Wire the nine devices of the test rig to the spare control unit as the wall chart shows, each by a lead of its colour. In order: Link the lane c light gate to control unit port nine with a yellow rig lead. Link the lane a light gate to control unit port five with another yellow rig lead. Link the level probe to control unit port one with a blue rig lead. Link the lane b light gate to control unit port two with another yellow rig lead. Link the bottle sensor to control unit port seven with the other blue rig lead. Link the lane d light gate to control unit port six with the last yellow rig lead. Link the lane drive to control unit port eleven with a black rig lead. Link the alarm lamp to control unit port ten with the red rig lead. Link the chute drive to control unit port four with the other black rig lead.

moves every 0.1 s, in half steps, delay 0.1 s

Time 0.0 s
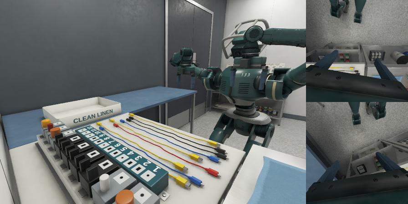C516 R552544489501600500556500417110e546500564 L602533414500600500556500417110e671491386

hold
R500496500 L500496500
R500484500e500484500 L500482500e500484500
R500466500e500466500 L500466500e500466500
R500454500e500456500 L500454500e500456500
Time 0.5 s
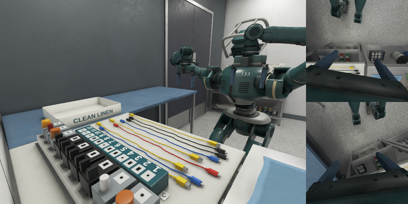C516 R551539489501600500556500417110e546496564 L602528414500600500556500417110e671487386

R500448500e502456500 L500450500e498456502
R500452500e502458500 L500454500e500458502
R500462500e500462500 L500462500e500462500
R500466500e500462500 L500464500e500462498
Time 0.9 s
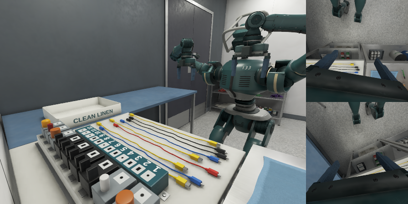C516 R552529489501600500556500417110e546487564 L602518414500600500556500417110e671478387

R500464500e500462500 L500462500e500460498
R500460500e500460500 L500460500e500460500
R500466500e498462500 L500468500e500462498
R500482500e498472500 L500482500e502472498
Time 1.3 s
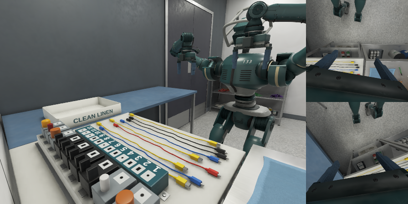C516 R551522489501600500556500417110e546480564 L602511414500600500556500417110e671471386

hold
hold
L500500500
hold
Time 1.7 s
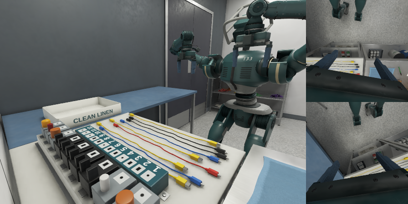C516 R551521489501600500556500417110e546477564 L602510414500600500556500417110e671468386

hold
B503498502
B509495506
B518489511
B528484517
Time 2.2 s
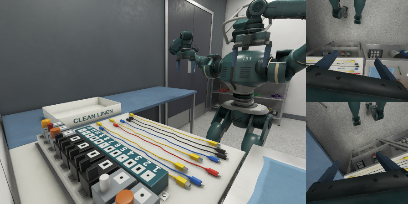C516 R548520487501600500558500418110e540477562 L599510413499600500557500418110e669468386

B536479522
B543475527
B548473530
B554470533
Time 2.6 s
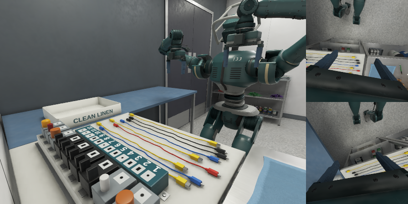C516 R528521477501600500564500423110e515477551 L585510407500600500564500423110e657468386

B556469534
B558468535
B557468535
B555469534
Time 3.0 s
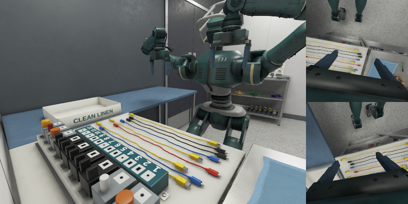C516 R503521460501600500572500430110e482477532 L567510397500600500571500430110e641468383

B552471532
B546474529
B541476526
B533481521
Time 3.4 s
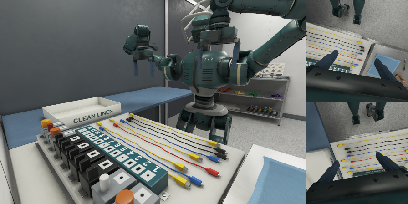C516 R483521444501600501578500437110e456477514 L553510387500600500578500437110e627468380

B525486515
B516490510
B507495505
hold
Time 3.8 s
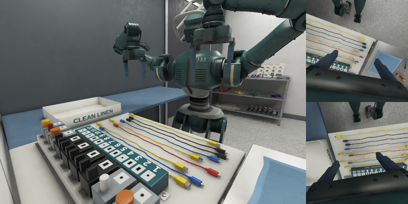C516 R476521438501600501580499440110e446477507 L548510383500600500580500440110e622468379

hold
hold
hold
R501508504498512502460 L502512500498490502460
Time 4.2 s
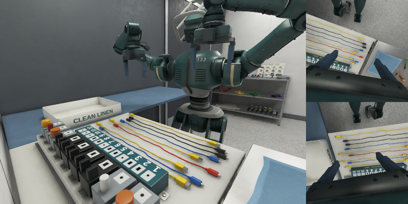C516 R476521438501600500580500440110e446477507 L548510383500600500580500440110e623468379

R504516509495524505460 L504526501494480503460
R506522511491534508460 L509536502491470504460
R507526515491542508460 L509544502489464506460
R507530517492546510460 L508550500489460506460
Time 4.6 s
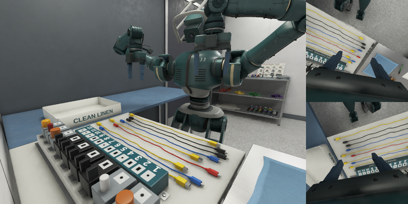C516 R477525441495600496563500422078e446478510 L549517383497600493591500458077e626469379

R507532517492548512460e505492513 L510552500489458504460e509496506
R506534519492548512460e508488509 L511552502486456503460
R502534522494548511464e505490505 L511552504486456503465
R497536525496550513500e504492499 L511552502486458503500
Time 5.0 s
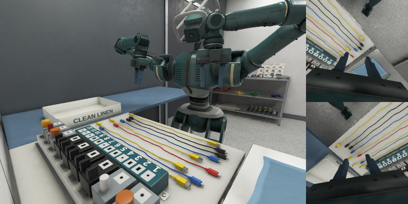C516 R478532444485599494535500406047e447476512 L551528383498599484599500486045e627468380

R495538529496550513500e504494497 L510554500486458501500
R490540534498548513500e504496497 L510554500485456499500
R485542538501548514500 L509552502485456497500
R482546542501548514500 L509552502485456497500
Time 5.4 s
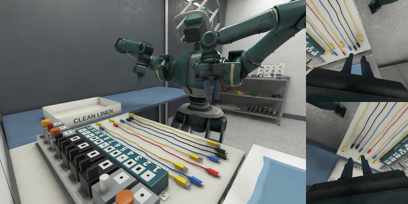C516 R476541451474597501498500400024e448475512 L554540384505596474598500518024e622466380

R478550545503550514500 L510554500487456496500e447504488
R474550548504550511500 L511554502487458494500e443518480
R473552550505548513500 L510558500486458492500e436520484
R470558555507548513500e481538497 L510560500486456490500e437532479
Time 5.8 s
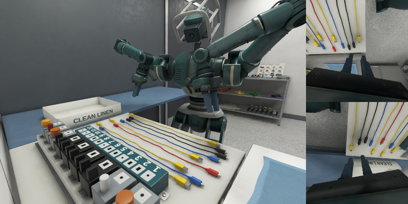C516 R470553463466592516457500410024e446478511 L556554384521592467585500553024e606468377

R471560550509546515500e478546492 L512560500486460490500e435540478
R475568541511536516500e481546475 L510566498486470488500e435544480
R481568530511524516500e483550465 L509564496486480488500e443556478
R488546514508512511500e488536472 L506544497490490492500e466542482
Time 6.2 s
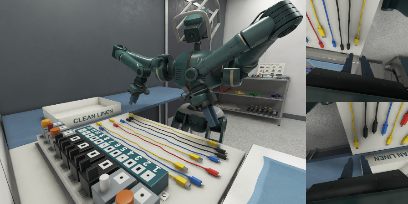C516 R465568472462586533434500425024e441489506 L559568384537586464570500572024e593478372

R495520505 L504520497
R500506500
hold
R500500500502500500500 L500500500
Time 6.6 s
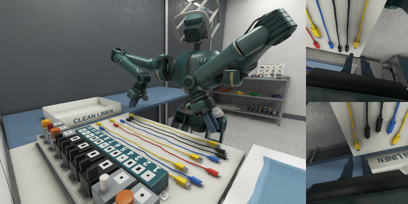C516 R464571473461585535433500426024e441491505 L559570383538585463569500572024e591481371

R500500500
hold
hold
R499510496508502511500 L496512499490498490500
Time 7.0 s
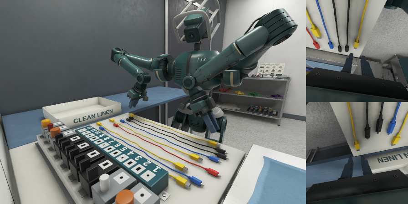C516 R464571473461585536433500426024e441491504 L559570383538585463569500572024e591481371

R498522492518504521500 L491526498479498477500
R496528491523504526500 L489530496477498474500
R498526490523502522500 L491526496479498477500
R501528494513502514500 L496528499487498486500
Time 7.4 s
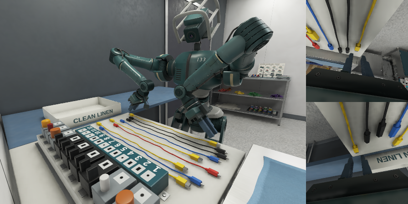C516 R464576471449570549431500428024e444494484 L557576383553570452568500574024e573487375

R500532498 L498532500
R500532500 L500532500
R500528500 L500528500
R500516500 L500516500
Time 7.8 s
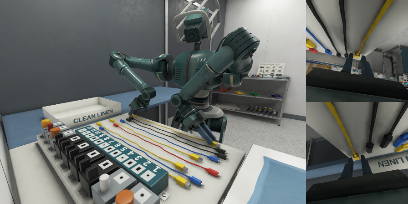C516 R464582471447568551430500428024e445498480 L557582383554568451567500574024e569491376

L500506500
R500502500
hold
R500502500500500500476 L500504500500500500476
hold
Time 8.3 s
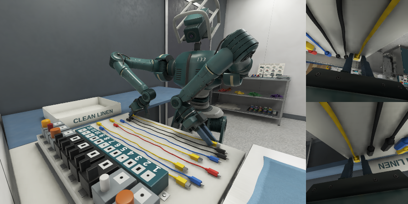C516 R464583471447568550431500428024e445500479 L557583383555568451567500574024e568493376

hold
hold
hold
hold
R501474494495500495500 L496478501505500505500
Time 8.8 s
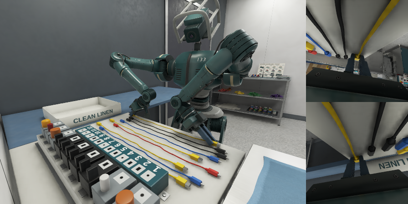C516 R464583471447568551431500428015e445500479 L557583383555567451567500574015e568493376

R503444485490504490500 L492452502508496511500
R502422469483516485500 L487432498511484516500
R497416450478528482500e497450560 L482428489514470518500
R492422434476536480500e500458551 L476436482514460518500
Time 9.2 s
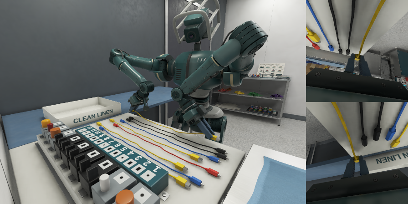C516 R464571466458578547425499434015e443490490 L555572382552576460561501579015e580484374

R490428427474540481500 L476444480512456520500e550474495
R489434423470540483500 L475448478508456521500
R489438421467540486500 L475452478506456519500
R485444413463538487500 L477456478506454519500
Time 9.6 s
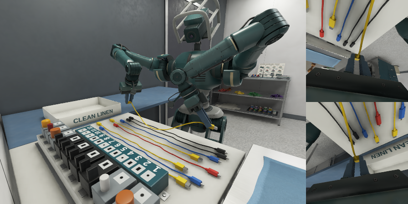C516 R462555449483591538409500460015e444485496 L549560378549586483531501595015e590479372

R484452405459532487500 L477458478504454522500
R484468395455520488500 L475460476502456522500
R483482389451508489500e499506494 L473464475500456522500
R483500387449496489500 L473468475496456523500
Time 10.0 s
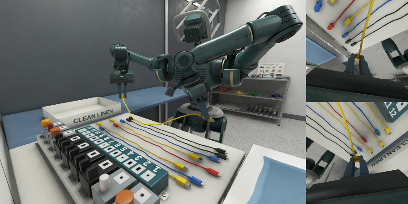C516 R460546430497599514402500479015e444485496 L545551374539592500501500600015e595478372

R483512391449486487500 L472468473495456525500
R482522404453476487500 L470474473493458526500
R482526416455470486500 L470480471491460526500e523488504
R480528428459466486500 L468484470487462527500
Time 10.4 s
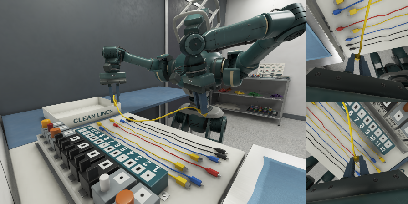C516 R456547407508597477405501470015e442491495 L538545368519598507468500595015e602477371

R481530441464462484500 L465486468485462527500
R480534451468460484500 L465490468483462528500
R479538455470460483500 L465494466481464526500
R481542463474462483500 L470496471480468522500
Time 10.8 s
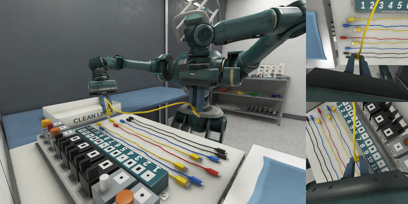C516 R452553393529585456416501445015e440504493 L531541361498600498441500581015e606475372

R486546468481466483500 L473496477481472520500
R492532481488480490500 L483496485488482512500
R498516492495492497500 L495498493495492505500
R500504498 L498498498
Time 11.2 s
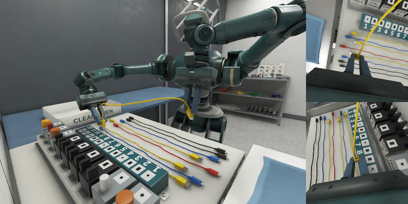C516 R448562386550573453431500427015e442516484 L525541355485598484426500567015e607473373

hold
hold
hold
R500500500
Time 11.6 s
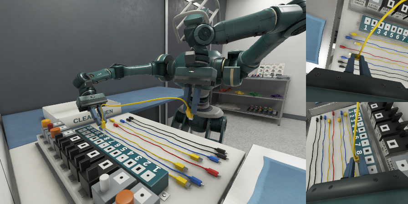C516 R448562386550573453432500427015e442517484 L525540355485597483425500566015e607473373

hold
R497500496
R480502479
R464504462502500498500
R469508463
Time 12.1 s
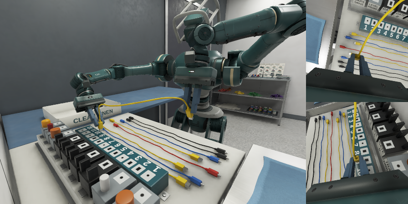C516 R444563381551573454432501427015e445517476 L525540355485597483425500566015e607473373

R479510475
R488510490
R495514497 L500500500
R500520498
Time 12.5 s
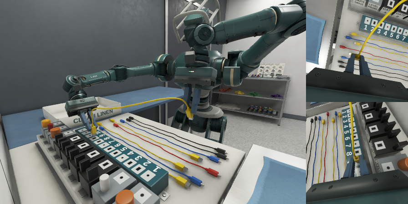C516 R441565378551573454432501427015e448518470 L525540355485597483425500566015e607473373

R500524500
R500528500
R500536500
R500546500
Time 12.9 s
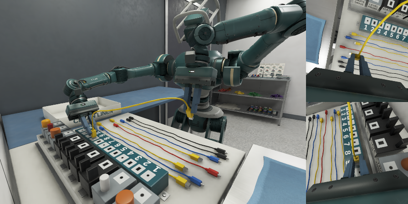C516 R441569378551572453432501427015e449521469 L525540355485597483425500566015e607473373

R500554500504500501500
R500548500
R500548500
hold
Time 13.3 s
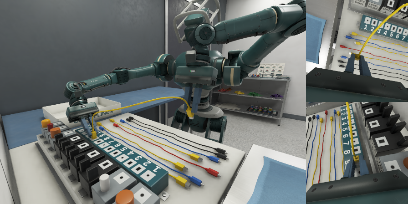C516 R441570378552571452432500427015e450522469 L525540356485597483425500566015e607473373

hold
R500524500
R500502500
R500496500
hold
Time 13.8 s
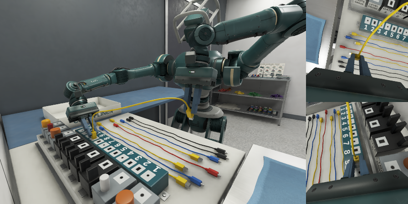C516 R441570378551572454432501427015e449522469 L525541355485597483425500566015e607473373

hold
hold
hold
hold
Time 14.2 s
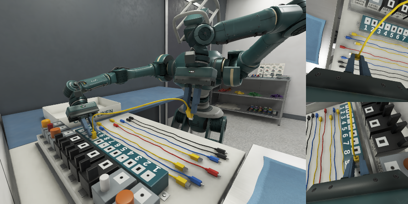C516 R441570378551573454432501427015e449521469 L525540355485597483425500566015e607473373

R498496500500500500510
R498496500500500500509
R500498502
hold
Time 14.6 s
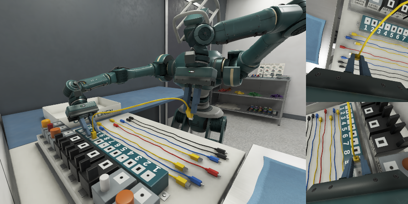C516 R441569378551573454432501427024e449521469 L525540355485597483425500566015e607473373

R498502502
R490484510
R482462524
R494452542
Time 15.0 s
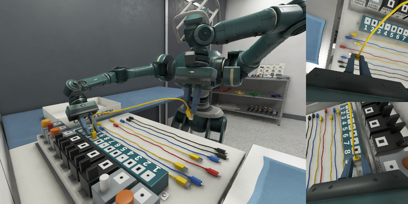C516 R440567379551573454432501427024e447519472 L525540355485597483425500566015e607473373

R515454558e459468585
R535460569
R555462577
R573466572503502504500
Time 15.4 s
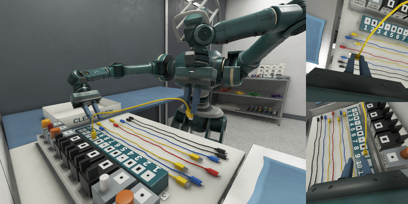C516 R443558390550573454432501427024e441514487 L525540355485597483425500566015e607473373

R588464546510506510500
R597460520518510517500
R599460497521514523500
R587464485523514522500e516434454
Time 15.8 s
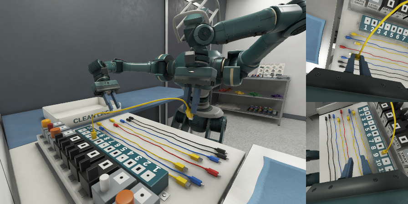C516 R464549401540582458427501432024e439503499 L525540355485597483425500566015e607473373

R568470485519512517500
R549478489514508512500
R524492495507504505500
R506498499
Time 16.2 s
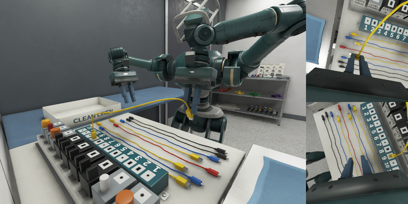C516 R477543399527590466422500437024e442495491 L525540355485597483425500566015e607473373

R500500500
hold
B500500498
B500500490
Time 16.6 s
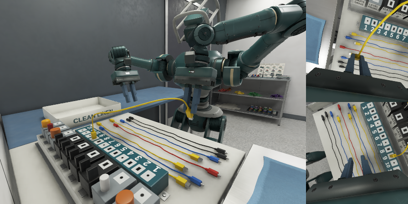C516 R477543399526591467422500438024e442494490 L525540355485597483425500567015e607473373

B500500476
B500500463
B500500451
B500500441
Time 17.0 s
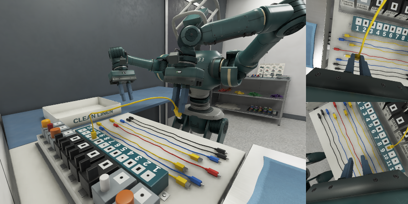C516 R469543409523591464416500446024e443494503 L511540360483597485433500574015e595473370

B500500433
B499500429
B499500427
B500500429
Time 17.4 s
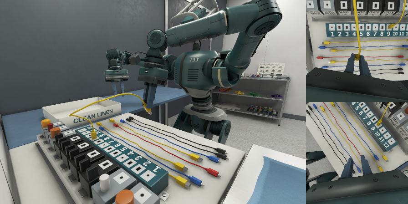C516 R455543432515590460406500465024e451495530 L486540376481597489450500587015e570473367

B501500433
B500500439
B500500448
B500500459
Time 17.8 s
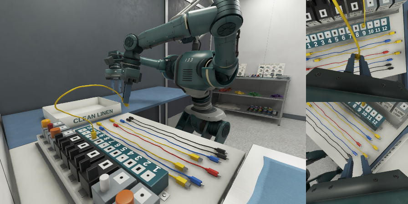C516 R447543455507590458401500484024e461495551 L467540393479597493467500595015e547473369

B500500471
B500500485
hold
hold
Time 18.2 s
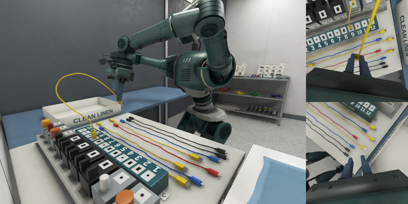C516 R445543462505590458401500489024e465495558 L462540399478597494473500596015e541473370

hold
hold
hold
hold
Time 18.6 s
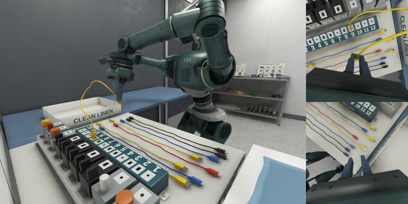C516 R445543461505590458401500489024e465495557 L462540399478597494473500596015e541473370

hold
L503498471498514502500
L506496436499528506500
L509496407500540508500
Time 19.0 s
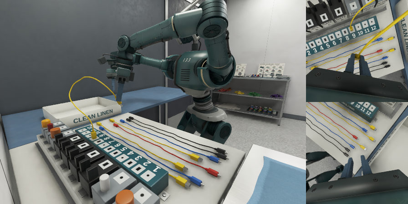C516 R445543462505590458401500489024e465494557 L462540392476597496483500599015e545476366

L508498395500548512500
L503502398501552516500
L495506407502554520500
L482514426505552524500
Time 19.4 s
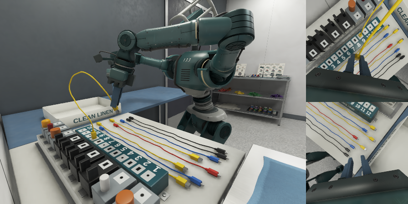C516 R445543461505590458401500489024e465495557 L463540370465593508521499598015e557487356

L471522446508548529500
L462528460512546532500
L460532471516544530500
L461540477515542528500
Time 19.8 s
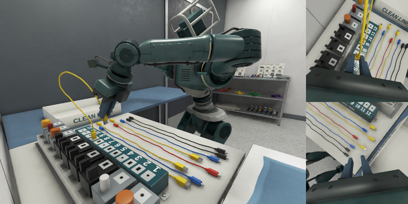C516 R445543461504590458401500489024e465494557 L455546361452582531553499585015e556499353

L466544484515536524500
L478532490509522515500
L491516496503510507500
L498504500
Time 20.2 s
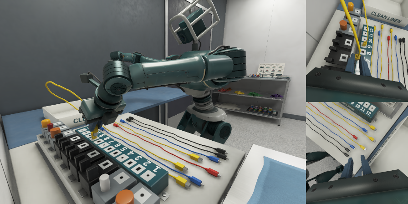C516 R445543461505591458401500489024e465494557 L450553358450573546568500574015e550507354

hold
hold
hold
L500500500
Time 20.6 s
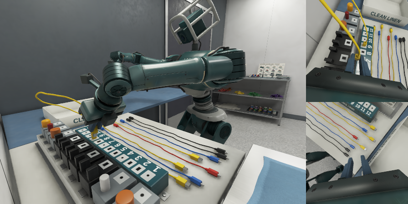C516 R445543461505590458401500489024e465494557 L450553358450573546568500574015e550507354

L494500491
L476502472500502498500
L466504460499502496500
L469504467
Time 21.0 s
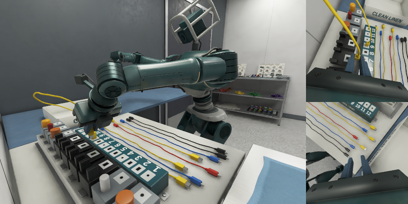C516 R445543461505591458401500489024e465494557 L446553353451574547569499573015e542509358

L482504479498500500500
L494506489
L499514496
L500522500
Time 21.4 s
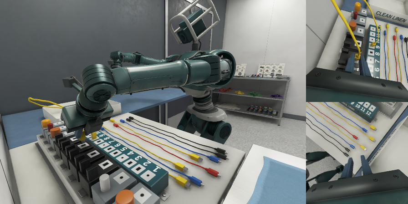C516 R445543461505590458401500489024e465494557 L444555350451574546569500573015e537510360

L500526500
L500530500
L500538500
L500546500
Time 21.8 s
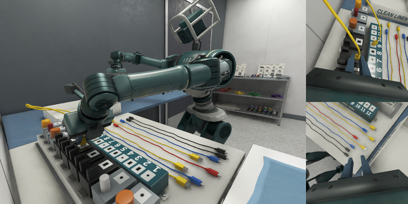C516 R446543462504590458401500489024e465494557 L444559350450573546568501573015e537513360

L500550500
L500550500
hold
hold
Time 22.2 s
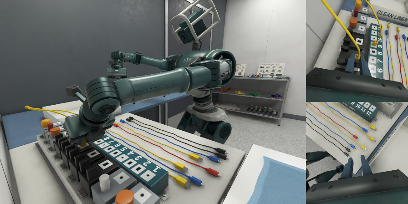C516 R446543462504590457401500489024e465494557 L444559350448571547568501573015e537514360

hold
L500522500
Re500500500 L500500500e496480503
L500494500
hold
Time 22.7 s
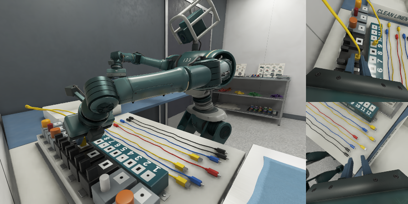C516 R445543462505591458401500489024e465495557 L444559350450573547569500573015e537512360

L500494500
hold
L500494500500500500510
L502494500500500500509
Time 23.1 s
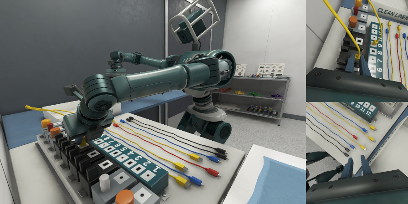C516 R445543461505591458401500489024e465495557 L443559350451574546569500573015e537511360

hold
hold
L502498498
R499502496504494501500 L512478490
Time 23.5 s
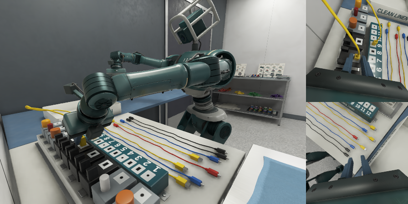C516 R445543461505590458401500489024e465495557 L444558350451574546569500573024e537511360

R498504492511488502500 L528458485
R498504490515484501500 L547452501
R496504491515482503500 L562454527
R496506489517480505500 L573460549
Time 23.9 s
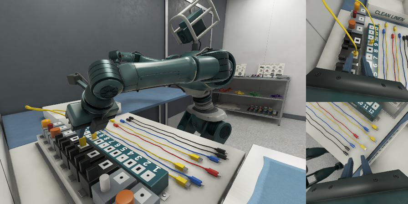C516 R445544460507594466402500480024e463493550 L451550350451574546569500573024e550505354

R493508487522476506500 L577466565500500498500
R493508485522474508500 L590476564494500491500
R493510483522474508500 L606490553484502481500
R493512485524474510500 L615502537476502472500
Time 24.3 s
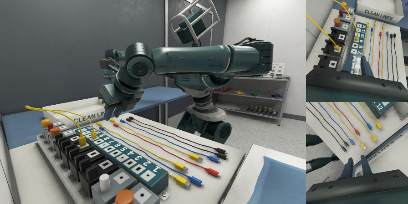C516 R444545457508598480407500464024e462492541 L467543361453577544568500573024e567503350

R495516485525474514500 L622510521471500465500
R495518483525476516500 L618518510466500462500e551496502
R493522483525478516500 L611524505464502460500
R493526483526480517500 L602530499464502460500
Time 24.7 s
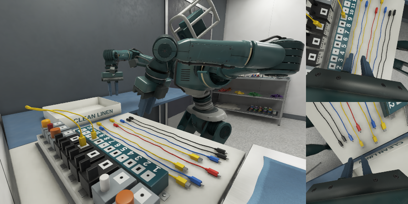C516 R443549454501600499416500446024e463490527 L493545366473593525568500573024e583503350

R493530483524482520500 L595536494463500458500
R495532485524482520500 L586538490465500458500
R493536485525482522500 L579540487465500458500
R493538485525484524500 L573544486464500460500
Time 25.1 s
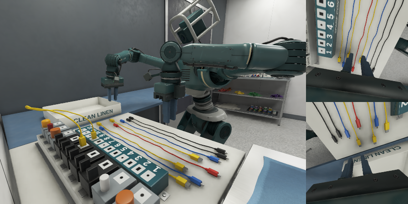C516 R441556450483597519426500433024e466491511 L516553365505600495568500573024e586504350

R493542485523486524500 L571550486464500460500
R492546491520488521500 L562554486467502464500e469494500
R491552498516492517500 L546562487472502469500
R494544501510496512500 L529554490479500477500
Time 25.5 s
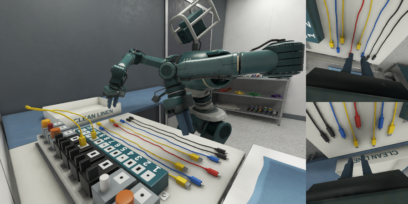C516 R440565447467589531432500426024e468494502 L529563362530591472569500573024e582503350

R498526500505498507500 L511532496
R500510500503500504500e504500491 L502512500497500496500
R500504502e503496495
L500502500
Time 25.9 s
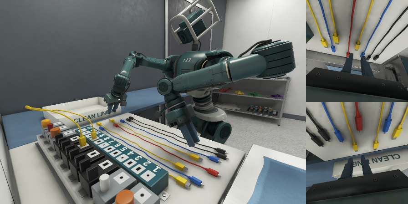C516 R439571447460585535434500425024e470497498 L533571361539585464569500573024e576503350

R500500500
hold
hold
hold
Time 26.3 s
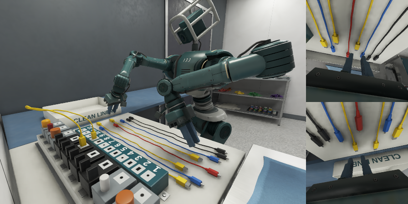C516 R439571448460585535433500425024e470497498 L533571361539585464569500573024e576503350

R500514498510502510500 L500514498490498490500
R502530498520506521500 L501530496480498479500
R501540496523506524500e526548446 L501538494477498476500
R501538496521504523500e524558453 L503538493479498477500
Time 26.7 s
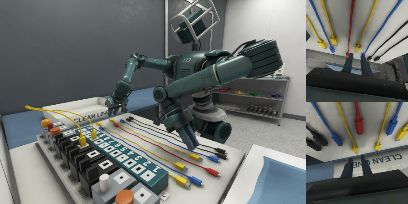C516 R439577447452574546431500428024e474503490 L533577360550574455567500574024e564503351

R504536497513502516500e513558473 L501536496487498486500
R502534498e502548491 L500534500
R500522500e498526500 L500520500
L502506500
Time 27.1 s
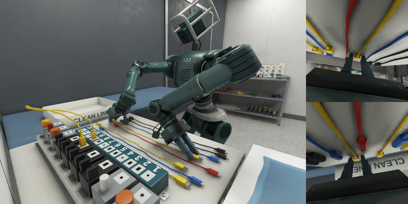C516 R439583447447568551430500428024e475513486 L533583360555568451567500574024e557506352

hold
hold
R500500500500502500476 L502504500500500502476
hold
hold
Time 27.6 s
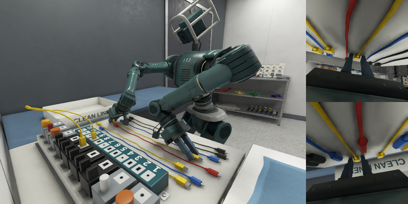C516 R439583447448568551430500429021e475513486 L533583360555568451567500574023e557506352

hold
hold
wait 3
R499502496
hold
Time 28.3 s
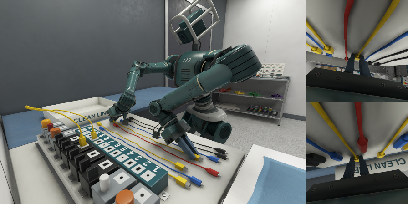C516 R440583447448568551430500429015e475513486 L533583360555568451567500575015e557506352

hold
hold
R503476495495500495500 L494476499505500505500
R507448493490504490500 L490446502510496512500
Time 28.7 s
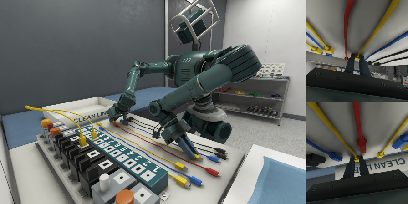C516 R440582446449570550430500429015e475512487 L533581360554569452567500575015e558505352

R506430489485518487500 L482422503514484520500
R509430482481530483500 L471416499519472523500
R506438478478538482500 L464420495519462527500
R506450480477542484500 L464430493515460528500
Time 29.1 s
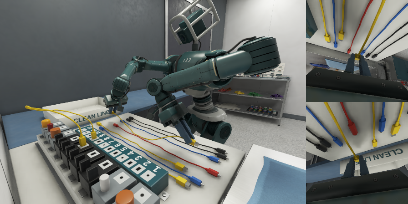C516 R441568443464580548419500441015e474506488 L528566360548582468555500584015e568501350

R508454478475544488500 L462434491514458530500e529484501
R506456478476544490500 L459438487512458532500
R506458478474544493500 L452440483511462537500
R506460478475542495500 L445444480510470541500
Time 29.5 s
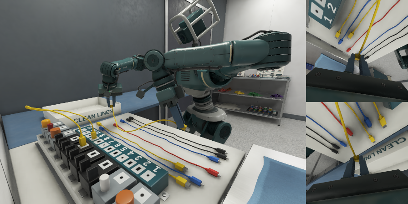C516 R443557438490592538403500475015e476502487 L517550357530595493522500598015e576498350

R506462478475544497500 L436452474509480545500
R506464477473544499500 L427462467507490549500
R505466475474544501500 L421474462508502551500
R507470474474544503500 L421486460508514551500
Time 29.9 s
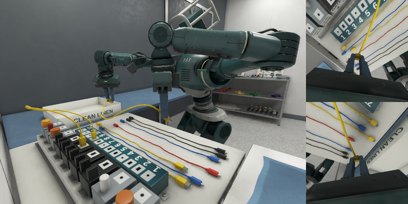C516 R444549432502598521400500509015e475499490 L502541351494600502514499599015e579499350

R509474472474544505500 L425496459507522549500
R508476470473544507500 L432504462509528545500
R510480468473544509500 L441514467512534542500
R510486466476544511500 L448522471513538538500e496512499
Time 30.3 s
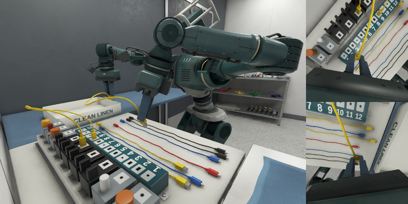C516 R446543426500600501409500542015e471495496 L487541342463592514534499594015e580503350

R511492461478546512500 L454530472515540534500e477508498
R511494463480544514500 L459534475516540530500
R510496466482540514500 L463542479515538528500
R508498470486534513500 L470542481514532522500
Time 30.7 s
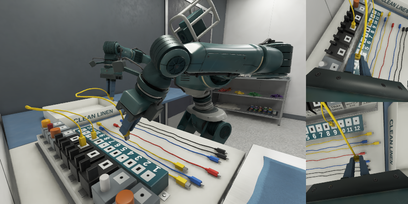C516 R449542418488599488428500569015e471493499 L477548337450578538560499580015e572506349

R504498481491522508500 L482530489509520513500
R502500491496510503500 L491516498503510506500
L498504500
R500500500 L500502500
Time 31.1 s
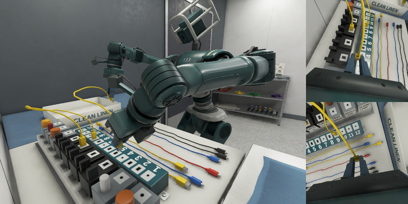C516 R450542415484598485435501576015e471492498 L475552335450573546568500574015e566508350

hold
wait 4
R500500502 L500500500500500502500
hold
hold
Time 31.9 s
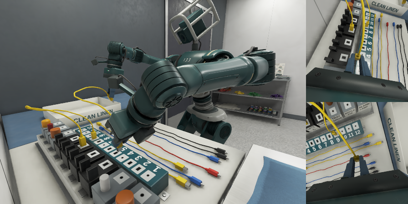C516 R450542415484598485435500576015e471492498 L475553335449573546568500574015e567509350

hold
L479502477
L462502458498502500500
L464506462
L475506474
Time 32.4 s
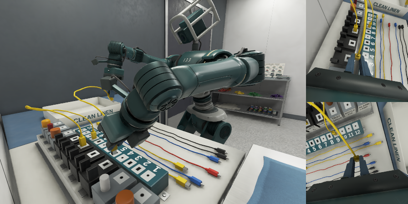C516 R450542415484598486435500576015e471492498 L470553330450573547568501573015e554510353

L489508486
L497514494
L500520500
L500524500
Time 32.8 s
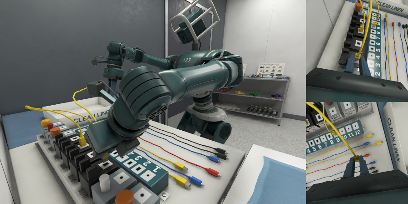C516 R450542415484598485435500576015e471492498 L468555327450573546568501573015e549511354

L500528500
L500538500
L500542498
L500552498
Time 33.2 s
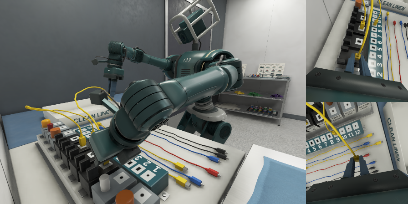C516 R450541416484598485435500576015e471492498 L468559327449572547568501573015e549513354

L500546498
R497504494500500500500
hold
hold
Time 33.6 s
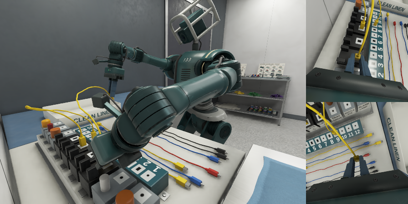C516 R450541416483597485435501576015e471492498 L468560327447570547568502573015e549515354

L498520498
L498498498
L498492498
R500498500
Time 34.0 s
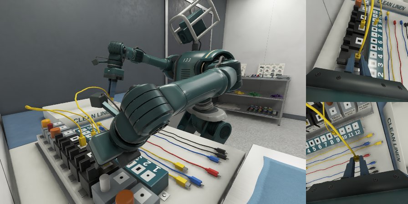C516 R450542415483597485435501576015e471492498 L468560327450572547569501573015e549514354

hold
L500492498
hold
hold
hold
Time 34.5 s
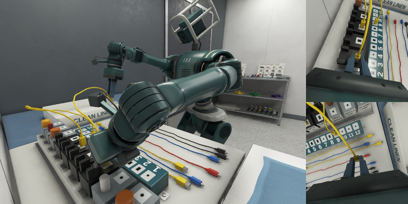C516 R450542415483598485435500576015e471492498 L468560327450573546569500573015e549513354

L500492498500500502510
L500492498500500502509
hold
hold
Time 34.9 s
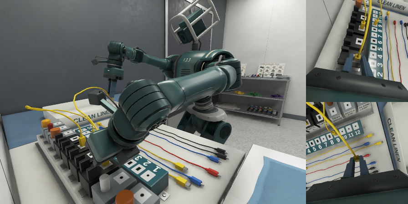C516 R450541415483597485435501576015e471492498 L467559327450573547569501573024e548513354

hold
L509488494
L523466483
L539454491
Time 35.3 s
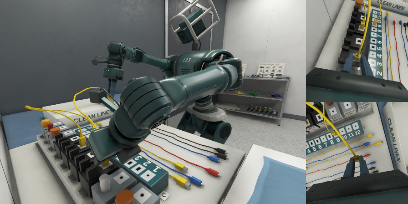C516 R450542415483598485435501576015e471492498 L469557326450573547569501573024e549513354

L550458515
L555464532e599474477
L560466548
L563470565500500498500
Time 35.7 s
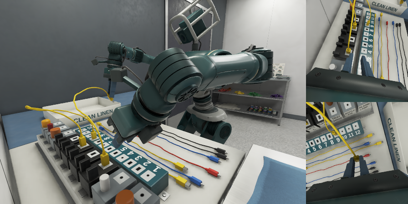C516 R450542415483598485435501576015e471492498 L482547331450573546568501573024e571507349

L559476582497498496500
L538484601494496491500
L518490615489494486500
L503496622486492482500
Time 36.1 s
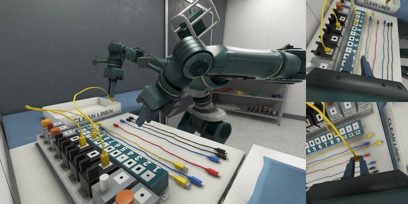C516 R450542415483598485435501576015e471492498 L491543352453579540566501575024e589508350

L495498621486492480500
L492498616486492480500
L492500605488492482500e459474498
L492502585491494485500e457468500
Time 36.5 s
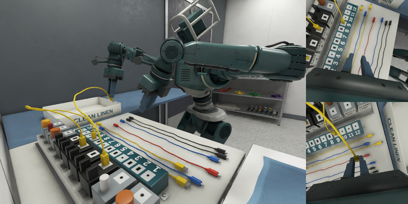C516 R450542415483598485435500576015e471492498 L490543375461587529561501579024e586507350

L495502560494496489500e462476501
L497500529
hold
hold
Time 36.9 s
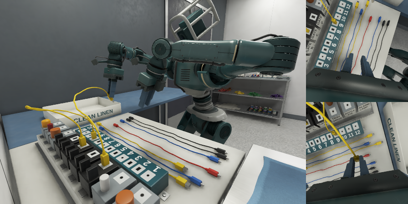C516 R450542415483597485435501576015e471492498 L489543386466591525559500581024e579502350

hold
B500500502
B500500509
B500500521
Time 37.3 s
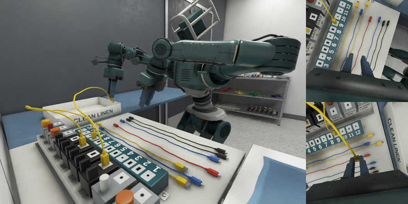C516 R450542415484597485435501576015e471492498 L489543385466591525559500581024e579502350

B500500534
B500500545
B500500555
B500500563
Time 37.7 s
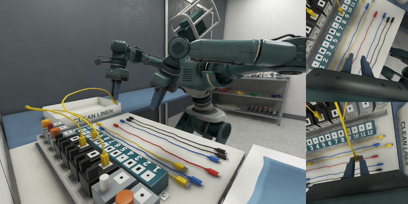C516 R461542399486598483425501566015e470492484 L504543375463591520547500588024e598502353

B500500568
B500500573
B500500576
B500500574
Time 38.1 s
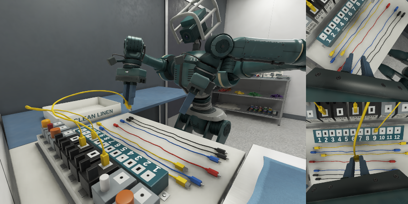C516 R482542377490598480412500548015e473492462 L529543363459591512527500596024e626502362

B500500572
B500500569
B500500562
B500500552
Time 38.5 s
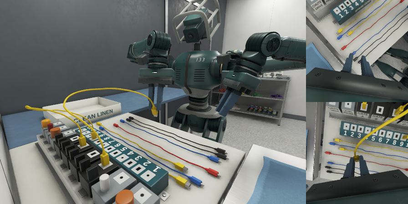C516 R504542363494598479405500531015e478492447 L553543358458591504508500600024e646502374

B500500542
B500500532
B500500520
B500500508
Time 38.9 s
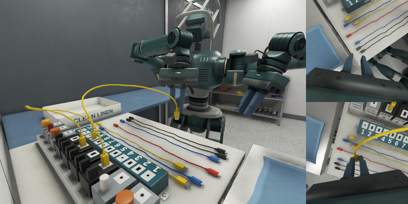C516 R519542356496598478402500519015e484492435 L568543357458591499496500600024e660502385

hold
hold
B500500501
hold
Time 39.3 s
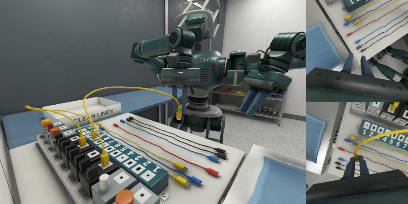C516 R520542356496597478402501518015e484492434 L569543357458591498495500600024e662502387

R493502503500498500500
R472506515498490500500
R446510529496480501500
R422512541494472501500
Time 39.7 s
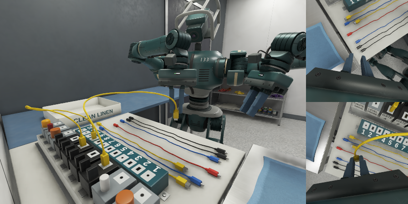C516 R514543359498597476401500510015e476492437 L569543357458591498495500600024e662502387

R407516548492466500500
R402520549492462500500
R401522547489458498500
R411524533485456497500
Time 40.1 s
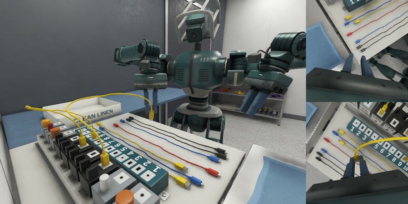C516 R493547369506595469402501482015e455497454 L569543357458591498495500600024e662502387

R421526515479456496500
R440528495476456492500
R461528479475456488500
R473532464475456484500
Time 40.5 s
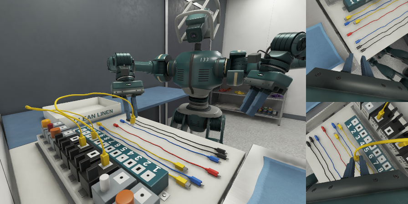C516 R480552370522589459411500454015e446505464 L569543357458591498495500600024e662502387

R478534461474460483500
R483540465476464482500
R487542472481470485500
R493528483490484492500
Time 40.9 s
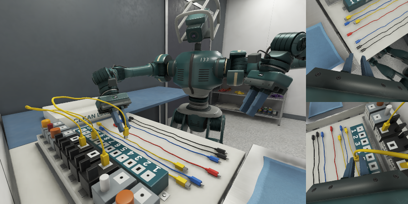C516 R475560362546576453428501431015e446519464 L569543357458591498495500600024e662502387

R498512492496494499500
R500502498498498500500
R500502500
hold
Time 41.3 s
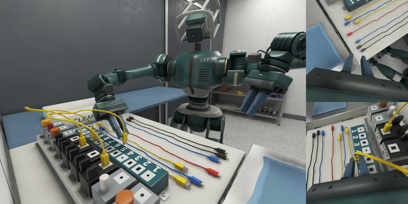C516 R475563360550573453431500427015e448523462 L569543357458591498495500600024e662502387

hold
hold
R484502481505498503500
R467504464509498504500
R471508465
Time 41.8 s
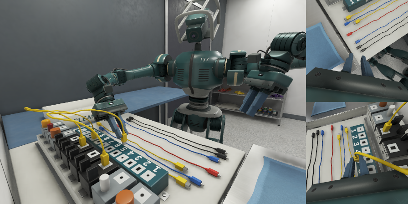C516 R472563358549575455432501426015e452522456 L569543357458591498495500600024e662502387

R481510477
R490512488
R495514497
R500520500
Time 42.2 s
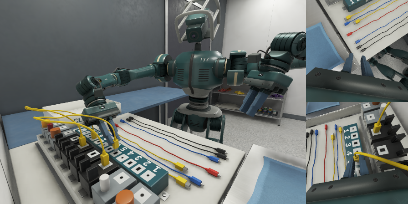C516 R469566353549576456432502427015e455523451 L569543357458591498495500600024e662502387

R500524500
R500530502
R500542502
R500552500
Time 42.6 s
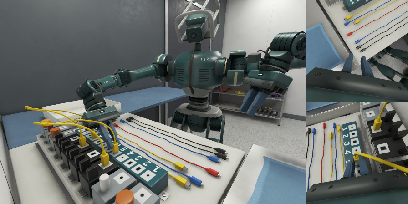C516 R469568353549575455432501427015e455524452 L569543357458591498495500600024e662502387

R502562500
R502556502
hold
hold
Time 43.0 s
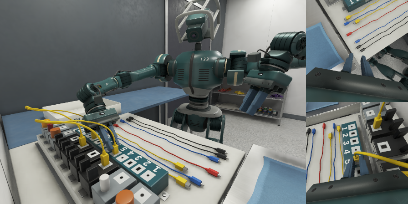C516 R468570353550573453432500427015e456526452 L570542358458591498495500600024e662502387

hold
R502564500
R502568500
R502570500
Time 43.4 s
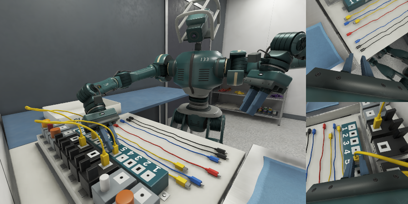C516 R468570353551572453432500427015e456526452 L570542358458591498495500600024e662502387

hold
hold
hold
R502532502
R502502500
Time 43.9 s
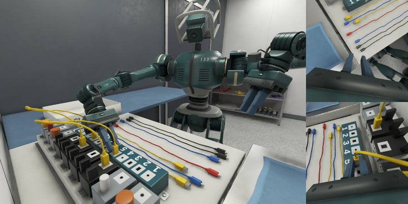C516 R468570353551572453432500427015e456527452 L570542358458591498495500600024e662502387

R502496500
R502496502
hold
hold
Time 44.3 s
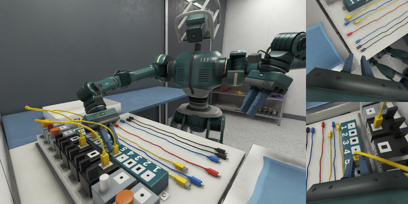C516 R469570353549575456432501427015e455525452 L569543357458591498495500600024e662502387

R502496502502500500510
R502496502502500500509
hold
hold
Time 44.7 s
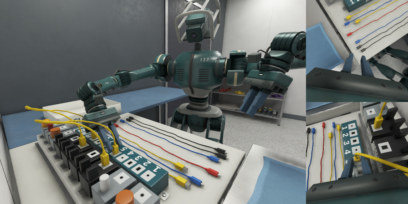C516 R469569353549575456432502427024e456525452 L569543357458591498495500600024e662502387

R496498501 L498502498
R488478512 L489502494499506496500
R483458526 L480502490500514492500
R499448549 L469504486500522488500
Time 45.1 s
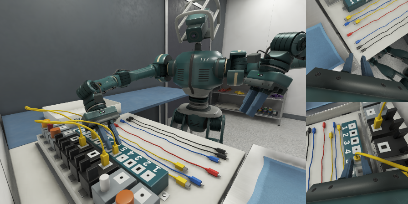C516 R468567354549576456432502427024e455524453 L568543357459591499497500600024e660501386

R528448572 L461506479499526486500
R551456584e447478585 L455506476497528484500
R558466589503500504500e457472584 L450508475497530482500
R530474602510500512500 L448512473494532481500
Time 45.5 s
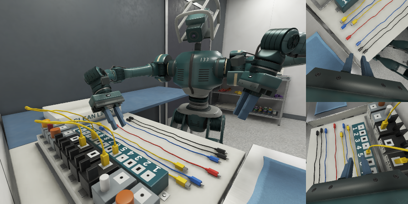C516 R474555371548576456432501427024e441517472 L559544352471595506519500598024e642495376

R491480612520500521500 L448512473494532479500
R456488610528500527500 L446514474492530479500
R434496604533500532500 L446520472490528480500
R420506595535500536500 L445528470488528478500
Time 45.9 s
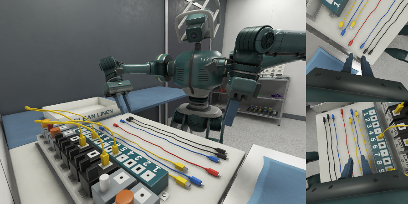C516 R470551394533589469431500427024e437510486 L547547346488599506541499591024e621493370

R412516584535500536500 L443532470485526476500
R408526571536500538500 L441536469483524475500
R406534561538500538500e502486498 L443538468481524475500
R407542554538500540500e504486487 L447546469479522477500
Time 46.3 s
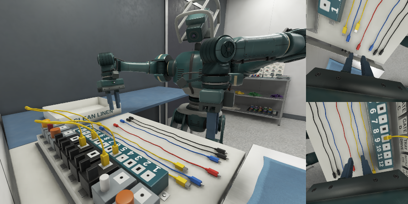C516 R451555411507600493431500427024e437506490 L534555339507600496559499581024e597495371

R411548547536500538500 L454550472479518477500
R432558537531500533500 L471554477482512481500
R454564527525500526500 L487552484485508485500
R476544513516500517500 L498536490490504492500
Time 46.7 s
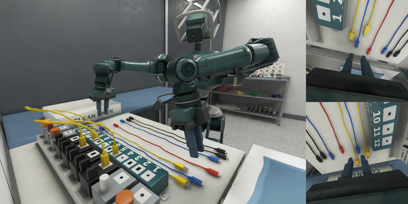C516 R434567421482597518431500427024e437508486 L526566334521596481568499573024e582501374

R493522503 L502518498495500497500
L502506500
R500502502
hold
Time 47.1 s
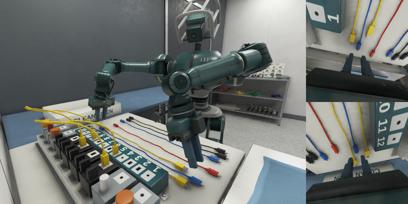C516 R432572422476595522431500427024e438508484 L526570334524595478568500573024e581502375

hold
hold
R503506506510500508500 L499510494492500491500
R506510511518500517500 L496520489484500483500
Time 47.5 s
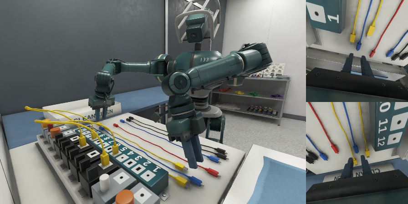C516 R433572423474593525431500428024e438509483 L526570333526593476568500573024e579503375

R509514513518498521500 L491524487480500479500
R509516513518498521500 L493520485480500481500
R508524511515500515500 L494526491485500485500
R505532507510500510500 L497532493490500488500
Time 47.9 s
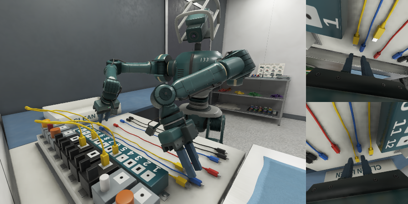C516 R435576425461585536432500427024e440510477 L524576330539585464568500573024e569509380

R501530504 L497532496
R500522500502500502500 L500524498498500498500
R497512496 L503512504
R495504493 L507506507
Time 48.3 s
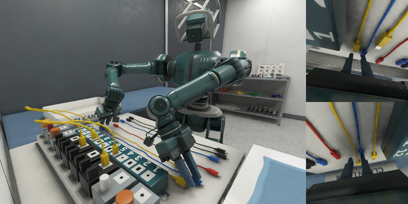C516 R435581426459582539432500427024e440512475 L524580330541583461568500573024e566513382

R487504486 L512506512
R484504483 L516506517e518476488
R488506488 L513508514e515480493
R493502493 L508504509e511494494
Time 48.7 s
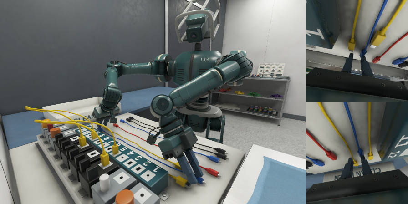C516 R432581423459582539432500427024e441512472 L527580333541582461568501573023e570509380

R495490495 L503492507
R497476493 L501478506
R498474490 L502476510
R498484488 L505484513
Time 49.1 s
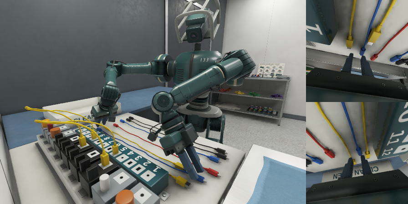C516 R431577421459583538432500427024e442511472 L527577334541583462568500573024e572506379

R498494490
L501498504
R500500498
hold
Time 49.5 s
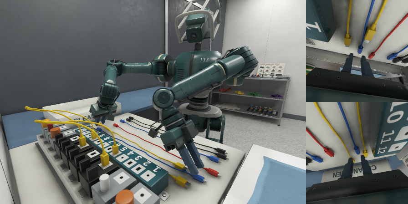C516 R431576420459583538432500427024e442510471 L527576336541583462568500573024e572505378

hold
hold
R498506498500492500500 L505502505500492500500
R498512498500486500500 L510508510500484500500
R498522498 L508520509500488500500
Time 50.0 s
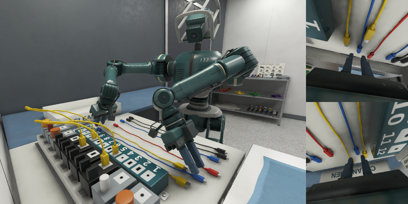C516 R431577420457583536436500423024e442511472 L529577337543583464564500577024e572505379

R498532498 L503532504
R500532498 L500534500
R500526500 L500526500
R500514502 L500514500
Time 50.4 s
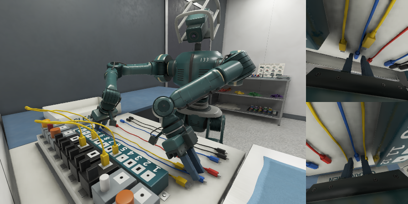C516 R431584419457583536436500423024e442514470 L529583337544583465562500578024e571510379

hold
hold
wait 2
R500502500500498500476 L500500500500500500476
hold
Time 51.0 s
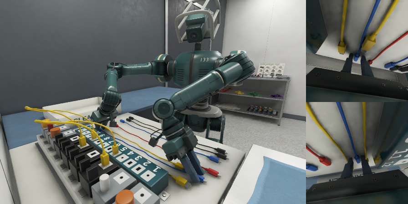C516 R431584420456583536437500422020e442514471 L529584337544583465562500578018e571510379

R498502500500500500500
hold
hold
hold
R503474495495502495500 L496474503503498506500
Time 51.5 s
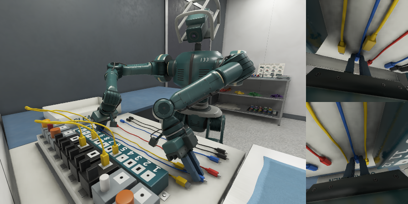C516 R431584420456583536437500422015e442514470 L529584337544583465562500578014e571510379

R514444489490504490500 L493444507508496511500
R540424476482516483500 L492424512514486520500
R564420463479530477500 L491422516517472527500
R578426452475538476500e509468484 L493426518518464529500
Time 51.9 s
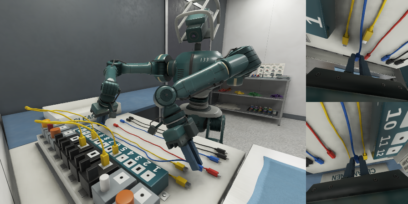C516 R435574417465588531433499426015e441510473 L528573339538588472558500581014e575503377

R586432447474542479500e511474482 L494432520516462530500
R589436444472544481500e511484482 L494438520514460532500
R589442442470544483500e511482484 L493444518510458533500
R585446435467540486500e512486479 L491452516508460533500
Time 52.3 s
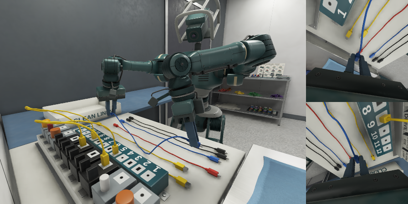C516 R456557404490598518411500454015e444503468 L526556343519598494529501596014e587494374

R581448423463540487500e514488477 L488456512506462533500
R574456408461538489500e519488472 L483464507503462536500
R567460393458534492500 L478474504501464538500
R559468381456528494500 L474482501498466541500
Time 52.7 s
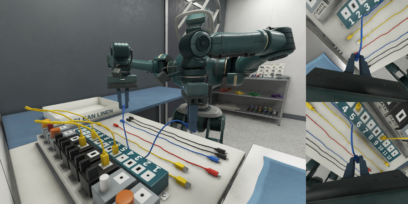C516 R471547389501600495402500479015e447501463 L524548345497600499503501600014e596492372

R545476375456522496500 L471492495495466540500
R536484367457518498500 L466502490491468540500
R527490366457514500500 L461512487489470541500
R523498365456510502500 L459518486488472543500e532512496
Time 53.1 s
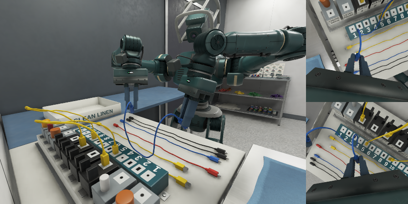C516 R483541362501593464400500498015e456501452 L517546345468594491477501597014e608493370

R520506368454504503500 L456522482484474544500
R518522382453492501500 L453532478480478545500
R513538400451482501500 L451546479480484545500
R506554426455480500500 L453558480482494542500
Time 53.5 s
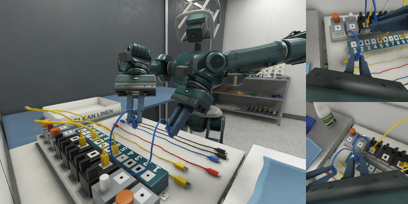C516 R489543331502574433400501499015e467510440 L506552340440574470456501590014e612499369

R503560453464480501500 L460562483482500536500
R499546476478486500500 L475544488488500523500
R497524493490496500500 L491520494
hold
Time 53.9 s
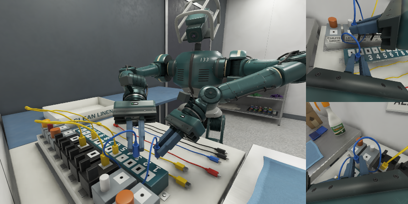C516 R490553322511557418401501488015e467520441 L499563337426556463455500589014e612511367

hold
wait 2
R500500500
hold
R497502496 L497502496
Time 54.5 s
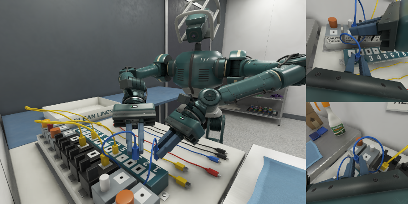C516 R489554322510556418401500488015e467521441 L499563337426556463455500589014e612512367

R480502479504500499500 L484504479502500498500
R465504464506500497500 L472506461505500495500e452476503
R467508466 L472506461e454476505
R477512478 L481504473
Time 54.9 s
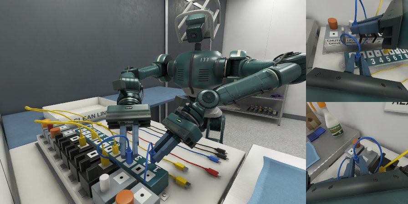C516 R484554317511558419401502488015e474521436 L495564331427558464455499589014e604508368

R488514490 L491508487
R495516497500500500500 L497516496
R500520498 L500520498
R500522500 L500522500
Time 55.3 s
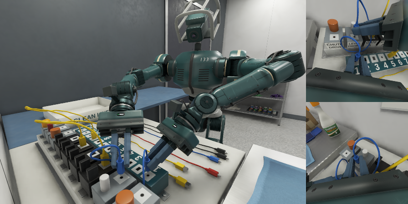C516 R482558315511558419401502488015e477523435 L493567329427559464455499589014e601510368

R500526500 L500526502
R500536500 L500532500
R500548500 L500546500
R500560498 L500558500
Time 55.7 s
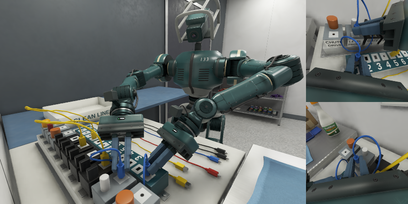C516 R482560315511556418401501488015e478525435 L493569329426557463455500589014e602514368

R500556498 L500554500
hold
hold
R500526500 L500522500e490480500
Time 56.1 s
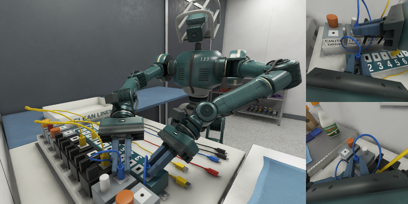C516 R482561315511554416401502488015e478526435 L493570329425555462455500589014e602516368

R500502498 L500498500
R500496500 L500494500
R500496500 L500492500
hold
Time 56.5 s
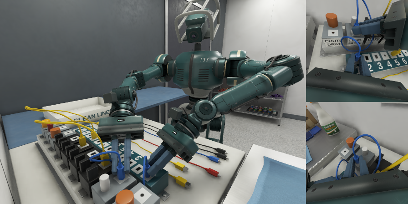C516 R482561315511558419401502488015e477524435 L493570329427559464455499589014e601512368

hold
R500520500
R500540500
R500544500
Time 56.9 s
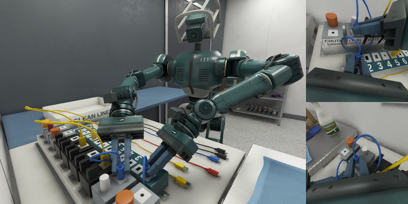C516 R482561315511557418401502488015e477525435 L493570329428559464455500589014e600512368

R498542500
R498528500
R500512500
R500508500
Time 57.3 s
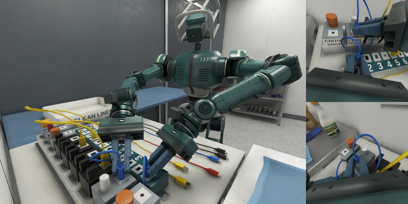C516 R482561315511556418401502488015e477525435 L493570329428559464455499589014e601511368

hold
hold
R500508500502500500510 L502494500500500500510
hold
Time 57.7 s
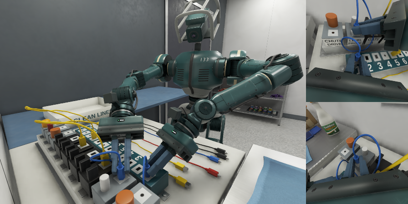C516 R482561315511557419401502488015e477524435 L493570329428559464455499589014e601511368

L502498502
hold
R500490512 L509492506
R498474533 L527476515
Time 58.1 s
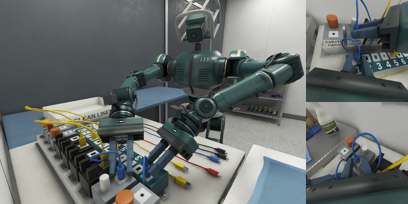C516 R482561315511558419401502488025e476524436 L493569329428559464455499589024e602510368

R509464555 L544458528500502500500
R532466573 L553448541502504498500
R548472578 L551450543503510493500
R548480580504496499500 L540466537505520485500e536454507
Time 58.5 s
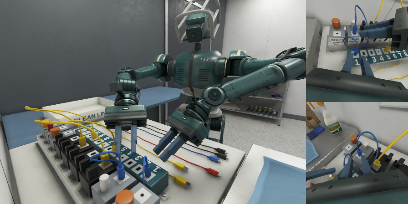C516 R485555326511558419401502488025e463520444 L501561335428559465456499590024e612506368

R544486581506494501500 L530480531508528478500e520466506
R524490591515490503500 L526486530509534474500
R499492612523484504500 L526486532508538470500
R474496621530480507500 L524490532506540468500
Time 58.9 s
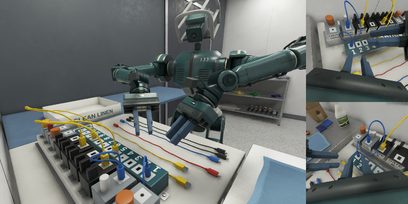C516 R493551348514564425402501482025e449515459 L510554343434573484477500597024e618499369

R458498622534476510500e457466573 L522492530504542467500e490500502
R449502616536474509500e466470570 L521494525502542467500e467492500
R439502616539474511500 L520496521499540464500
R434504610539474515500 L516500517495536462500
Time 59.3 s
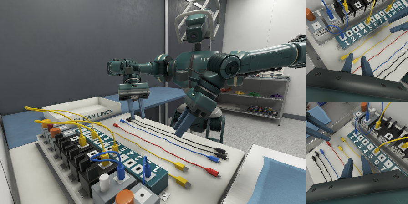C516 R485551371520579443405501468025e442510471 L515553348449586503505500600024e614498369

R426506612540474519500 L515504515493534463500
R421510607541476521500 L512508510491532461500
R416514604543476522500 L507510507486532460500
R411518598544478526500 L503514504484530460500
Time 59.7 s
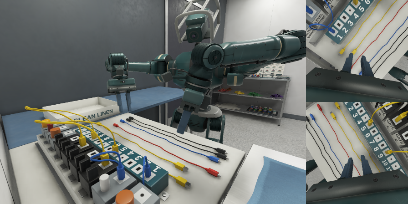C516 R469552395516594471413500452025e438506483 L518553352477597508531500595024e602494370

R406520593544480528500e497484519 L500518500480528461500
R404522585542482531500e499484515 L499522496478526461500
R404526582543484533500 L497524494476524462500
R405530579543484533500 L497528494474524462500
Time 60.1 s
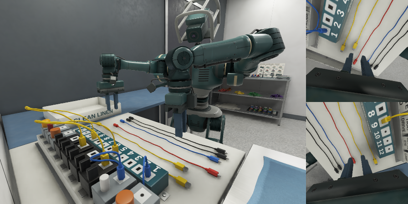C516 R449556415497600503421499439025e437504488 L518557352508600495551500586024e586492375

R405532577541484535500 L497532494472524462500
R419542566537488532500 L498542492473520466500
R440556548530492529500 L502554491474514472500
R464548527520494521500 L505546493482508481500
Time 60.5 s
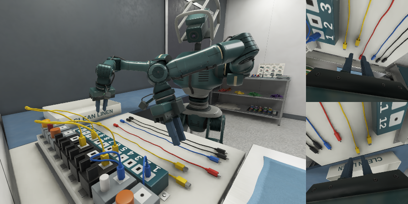C516 R428566433469590532428500430025e437506489 L518566350534589470567500575024e569497382

R486526511510496510500 L501526496492504491500
R496510503 L502510500
hold
hold
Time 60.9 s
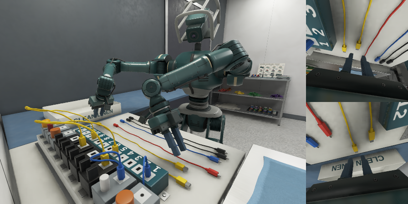C516 R424571435462585537430500429025e437508488 L518572350539585464569500573024e567499383

hold
R500514500510500510500 L498514500490496490500
R498530502520500521500 L496528501479494477500
R499540504525500524500 L493540503477494474500e443564541
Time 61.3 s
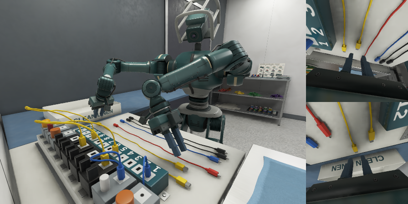C516 R424572435459582539430499429025e437508486 L518573349541583462568500574024e565501384

R498540502523500522500e516516446 L494538503477494476500e452574538
R498536502515500513500e508506468 L499538504487496484500e474566525
R500532500e507516482 L500534502e494544511
R500520500 L500520500e500524502
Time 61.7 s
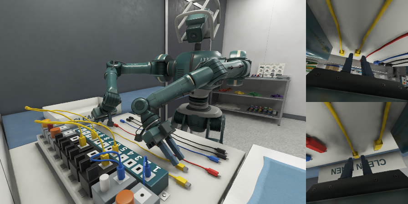C516 R424581436448568551430500428025e440512476 L517581350556568453564500576024e555515392

R500508500
hold
hold
R500500500500500500476 L500502500500502500476
hold
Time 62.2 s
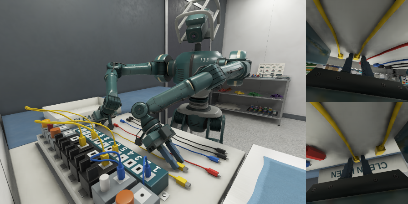C516 R424584436448568551430500429025e440514475 L518584350556568453564500577024e555518392

L500502500500500502500
hold
hold
hold
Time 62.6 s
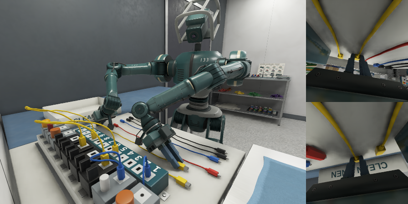C516 R424584436448568551430500429015e440514475 L518583350556568453565500576015e555518392

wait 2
R504472497495502495500 L496478501503500506500
R509442496490504490500 L493450505508498511500
R520420496483516485500e494446523 L489426516513486516500
R530414498478530482500e499430525 L485418529514474520500
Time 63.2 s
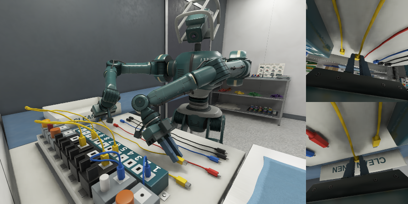C516 R426575435453573549428500431015e439510478 L516576351553573456563501578015e557513390

R537418501476540482500e501436526 L482420534514466522500
R540424505476544482500e500448535 L481426538515462524500
R540430505475546484500e499464537 L483432538511460526500
R540436505473546489500e496478544 L483436540509460527500
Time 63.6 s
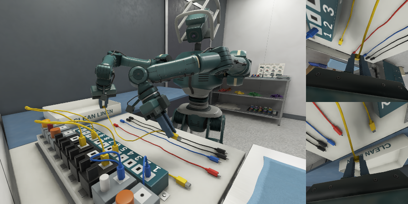C516 R434557436478587544410500456015e439497484 L512559359547585479540501591015e559503389

R544444504470542492500 L480442543510462529500
R546450505466542492500 L476446547508464533500
R548460507462538493500 L474454554508472539500
R552470506460536495500 L472464558504480544500
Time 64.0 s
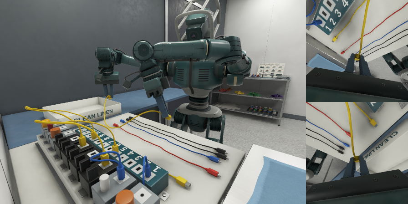C516 R443545437496597526401499487015e438493496 L508546369529596495513501599015e564495386

R554480504459532498500 L471476561505488546500
R552488504459528500500 L470484559505496546500
R544492504464524503500 L477492549503500538500
R533494504472518503500 L483496538503500528500
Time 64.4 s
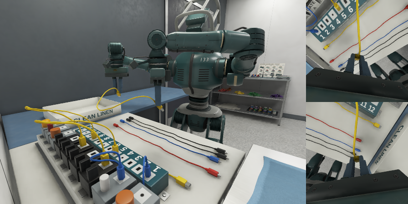C516 R455541438499600496401500511015e437496512 L502541382496600499506501600015e578491379

R518498501486510501500 L490498520501500516500
hold
hold
hold
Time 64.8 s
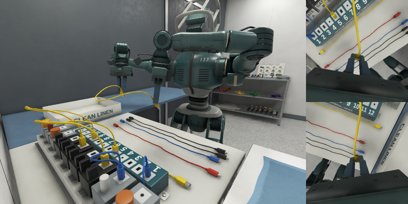C516 R458540438498599486402500517015e438499517 L500540386486599500505501600015e583491376

hold
hold
hold
B500500506
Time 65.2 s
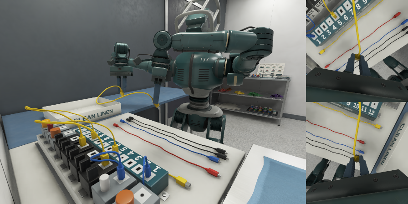C516 R458540438498599487401500517015e438499517 L500540386486599500506501600015e583491376

B500500520
B500500538
B500500552
B500500561
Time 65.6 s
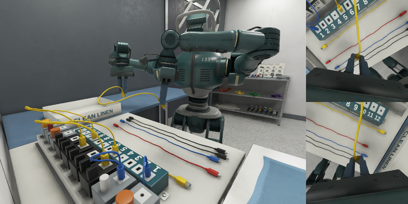C516 R462540430499599486400500509015e436499510 L508540381486599499498501600015e589491377

B500500562
B500500558
B500500548
B500500534
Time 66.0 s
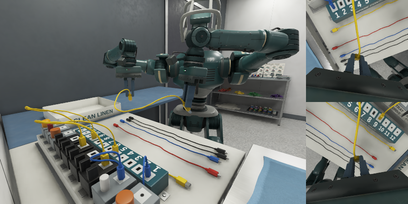C516 R474540411501599487400500491015e434498484 L528540371486599496479501598015e608491383

B500500516
hold
hold
B500500501
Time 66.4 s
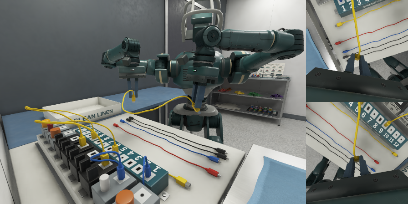C516 R477540407502599487401500486015e434498476 L533540370486599496475501597015e615491386

hold
R501500494 L502500498500498500500
R496498468496496501500 L505500493500494502500
R493498440492494500500 L510500488500488502500
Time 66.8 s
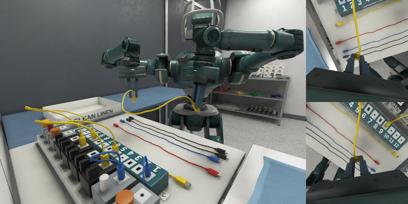C516 R477540404502599486401500485015e435498474 L534540369486599496473501596015e616491386

R489498412489492498500 L513502483498482502500
R486496393487488498500 L514502479498478502500
R486496383483486497500e519484441 L518502476498474502500
R485500381481484496500 L519502474498472502500
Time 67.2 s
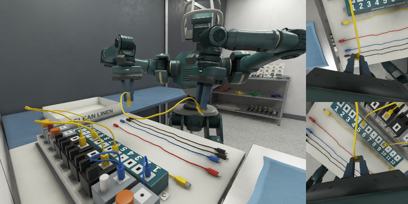C516 R475540382506597477403501477015e438495462 L537541364485599493457501590015e619491386

R481504379477478494500 L521500472499472504500
R478512386472470491500 L521500470499470504500
R476518409469464490500 L521502472498470502500
R477522431469462488500 L519502472496470503500
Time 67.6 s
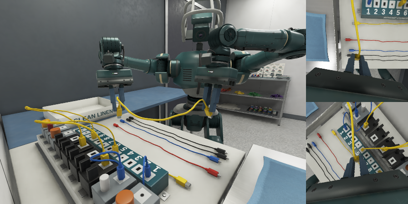C516 R471541360517592464408501460015e441497453 L541541359485598489440500580015e622491386

R478526447470460483500 L519502474496470503500
R480532457472460481500 L519502474496472503500
R481540463476464482500 L518500476498476502500
R486540470483470485500 L515500481498480500500
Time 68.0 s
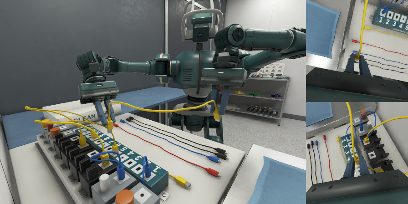C516 R466549347543577453426500433015e441509449 L546541352486598483423500564015e625491386

R493530483490482492500 L510500488498486500500
R497516494495492497500 L505500493
L502500500500498500500
R500500500
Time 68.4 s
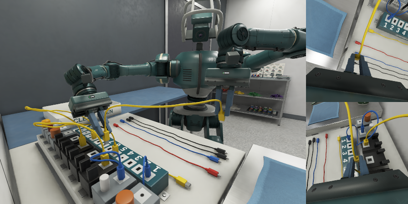C516 R465553345550573454432500426015e443513446 L547541351487597482419500558015e626490386

hold
hold
R497500496
R480502479500502498500
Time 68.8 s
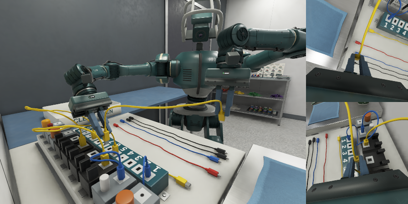C516 R465553345550573454432500426015e443513446 L547542351487597482419500558015e626490386

R463504464502502498500
R467504466
R479502475 L500500498
R490506488
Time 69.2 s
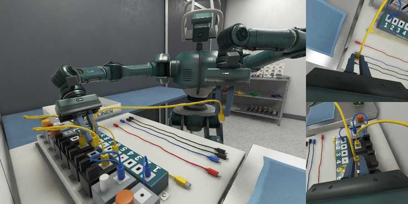C516 R458554338551573454432501427015e449514437 L547542350487597482419500558015e625490386

R495514497
R498520500
R498524500
R500528500
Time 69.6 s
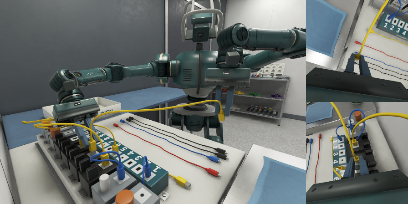C516 R458557338551573454432501427015e450516436 L547541351487597482419500558015e625490386

R500538500
R500544500
R500556498
R500550500
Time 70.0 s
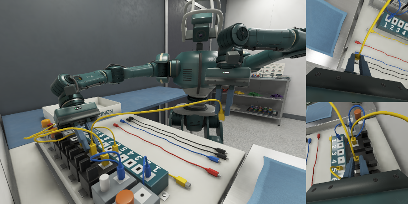C516 R458560338551571452431501427015e450518436 L547541351487597481419500558015e625490386

R500552500
hold
hold
R500524500
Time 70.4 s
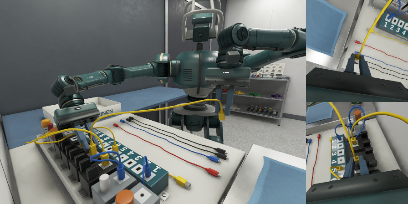C516 R458560338552570451431500427015e450518436 L548541351487597481419500558015e625490386

R500500500
R500496500
R500494500
hold
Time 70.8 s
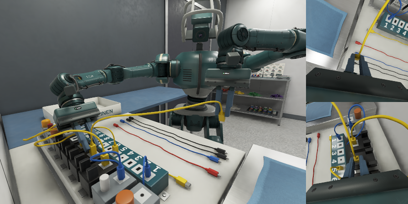C516 R458560337550573454432501427015e450517436 L547542350487597482419500558015e625491386

hold
hold
hold
R500494500500500498510
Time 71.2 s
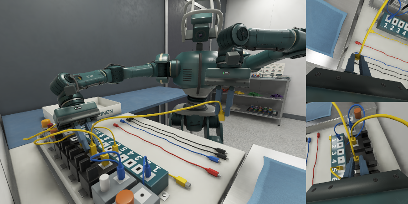C516 R458560337550573454432501427015e450517436 L547541350487597482419500558015e625490386

R500494500500500498509
R500500502
hold
R498502502
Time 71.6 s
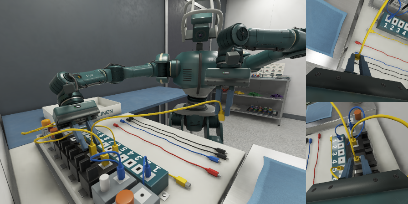C516 R458559337551573454432502427024e450517435 L547541351487597482419500558015e625490386

R490482514
R481458528
R497450549
R525452567e449472583 Le500500500
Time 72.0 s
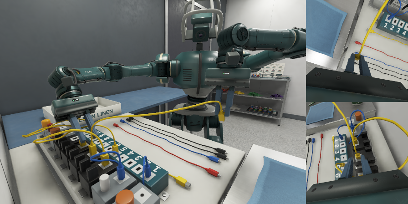C516 R455553342551573454431502427024e447515439 L547542350487597482419500558015e625490386

R546458581500500502500
R562466590
R570476599505502505500
R565484608512506512500
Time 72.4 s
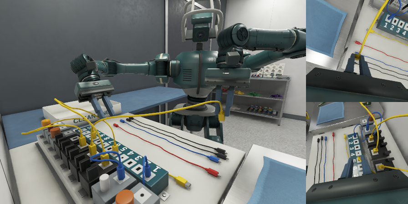C516 R468544363548575454431501428024e435509463 L547542350487597482419500558015e625490386

R556492613520508519500
R548500615523508522500
R540502602522508520500
R530502582519508517500
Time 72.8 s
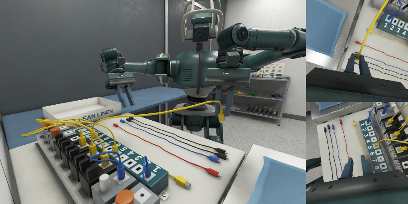C516 R478543385535586462427500432024e433508475 L547542350487597482419500558015e625490386

R520502553512506512500
R508502523
R501500506
R500500500
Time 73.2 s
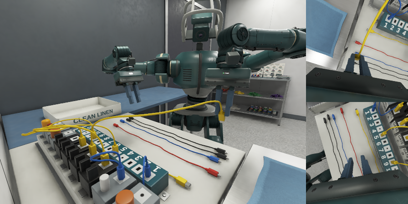C516 R481543394528590467424499435024e433507479 L547542350487597482419500558015e625490386

hold
hold
R500500500502500500500
B500500499
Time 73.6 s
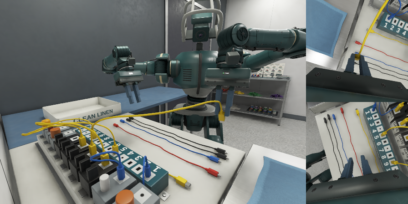C516 R481543394528590467424500435024e433507479 L547542350487597482419500558015e625490386

B500500492
B500500481
B500500469
B500500458
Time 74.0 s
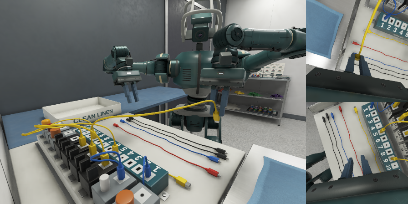C516 R478543398527591467422500438024e433507482 L542542351486597482421500561015e623490384

B500500447
B500500439
B500500432
B500500428
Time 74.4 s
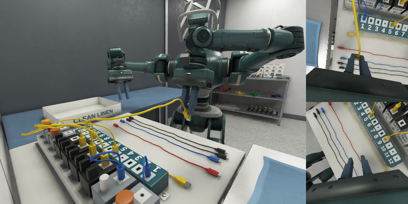C516 R462543417520591462411500454024e435507511 L516542359483597485435500576015e600490375

B500500425
B500500426
B500500426
B500500431
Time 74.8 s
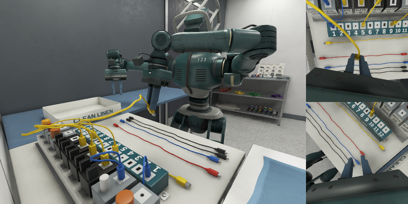C516 R450543443510590459403500476024e445507540 L489542374480598490454500589015e575490371

B500500438
B500500447
B500500456
B500500467
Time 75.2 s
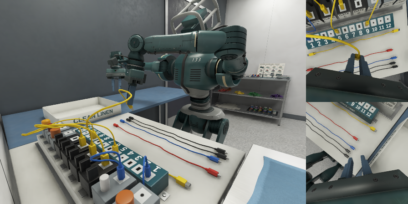C516 R445543464503590457400500492024e456507561 L471542390479597493469500595015e555490371

B500500479
B500500491
hold
hold
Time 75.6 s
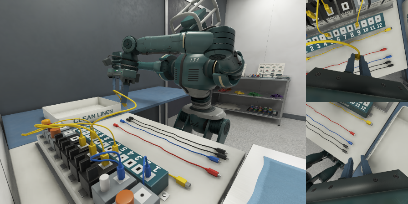C516 R444543469502590457400500496024e459507565 L468542394479597494473500596015e551490372

B500500500
hold
L504500497
L519504480500506502500
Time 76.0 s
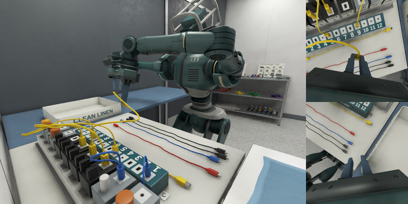C516 R444543469502591458400500496024e459507565 L468542393479597494473500596015e551490372

L539506460498514502500
L560510440499520504500
L572512427501524504500
L578514420501528504500
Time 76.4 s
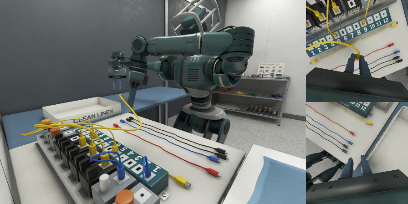C516 R444543469502590457400500496024e459507565 L480543381475597496487500599015e566494362

L578516420501530506500
L576516418502530508500
L575516414502532510500
L565522416503538514500e590530489
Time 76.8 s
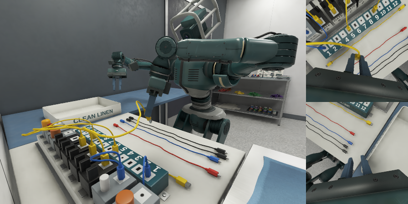C516 R444543469502590457400500496024e459507565 L497547363468595504510499599015e589501356

L550526421503542518500
L521526437506542523500
L495528452509544527500
L475530466512542528500
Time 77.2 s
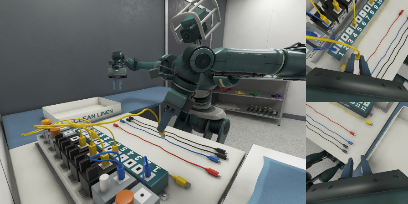C516 R444543469502591458400500496024e459507565 L502553348457588521541499591015e599509355

L465532474513540528500
L464538480515536526500
L471542485514532520500
L482530491507520513500
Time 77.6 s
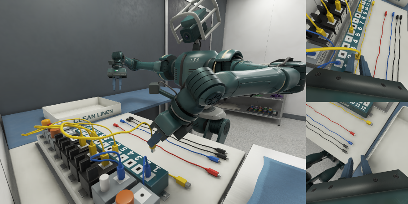C516 R444543469502591458400500496024e459507565 L495561343450575543565499576015e589518355

L491514496501508506500
L498504498
hold
L500500500500500500500
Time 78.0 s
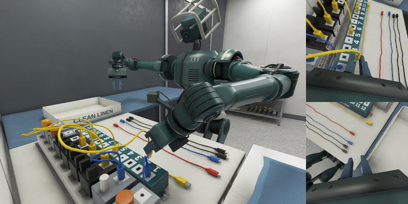C516 R444543469502591458400500496024e459507565 L494563343450573546567500574015e587519355

hold
hold
hold
L482502479497502496500
L462504460497504494500
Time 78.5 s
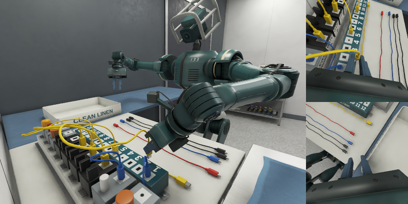C516 R444543469502591458400500496024e459507565 L494563342450573546568500574015e584519356

L463502464497502496500
L475502476498500498500
L490504488
L495512497
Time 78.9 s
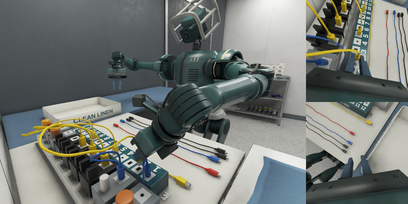C516 R444543469502591458400500496024e459507565 L487564335452575546569500573015e571519359

L500520498
L500524500
L500530500
L500538500
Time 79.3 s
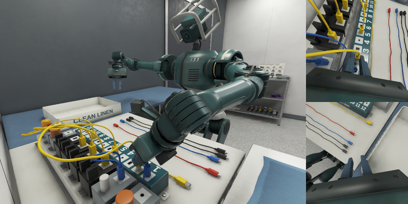C516 R444543469502591458400500496024e459507565 L487567335452575545569500573015e570520359

L500544500
L500552500
L500550500
hold
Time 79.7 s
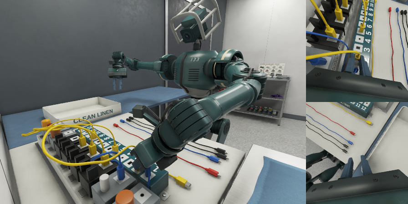C516 R444542469501590457400500496024e459507565 L487569335451574546569501573015e569522359

hold
hold
L500524500
L500500500
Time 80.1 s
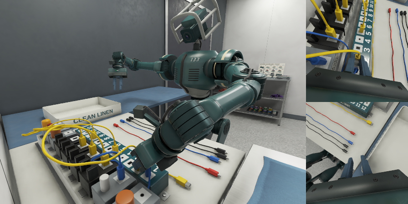C516 R444543469501590457400500496024e459507565 L487569335451574546569501573015e570522359

L500496500
L500494500
hold
hold
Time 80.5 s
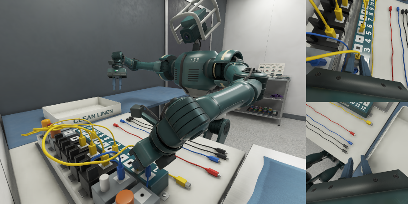C516 R444543469502591458400500496024e459507565 L487569335453576545569500573015e570522359

L500496500500500500510
L502496500500500500509
L502496500
hold
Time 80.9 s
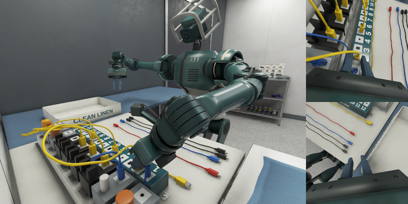C516 R444543469502591458400500496024e459507565 L487568335452576545569500573024e570521359

L502498500
R503502493504492501500 L509474492
R506504487510486500500 L520448488
R508506480515480501500 L542432498
R510508478517474503500 L563428519
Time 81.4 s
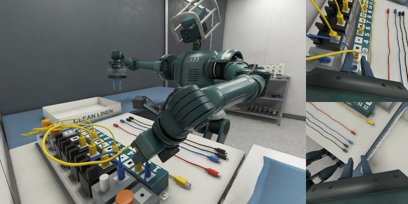C516 R445543467504593462401500489024e456506560 L490561334453576545569500573024e576517357

R514508475519472504500 L574442545e619472481
R512508475519472504500 L576464565
R511510471520470506500 L585482569492500491500
R512514469522470508500 L596490563481500477500
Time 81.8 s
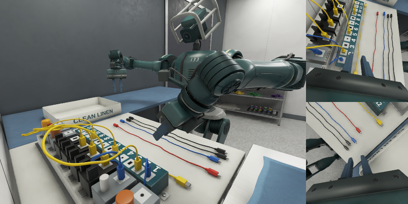C516 R447545461508597477405500468024e450503547 L506550344453577544568500573024e602512355

R514518469522470510500 L591498548473500466500
R512522469525470514500 L581506531466500462500
R512526469525472516500 L573518521464500460500
R514530467524474518500 L568524517463500458500
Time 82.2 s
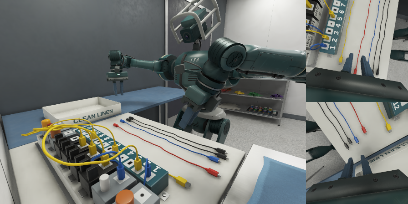C516 R450550455502600497415500447024e447500530 L525550353474594524568500573024e613508357

R514536467524478520500e499488419 L562530515463500458500
R512540469526478519500 L558536513464500460500
R512544469525478522500 L558542513464500460500e483492497
R511548471523480524500 L555546512463500458500
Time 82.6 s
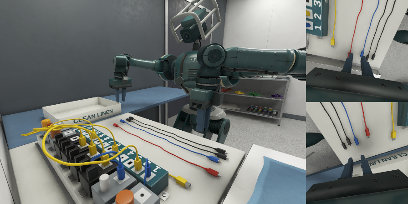C516 R453557448489599513425500434024e447499516 L537556356500600500568500574024e613508357

R506552480520486521500 L544554508467500464500
R500556492518492517500 L533566504474502468500
R498544498510496512500 L520552500484502479500
R498524500505498507500 L508528498492500491500
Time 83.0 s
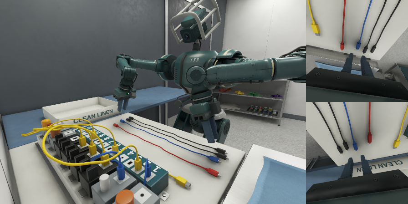C516 R455570444470592527433501426024e449502499 L548570358529592474568499573024e604509355

R500508500 L502510500
R500504500 L502504500500500500500
hold
hold
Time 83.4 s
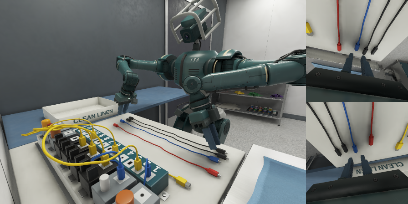C516 R454572444468590528434500425024e449503499 L549572358531591471568500573024e604510355

hold
R502512500508502511500 L498514500490500490500
R500528500518502521500 L498528498480500479500
R498538500523502524500 L499536496477502474500e428502497
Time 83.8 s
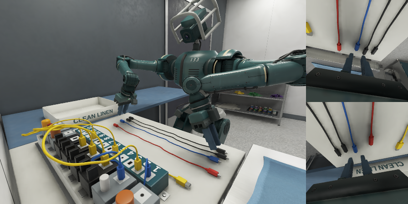C516 R455573444466589531433500426024e450503497 L549573358534589469568500573024e602510355

R500538502521504525500e528510436 L499538496477502476500e427496502
R502538502513502516500e524502453 L500538498485502487500e450504505
R500532500e512504477 L500534498e480512502
R500518500 L500520500
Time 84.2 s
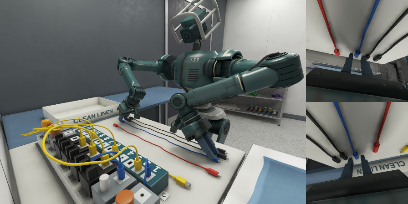C516 R454582445453577544432500427024e456506483 L549583357547576456569500572024e587512355

R500508500
hold
hold
R500500498500500500476 L500506500502500502476
hold
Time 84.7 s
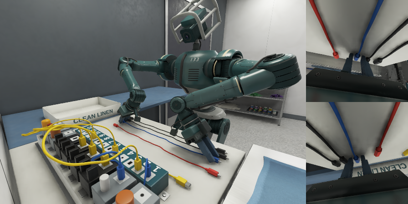C516 R455584445453577544432500427024e456506483 L548583357547576455569500572024e587512355

hold
hold
hold
L500506500500500500500
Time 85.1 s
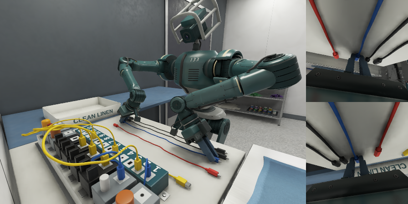C516 R455584445453577544432500427015e456506483 L548583357547576455569500572014e587512355

hold
hold
R500496500500500498500 L500502500502500502500
R501472496495502495500 L496478503507498507500
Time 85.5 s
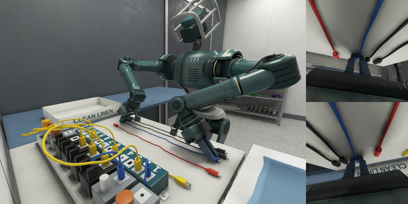C516 R455583445453577544432500427015e456506483 L548583357547576455569500573014e587512355

R502446491490504490500 L487448507510496512500e520464500
R497428482483516485500 L466428513514484518500e507450503
R485420472478530480500 L443420519519470523500e493448505
R478426468475538478500 L428426520519460527500e483452507
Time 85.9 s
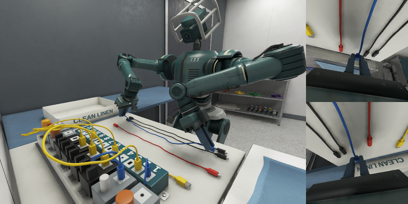C516 R453569440468586538423499436015e453499490 L541569360541586470559501581014e589503355

R475436466474542481500 L426436518517458527500e479464508
R473440464471544485500 L422440519514456530500e479474508
R471444465469544488500 L422444519512456530500
R471448463469542490500 L422450519508456531500
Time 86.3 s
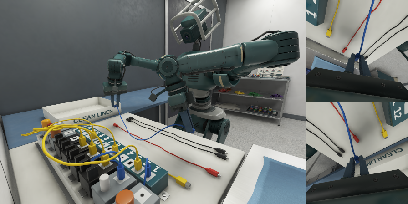C516 R448555433490596525407500464015e452496494 L524556364527596492529500596014e584496357

R468450459468542490500 L420456519506456533500
R465456454464540493500 L416462520503460536500
R462462452463538497500 L414470520501462536500
R460466449461536499500 L410478521497462539500
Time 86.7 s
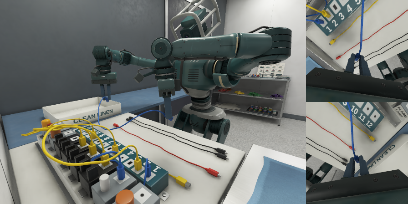C516 R440545423500600501400500495015e452495497 L506547369502600500498500600014e579494358

R455472444460534502500 L408486522496464542500
R452478440458532506500 L404496522492466542500
R449484436457532508500 L401506523488468545500
R446490433455530511500 L401514523486470545500
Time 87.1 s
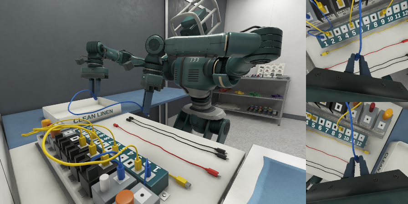C516 R429540409494595470402500521015e451497499 L485545374471595491471500596014e573494360

R446500433454526513500 L405522516484474544500
R453518434452522517500e491526516 L412534509480478545500
R462534438453516519500e490530512 L421548501476484545500
R471556446457508518500e490546514 L437564492478492543500
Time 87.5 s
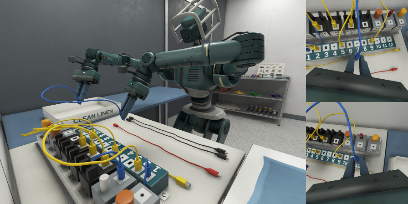C516 R419543395476578442408500538015e449502501 L465552376445579471454500589014e564499362

R482566461464502515500 L459570486480498536500
R495550476478498510500 L479550488488502523500
R500524492491498506500 L495524495494502509500
R502508498
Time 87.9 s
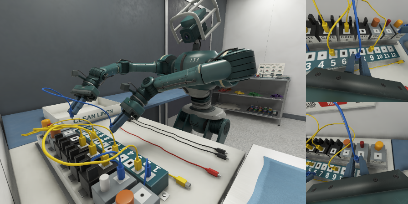C516 R416552389470564429408500539015e448510502 L459562374432564465454500589014e562508362

L502504500
R500502500 L500502498
hold
hold
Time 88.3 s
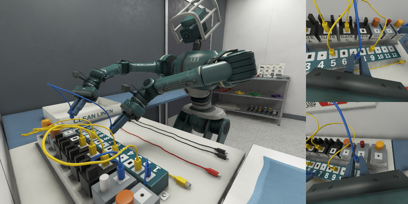C516 R416553389470564429408500539015e448510502 L459563374432564465454500589014e562508362

hold
hold
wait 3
R480502481499500496500 L484502481500500502500
R461504465501500494500 L469504465503500504500
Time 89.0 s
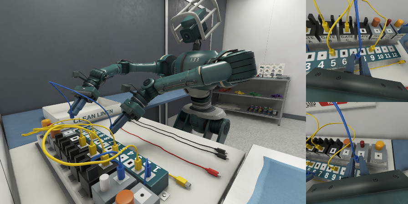C516 R416553389470564429408500539015e448510502 L459563374432564465454500589014e562508362

R467512464 L471510467
R477514476 L482512479
R488514490 L490512492
R495516497 L497514496
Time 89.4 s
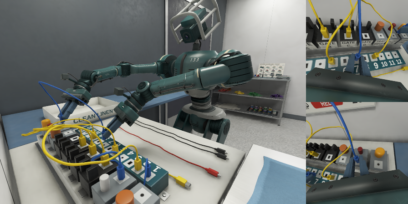C516 R409555382472565430408502539015e451514491 L453565367431564465454498589014e560511363

R500520500 L500520500
R502524500 L502524500
R500526500 L500526500
R498534500 L500532500
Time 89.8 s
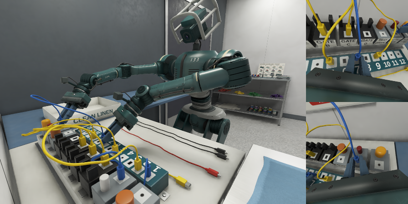C516 R409559382472564429408502539015e452516491 L453568367431563465454499589014e560514363

R498548500 L500546500
R498560500 L500558500
R498554500 L500554498
hold
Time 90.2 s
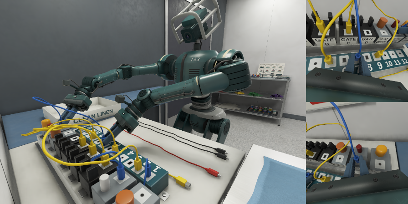C516 R409560382471562427408502539015e452518491 L453570367429560464454499589015e560516363

hold
R498550500 L500548500e494502503
R498526500 L500524500e493488503
R498500500 L500498500
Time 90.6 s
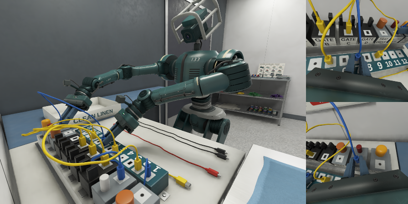C516 R409560382470561427408502539015e452518491 L453570367429560464454499589014e560516363

R498494500 L502494500
L502492500
R498494502
hold
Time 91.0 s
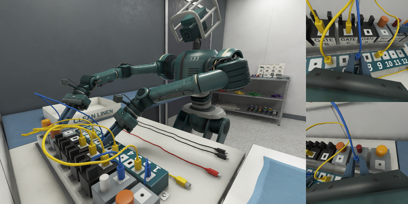C516 R409560382472565430408503539015e452516491 L453570367431564466454498589014e560514363

hold
R498518502
R500538502
R498542502
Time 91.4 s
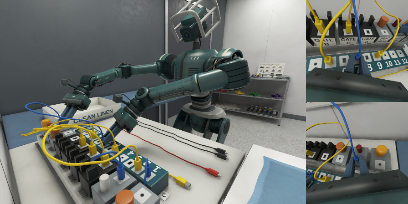C516 R409560382472564428408503539015e452517491 L453570367431564466454498589014e559514363

R498540502
R498526502
R498510502
R498506502
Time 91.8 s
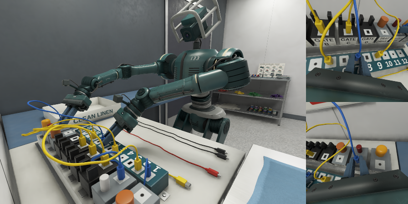C516 R409560382472563428408503539015e452516492 L453570367431564466454498589014e559514363

hold
hold
hold
R500506502502500500510 L502492500500498500510
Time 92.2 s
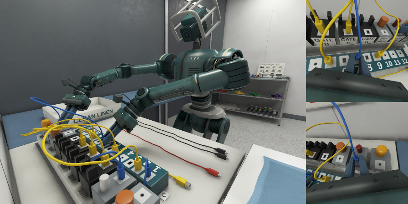C516 R409560382472565429408503539015e452516491 L453570367431564466454498589014e559513363

hold
hold
hold
R504490509 L509490504
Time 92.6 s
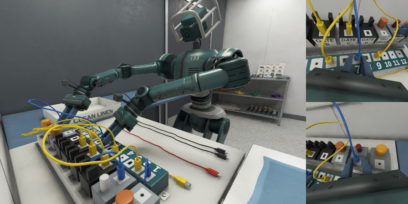C516 R409561382472565429408502539025e452516491 L453569367432564465453498588024e560513363

R514470530 L527472513
R531458555 L546452526500502498500
R553458573 L558440538501506496500
R569468587504496497500 L567446532504516489500e559454481
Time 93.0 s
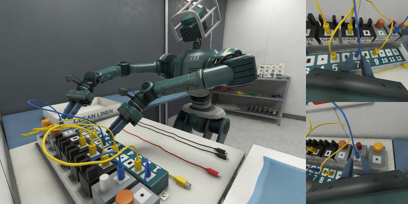C516 R414554391472565429408502539025e447510506 L460562371432565466455499589024e567508360

R578476591509486496500 L574466514508530480500e572450482
R572486588517474495500 L577480499509540472500e579456485
R557494573527464493500 L574486492508542470500
R539496556531458494500 L569490489508542470500
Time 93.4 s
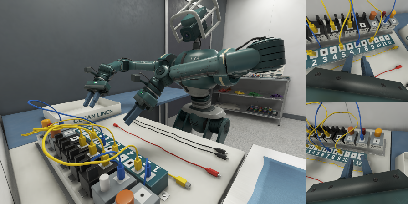C516 R429549410483572433404501526025e446505523 L477554374437576484476500597024e583499356

R527498546534454496500 L566492485504542469500
R520500539534454498500 L564492482502542467500
R517502533535456500500 L561496478500542467500
R511504526535458503500 L558500473496540466500
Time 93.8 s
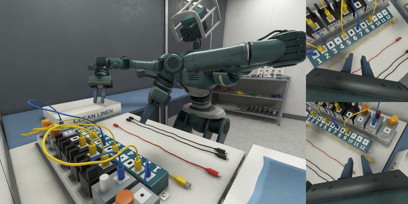C516 R434549419502585448400501497025e446503522 L490552371452588502503500600024e590497356

R504506522538458507500 L555502467493538465500
R497510517539460511500 L548504462491536463500
R492514510537464513500 L542508455487534462500
R486516503538466517500 L539512450483532463500
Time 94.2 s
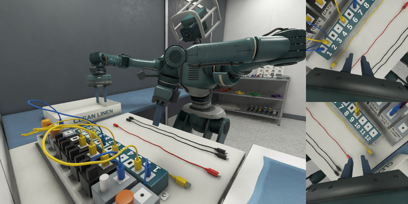C516 R435551424509597479407501462025e448499508 L503553362482598507535500594024e587495357

R479518496539468521500 L534516445481530463500
R474522493539470525500 L531518439478528461500e453486511
R471524487538472527500 L528520436476528462500
R469528486536472530500 L524522434473526464500
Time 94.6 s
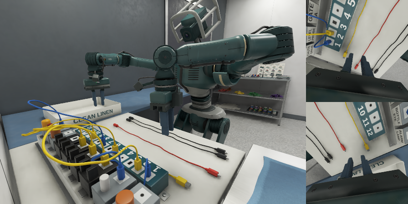C516 R431554424497600506417501444025e452498494 L509556351508600495553500585024e580494358

R469532486535472532500 L524528436471526465500
R471542489533476532500 L524538445472522469500
R474554493528484529500 L520550457475516474500
R483550497520490521500 L513546473480510481500
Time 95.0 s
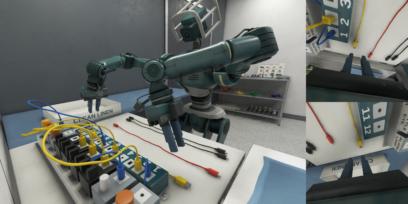C516 R425562421471592528431500428025e460501478 L515562338530591472568500573024e571494360

R492530500508494511500 L504528489490504490500
R496512503501498506500 L502510498
L502504500
L500502500
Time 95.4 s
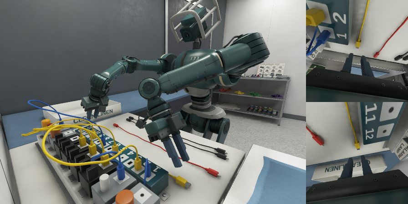C516 R422569421460585535434500425025e462506473 L517569334537585462572500570024e567498361

hold
hold
hold
hold
R503520504502502502500
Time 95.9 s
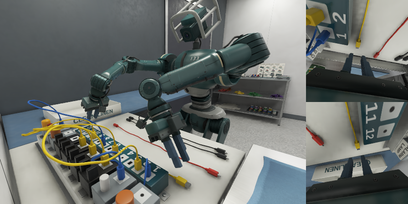C516 R422569421460585534434500425025e462506473 L517570334537585462572500570024e567498361

R504540509505504503500
R502546510505502503500
R501538506
R500532502
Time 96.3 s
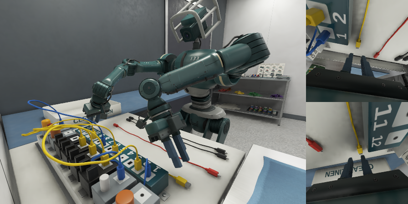C516 R423578422459583537433500426025e463511472 L517570334537585462572500570024e567498361

R500522500
R502512502
R505504505
R510504510
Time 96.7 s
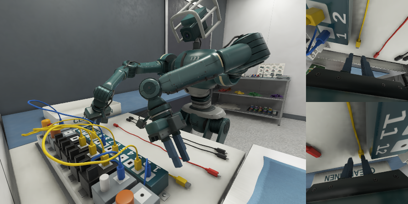C516 R423581423459583537433500426025e463512472 L517569334537585462572500570024e567498361

R513504516
R510504512
R507502507502500500500
R502490502505498503500
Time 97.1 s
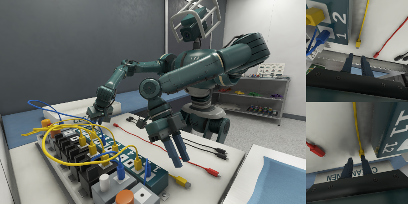C516 R425581425458583537433500426025e461510475 L517570334537585462572500570024e567498361

R499476496507492507500
R496474491510488510500
R495486487513486514500
R493494485513486516500
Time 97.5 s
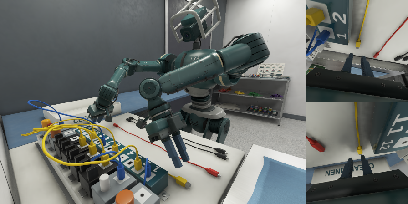C516 R425577424451578539438500421025e462509473 L517569334537585462572500570024e567498361

R493494487511486514500
R496496491508488511500
R498496492506492509500
R499500496
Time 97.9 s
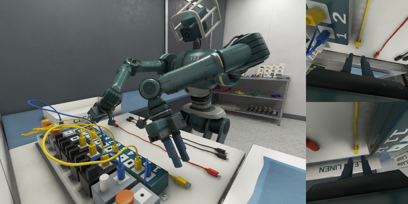C516 R424576421439569539446501416025e466509469 L517569334537585462572500570024e567498361

hold
hold
hold
R500506500500500500504 L500506500495506495504
R500514500 L498514500488510490500
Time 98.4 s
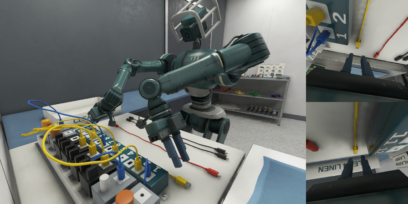C516 R423576421438568539447501415025e466510468 L517570334537585462572500569024e567498361

R498520500500498500500 L496516503486512488500
R498518498 L498516502488512488500
R500518500 L498516500488512488500
R500518500 L498516500486512490500
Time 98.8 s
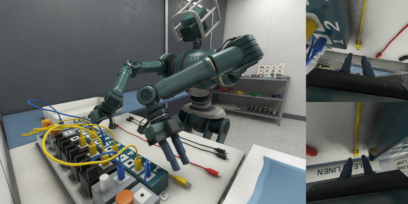C516 R423580421438568539447500415029e467512468 L516573335540577450578500563028e562499363

R500518500 L498516502486512490500
R500516500 L498518502488512490500
R500510500 L498524500493508493500e490524502
L500532500e496530499
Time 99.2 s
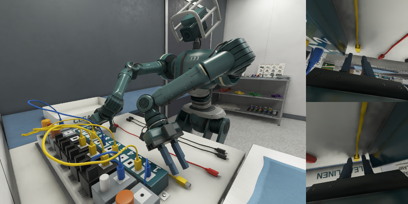C516 R423583421438568539447501415029e467514467 L516576335540569440583500556028e559501364

Re504494497 L502532498e500528498
L500526500e496516501
L500514500e496510501
Le498504500
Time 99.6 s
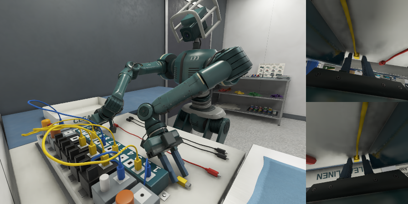C516 R423583421438568539447500415029e468514467 L516583335541568439583500555028e558507364

L500502500
hold
R500500500500500500472 L500502500500500500472
hold
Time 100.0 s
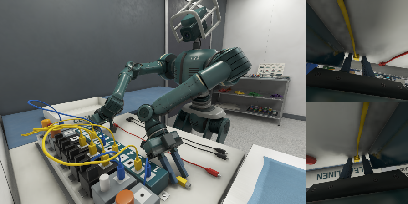C516 R423584421438568539447500415029e468514467 L516583335540568439583500555028e558507364

hold
hold
hold
hold
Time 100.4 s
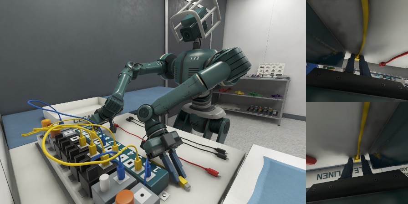C516 R423584421438568539447500415016e468514467 L516583335540568439583500555015e558507364

hold
hold
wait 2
R504474497497502494500 L499474504505498503500
R507448497494506489500 L496446511512494508500
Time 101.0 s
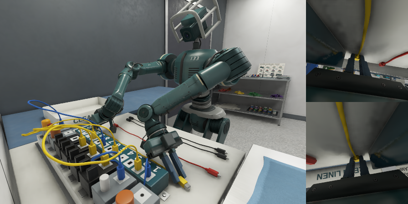C516 R423583421439569539447501415015e468514467 L516583335540568439583500555015e558507364

R511434504489518486500 L491426526517482513500
R512436510487532484500 L486426541519468517500
R511442514487542484500 L482432546520458519500
R511452516487546486500 L485440548518456519500
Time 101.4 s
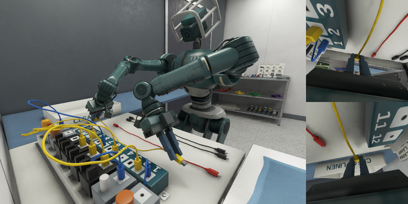C516 R426568422457579543430500429015e465505470 L513566343542581460569500572015e562498363

R510456519486548490500 L485446550516454521500
R510458519484548491500 L483450552514454522500
R512460518484546491500 L482452552513454524500
R511462516484546493500 L478454553512456528500
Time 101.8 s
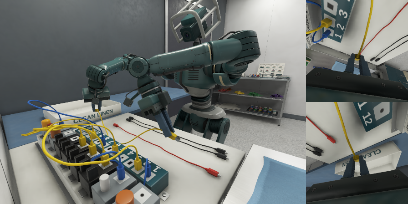C516 R428558426480587545409500458015e463502473 L509554354536592484540501592015e564495363

R509464517483548495500 L471458552510460533500
R510466519483548495500 L461464554509466537500
R510468520481546497500 L447476555510476543500e525490493
R512468520480546500500 L437488553509486547500
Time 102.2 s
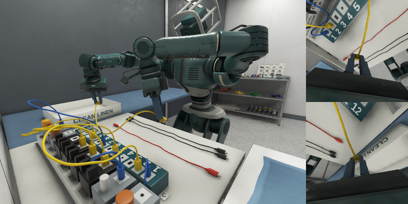C516 R430551429496592538401500489015e460498477 L502547365516599496517501599015e568492362

R512470522478546500500 L429502544507500549500
R512474522476544503500 L428516536510514551500
R512478522474544505500 L429522524511524549500
R514482522475544507500 L437524510511528545500
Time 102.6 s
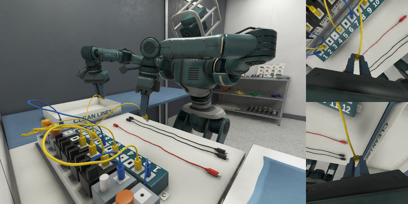C516 R433544435505598519404500527015e452493497 L485548375476597506522499598015e573497359

R515486526474542511500 L443528499512534541500
R513488526472540513500 L449530487513538536500
R513492526472538515500e492490587 L455532480514540532500
R515494526473538517500e499488580 L459534477516540530500
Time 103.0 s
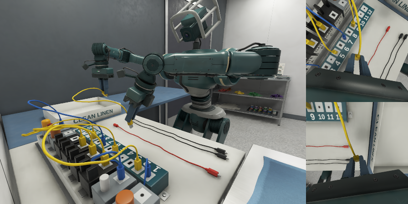C516 R436542440499600500415500553015e448491512 L475553373456587523545499589015e575506357

R515496524477534517500 L464540480515536526500
R512496520481528516500 L470544481514532522500
R507498513490518510500 L482532489509522515500
R503500506496508503500 L493516497
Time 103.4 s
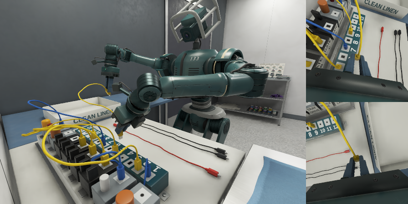C516 R438541445485598485430500571015e449490528 L467562369450574545566499575015e570519359

L498506498
hold
R500500500 L500500500500502500500
R500500500500500502500
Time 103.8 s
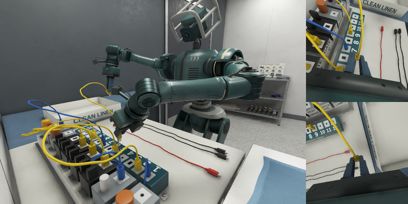C516 R439541445485598485431500573015e449490529 L467563369450573546568500574015e568521360

L500500500500500500500
hold
hold
L481498477500500498500
L465496456499502496500
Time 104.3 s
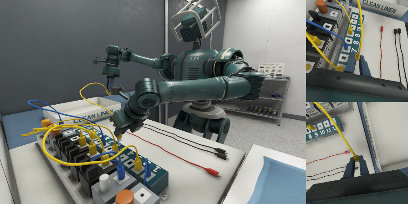C516 R439541445484597485431500573015e449490529 L467563369450573546568500574015e568521360

L466496462
L477500476
L489506486
L497512494
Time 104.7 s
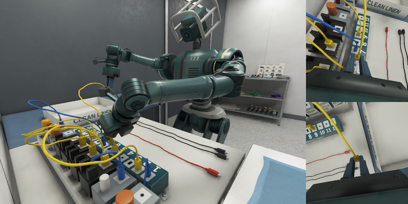C516 R439541445484598485431500573015e449490529 L460563361452574547569499573015e556520365

R500500500 L500520498
L500526500
L500530500
L502536500
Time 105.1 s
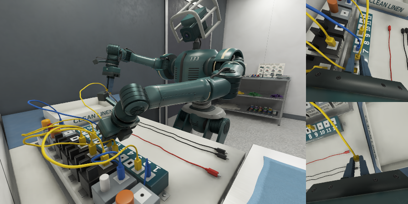C516 R439541445484597485431500573015e449490529 L460566361451574546568499573015e555522366

L502548500
L502554500
L500552500
L500548500
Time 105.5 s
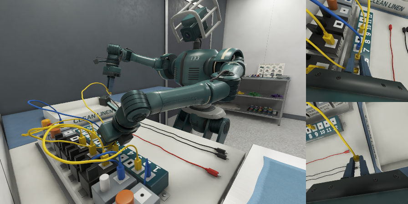C516 R439540445483597485431500573015e449490529 L460569361450572547569500573015e555524367

hold
hold
L500522500
L500498500
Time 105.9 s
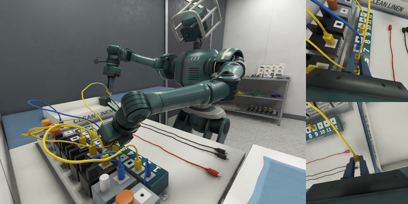C516 R439540446483597485431500573015e449490529 L460569361450572547569500573015e554524367

L500494500
hold
L502492500
hold
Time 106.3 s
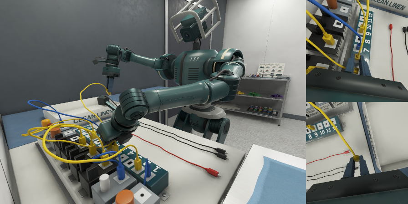C516 R439541445484598485431500573015e449490529 L460569361452574546569499573015e555523367

hold
L502494500500500502510
L502494500500500502509
hold
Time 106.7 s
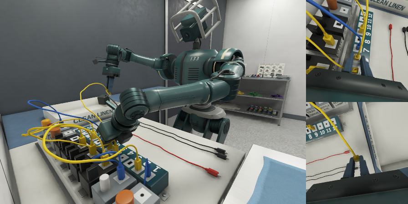C516 R439540445484597485431500573015e449490529 L460568361451574546569500573024e555523366

hold
L500496500
L509476492
L518454486
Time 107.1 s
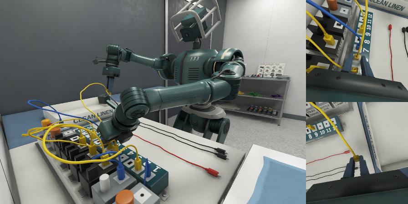C516 R439541445484598485431500573015e449490529 L461566360451574546569500573024e556522366

L533436494
L551428509e569462465
L566442534e591472462
L575460561500498498500e598484467
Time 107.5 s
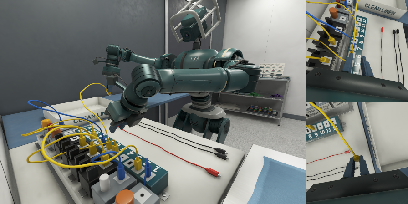C516 R439541445484598485431500573015e449490529 L469553361451574546568500573024e565516361

L573472576497496494500e589482477
L566476579492494489500e568474485
L551478576484490481500e534456496
L535478567479486474500e498448502
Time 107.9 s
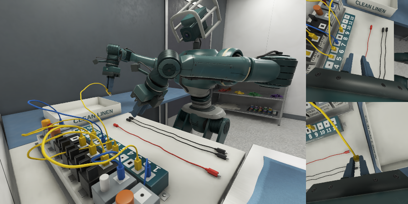C516 R439541445484598485431500573015e449490529 L486546379455581537564500577024e585508355

L522482549481484475500
L513486534486488480500
L506492519491494487500
hold
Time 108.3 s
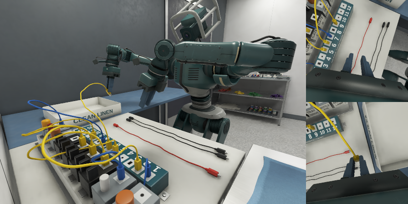C516 R439541445484598485431500573015e449490529 L489543387464590524557500582024e582502356

hold
hold
hold
B500500506
B500500518
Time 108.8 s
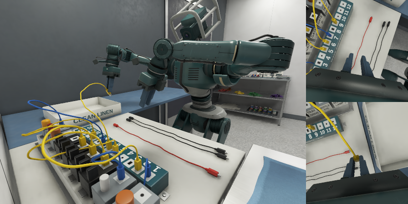C516 R439541445484597485431500573015e449490529 L489543387465591524557500582024e582501356

B500500533
B500500545
B500500555
B500500562
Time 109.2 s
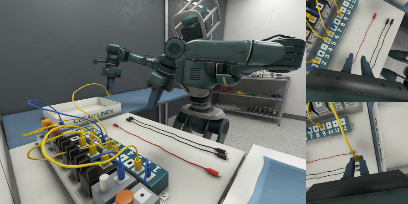C516 R443541433485598483425500566015e445490518 L498543380463591521549500587024e593501358

B500500569
B500500574
B500500573
B500500571
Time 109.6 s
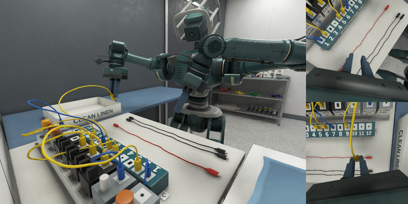C516 R458541405489598481412500547015e441490485 L525543366459591511527500596024e625501369

B500500569
B500500563
B500500553
B500500544
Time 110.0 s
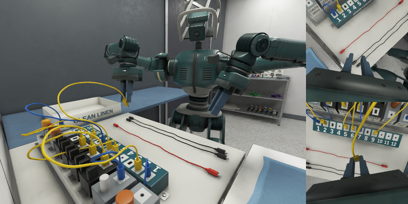C516 R477541385493598479404500528015e443490460 L550543360458591503508500600024e646501382

B500500531
B500500518
L500500500
hold
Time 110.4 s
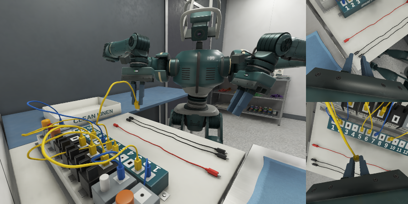C516 R486541377495598478402500520015e445490452 L560543359458591499499500600024e653501387

hold
hold
hold
hold
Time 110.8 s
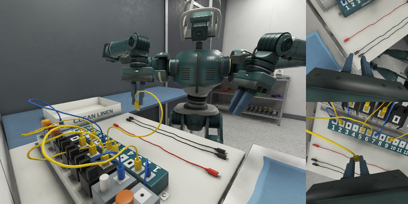C516 R485541377495597478402500520015e445490452 L560543359458591500499500600024e653501387

hold
R496500501500498500500
R474498503498490500500
R448498506496480501500
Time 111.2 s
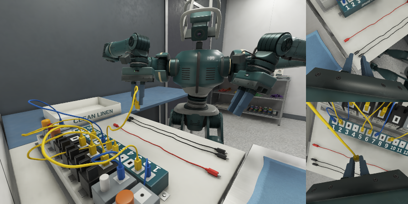C516 R484541378496597478402500518015e444490454 L560543359458591500499500600024e653501387

R423496511494470499500
R407496512492462500500
R398498509490456500500
R399502505488454500500
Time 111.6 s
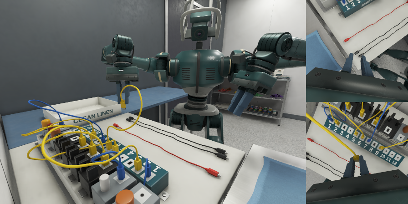C516 R469540379501596473400501498015e439495463 L560543359458591500499500600024e653501387

R410506497483454497500
R429512489478454494500
R449516477476456492500
R463522468475458488500
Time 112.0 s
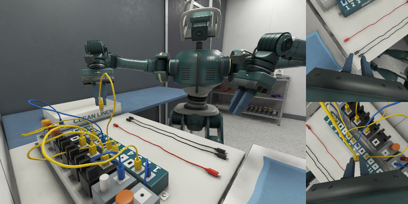C516 R450541379515592463407501464015e435501473 L560543359458591500499500600024e653501387

R475526464475460484500
R479532463475460484500
R483538465477464484500
R488540470481470485500
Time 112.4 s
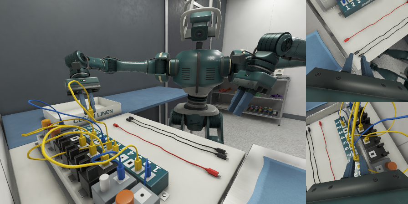C516 R442548370540579454424501435015e435509468 L560543359458591500499500600024e653501387

R494530481488482492500
R498514492495492497500
R500504498
hold
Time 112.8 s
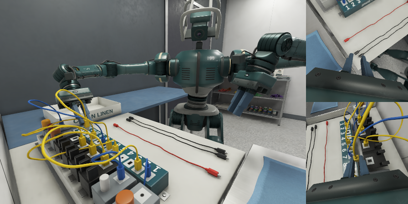C516 R441553366550573454432500426015e436512464 L560543359458591500499500600024e653501387

hold
hold
hold
R495500497
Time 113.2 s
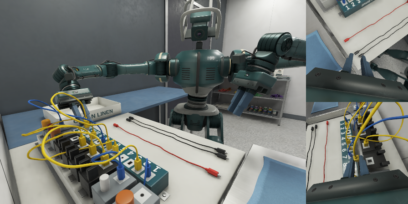C516 R441553366550573454432500426015e436512464 L560543359458591500499500600024e653501387

R478502482502500502500
R461506469506502501500
R464510470
R476512480
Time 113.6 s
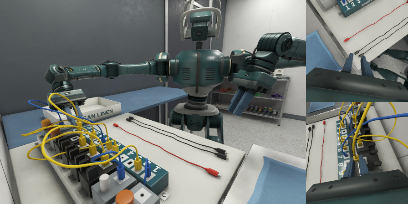C516 R435555361550574456432502427015e441513454 L560543359458591500499500600024e653501387

R488514490
R495516497
R500520498
R500524500
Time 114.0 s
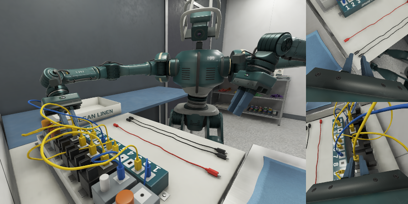C516 R433558360550574455432502427015e442514451 L560543359458591500499500600024e653501387

R500530500
R500542500
R500552500
R500564500
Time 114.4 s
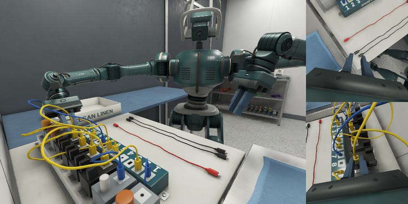C516 R433561360550572453431500427015e443516451 L560542359458591499499500600024e653501387

R500558500
hold
hold
hold
R502564500
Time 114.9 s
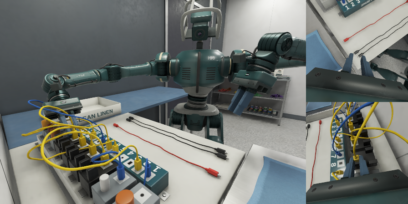C516 R433561360551571452431500427015e443517450 L561543359458591499499501600024e653501387

R500570500
hold
R500570500
hold
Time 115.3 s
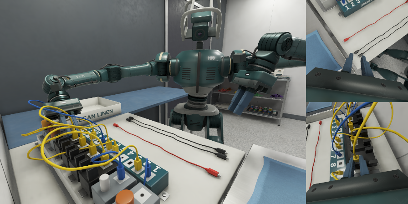C516 R433561360552570451431500427015e443518450 L561542360457591499499501600024e653501387

hold
R500532502
R500504502e496480503
R502498500e500482500
Re501486496
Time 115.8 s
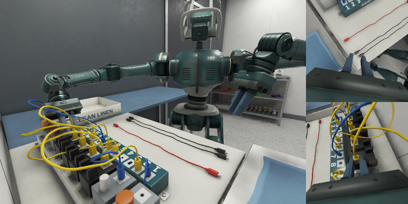C516 R433561360551573454432501427015e442516451 L560543359458591500499500600024e653501387

R500498502
hold
hold
R500520502
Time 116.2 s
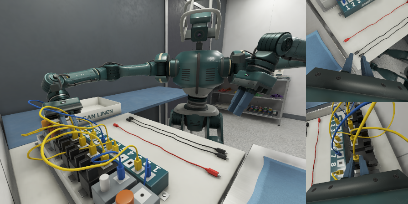C516 R433561360550574455432501427015e442515451 L560543359458591500499500600024e653501387

R500538502
R500544502
R500542502
R500526502
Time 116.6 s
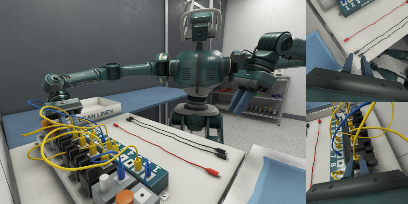C516 R433561360551572452431500427015e442516451 L560542359458591499499500600024e653501387

R500512502
R500508502
hold
hold
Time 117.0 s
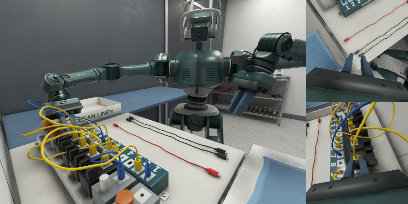C516 R433561360550573454432501427015e442515451 L560543359458591500499500600024e653501387

hold
R500508502504500501510
R500508502504500501509
hold
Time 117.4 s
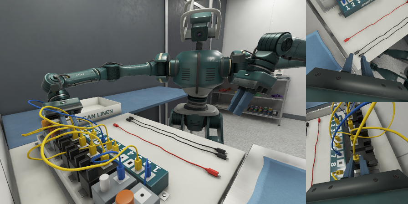C516 R433562360550574455432501427024e442515451 L560543359458591500499500600024e653501387

hold
R498496502
R488478512 L496502503500502498500
R481458526 L491504508499502496500
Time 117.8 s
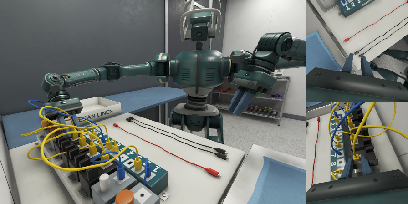C516 R432560361549575456432502427024e442514451 L560543359458591500500500600024e652501387

R499450547 L489504508499502496500
R522454563 L489504508501504494500
R543460573 L490504510501504494500
R559466576500500502500 L490504510499504494500
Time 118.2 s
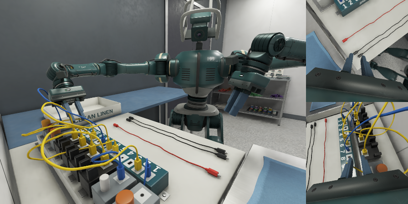C516 R436550374549575455431502427024e435510470 L557544361462593501502500600024e649500386

R575474575503502506500 L488506510499504494500
R590484568510504510500 L484506513500504492500
R599494560518504517500 L484506513500504492500
R603500551523506522500 L486508513500504492500
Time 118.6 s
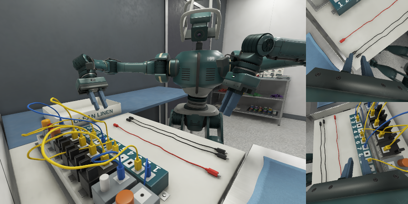C516 R452546388543580458430501429024e433509485 L554545363467594502505500600024e646500384

R607502547527508525500 L486508511498504492500
R604502543527508525500 L486506511499504494500
R593502539525508522500 L488504510499504494500
R575502532519506517500e506474456 L491504508499504494500
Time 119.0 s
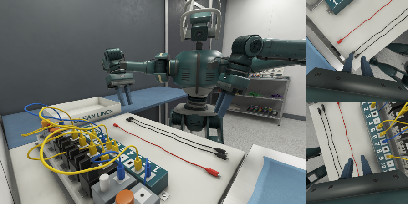C516 R474546398524593473426500433024e433506484 L551546366472596502508500600024e641499383

R551502521512504512500 L493502505
R524502510507502505500
hold
hold
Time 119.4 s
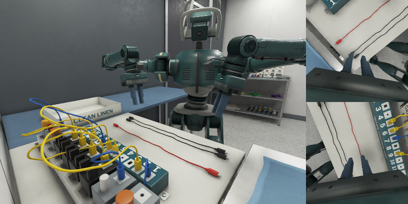C516 R484547402516597481424500435024e434502476 L550547367474597502510500600024e638498382

hold
L500500500 B500500499
B500500491
B500500478
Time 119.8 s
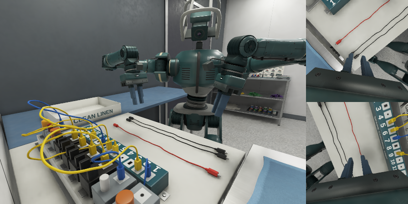C516 R483546403516597481423500436024e434502478 L549547367474596502511500599024e637498382

B500500463
B500500450
B500500440
B500500434
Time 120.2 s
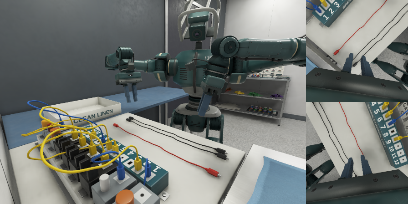C516 R472546416514597478415500447024e434502497 L532547371475597506525500597024e622498373

B500500430
B500500430
B500500432
B500500438
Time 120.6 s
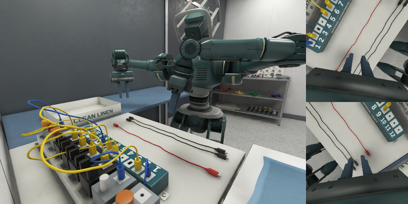C516 R461547436509597476407500464024e438502519 L512547380476597511543500590024e603498366

B500500447
B500500458
B500500471
B500500486
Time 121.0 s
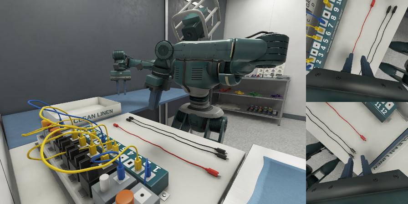C516 R454547454505597475402500480024e447502543 L496547391478597514557500582024e580498362

hold
hold
hold
hold
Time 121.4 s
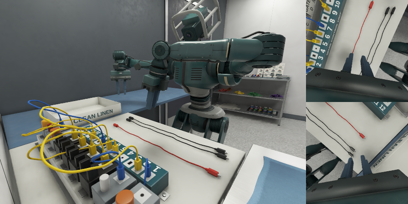C516 R454546454505597475402500480024e447502543 L495547391478597515557500582024e579498362

R504508497507492503500 L528502487497502494500
R509514492515484503500 L560504472491506487500
R514522489523476506500 L588506459488508482500
R516526489528472509500 L605510451486508478500
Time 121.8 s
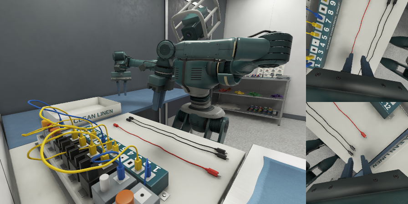C516 R455549453505598483404500472024e446501539 L504547387484598511559501580024e584497361

R518530486529468513500 L616516447481510477500
R517530484529466515500 L616522447481510475500e571496497
R518532486530466517500 L616532447478508472500
R518534486528466519500 L616542447476506470500
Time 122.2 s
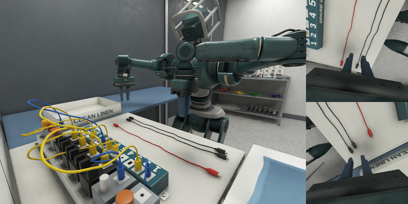C516 R460556450495600508416500446024e443499519 L532552374505600495565501576024e603497359

R518536486528468521500 L612550448476506470500
R516540487526470521500 L605558451476506472500
R509552492522476520500e511504429 L580566462477504474500
R502558500518484519500 L552568474479504477500
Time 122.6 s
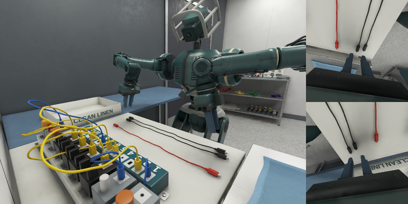C516 R463566448475594525430500429024e444499501 L554565363524594477568500573024e613502359

R498540500510492512500 L524546487487502486500
R498518500505498505500 L507522497495500493500
L502506500
R500502502 Le498492500
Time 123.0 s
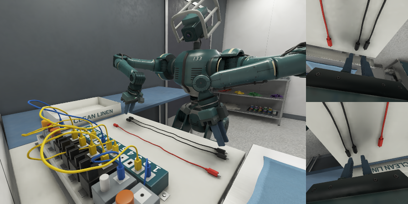C516 R463572448469591529432500426024e445501496 L557572362531591471569500572024e611504359

hold
R500500500
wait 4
R502500498
hold
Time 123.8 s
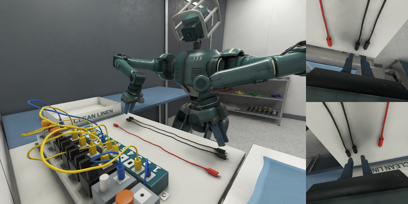C516 R463572448469591528432500426024e445501496 L557572362531591471569500572024e611503359

hold
hold
R498510502510500510500 L498510498490500490500
R498520502521502523500 L495520495480500479500
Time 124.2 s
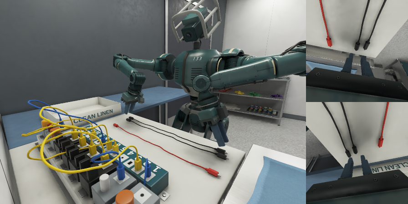C516 R463572448468590529432500426024e445501496 L557572361532590470569500573024e611503359

R496524501523502526500e527498430 L493526493475500476500
R496524503521502523500e530494433 L495526495477500478500
R498528502513500514500e520506455 L500528498487500486500
R500534502505500505500e508514480 L500532500495500495500
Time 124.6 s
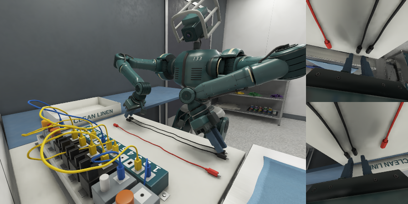C516 R462577448454577543431500427024e450501483 L556577360546577456569500572024e597505358

R500532502 L500534500
R500526500 L500526500
R500514500 L500514500
hold
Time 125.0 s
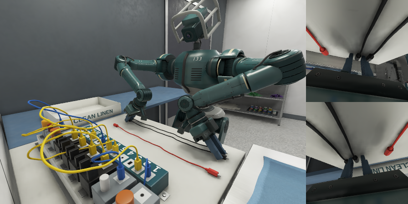C516 R462584448453576544431500427024e452505479 L556583360547576455569500573024e593509358

hold
R500502500500500500476 L500506500502500502476
hold
L500506500500500500500
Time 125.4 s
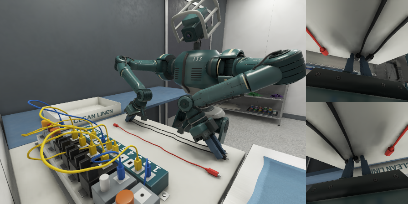C516 R463584449453576544431500427016e452505479 L556583361547576456569500573015e593509358

hold
hold
hold
R501478494495500495500 L494480501505500505500
R502450489490504490500 L485452505510496510500
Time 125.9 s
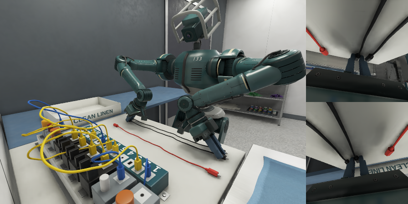C516 R463583448453577544431500427015e451504480 L556583361547576456569500573014e594508358

R497430484485514487500 L462430513513488516500e507458503
R489424476481524483500 L434426519516478521500e481444508
R484430468478532480500 L410430519517470523500e463454509
R479438465476538480500 L400438521517466525500e457474508
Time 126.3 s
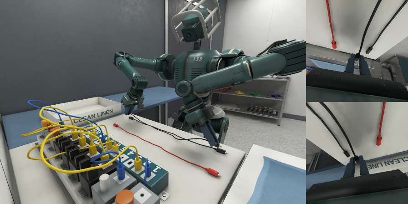C516 R461568444468587538422499437015e448496489 L545568364540586469560501580014e591499359

R477444464475540484500 L394442522515464528500e451480511
R477448464473538487500 L392446521514462530500
R477452464471538489500 L390448521512462530500
R476454462472538491500 L388452521510464531500
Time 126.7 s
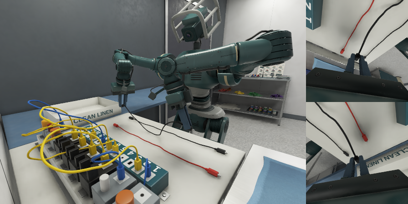C516 R457557437487595529409500459015e447494494 L525557368529595488538500593014e583496361

R476462462470536493500 L386458522506466531500
R476466462466536494500 L384460520504468534500
R474472460465536497500 L380464521503470536500
R472478459463534499500 L377468519501470536500
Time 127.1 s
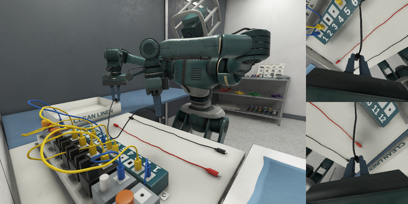C516 R452548428499600508401500487015e446493499 L500547373507600499512500599014e571494365

R473488456464532501500 L377476517499472537500
R473496454462530503500 L373480518495476538500
R471504455460530506500 L373484516493478538500
R471510455459528508500 L374490514493480538500
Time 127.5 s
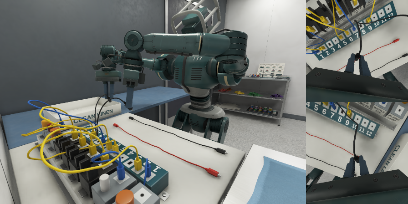C516 R445545417496597477401499516015e444495506 L469540378477597497488500599014e555494375

R471516453457526510500 L372496512491480540500
R471524453458522512500e495516517 L374504510488482543500
R472536450456518516500e494528513 L381520506485484548500
R476546452457512518500e494540509 L400536499485488548500
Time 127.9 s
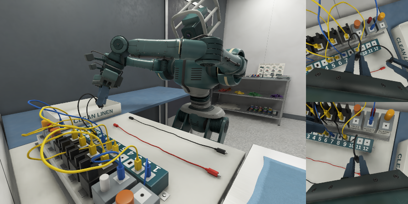C516 R438549407481584450406500534015e443500510 L441540381450586487474500596014e543498384

R482560457462506515500 L427554492486494543500
R487562466468500512500 L453564489487500537500
R494546481479498508500 L478550492490502522500
R497520493 L493524497496502509500
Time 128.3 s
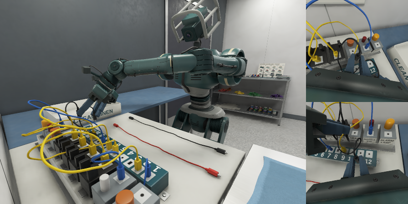C516 R435562398472566431408500538015e442511510 L427551380429566477469500595014e541507385

R500506498498500502500 L500508500
hold
R500502500
hold
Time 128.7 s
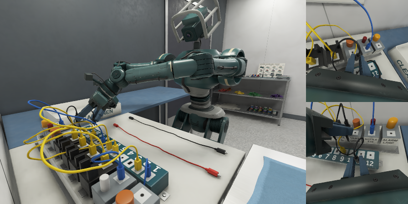C516 R435563398471564429407500538015e442512510 L427553380427564477470500595014e541508385

hold
R480504481506500497500 L481502483
R463508464509500492500 L463504468502500500500
R465508466507500495500 L466510470
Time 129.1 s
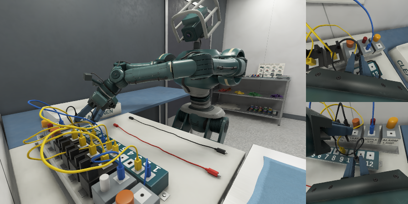C516 R433564396471566430408500538015e442512508 L425553378427564477470500595014e540509386

R477508478 L480512479
R490510490 L490512490
R497514496 L495514497500500500500
R498520500 L500520498
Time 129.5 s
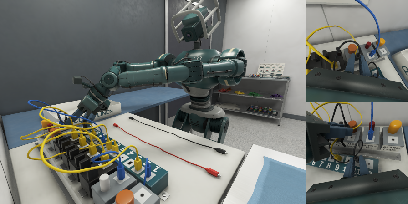C516 R428566391473568432407501538015e443512502 L420556373427565478470499595014e534514394

R500524500 L500524500
R500526500e501508496 L500526500
R498536502e501510496 L500532500
R498550502e502518491 L500546500
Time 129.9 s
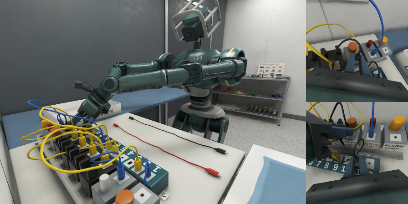C516 R428569390473567431407501538015e443514501 L420559373426564477470499595014e534516395

R498562502 L500558500
R498564502 L500560500
hold
hold
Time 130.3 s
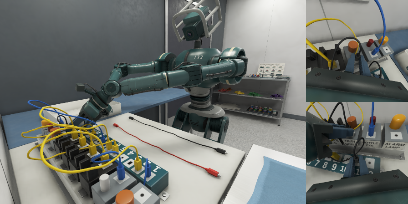C516 R428570390471564429408501538015e443516502 L420561373424561477470499595014e534517395

R498526500 L500524500
R498502500 L500500500
R498496502 L502494502
L502494502
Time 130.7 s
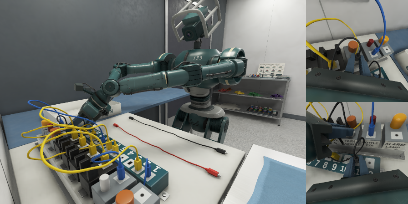C516 R428570390473568431407502538015e443514502 L419560373427564478470499595014e534516394

R498494502
hold
R498496502500502500510 L502494502500500500510
hold
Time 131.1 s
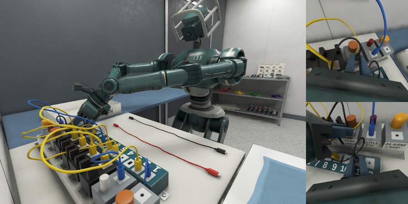C516 R428570390473568432407501538015e443514501 L419560373427565478470499595014e534516395

hold
hold
R503498504 L502498500
R508480519 L522480508
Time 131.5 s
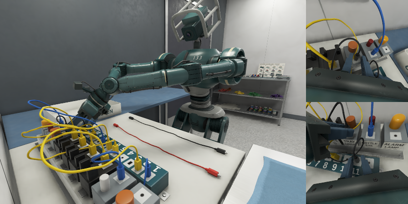C516 R427570391473568432408501538025e443513502 L420560373427565478470499595024e534515394

R515460534 L543462520
R529446545502496500500 L560460537
R538444552504492497500e496458556 L570466556
R536452552511484496500e499460549 L585474563501504496500
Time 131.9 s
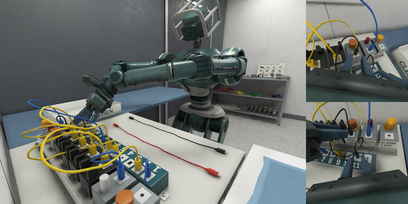C516 R432560399474569432407501537025e442507512 L430552379427565478470499595024e545505380

R534470549521470494500e502466532 L601480558504512489500
R531480543528458495500e503472524 L617488535505522483500
R526486540529454494500 L627496504505534475500
R525490534530456496500 L628500480504540467500
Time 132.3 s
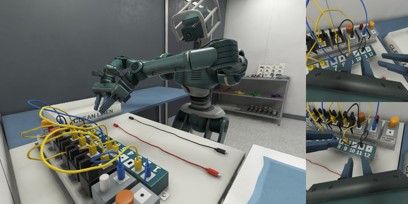C516 R439554409492579440401500514025e442501518 L453549389431571487481500598024e563497368

R524492532533456500500 L627502463503544465500
R521496533533458502500 L624504456501546463500
R518500531533460504500 L623508450497544462500
R516506530534462508500 L618510447494542460500
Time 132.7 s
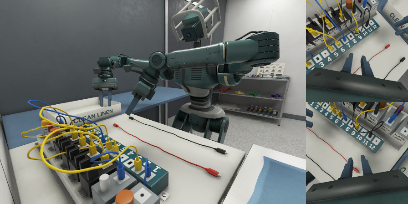C516 R444552417509592461402501481025e443499513 L480549380451587506513500599024e583497361

R513508528535464512500 L619516443492540459500
R511512526536466516500 L614520437488538458500
R511518524536468518500 L614522434482536457500
R508524523536468520500 L611526430480534457500e524490499
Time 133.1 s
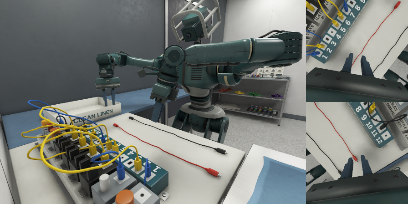C516 R447554423506599489411500455025e444495504 L506553367482598508541500591024e592497359

R508526521537470523500 L608530426476530458500e522490500
R508530521535472526500 L606534425474528458500e522494500
R508534519534474528500 L604540427472528459500e524498499
R503544518532478527500 L590548436470524461500
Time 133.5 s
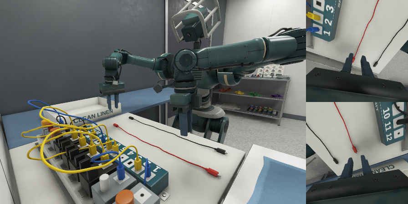C516 R449560427491599512422500438025e447494495 L526559353509599493559501581024e596495359

R499556516527484525500 L566560449471518467500
R496550513518490517500 L537552471479510477500
R497530507508496509500 L516530487
R498510502 L504510497497500496500
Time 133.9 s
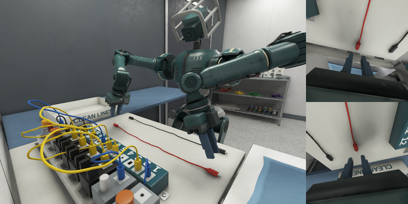C516 R449571431470591529431501428025e450496485 L541571342530591471570500572024e597498359

R500502500
hold
L500502500
hold
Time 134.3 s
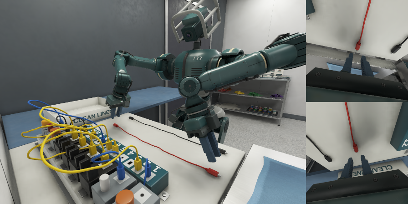C516 R449572431470591529430500428025e450497485 L541572342531591471569500572024e596498359

L500500500
hold
R500510498507500507500e510498480 L498508500493500495500
R500524498518500517500 L498522500483502485500
R502534498523500524500 L498534500477502478500
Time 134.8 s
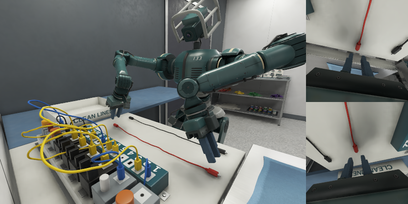C516 R449574431464587535430500428025e453497480 L541574342535587465570501572024e592499359

R502540498523502524500 L498538500477500476500
R500538498516502517500 L498538502482500481500
R500536500508500509500 L498536502
R500526502 L500526500
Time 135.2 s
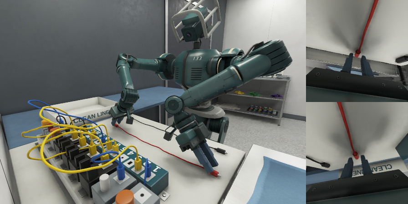C516 R449582430454577545430500429025e457502471 L541581342546577455570500571024e582502360

hold
L500502500
hold
R500500500500500498476 L500502500500500500476
hold
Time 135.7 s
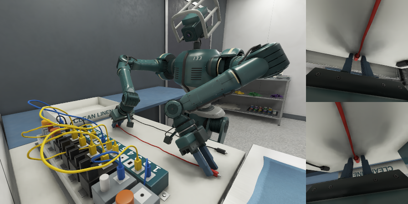C516 R449584431454576545430500429025e458504470 L541583342546576455570500572024e581504360

hold
hold
hold
hold
R501472496495500497500 L494474503505500507500
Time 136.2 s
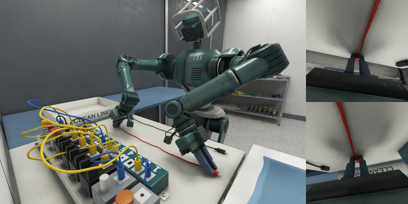C516 R449584431454577545430500429015e458504470 L541583342546576455570500572014e581504360

R503444493490504492500 L486444511510496512500
R497424494483516485500 L464424527516482517500
R487420496478530480500 L441422544519470523500
R479426498474538479500 L423426553519462527500
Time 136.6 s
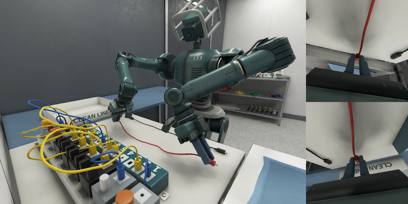C516 R449573429461582541426500432015e455498475 L537573345542583463565501576014e584500360

R477436498472540481500 L419436558517458527500e464480513
R475440497471542485500 L418440559513454528500e464478515
R473444497469542488500 L416444559512454530500e468482514
R471448495467542488500 L414452559510456533500e472486513
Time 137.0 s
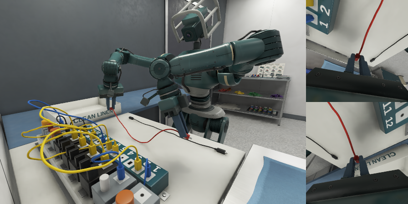C516 R443557428488595528408499461015e449492489 L517557359529595489534501594014e575494364

R468452490468540490500 L411456558506458533500
R461456485466538494500 L405462559505458536500
R455462480463538497500 L400470562501460538500
R450468475461536499500 L397480560497462539500
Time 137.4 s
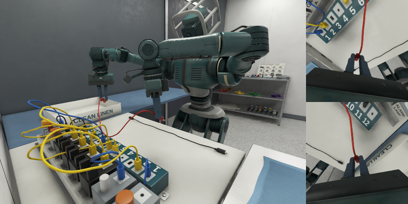C516 R435546426499600505400500491015e446491499 L497547373505600500502500600014e569491367

R443472468458534502500e493498536 L389486560496462542500
R436478461458532506500 L385496559494466542500
R431484456457532508500 L381506559490468543500
R430494452455530511500 L380514555486470545500
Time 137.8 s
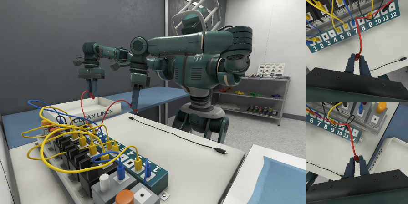C516 R424541419496597478401500515015e445491505 L476545384480598495477500597014e561491371

R432502452456526513500 L383522549482474546500e438500548
R441518448454520515500 L393534535478478547500
R451534448453514519500 L406546518476482547500
R467556453457508518500 L431562499478490543500
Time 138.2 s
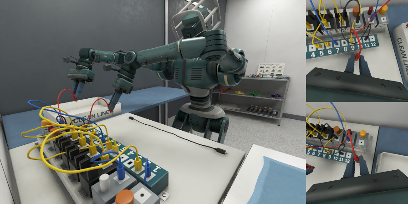C516 R409541409481584449406500535015e444497509 L451549396451584477457500590014e547492382

R481566463464502515500 L455570486480498536500
R494550477478498510500 L477552488488502523500
R502524489 L493524493494502509500
R502508498 L502506498
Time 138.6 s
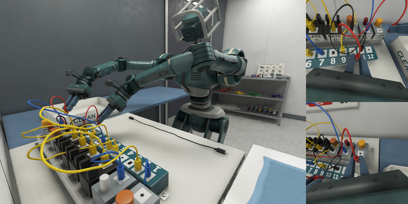C516 R404553400471565430408500538015e442506511 L439562395432565465454499589014e541501385

R500504500500500500500 L502504498
hold
hold
hold
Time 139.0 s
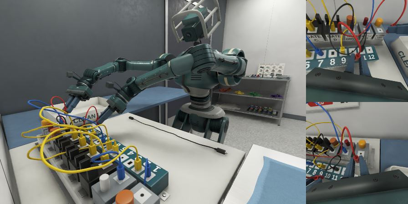C516 R404554400471564429408500538015e442507511 L439563394432564465454500589014e541501385

R498500498 L491502483502500500500
R495500495 L480504469
R494502491500500498500 L478508472502500500500
R492502491 L486510482
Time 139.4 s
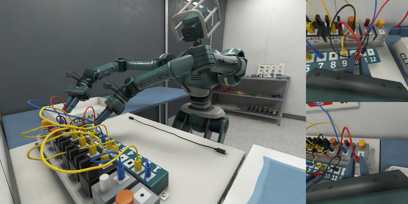C516 R403554400471564429408500538015e442507510 L437563391432565465454499589014e541503385

R493500493 L494516491
R493500493502500500500 L495520495
R492500491 L487514486
R492500491500500498500 L477506474
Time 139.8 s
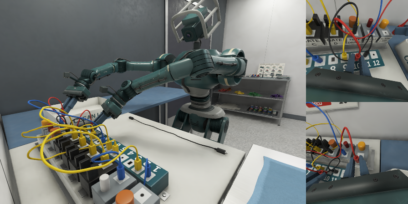C516 R401554398471565430408501538015e442508507 L435567388432565465454499589014e540507386

R493500493 L472500469
R493502493 L474498472
R493502493 L493496493
R492502491500500498500 L513494514e509484492
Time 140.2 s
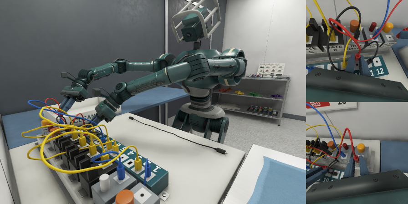C516 R400554396472565430408501538015e443509505 L429567382432565466454499589014e538509389

R490504488 L520494521e508480490
R485508485 L515496515e509486492
R488512488 L508502509e504494497
R495516497 L502506502
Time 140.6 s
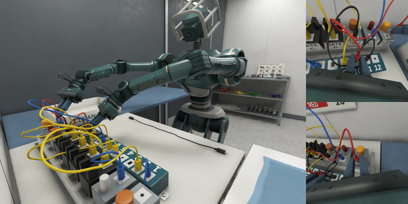C516 R397555393473565429408502538015e443511500 L433566386432565465454499589014e539506387

R498520500 L500512502
R500522500 L500518500
R500526500502500500500 L500524500
R500536500 L500534498
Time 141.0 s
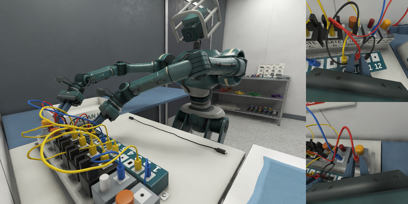C516 R397559393472564429408502538015e444513500 L433568386432564466454499589014e539508387

R500548500 L499548496
R500558500 L499560496
R500556500 L499554496
hold
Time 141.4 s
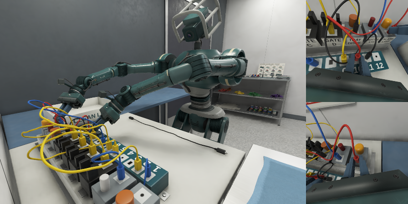C516 R397560393471562427408502538015e444515500 L433570386430561464454499589014e539510388

hold
R500526500 L502524498
R500500500e500478498 L502500498
R500492500507500497500 L502494498
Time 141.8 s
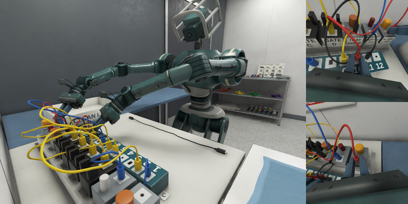C516 R397560393472564428408502538015e443513500 L433570386430563465454499589014e539509387

hold
R500492502 L502494498
hold
R500492502500500500510 L502494498500500500510
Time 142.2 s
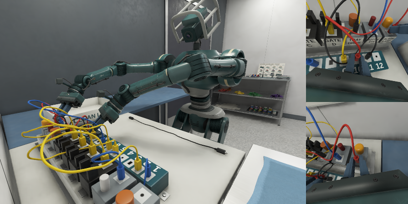C516 R397560393472566430408502538015e444512500 L433570386432565466454499589014e539509387

hold
hold
hold
R501500504 L502500502
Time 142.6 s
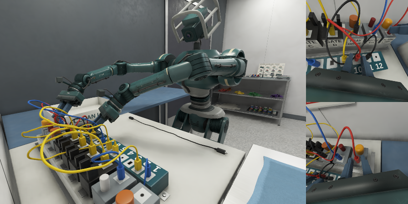C516 R397559393472566430408502538025e444511500 L433569386432565466454499589024e539508387

R510482519 L518482509
R520464539 L534462518e519460480
R538460562 L548448529e530442476
R560464578 L562444535502504498500
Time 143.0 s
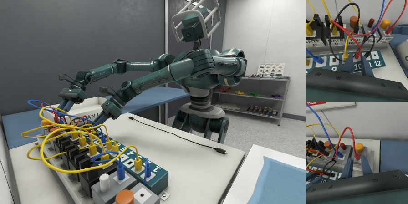C516 R400554399472566430408502538025e442506511 L438563389432565466454499589024e543500383

R575472583504494497500 L583456521506518487500
R583480582507486497500 L600470501508532478500
R581492574517472495500 L608482488509540474500
R576498567525460493500 L609488483509542472500
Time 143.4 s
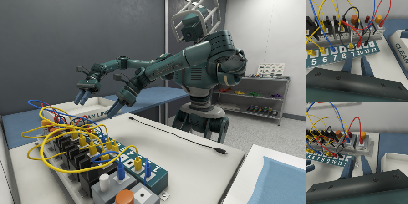C516 R416548418478569431405501532025e444503531 L457555392435573479469500595024e561490371

R567500552529456494500 L606492480505540473500
R559502544530456496500 L606494480503540473500
R556504538532454498500 L610496479502542469500
R551508535533456500500 L608498477500540467500
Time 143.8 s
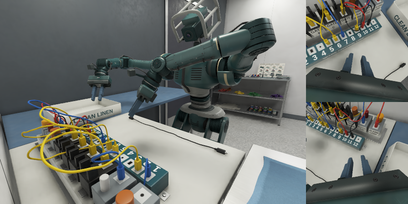C516 R430548429500583444400501500025e444501534 L481552387448585499499500600024e581488363

R551510535533458504500 L612502477498540466500e565498488
R552512537534460508500 L612506477496538466500
R552516537534462510500e499478472 L612510477491536465500
R552520539537462513500e500472469 L616514476489534463500
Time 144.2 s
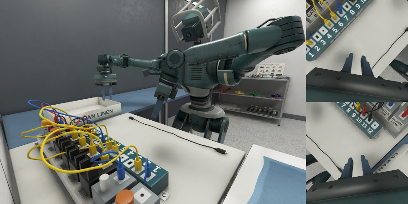C516 R440550436510593465404500473025e444499531 L502553383468594508524500597024e592488362

R554522539538464517500 L617518474487532462500
R554524537536468520500 L617522476485530462500
R552528537535470522500 L616524476481528463500
R552530537535472524500 L613528474479528463500e533494504
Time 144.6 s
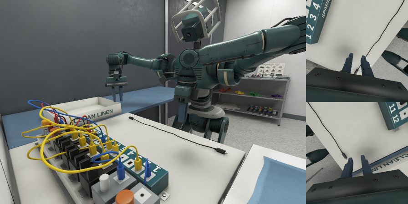C516 R452555445504600494415500447025e444494523 L527556377496600502547500588024e602487361

R552534537536472528500 L613532474477528464500e531496504
R548540536534474528500 L607538475475526466500e528514499
R535552532530480527500 L585550478476518470500e511532492
R519558523523486524500 L556556483479512475500e488530490
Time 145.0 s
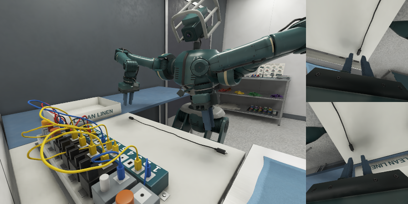C516 R463562453482596519428500431025e445491510 L552563372520596482564501577024e610488362

R506542511513494514500 L527538491487506484500
R501520504505498505500 L509518496495502493500
R500506502
hold
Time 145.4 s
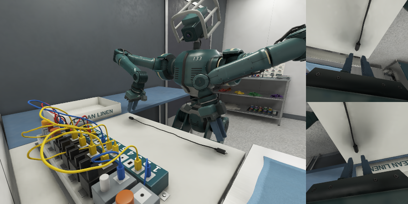C516 R466571457468590529433500426025e446493500 L560572369530591471569500573024e608493360

hold
R500516498510502510500 L498514498490500490500
R498530498520502521500 L498526498479500477500
R496538499523502524500 L498536498477498474500
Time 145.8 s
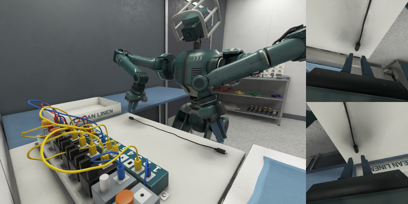C516 R466573457466589531432500426025e446494497 L559573369533589468568501573024e604493360

R498540500521502523500 L500538498479498475500
R500538500513500514500 L500538500487500486500
R500534500 L500534500
R500520500 L500520500500500500500
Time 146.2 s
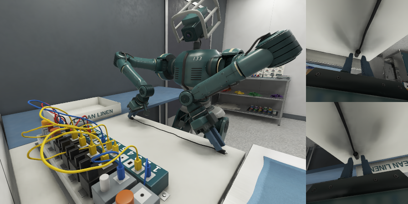C516 R465582457453577544432501427025e450499483 L559581369547577457568500573024e587497360

hold
R500504500
hold
R500504500500500500476 L500504500500500500476
hold
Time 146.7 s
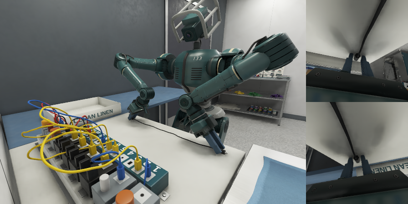C516 R465584457453576544432500427024e451501482 L559583369548576456568500573024e585498360

R498504500498500498500
L500504498
hold
R498504498
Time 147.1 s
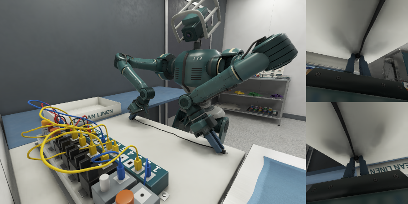C516 R466584457453576544432500427015e451501482 L559583369548576456568500573014e585498360

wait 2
R501476494495500495500 L496476499505500507500
R505446485490504490500 L489446498510496512500
R511426463482516483500 L477424488516482519500
R517422438478528480500e501460518 L464422472519470523500e558464503
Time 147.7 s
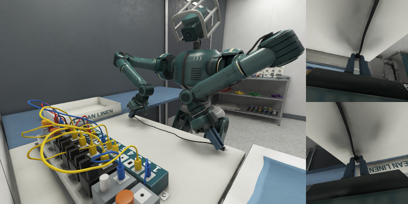C516 R466578455457580542431500428015e450497485 L558578369545580459567500574014e590495360

R517426419474538481500 L453428458519462527500e546472505
R518434413472542481500 L452436452517458527500
R517440409472544483500 L452440450513456528500
R517444407471544485500 L451444448510456531500
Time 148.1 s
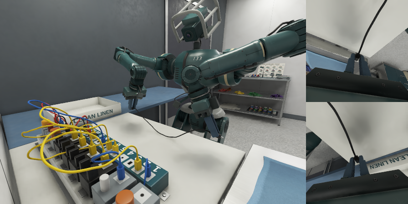C516 R470560437483593532412500452015e451490486 L548560359534593485540500591014e602489361

R519450407468542490500 L449450447508456533500
R519456407466540492500 L449454447504458534500
R518462403464540493500 L449456447502460534500
R519470399462538495500 L447460445501462536500
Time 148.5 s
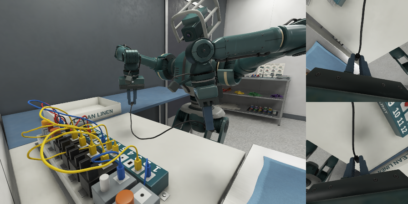C516 R475549416498599512401500483015e454489481 L536549348512599499508500600014e604489361

R521480394461536499500e521492470 L444468441497462539500e504498501
R522488392460536502500e524492467 L444474439493464540500
R521498388456534504500 L441478436489466541500
R521506386455530509500 L439484434488468543500
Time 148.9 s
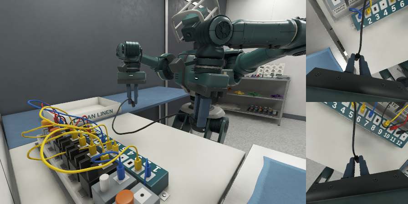C516 R479545392498598483401501512015e460488473 L524541335483598496480500598014e605490361

R519516386455528511500 L437492437486472543500
R517522389454526513500 L437502439482474544500
R509536398452522517500 L438518443478478545500
R501548410451516520500 L440536450478482545500
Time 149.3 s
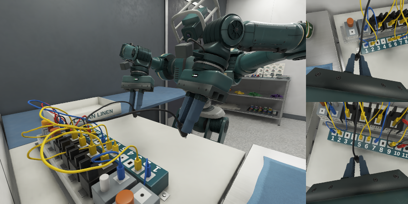C516 R483548370486589457405501531015e465490465 L512540322458589482461500592014e605493360

R494564434455508519500 L450558465480490543500e507538493
R489570455462502515500 L462568481480498536500e507536495
R494550479478498510500 L478550494488502521500
R499526494491498504500 L490526502494502509500
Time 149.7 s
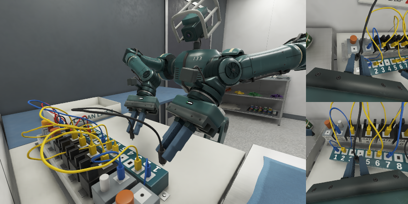C516 R482562354471566431408501539015e470500458 L500552313434566465453500588014e606501358

R500508500
L500504502
R500502500500500502500
hold
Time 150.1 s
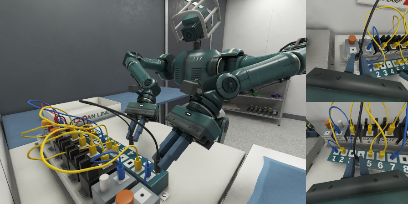C516 R482563354471564429408501538015e470501458 L499554314432564464453500588014e606502358

hold
hold
hold
hold
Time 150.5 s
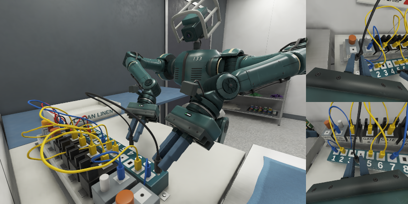C516 R482564354471564429408500539015e470501458 L500554314432564464453500588014e606502358

R482504481506500497500 L477502478502500498500
R467506466511500494500 L459504455504500497500
R467510466509500494500 L459506457
R477510478 L474504472
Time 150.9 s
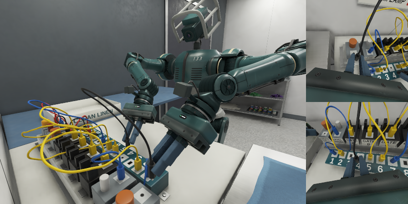C516 R478564350472568432408501539015e472502456 L495554309433566465453499588014e599503358

R490510490 L490506488
R497514496 L497512496
R500520500e504506497 L500520498
R500524500e504506499 L500524500
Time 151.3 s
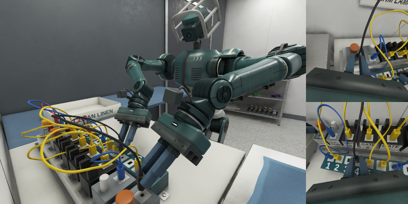C516 R475567347473569433408501538015e474506454 L491557305433566465453499588014e594506358

R500528502 L500526502
R500536500 L500536500
R500548500 L500550500
R500560500 L500562500
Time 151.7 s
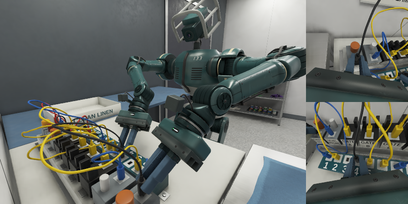C516 R476570347472567431408501538015e475508453 L492559305432563464453500588014e594508358

R500556500 L498560500
hold
hold
hold
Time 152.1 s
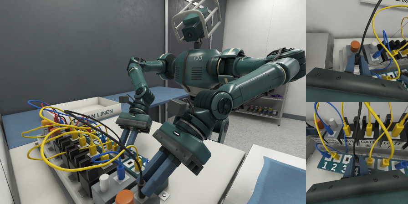C516 R476570347472565430408501538015e475509453 L492560305431562463453500588014e594509358

R500528500 L500524500
R500502500 L500498500
R500496500 L500492500
L500490502
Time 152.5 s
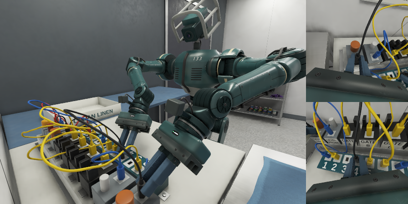C516 R475570347473568432408501538015e474508454 L491560305432565465453499588014e594508358

hold
hold
hold
hold
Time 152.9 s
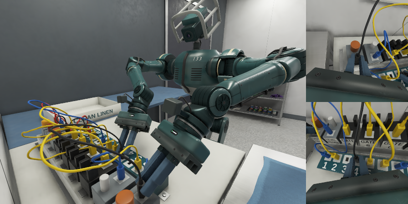C516 R475570347473569433408501538015e474508453 L491560305433566465453499588014e594507358

hold
hold
R500496502500500500510 L500492502500500502510
hold
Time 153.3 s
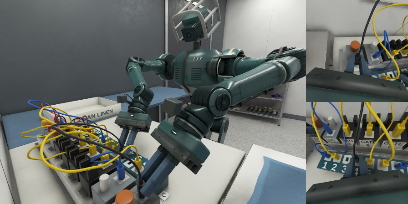C516 R475570347473569433408501538015e474507453 L491560305433566465453499588014e594507358

hold
L502502500
hold
R507486515 L514486510
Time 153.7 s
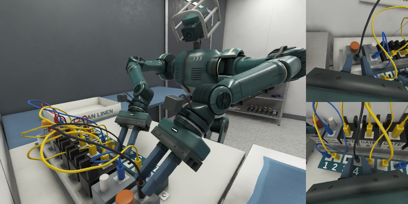C516 R475570347473569433408501538025e474507453 L491559305433566465453499588024e594507358

R515464534 L532466520
R523442555498500500500e466438537 L557456542e572466503
R526432572496500501500e463428550 L572460566e595464508
R505436589494500503500e450434569 L573468586
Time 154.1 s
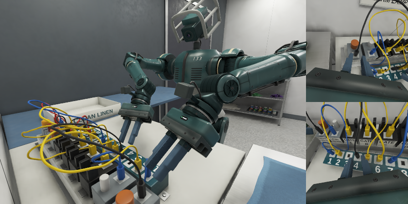C516 R478563354473569433408501538025e470499458 L498553310433565465453499588024e604503358

R477448604491500504500e438450589 L566474601498502502500
R456460610487500505500e434466604 L538478613497502505500
R448466612487500507500e438480614 L507480623496500509500
R445468608487500507500e446488620 L481480624494500511500
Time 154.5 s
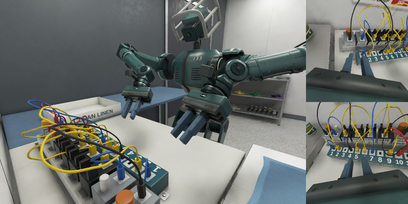C516 R475550375471563428408501538025e457488477 L512546331431563464454500589024e623500362

R443468609487500507500e453500627 L466480622492500514500
R448470600489500506500e465504625 L462480609492502514500
R454474590491500506500e477508616 L466486598494502513500
R467484563493500503500e489510583 L474490568496500509500
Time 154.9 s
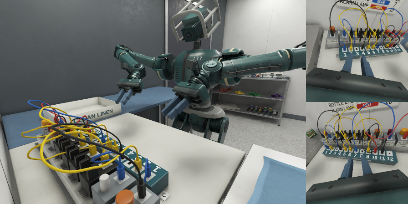C516 R462542401468553421407500538025e446487511 L505541360425553461454500589024e617500360

R483494528 L488494531499500504500
R493498507 L496500509
hold
hold
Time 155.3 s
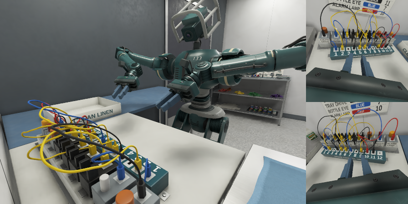C516 R458540407467550420407500538025e445488516 L503540367423550460454500589024e614500359

hold
hold
R505498513504494499540 L515498503501506496540
R508496529509488496540 L530496508504512489540
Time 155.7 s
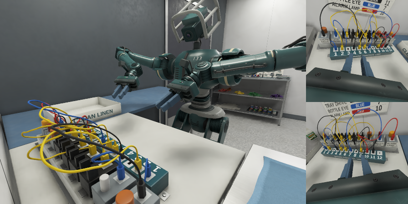C516 R458540408468551420407500537025e445488516 L503540367423551461455500589025e614500360

R511492545517484495540 L543492514507516484540
R510492553521482494540e512484561 L550490517509518482540
R512492555521480494540e510498563 L552490518508520480540
R512490553519478494540e511504559 L550490519506522480540
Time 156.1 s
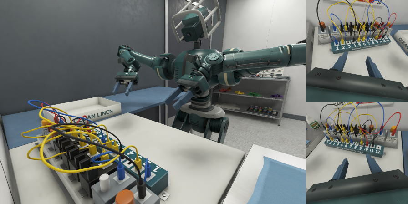C516 R461538419482563425403500524064e448485530 L515538370427563475468500595065e627498364

R511492545518482497540e507510546 L544492516505520483540
R511494535514486499537e504514530 L535494512503514485536
R506498519508492498500e503510514 L520498506502508491500
Re501504506
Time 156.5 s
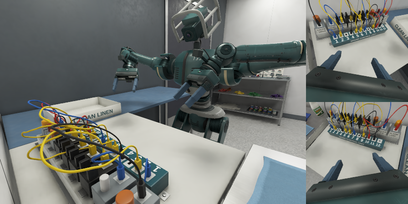C516 R463537427491571430401500513100e449487538 L522536373431571485479500598101e634499366

hold
hold
hold
hold
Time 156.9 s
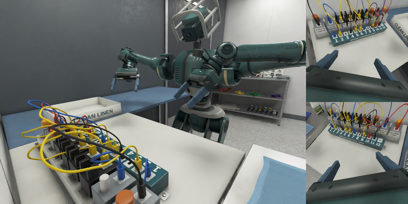C516 R463537427491571430401500513110e449487538 L522536373431571485479500598110e634499366

hold
hold
hold
hold
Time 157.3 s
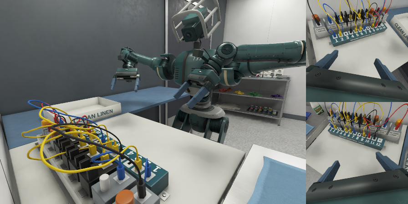C516 R463537427491571430401500513110e449487538 L522537373431571485479500598110e634499366

hold
hold
hold
hold
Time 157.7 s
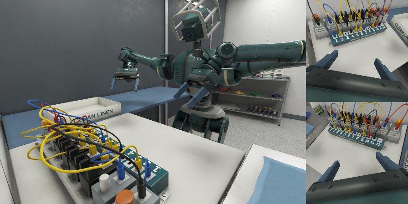C516 R463537427491571430401500513110e449487538 L522537373431571485479500598110e634499366

done
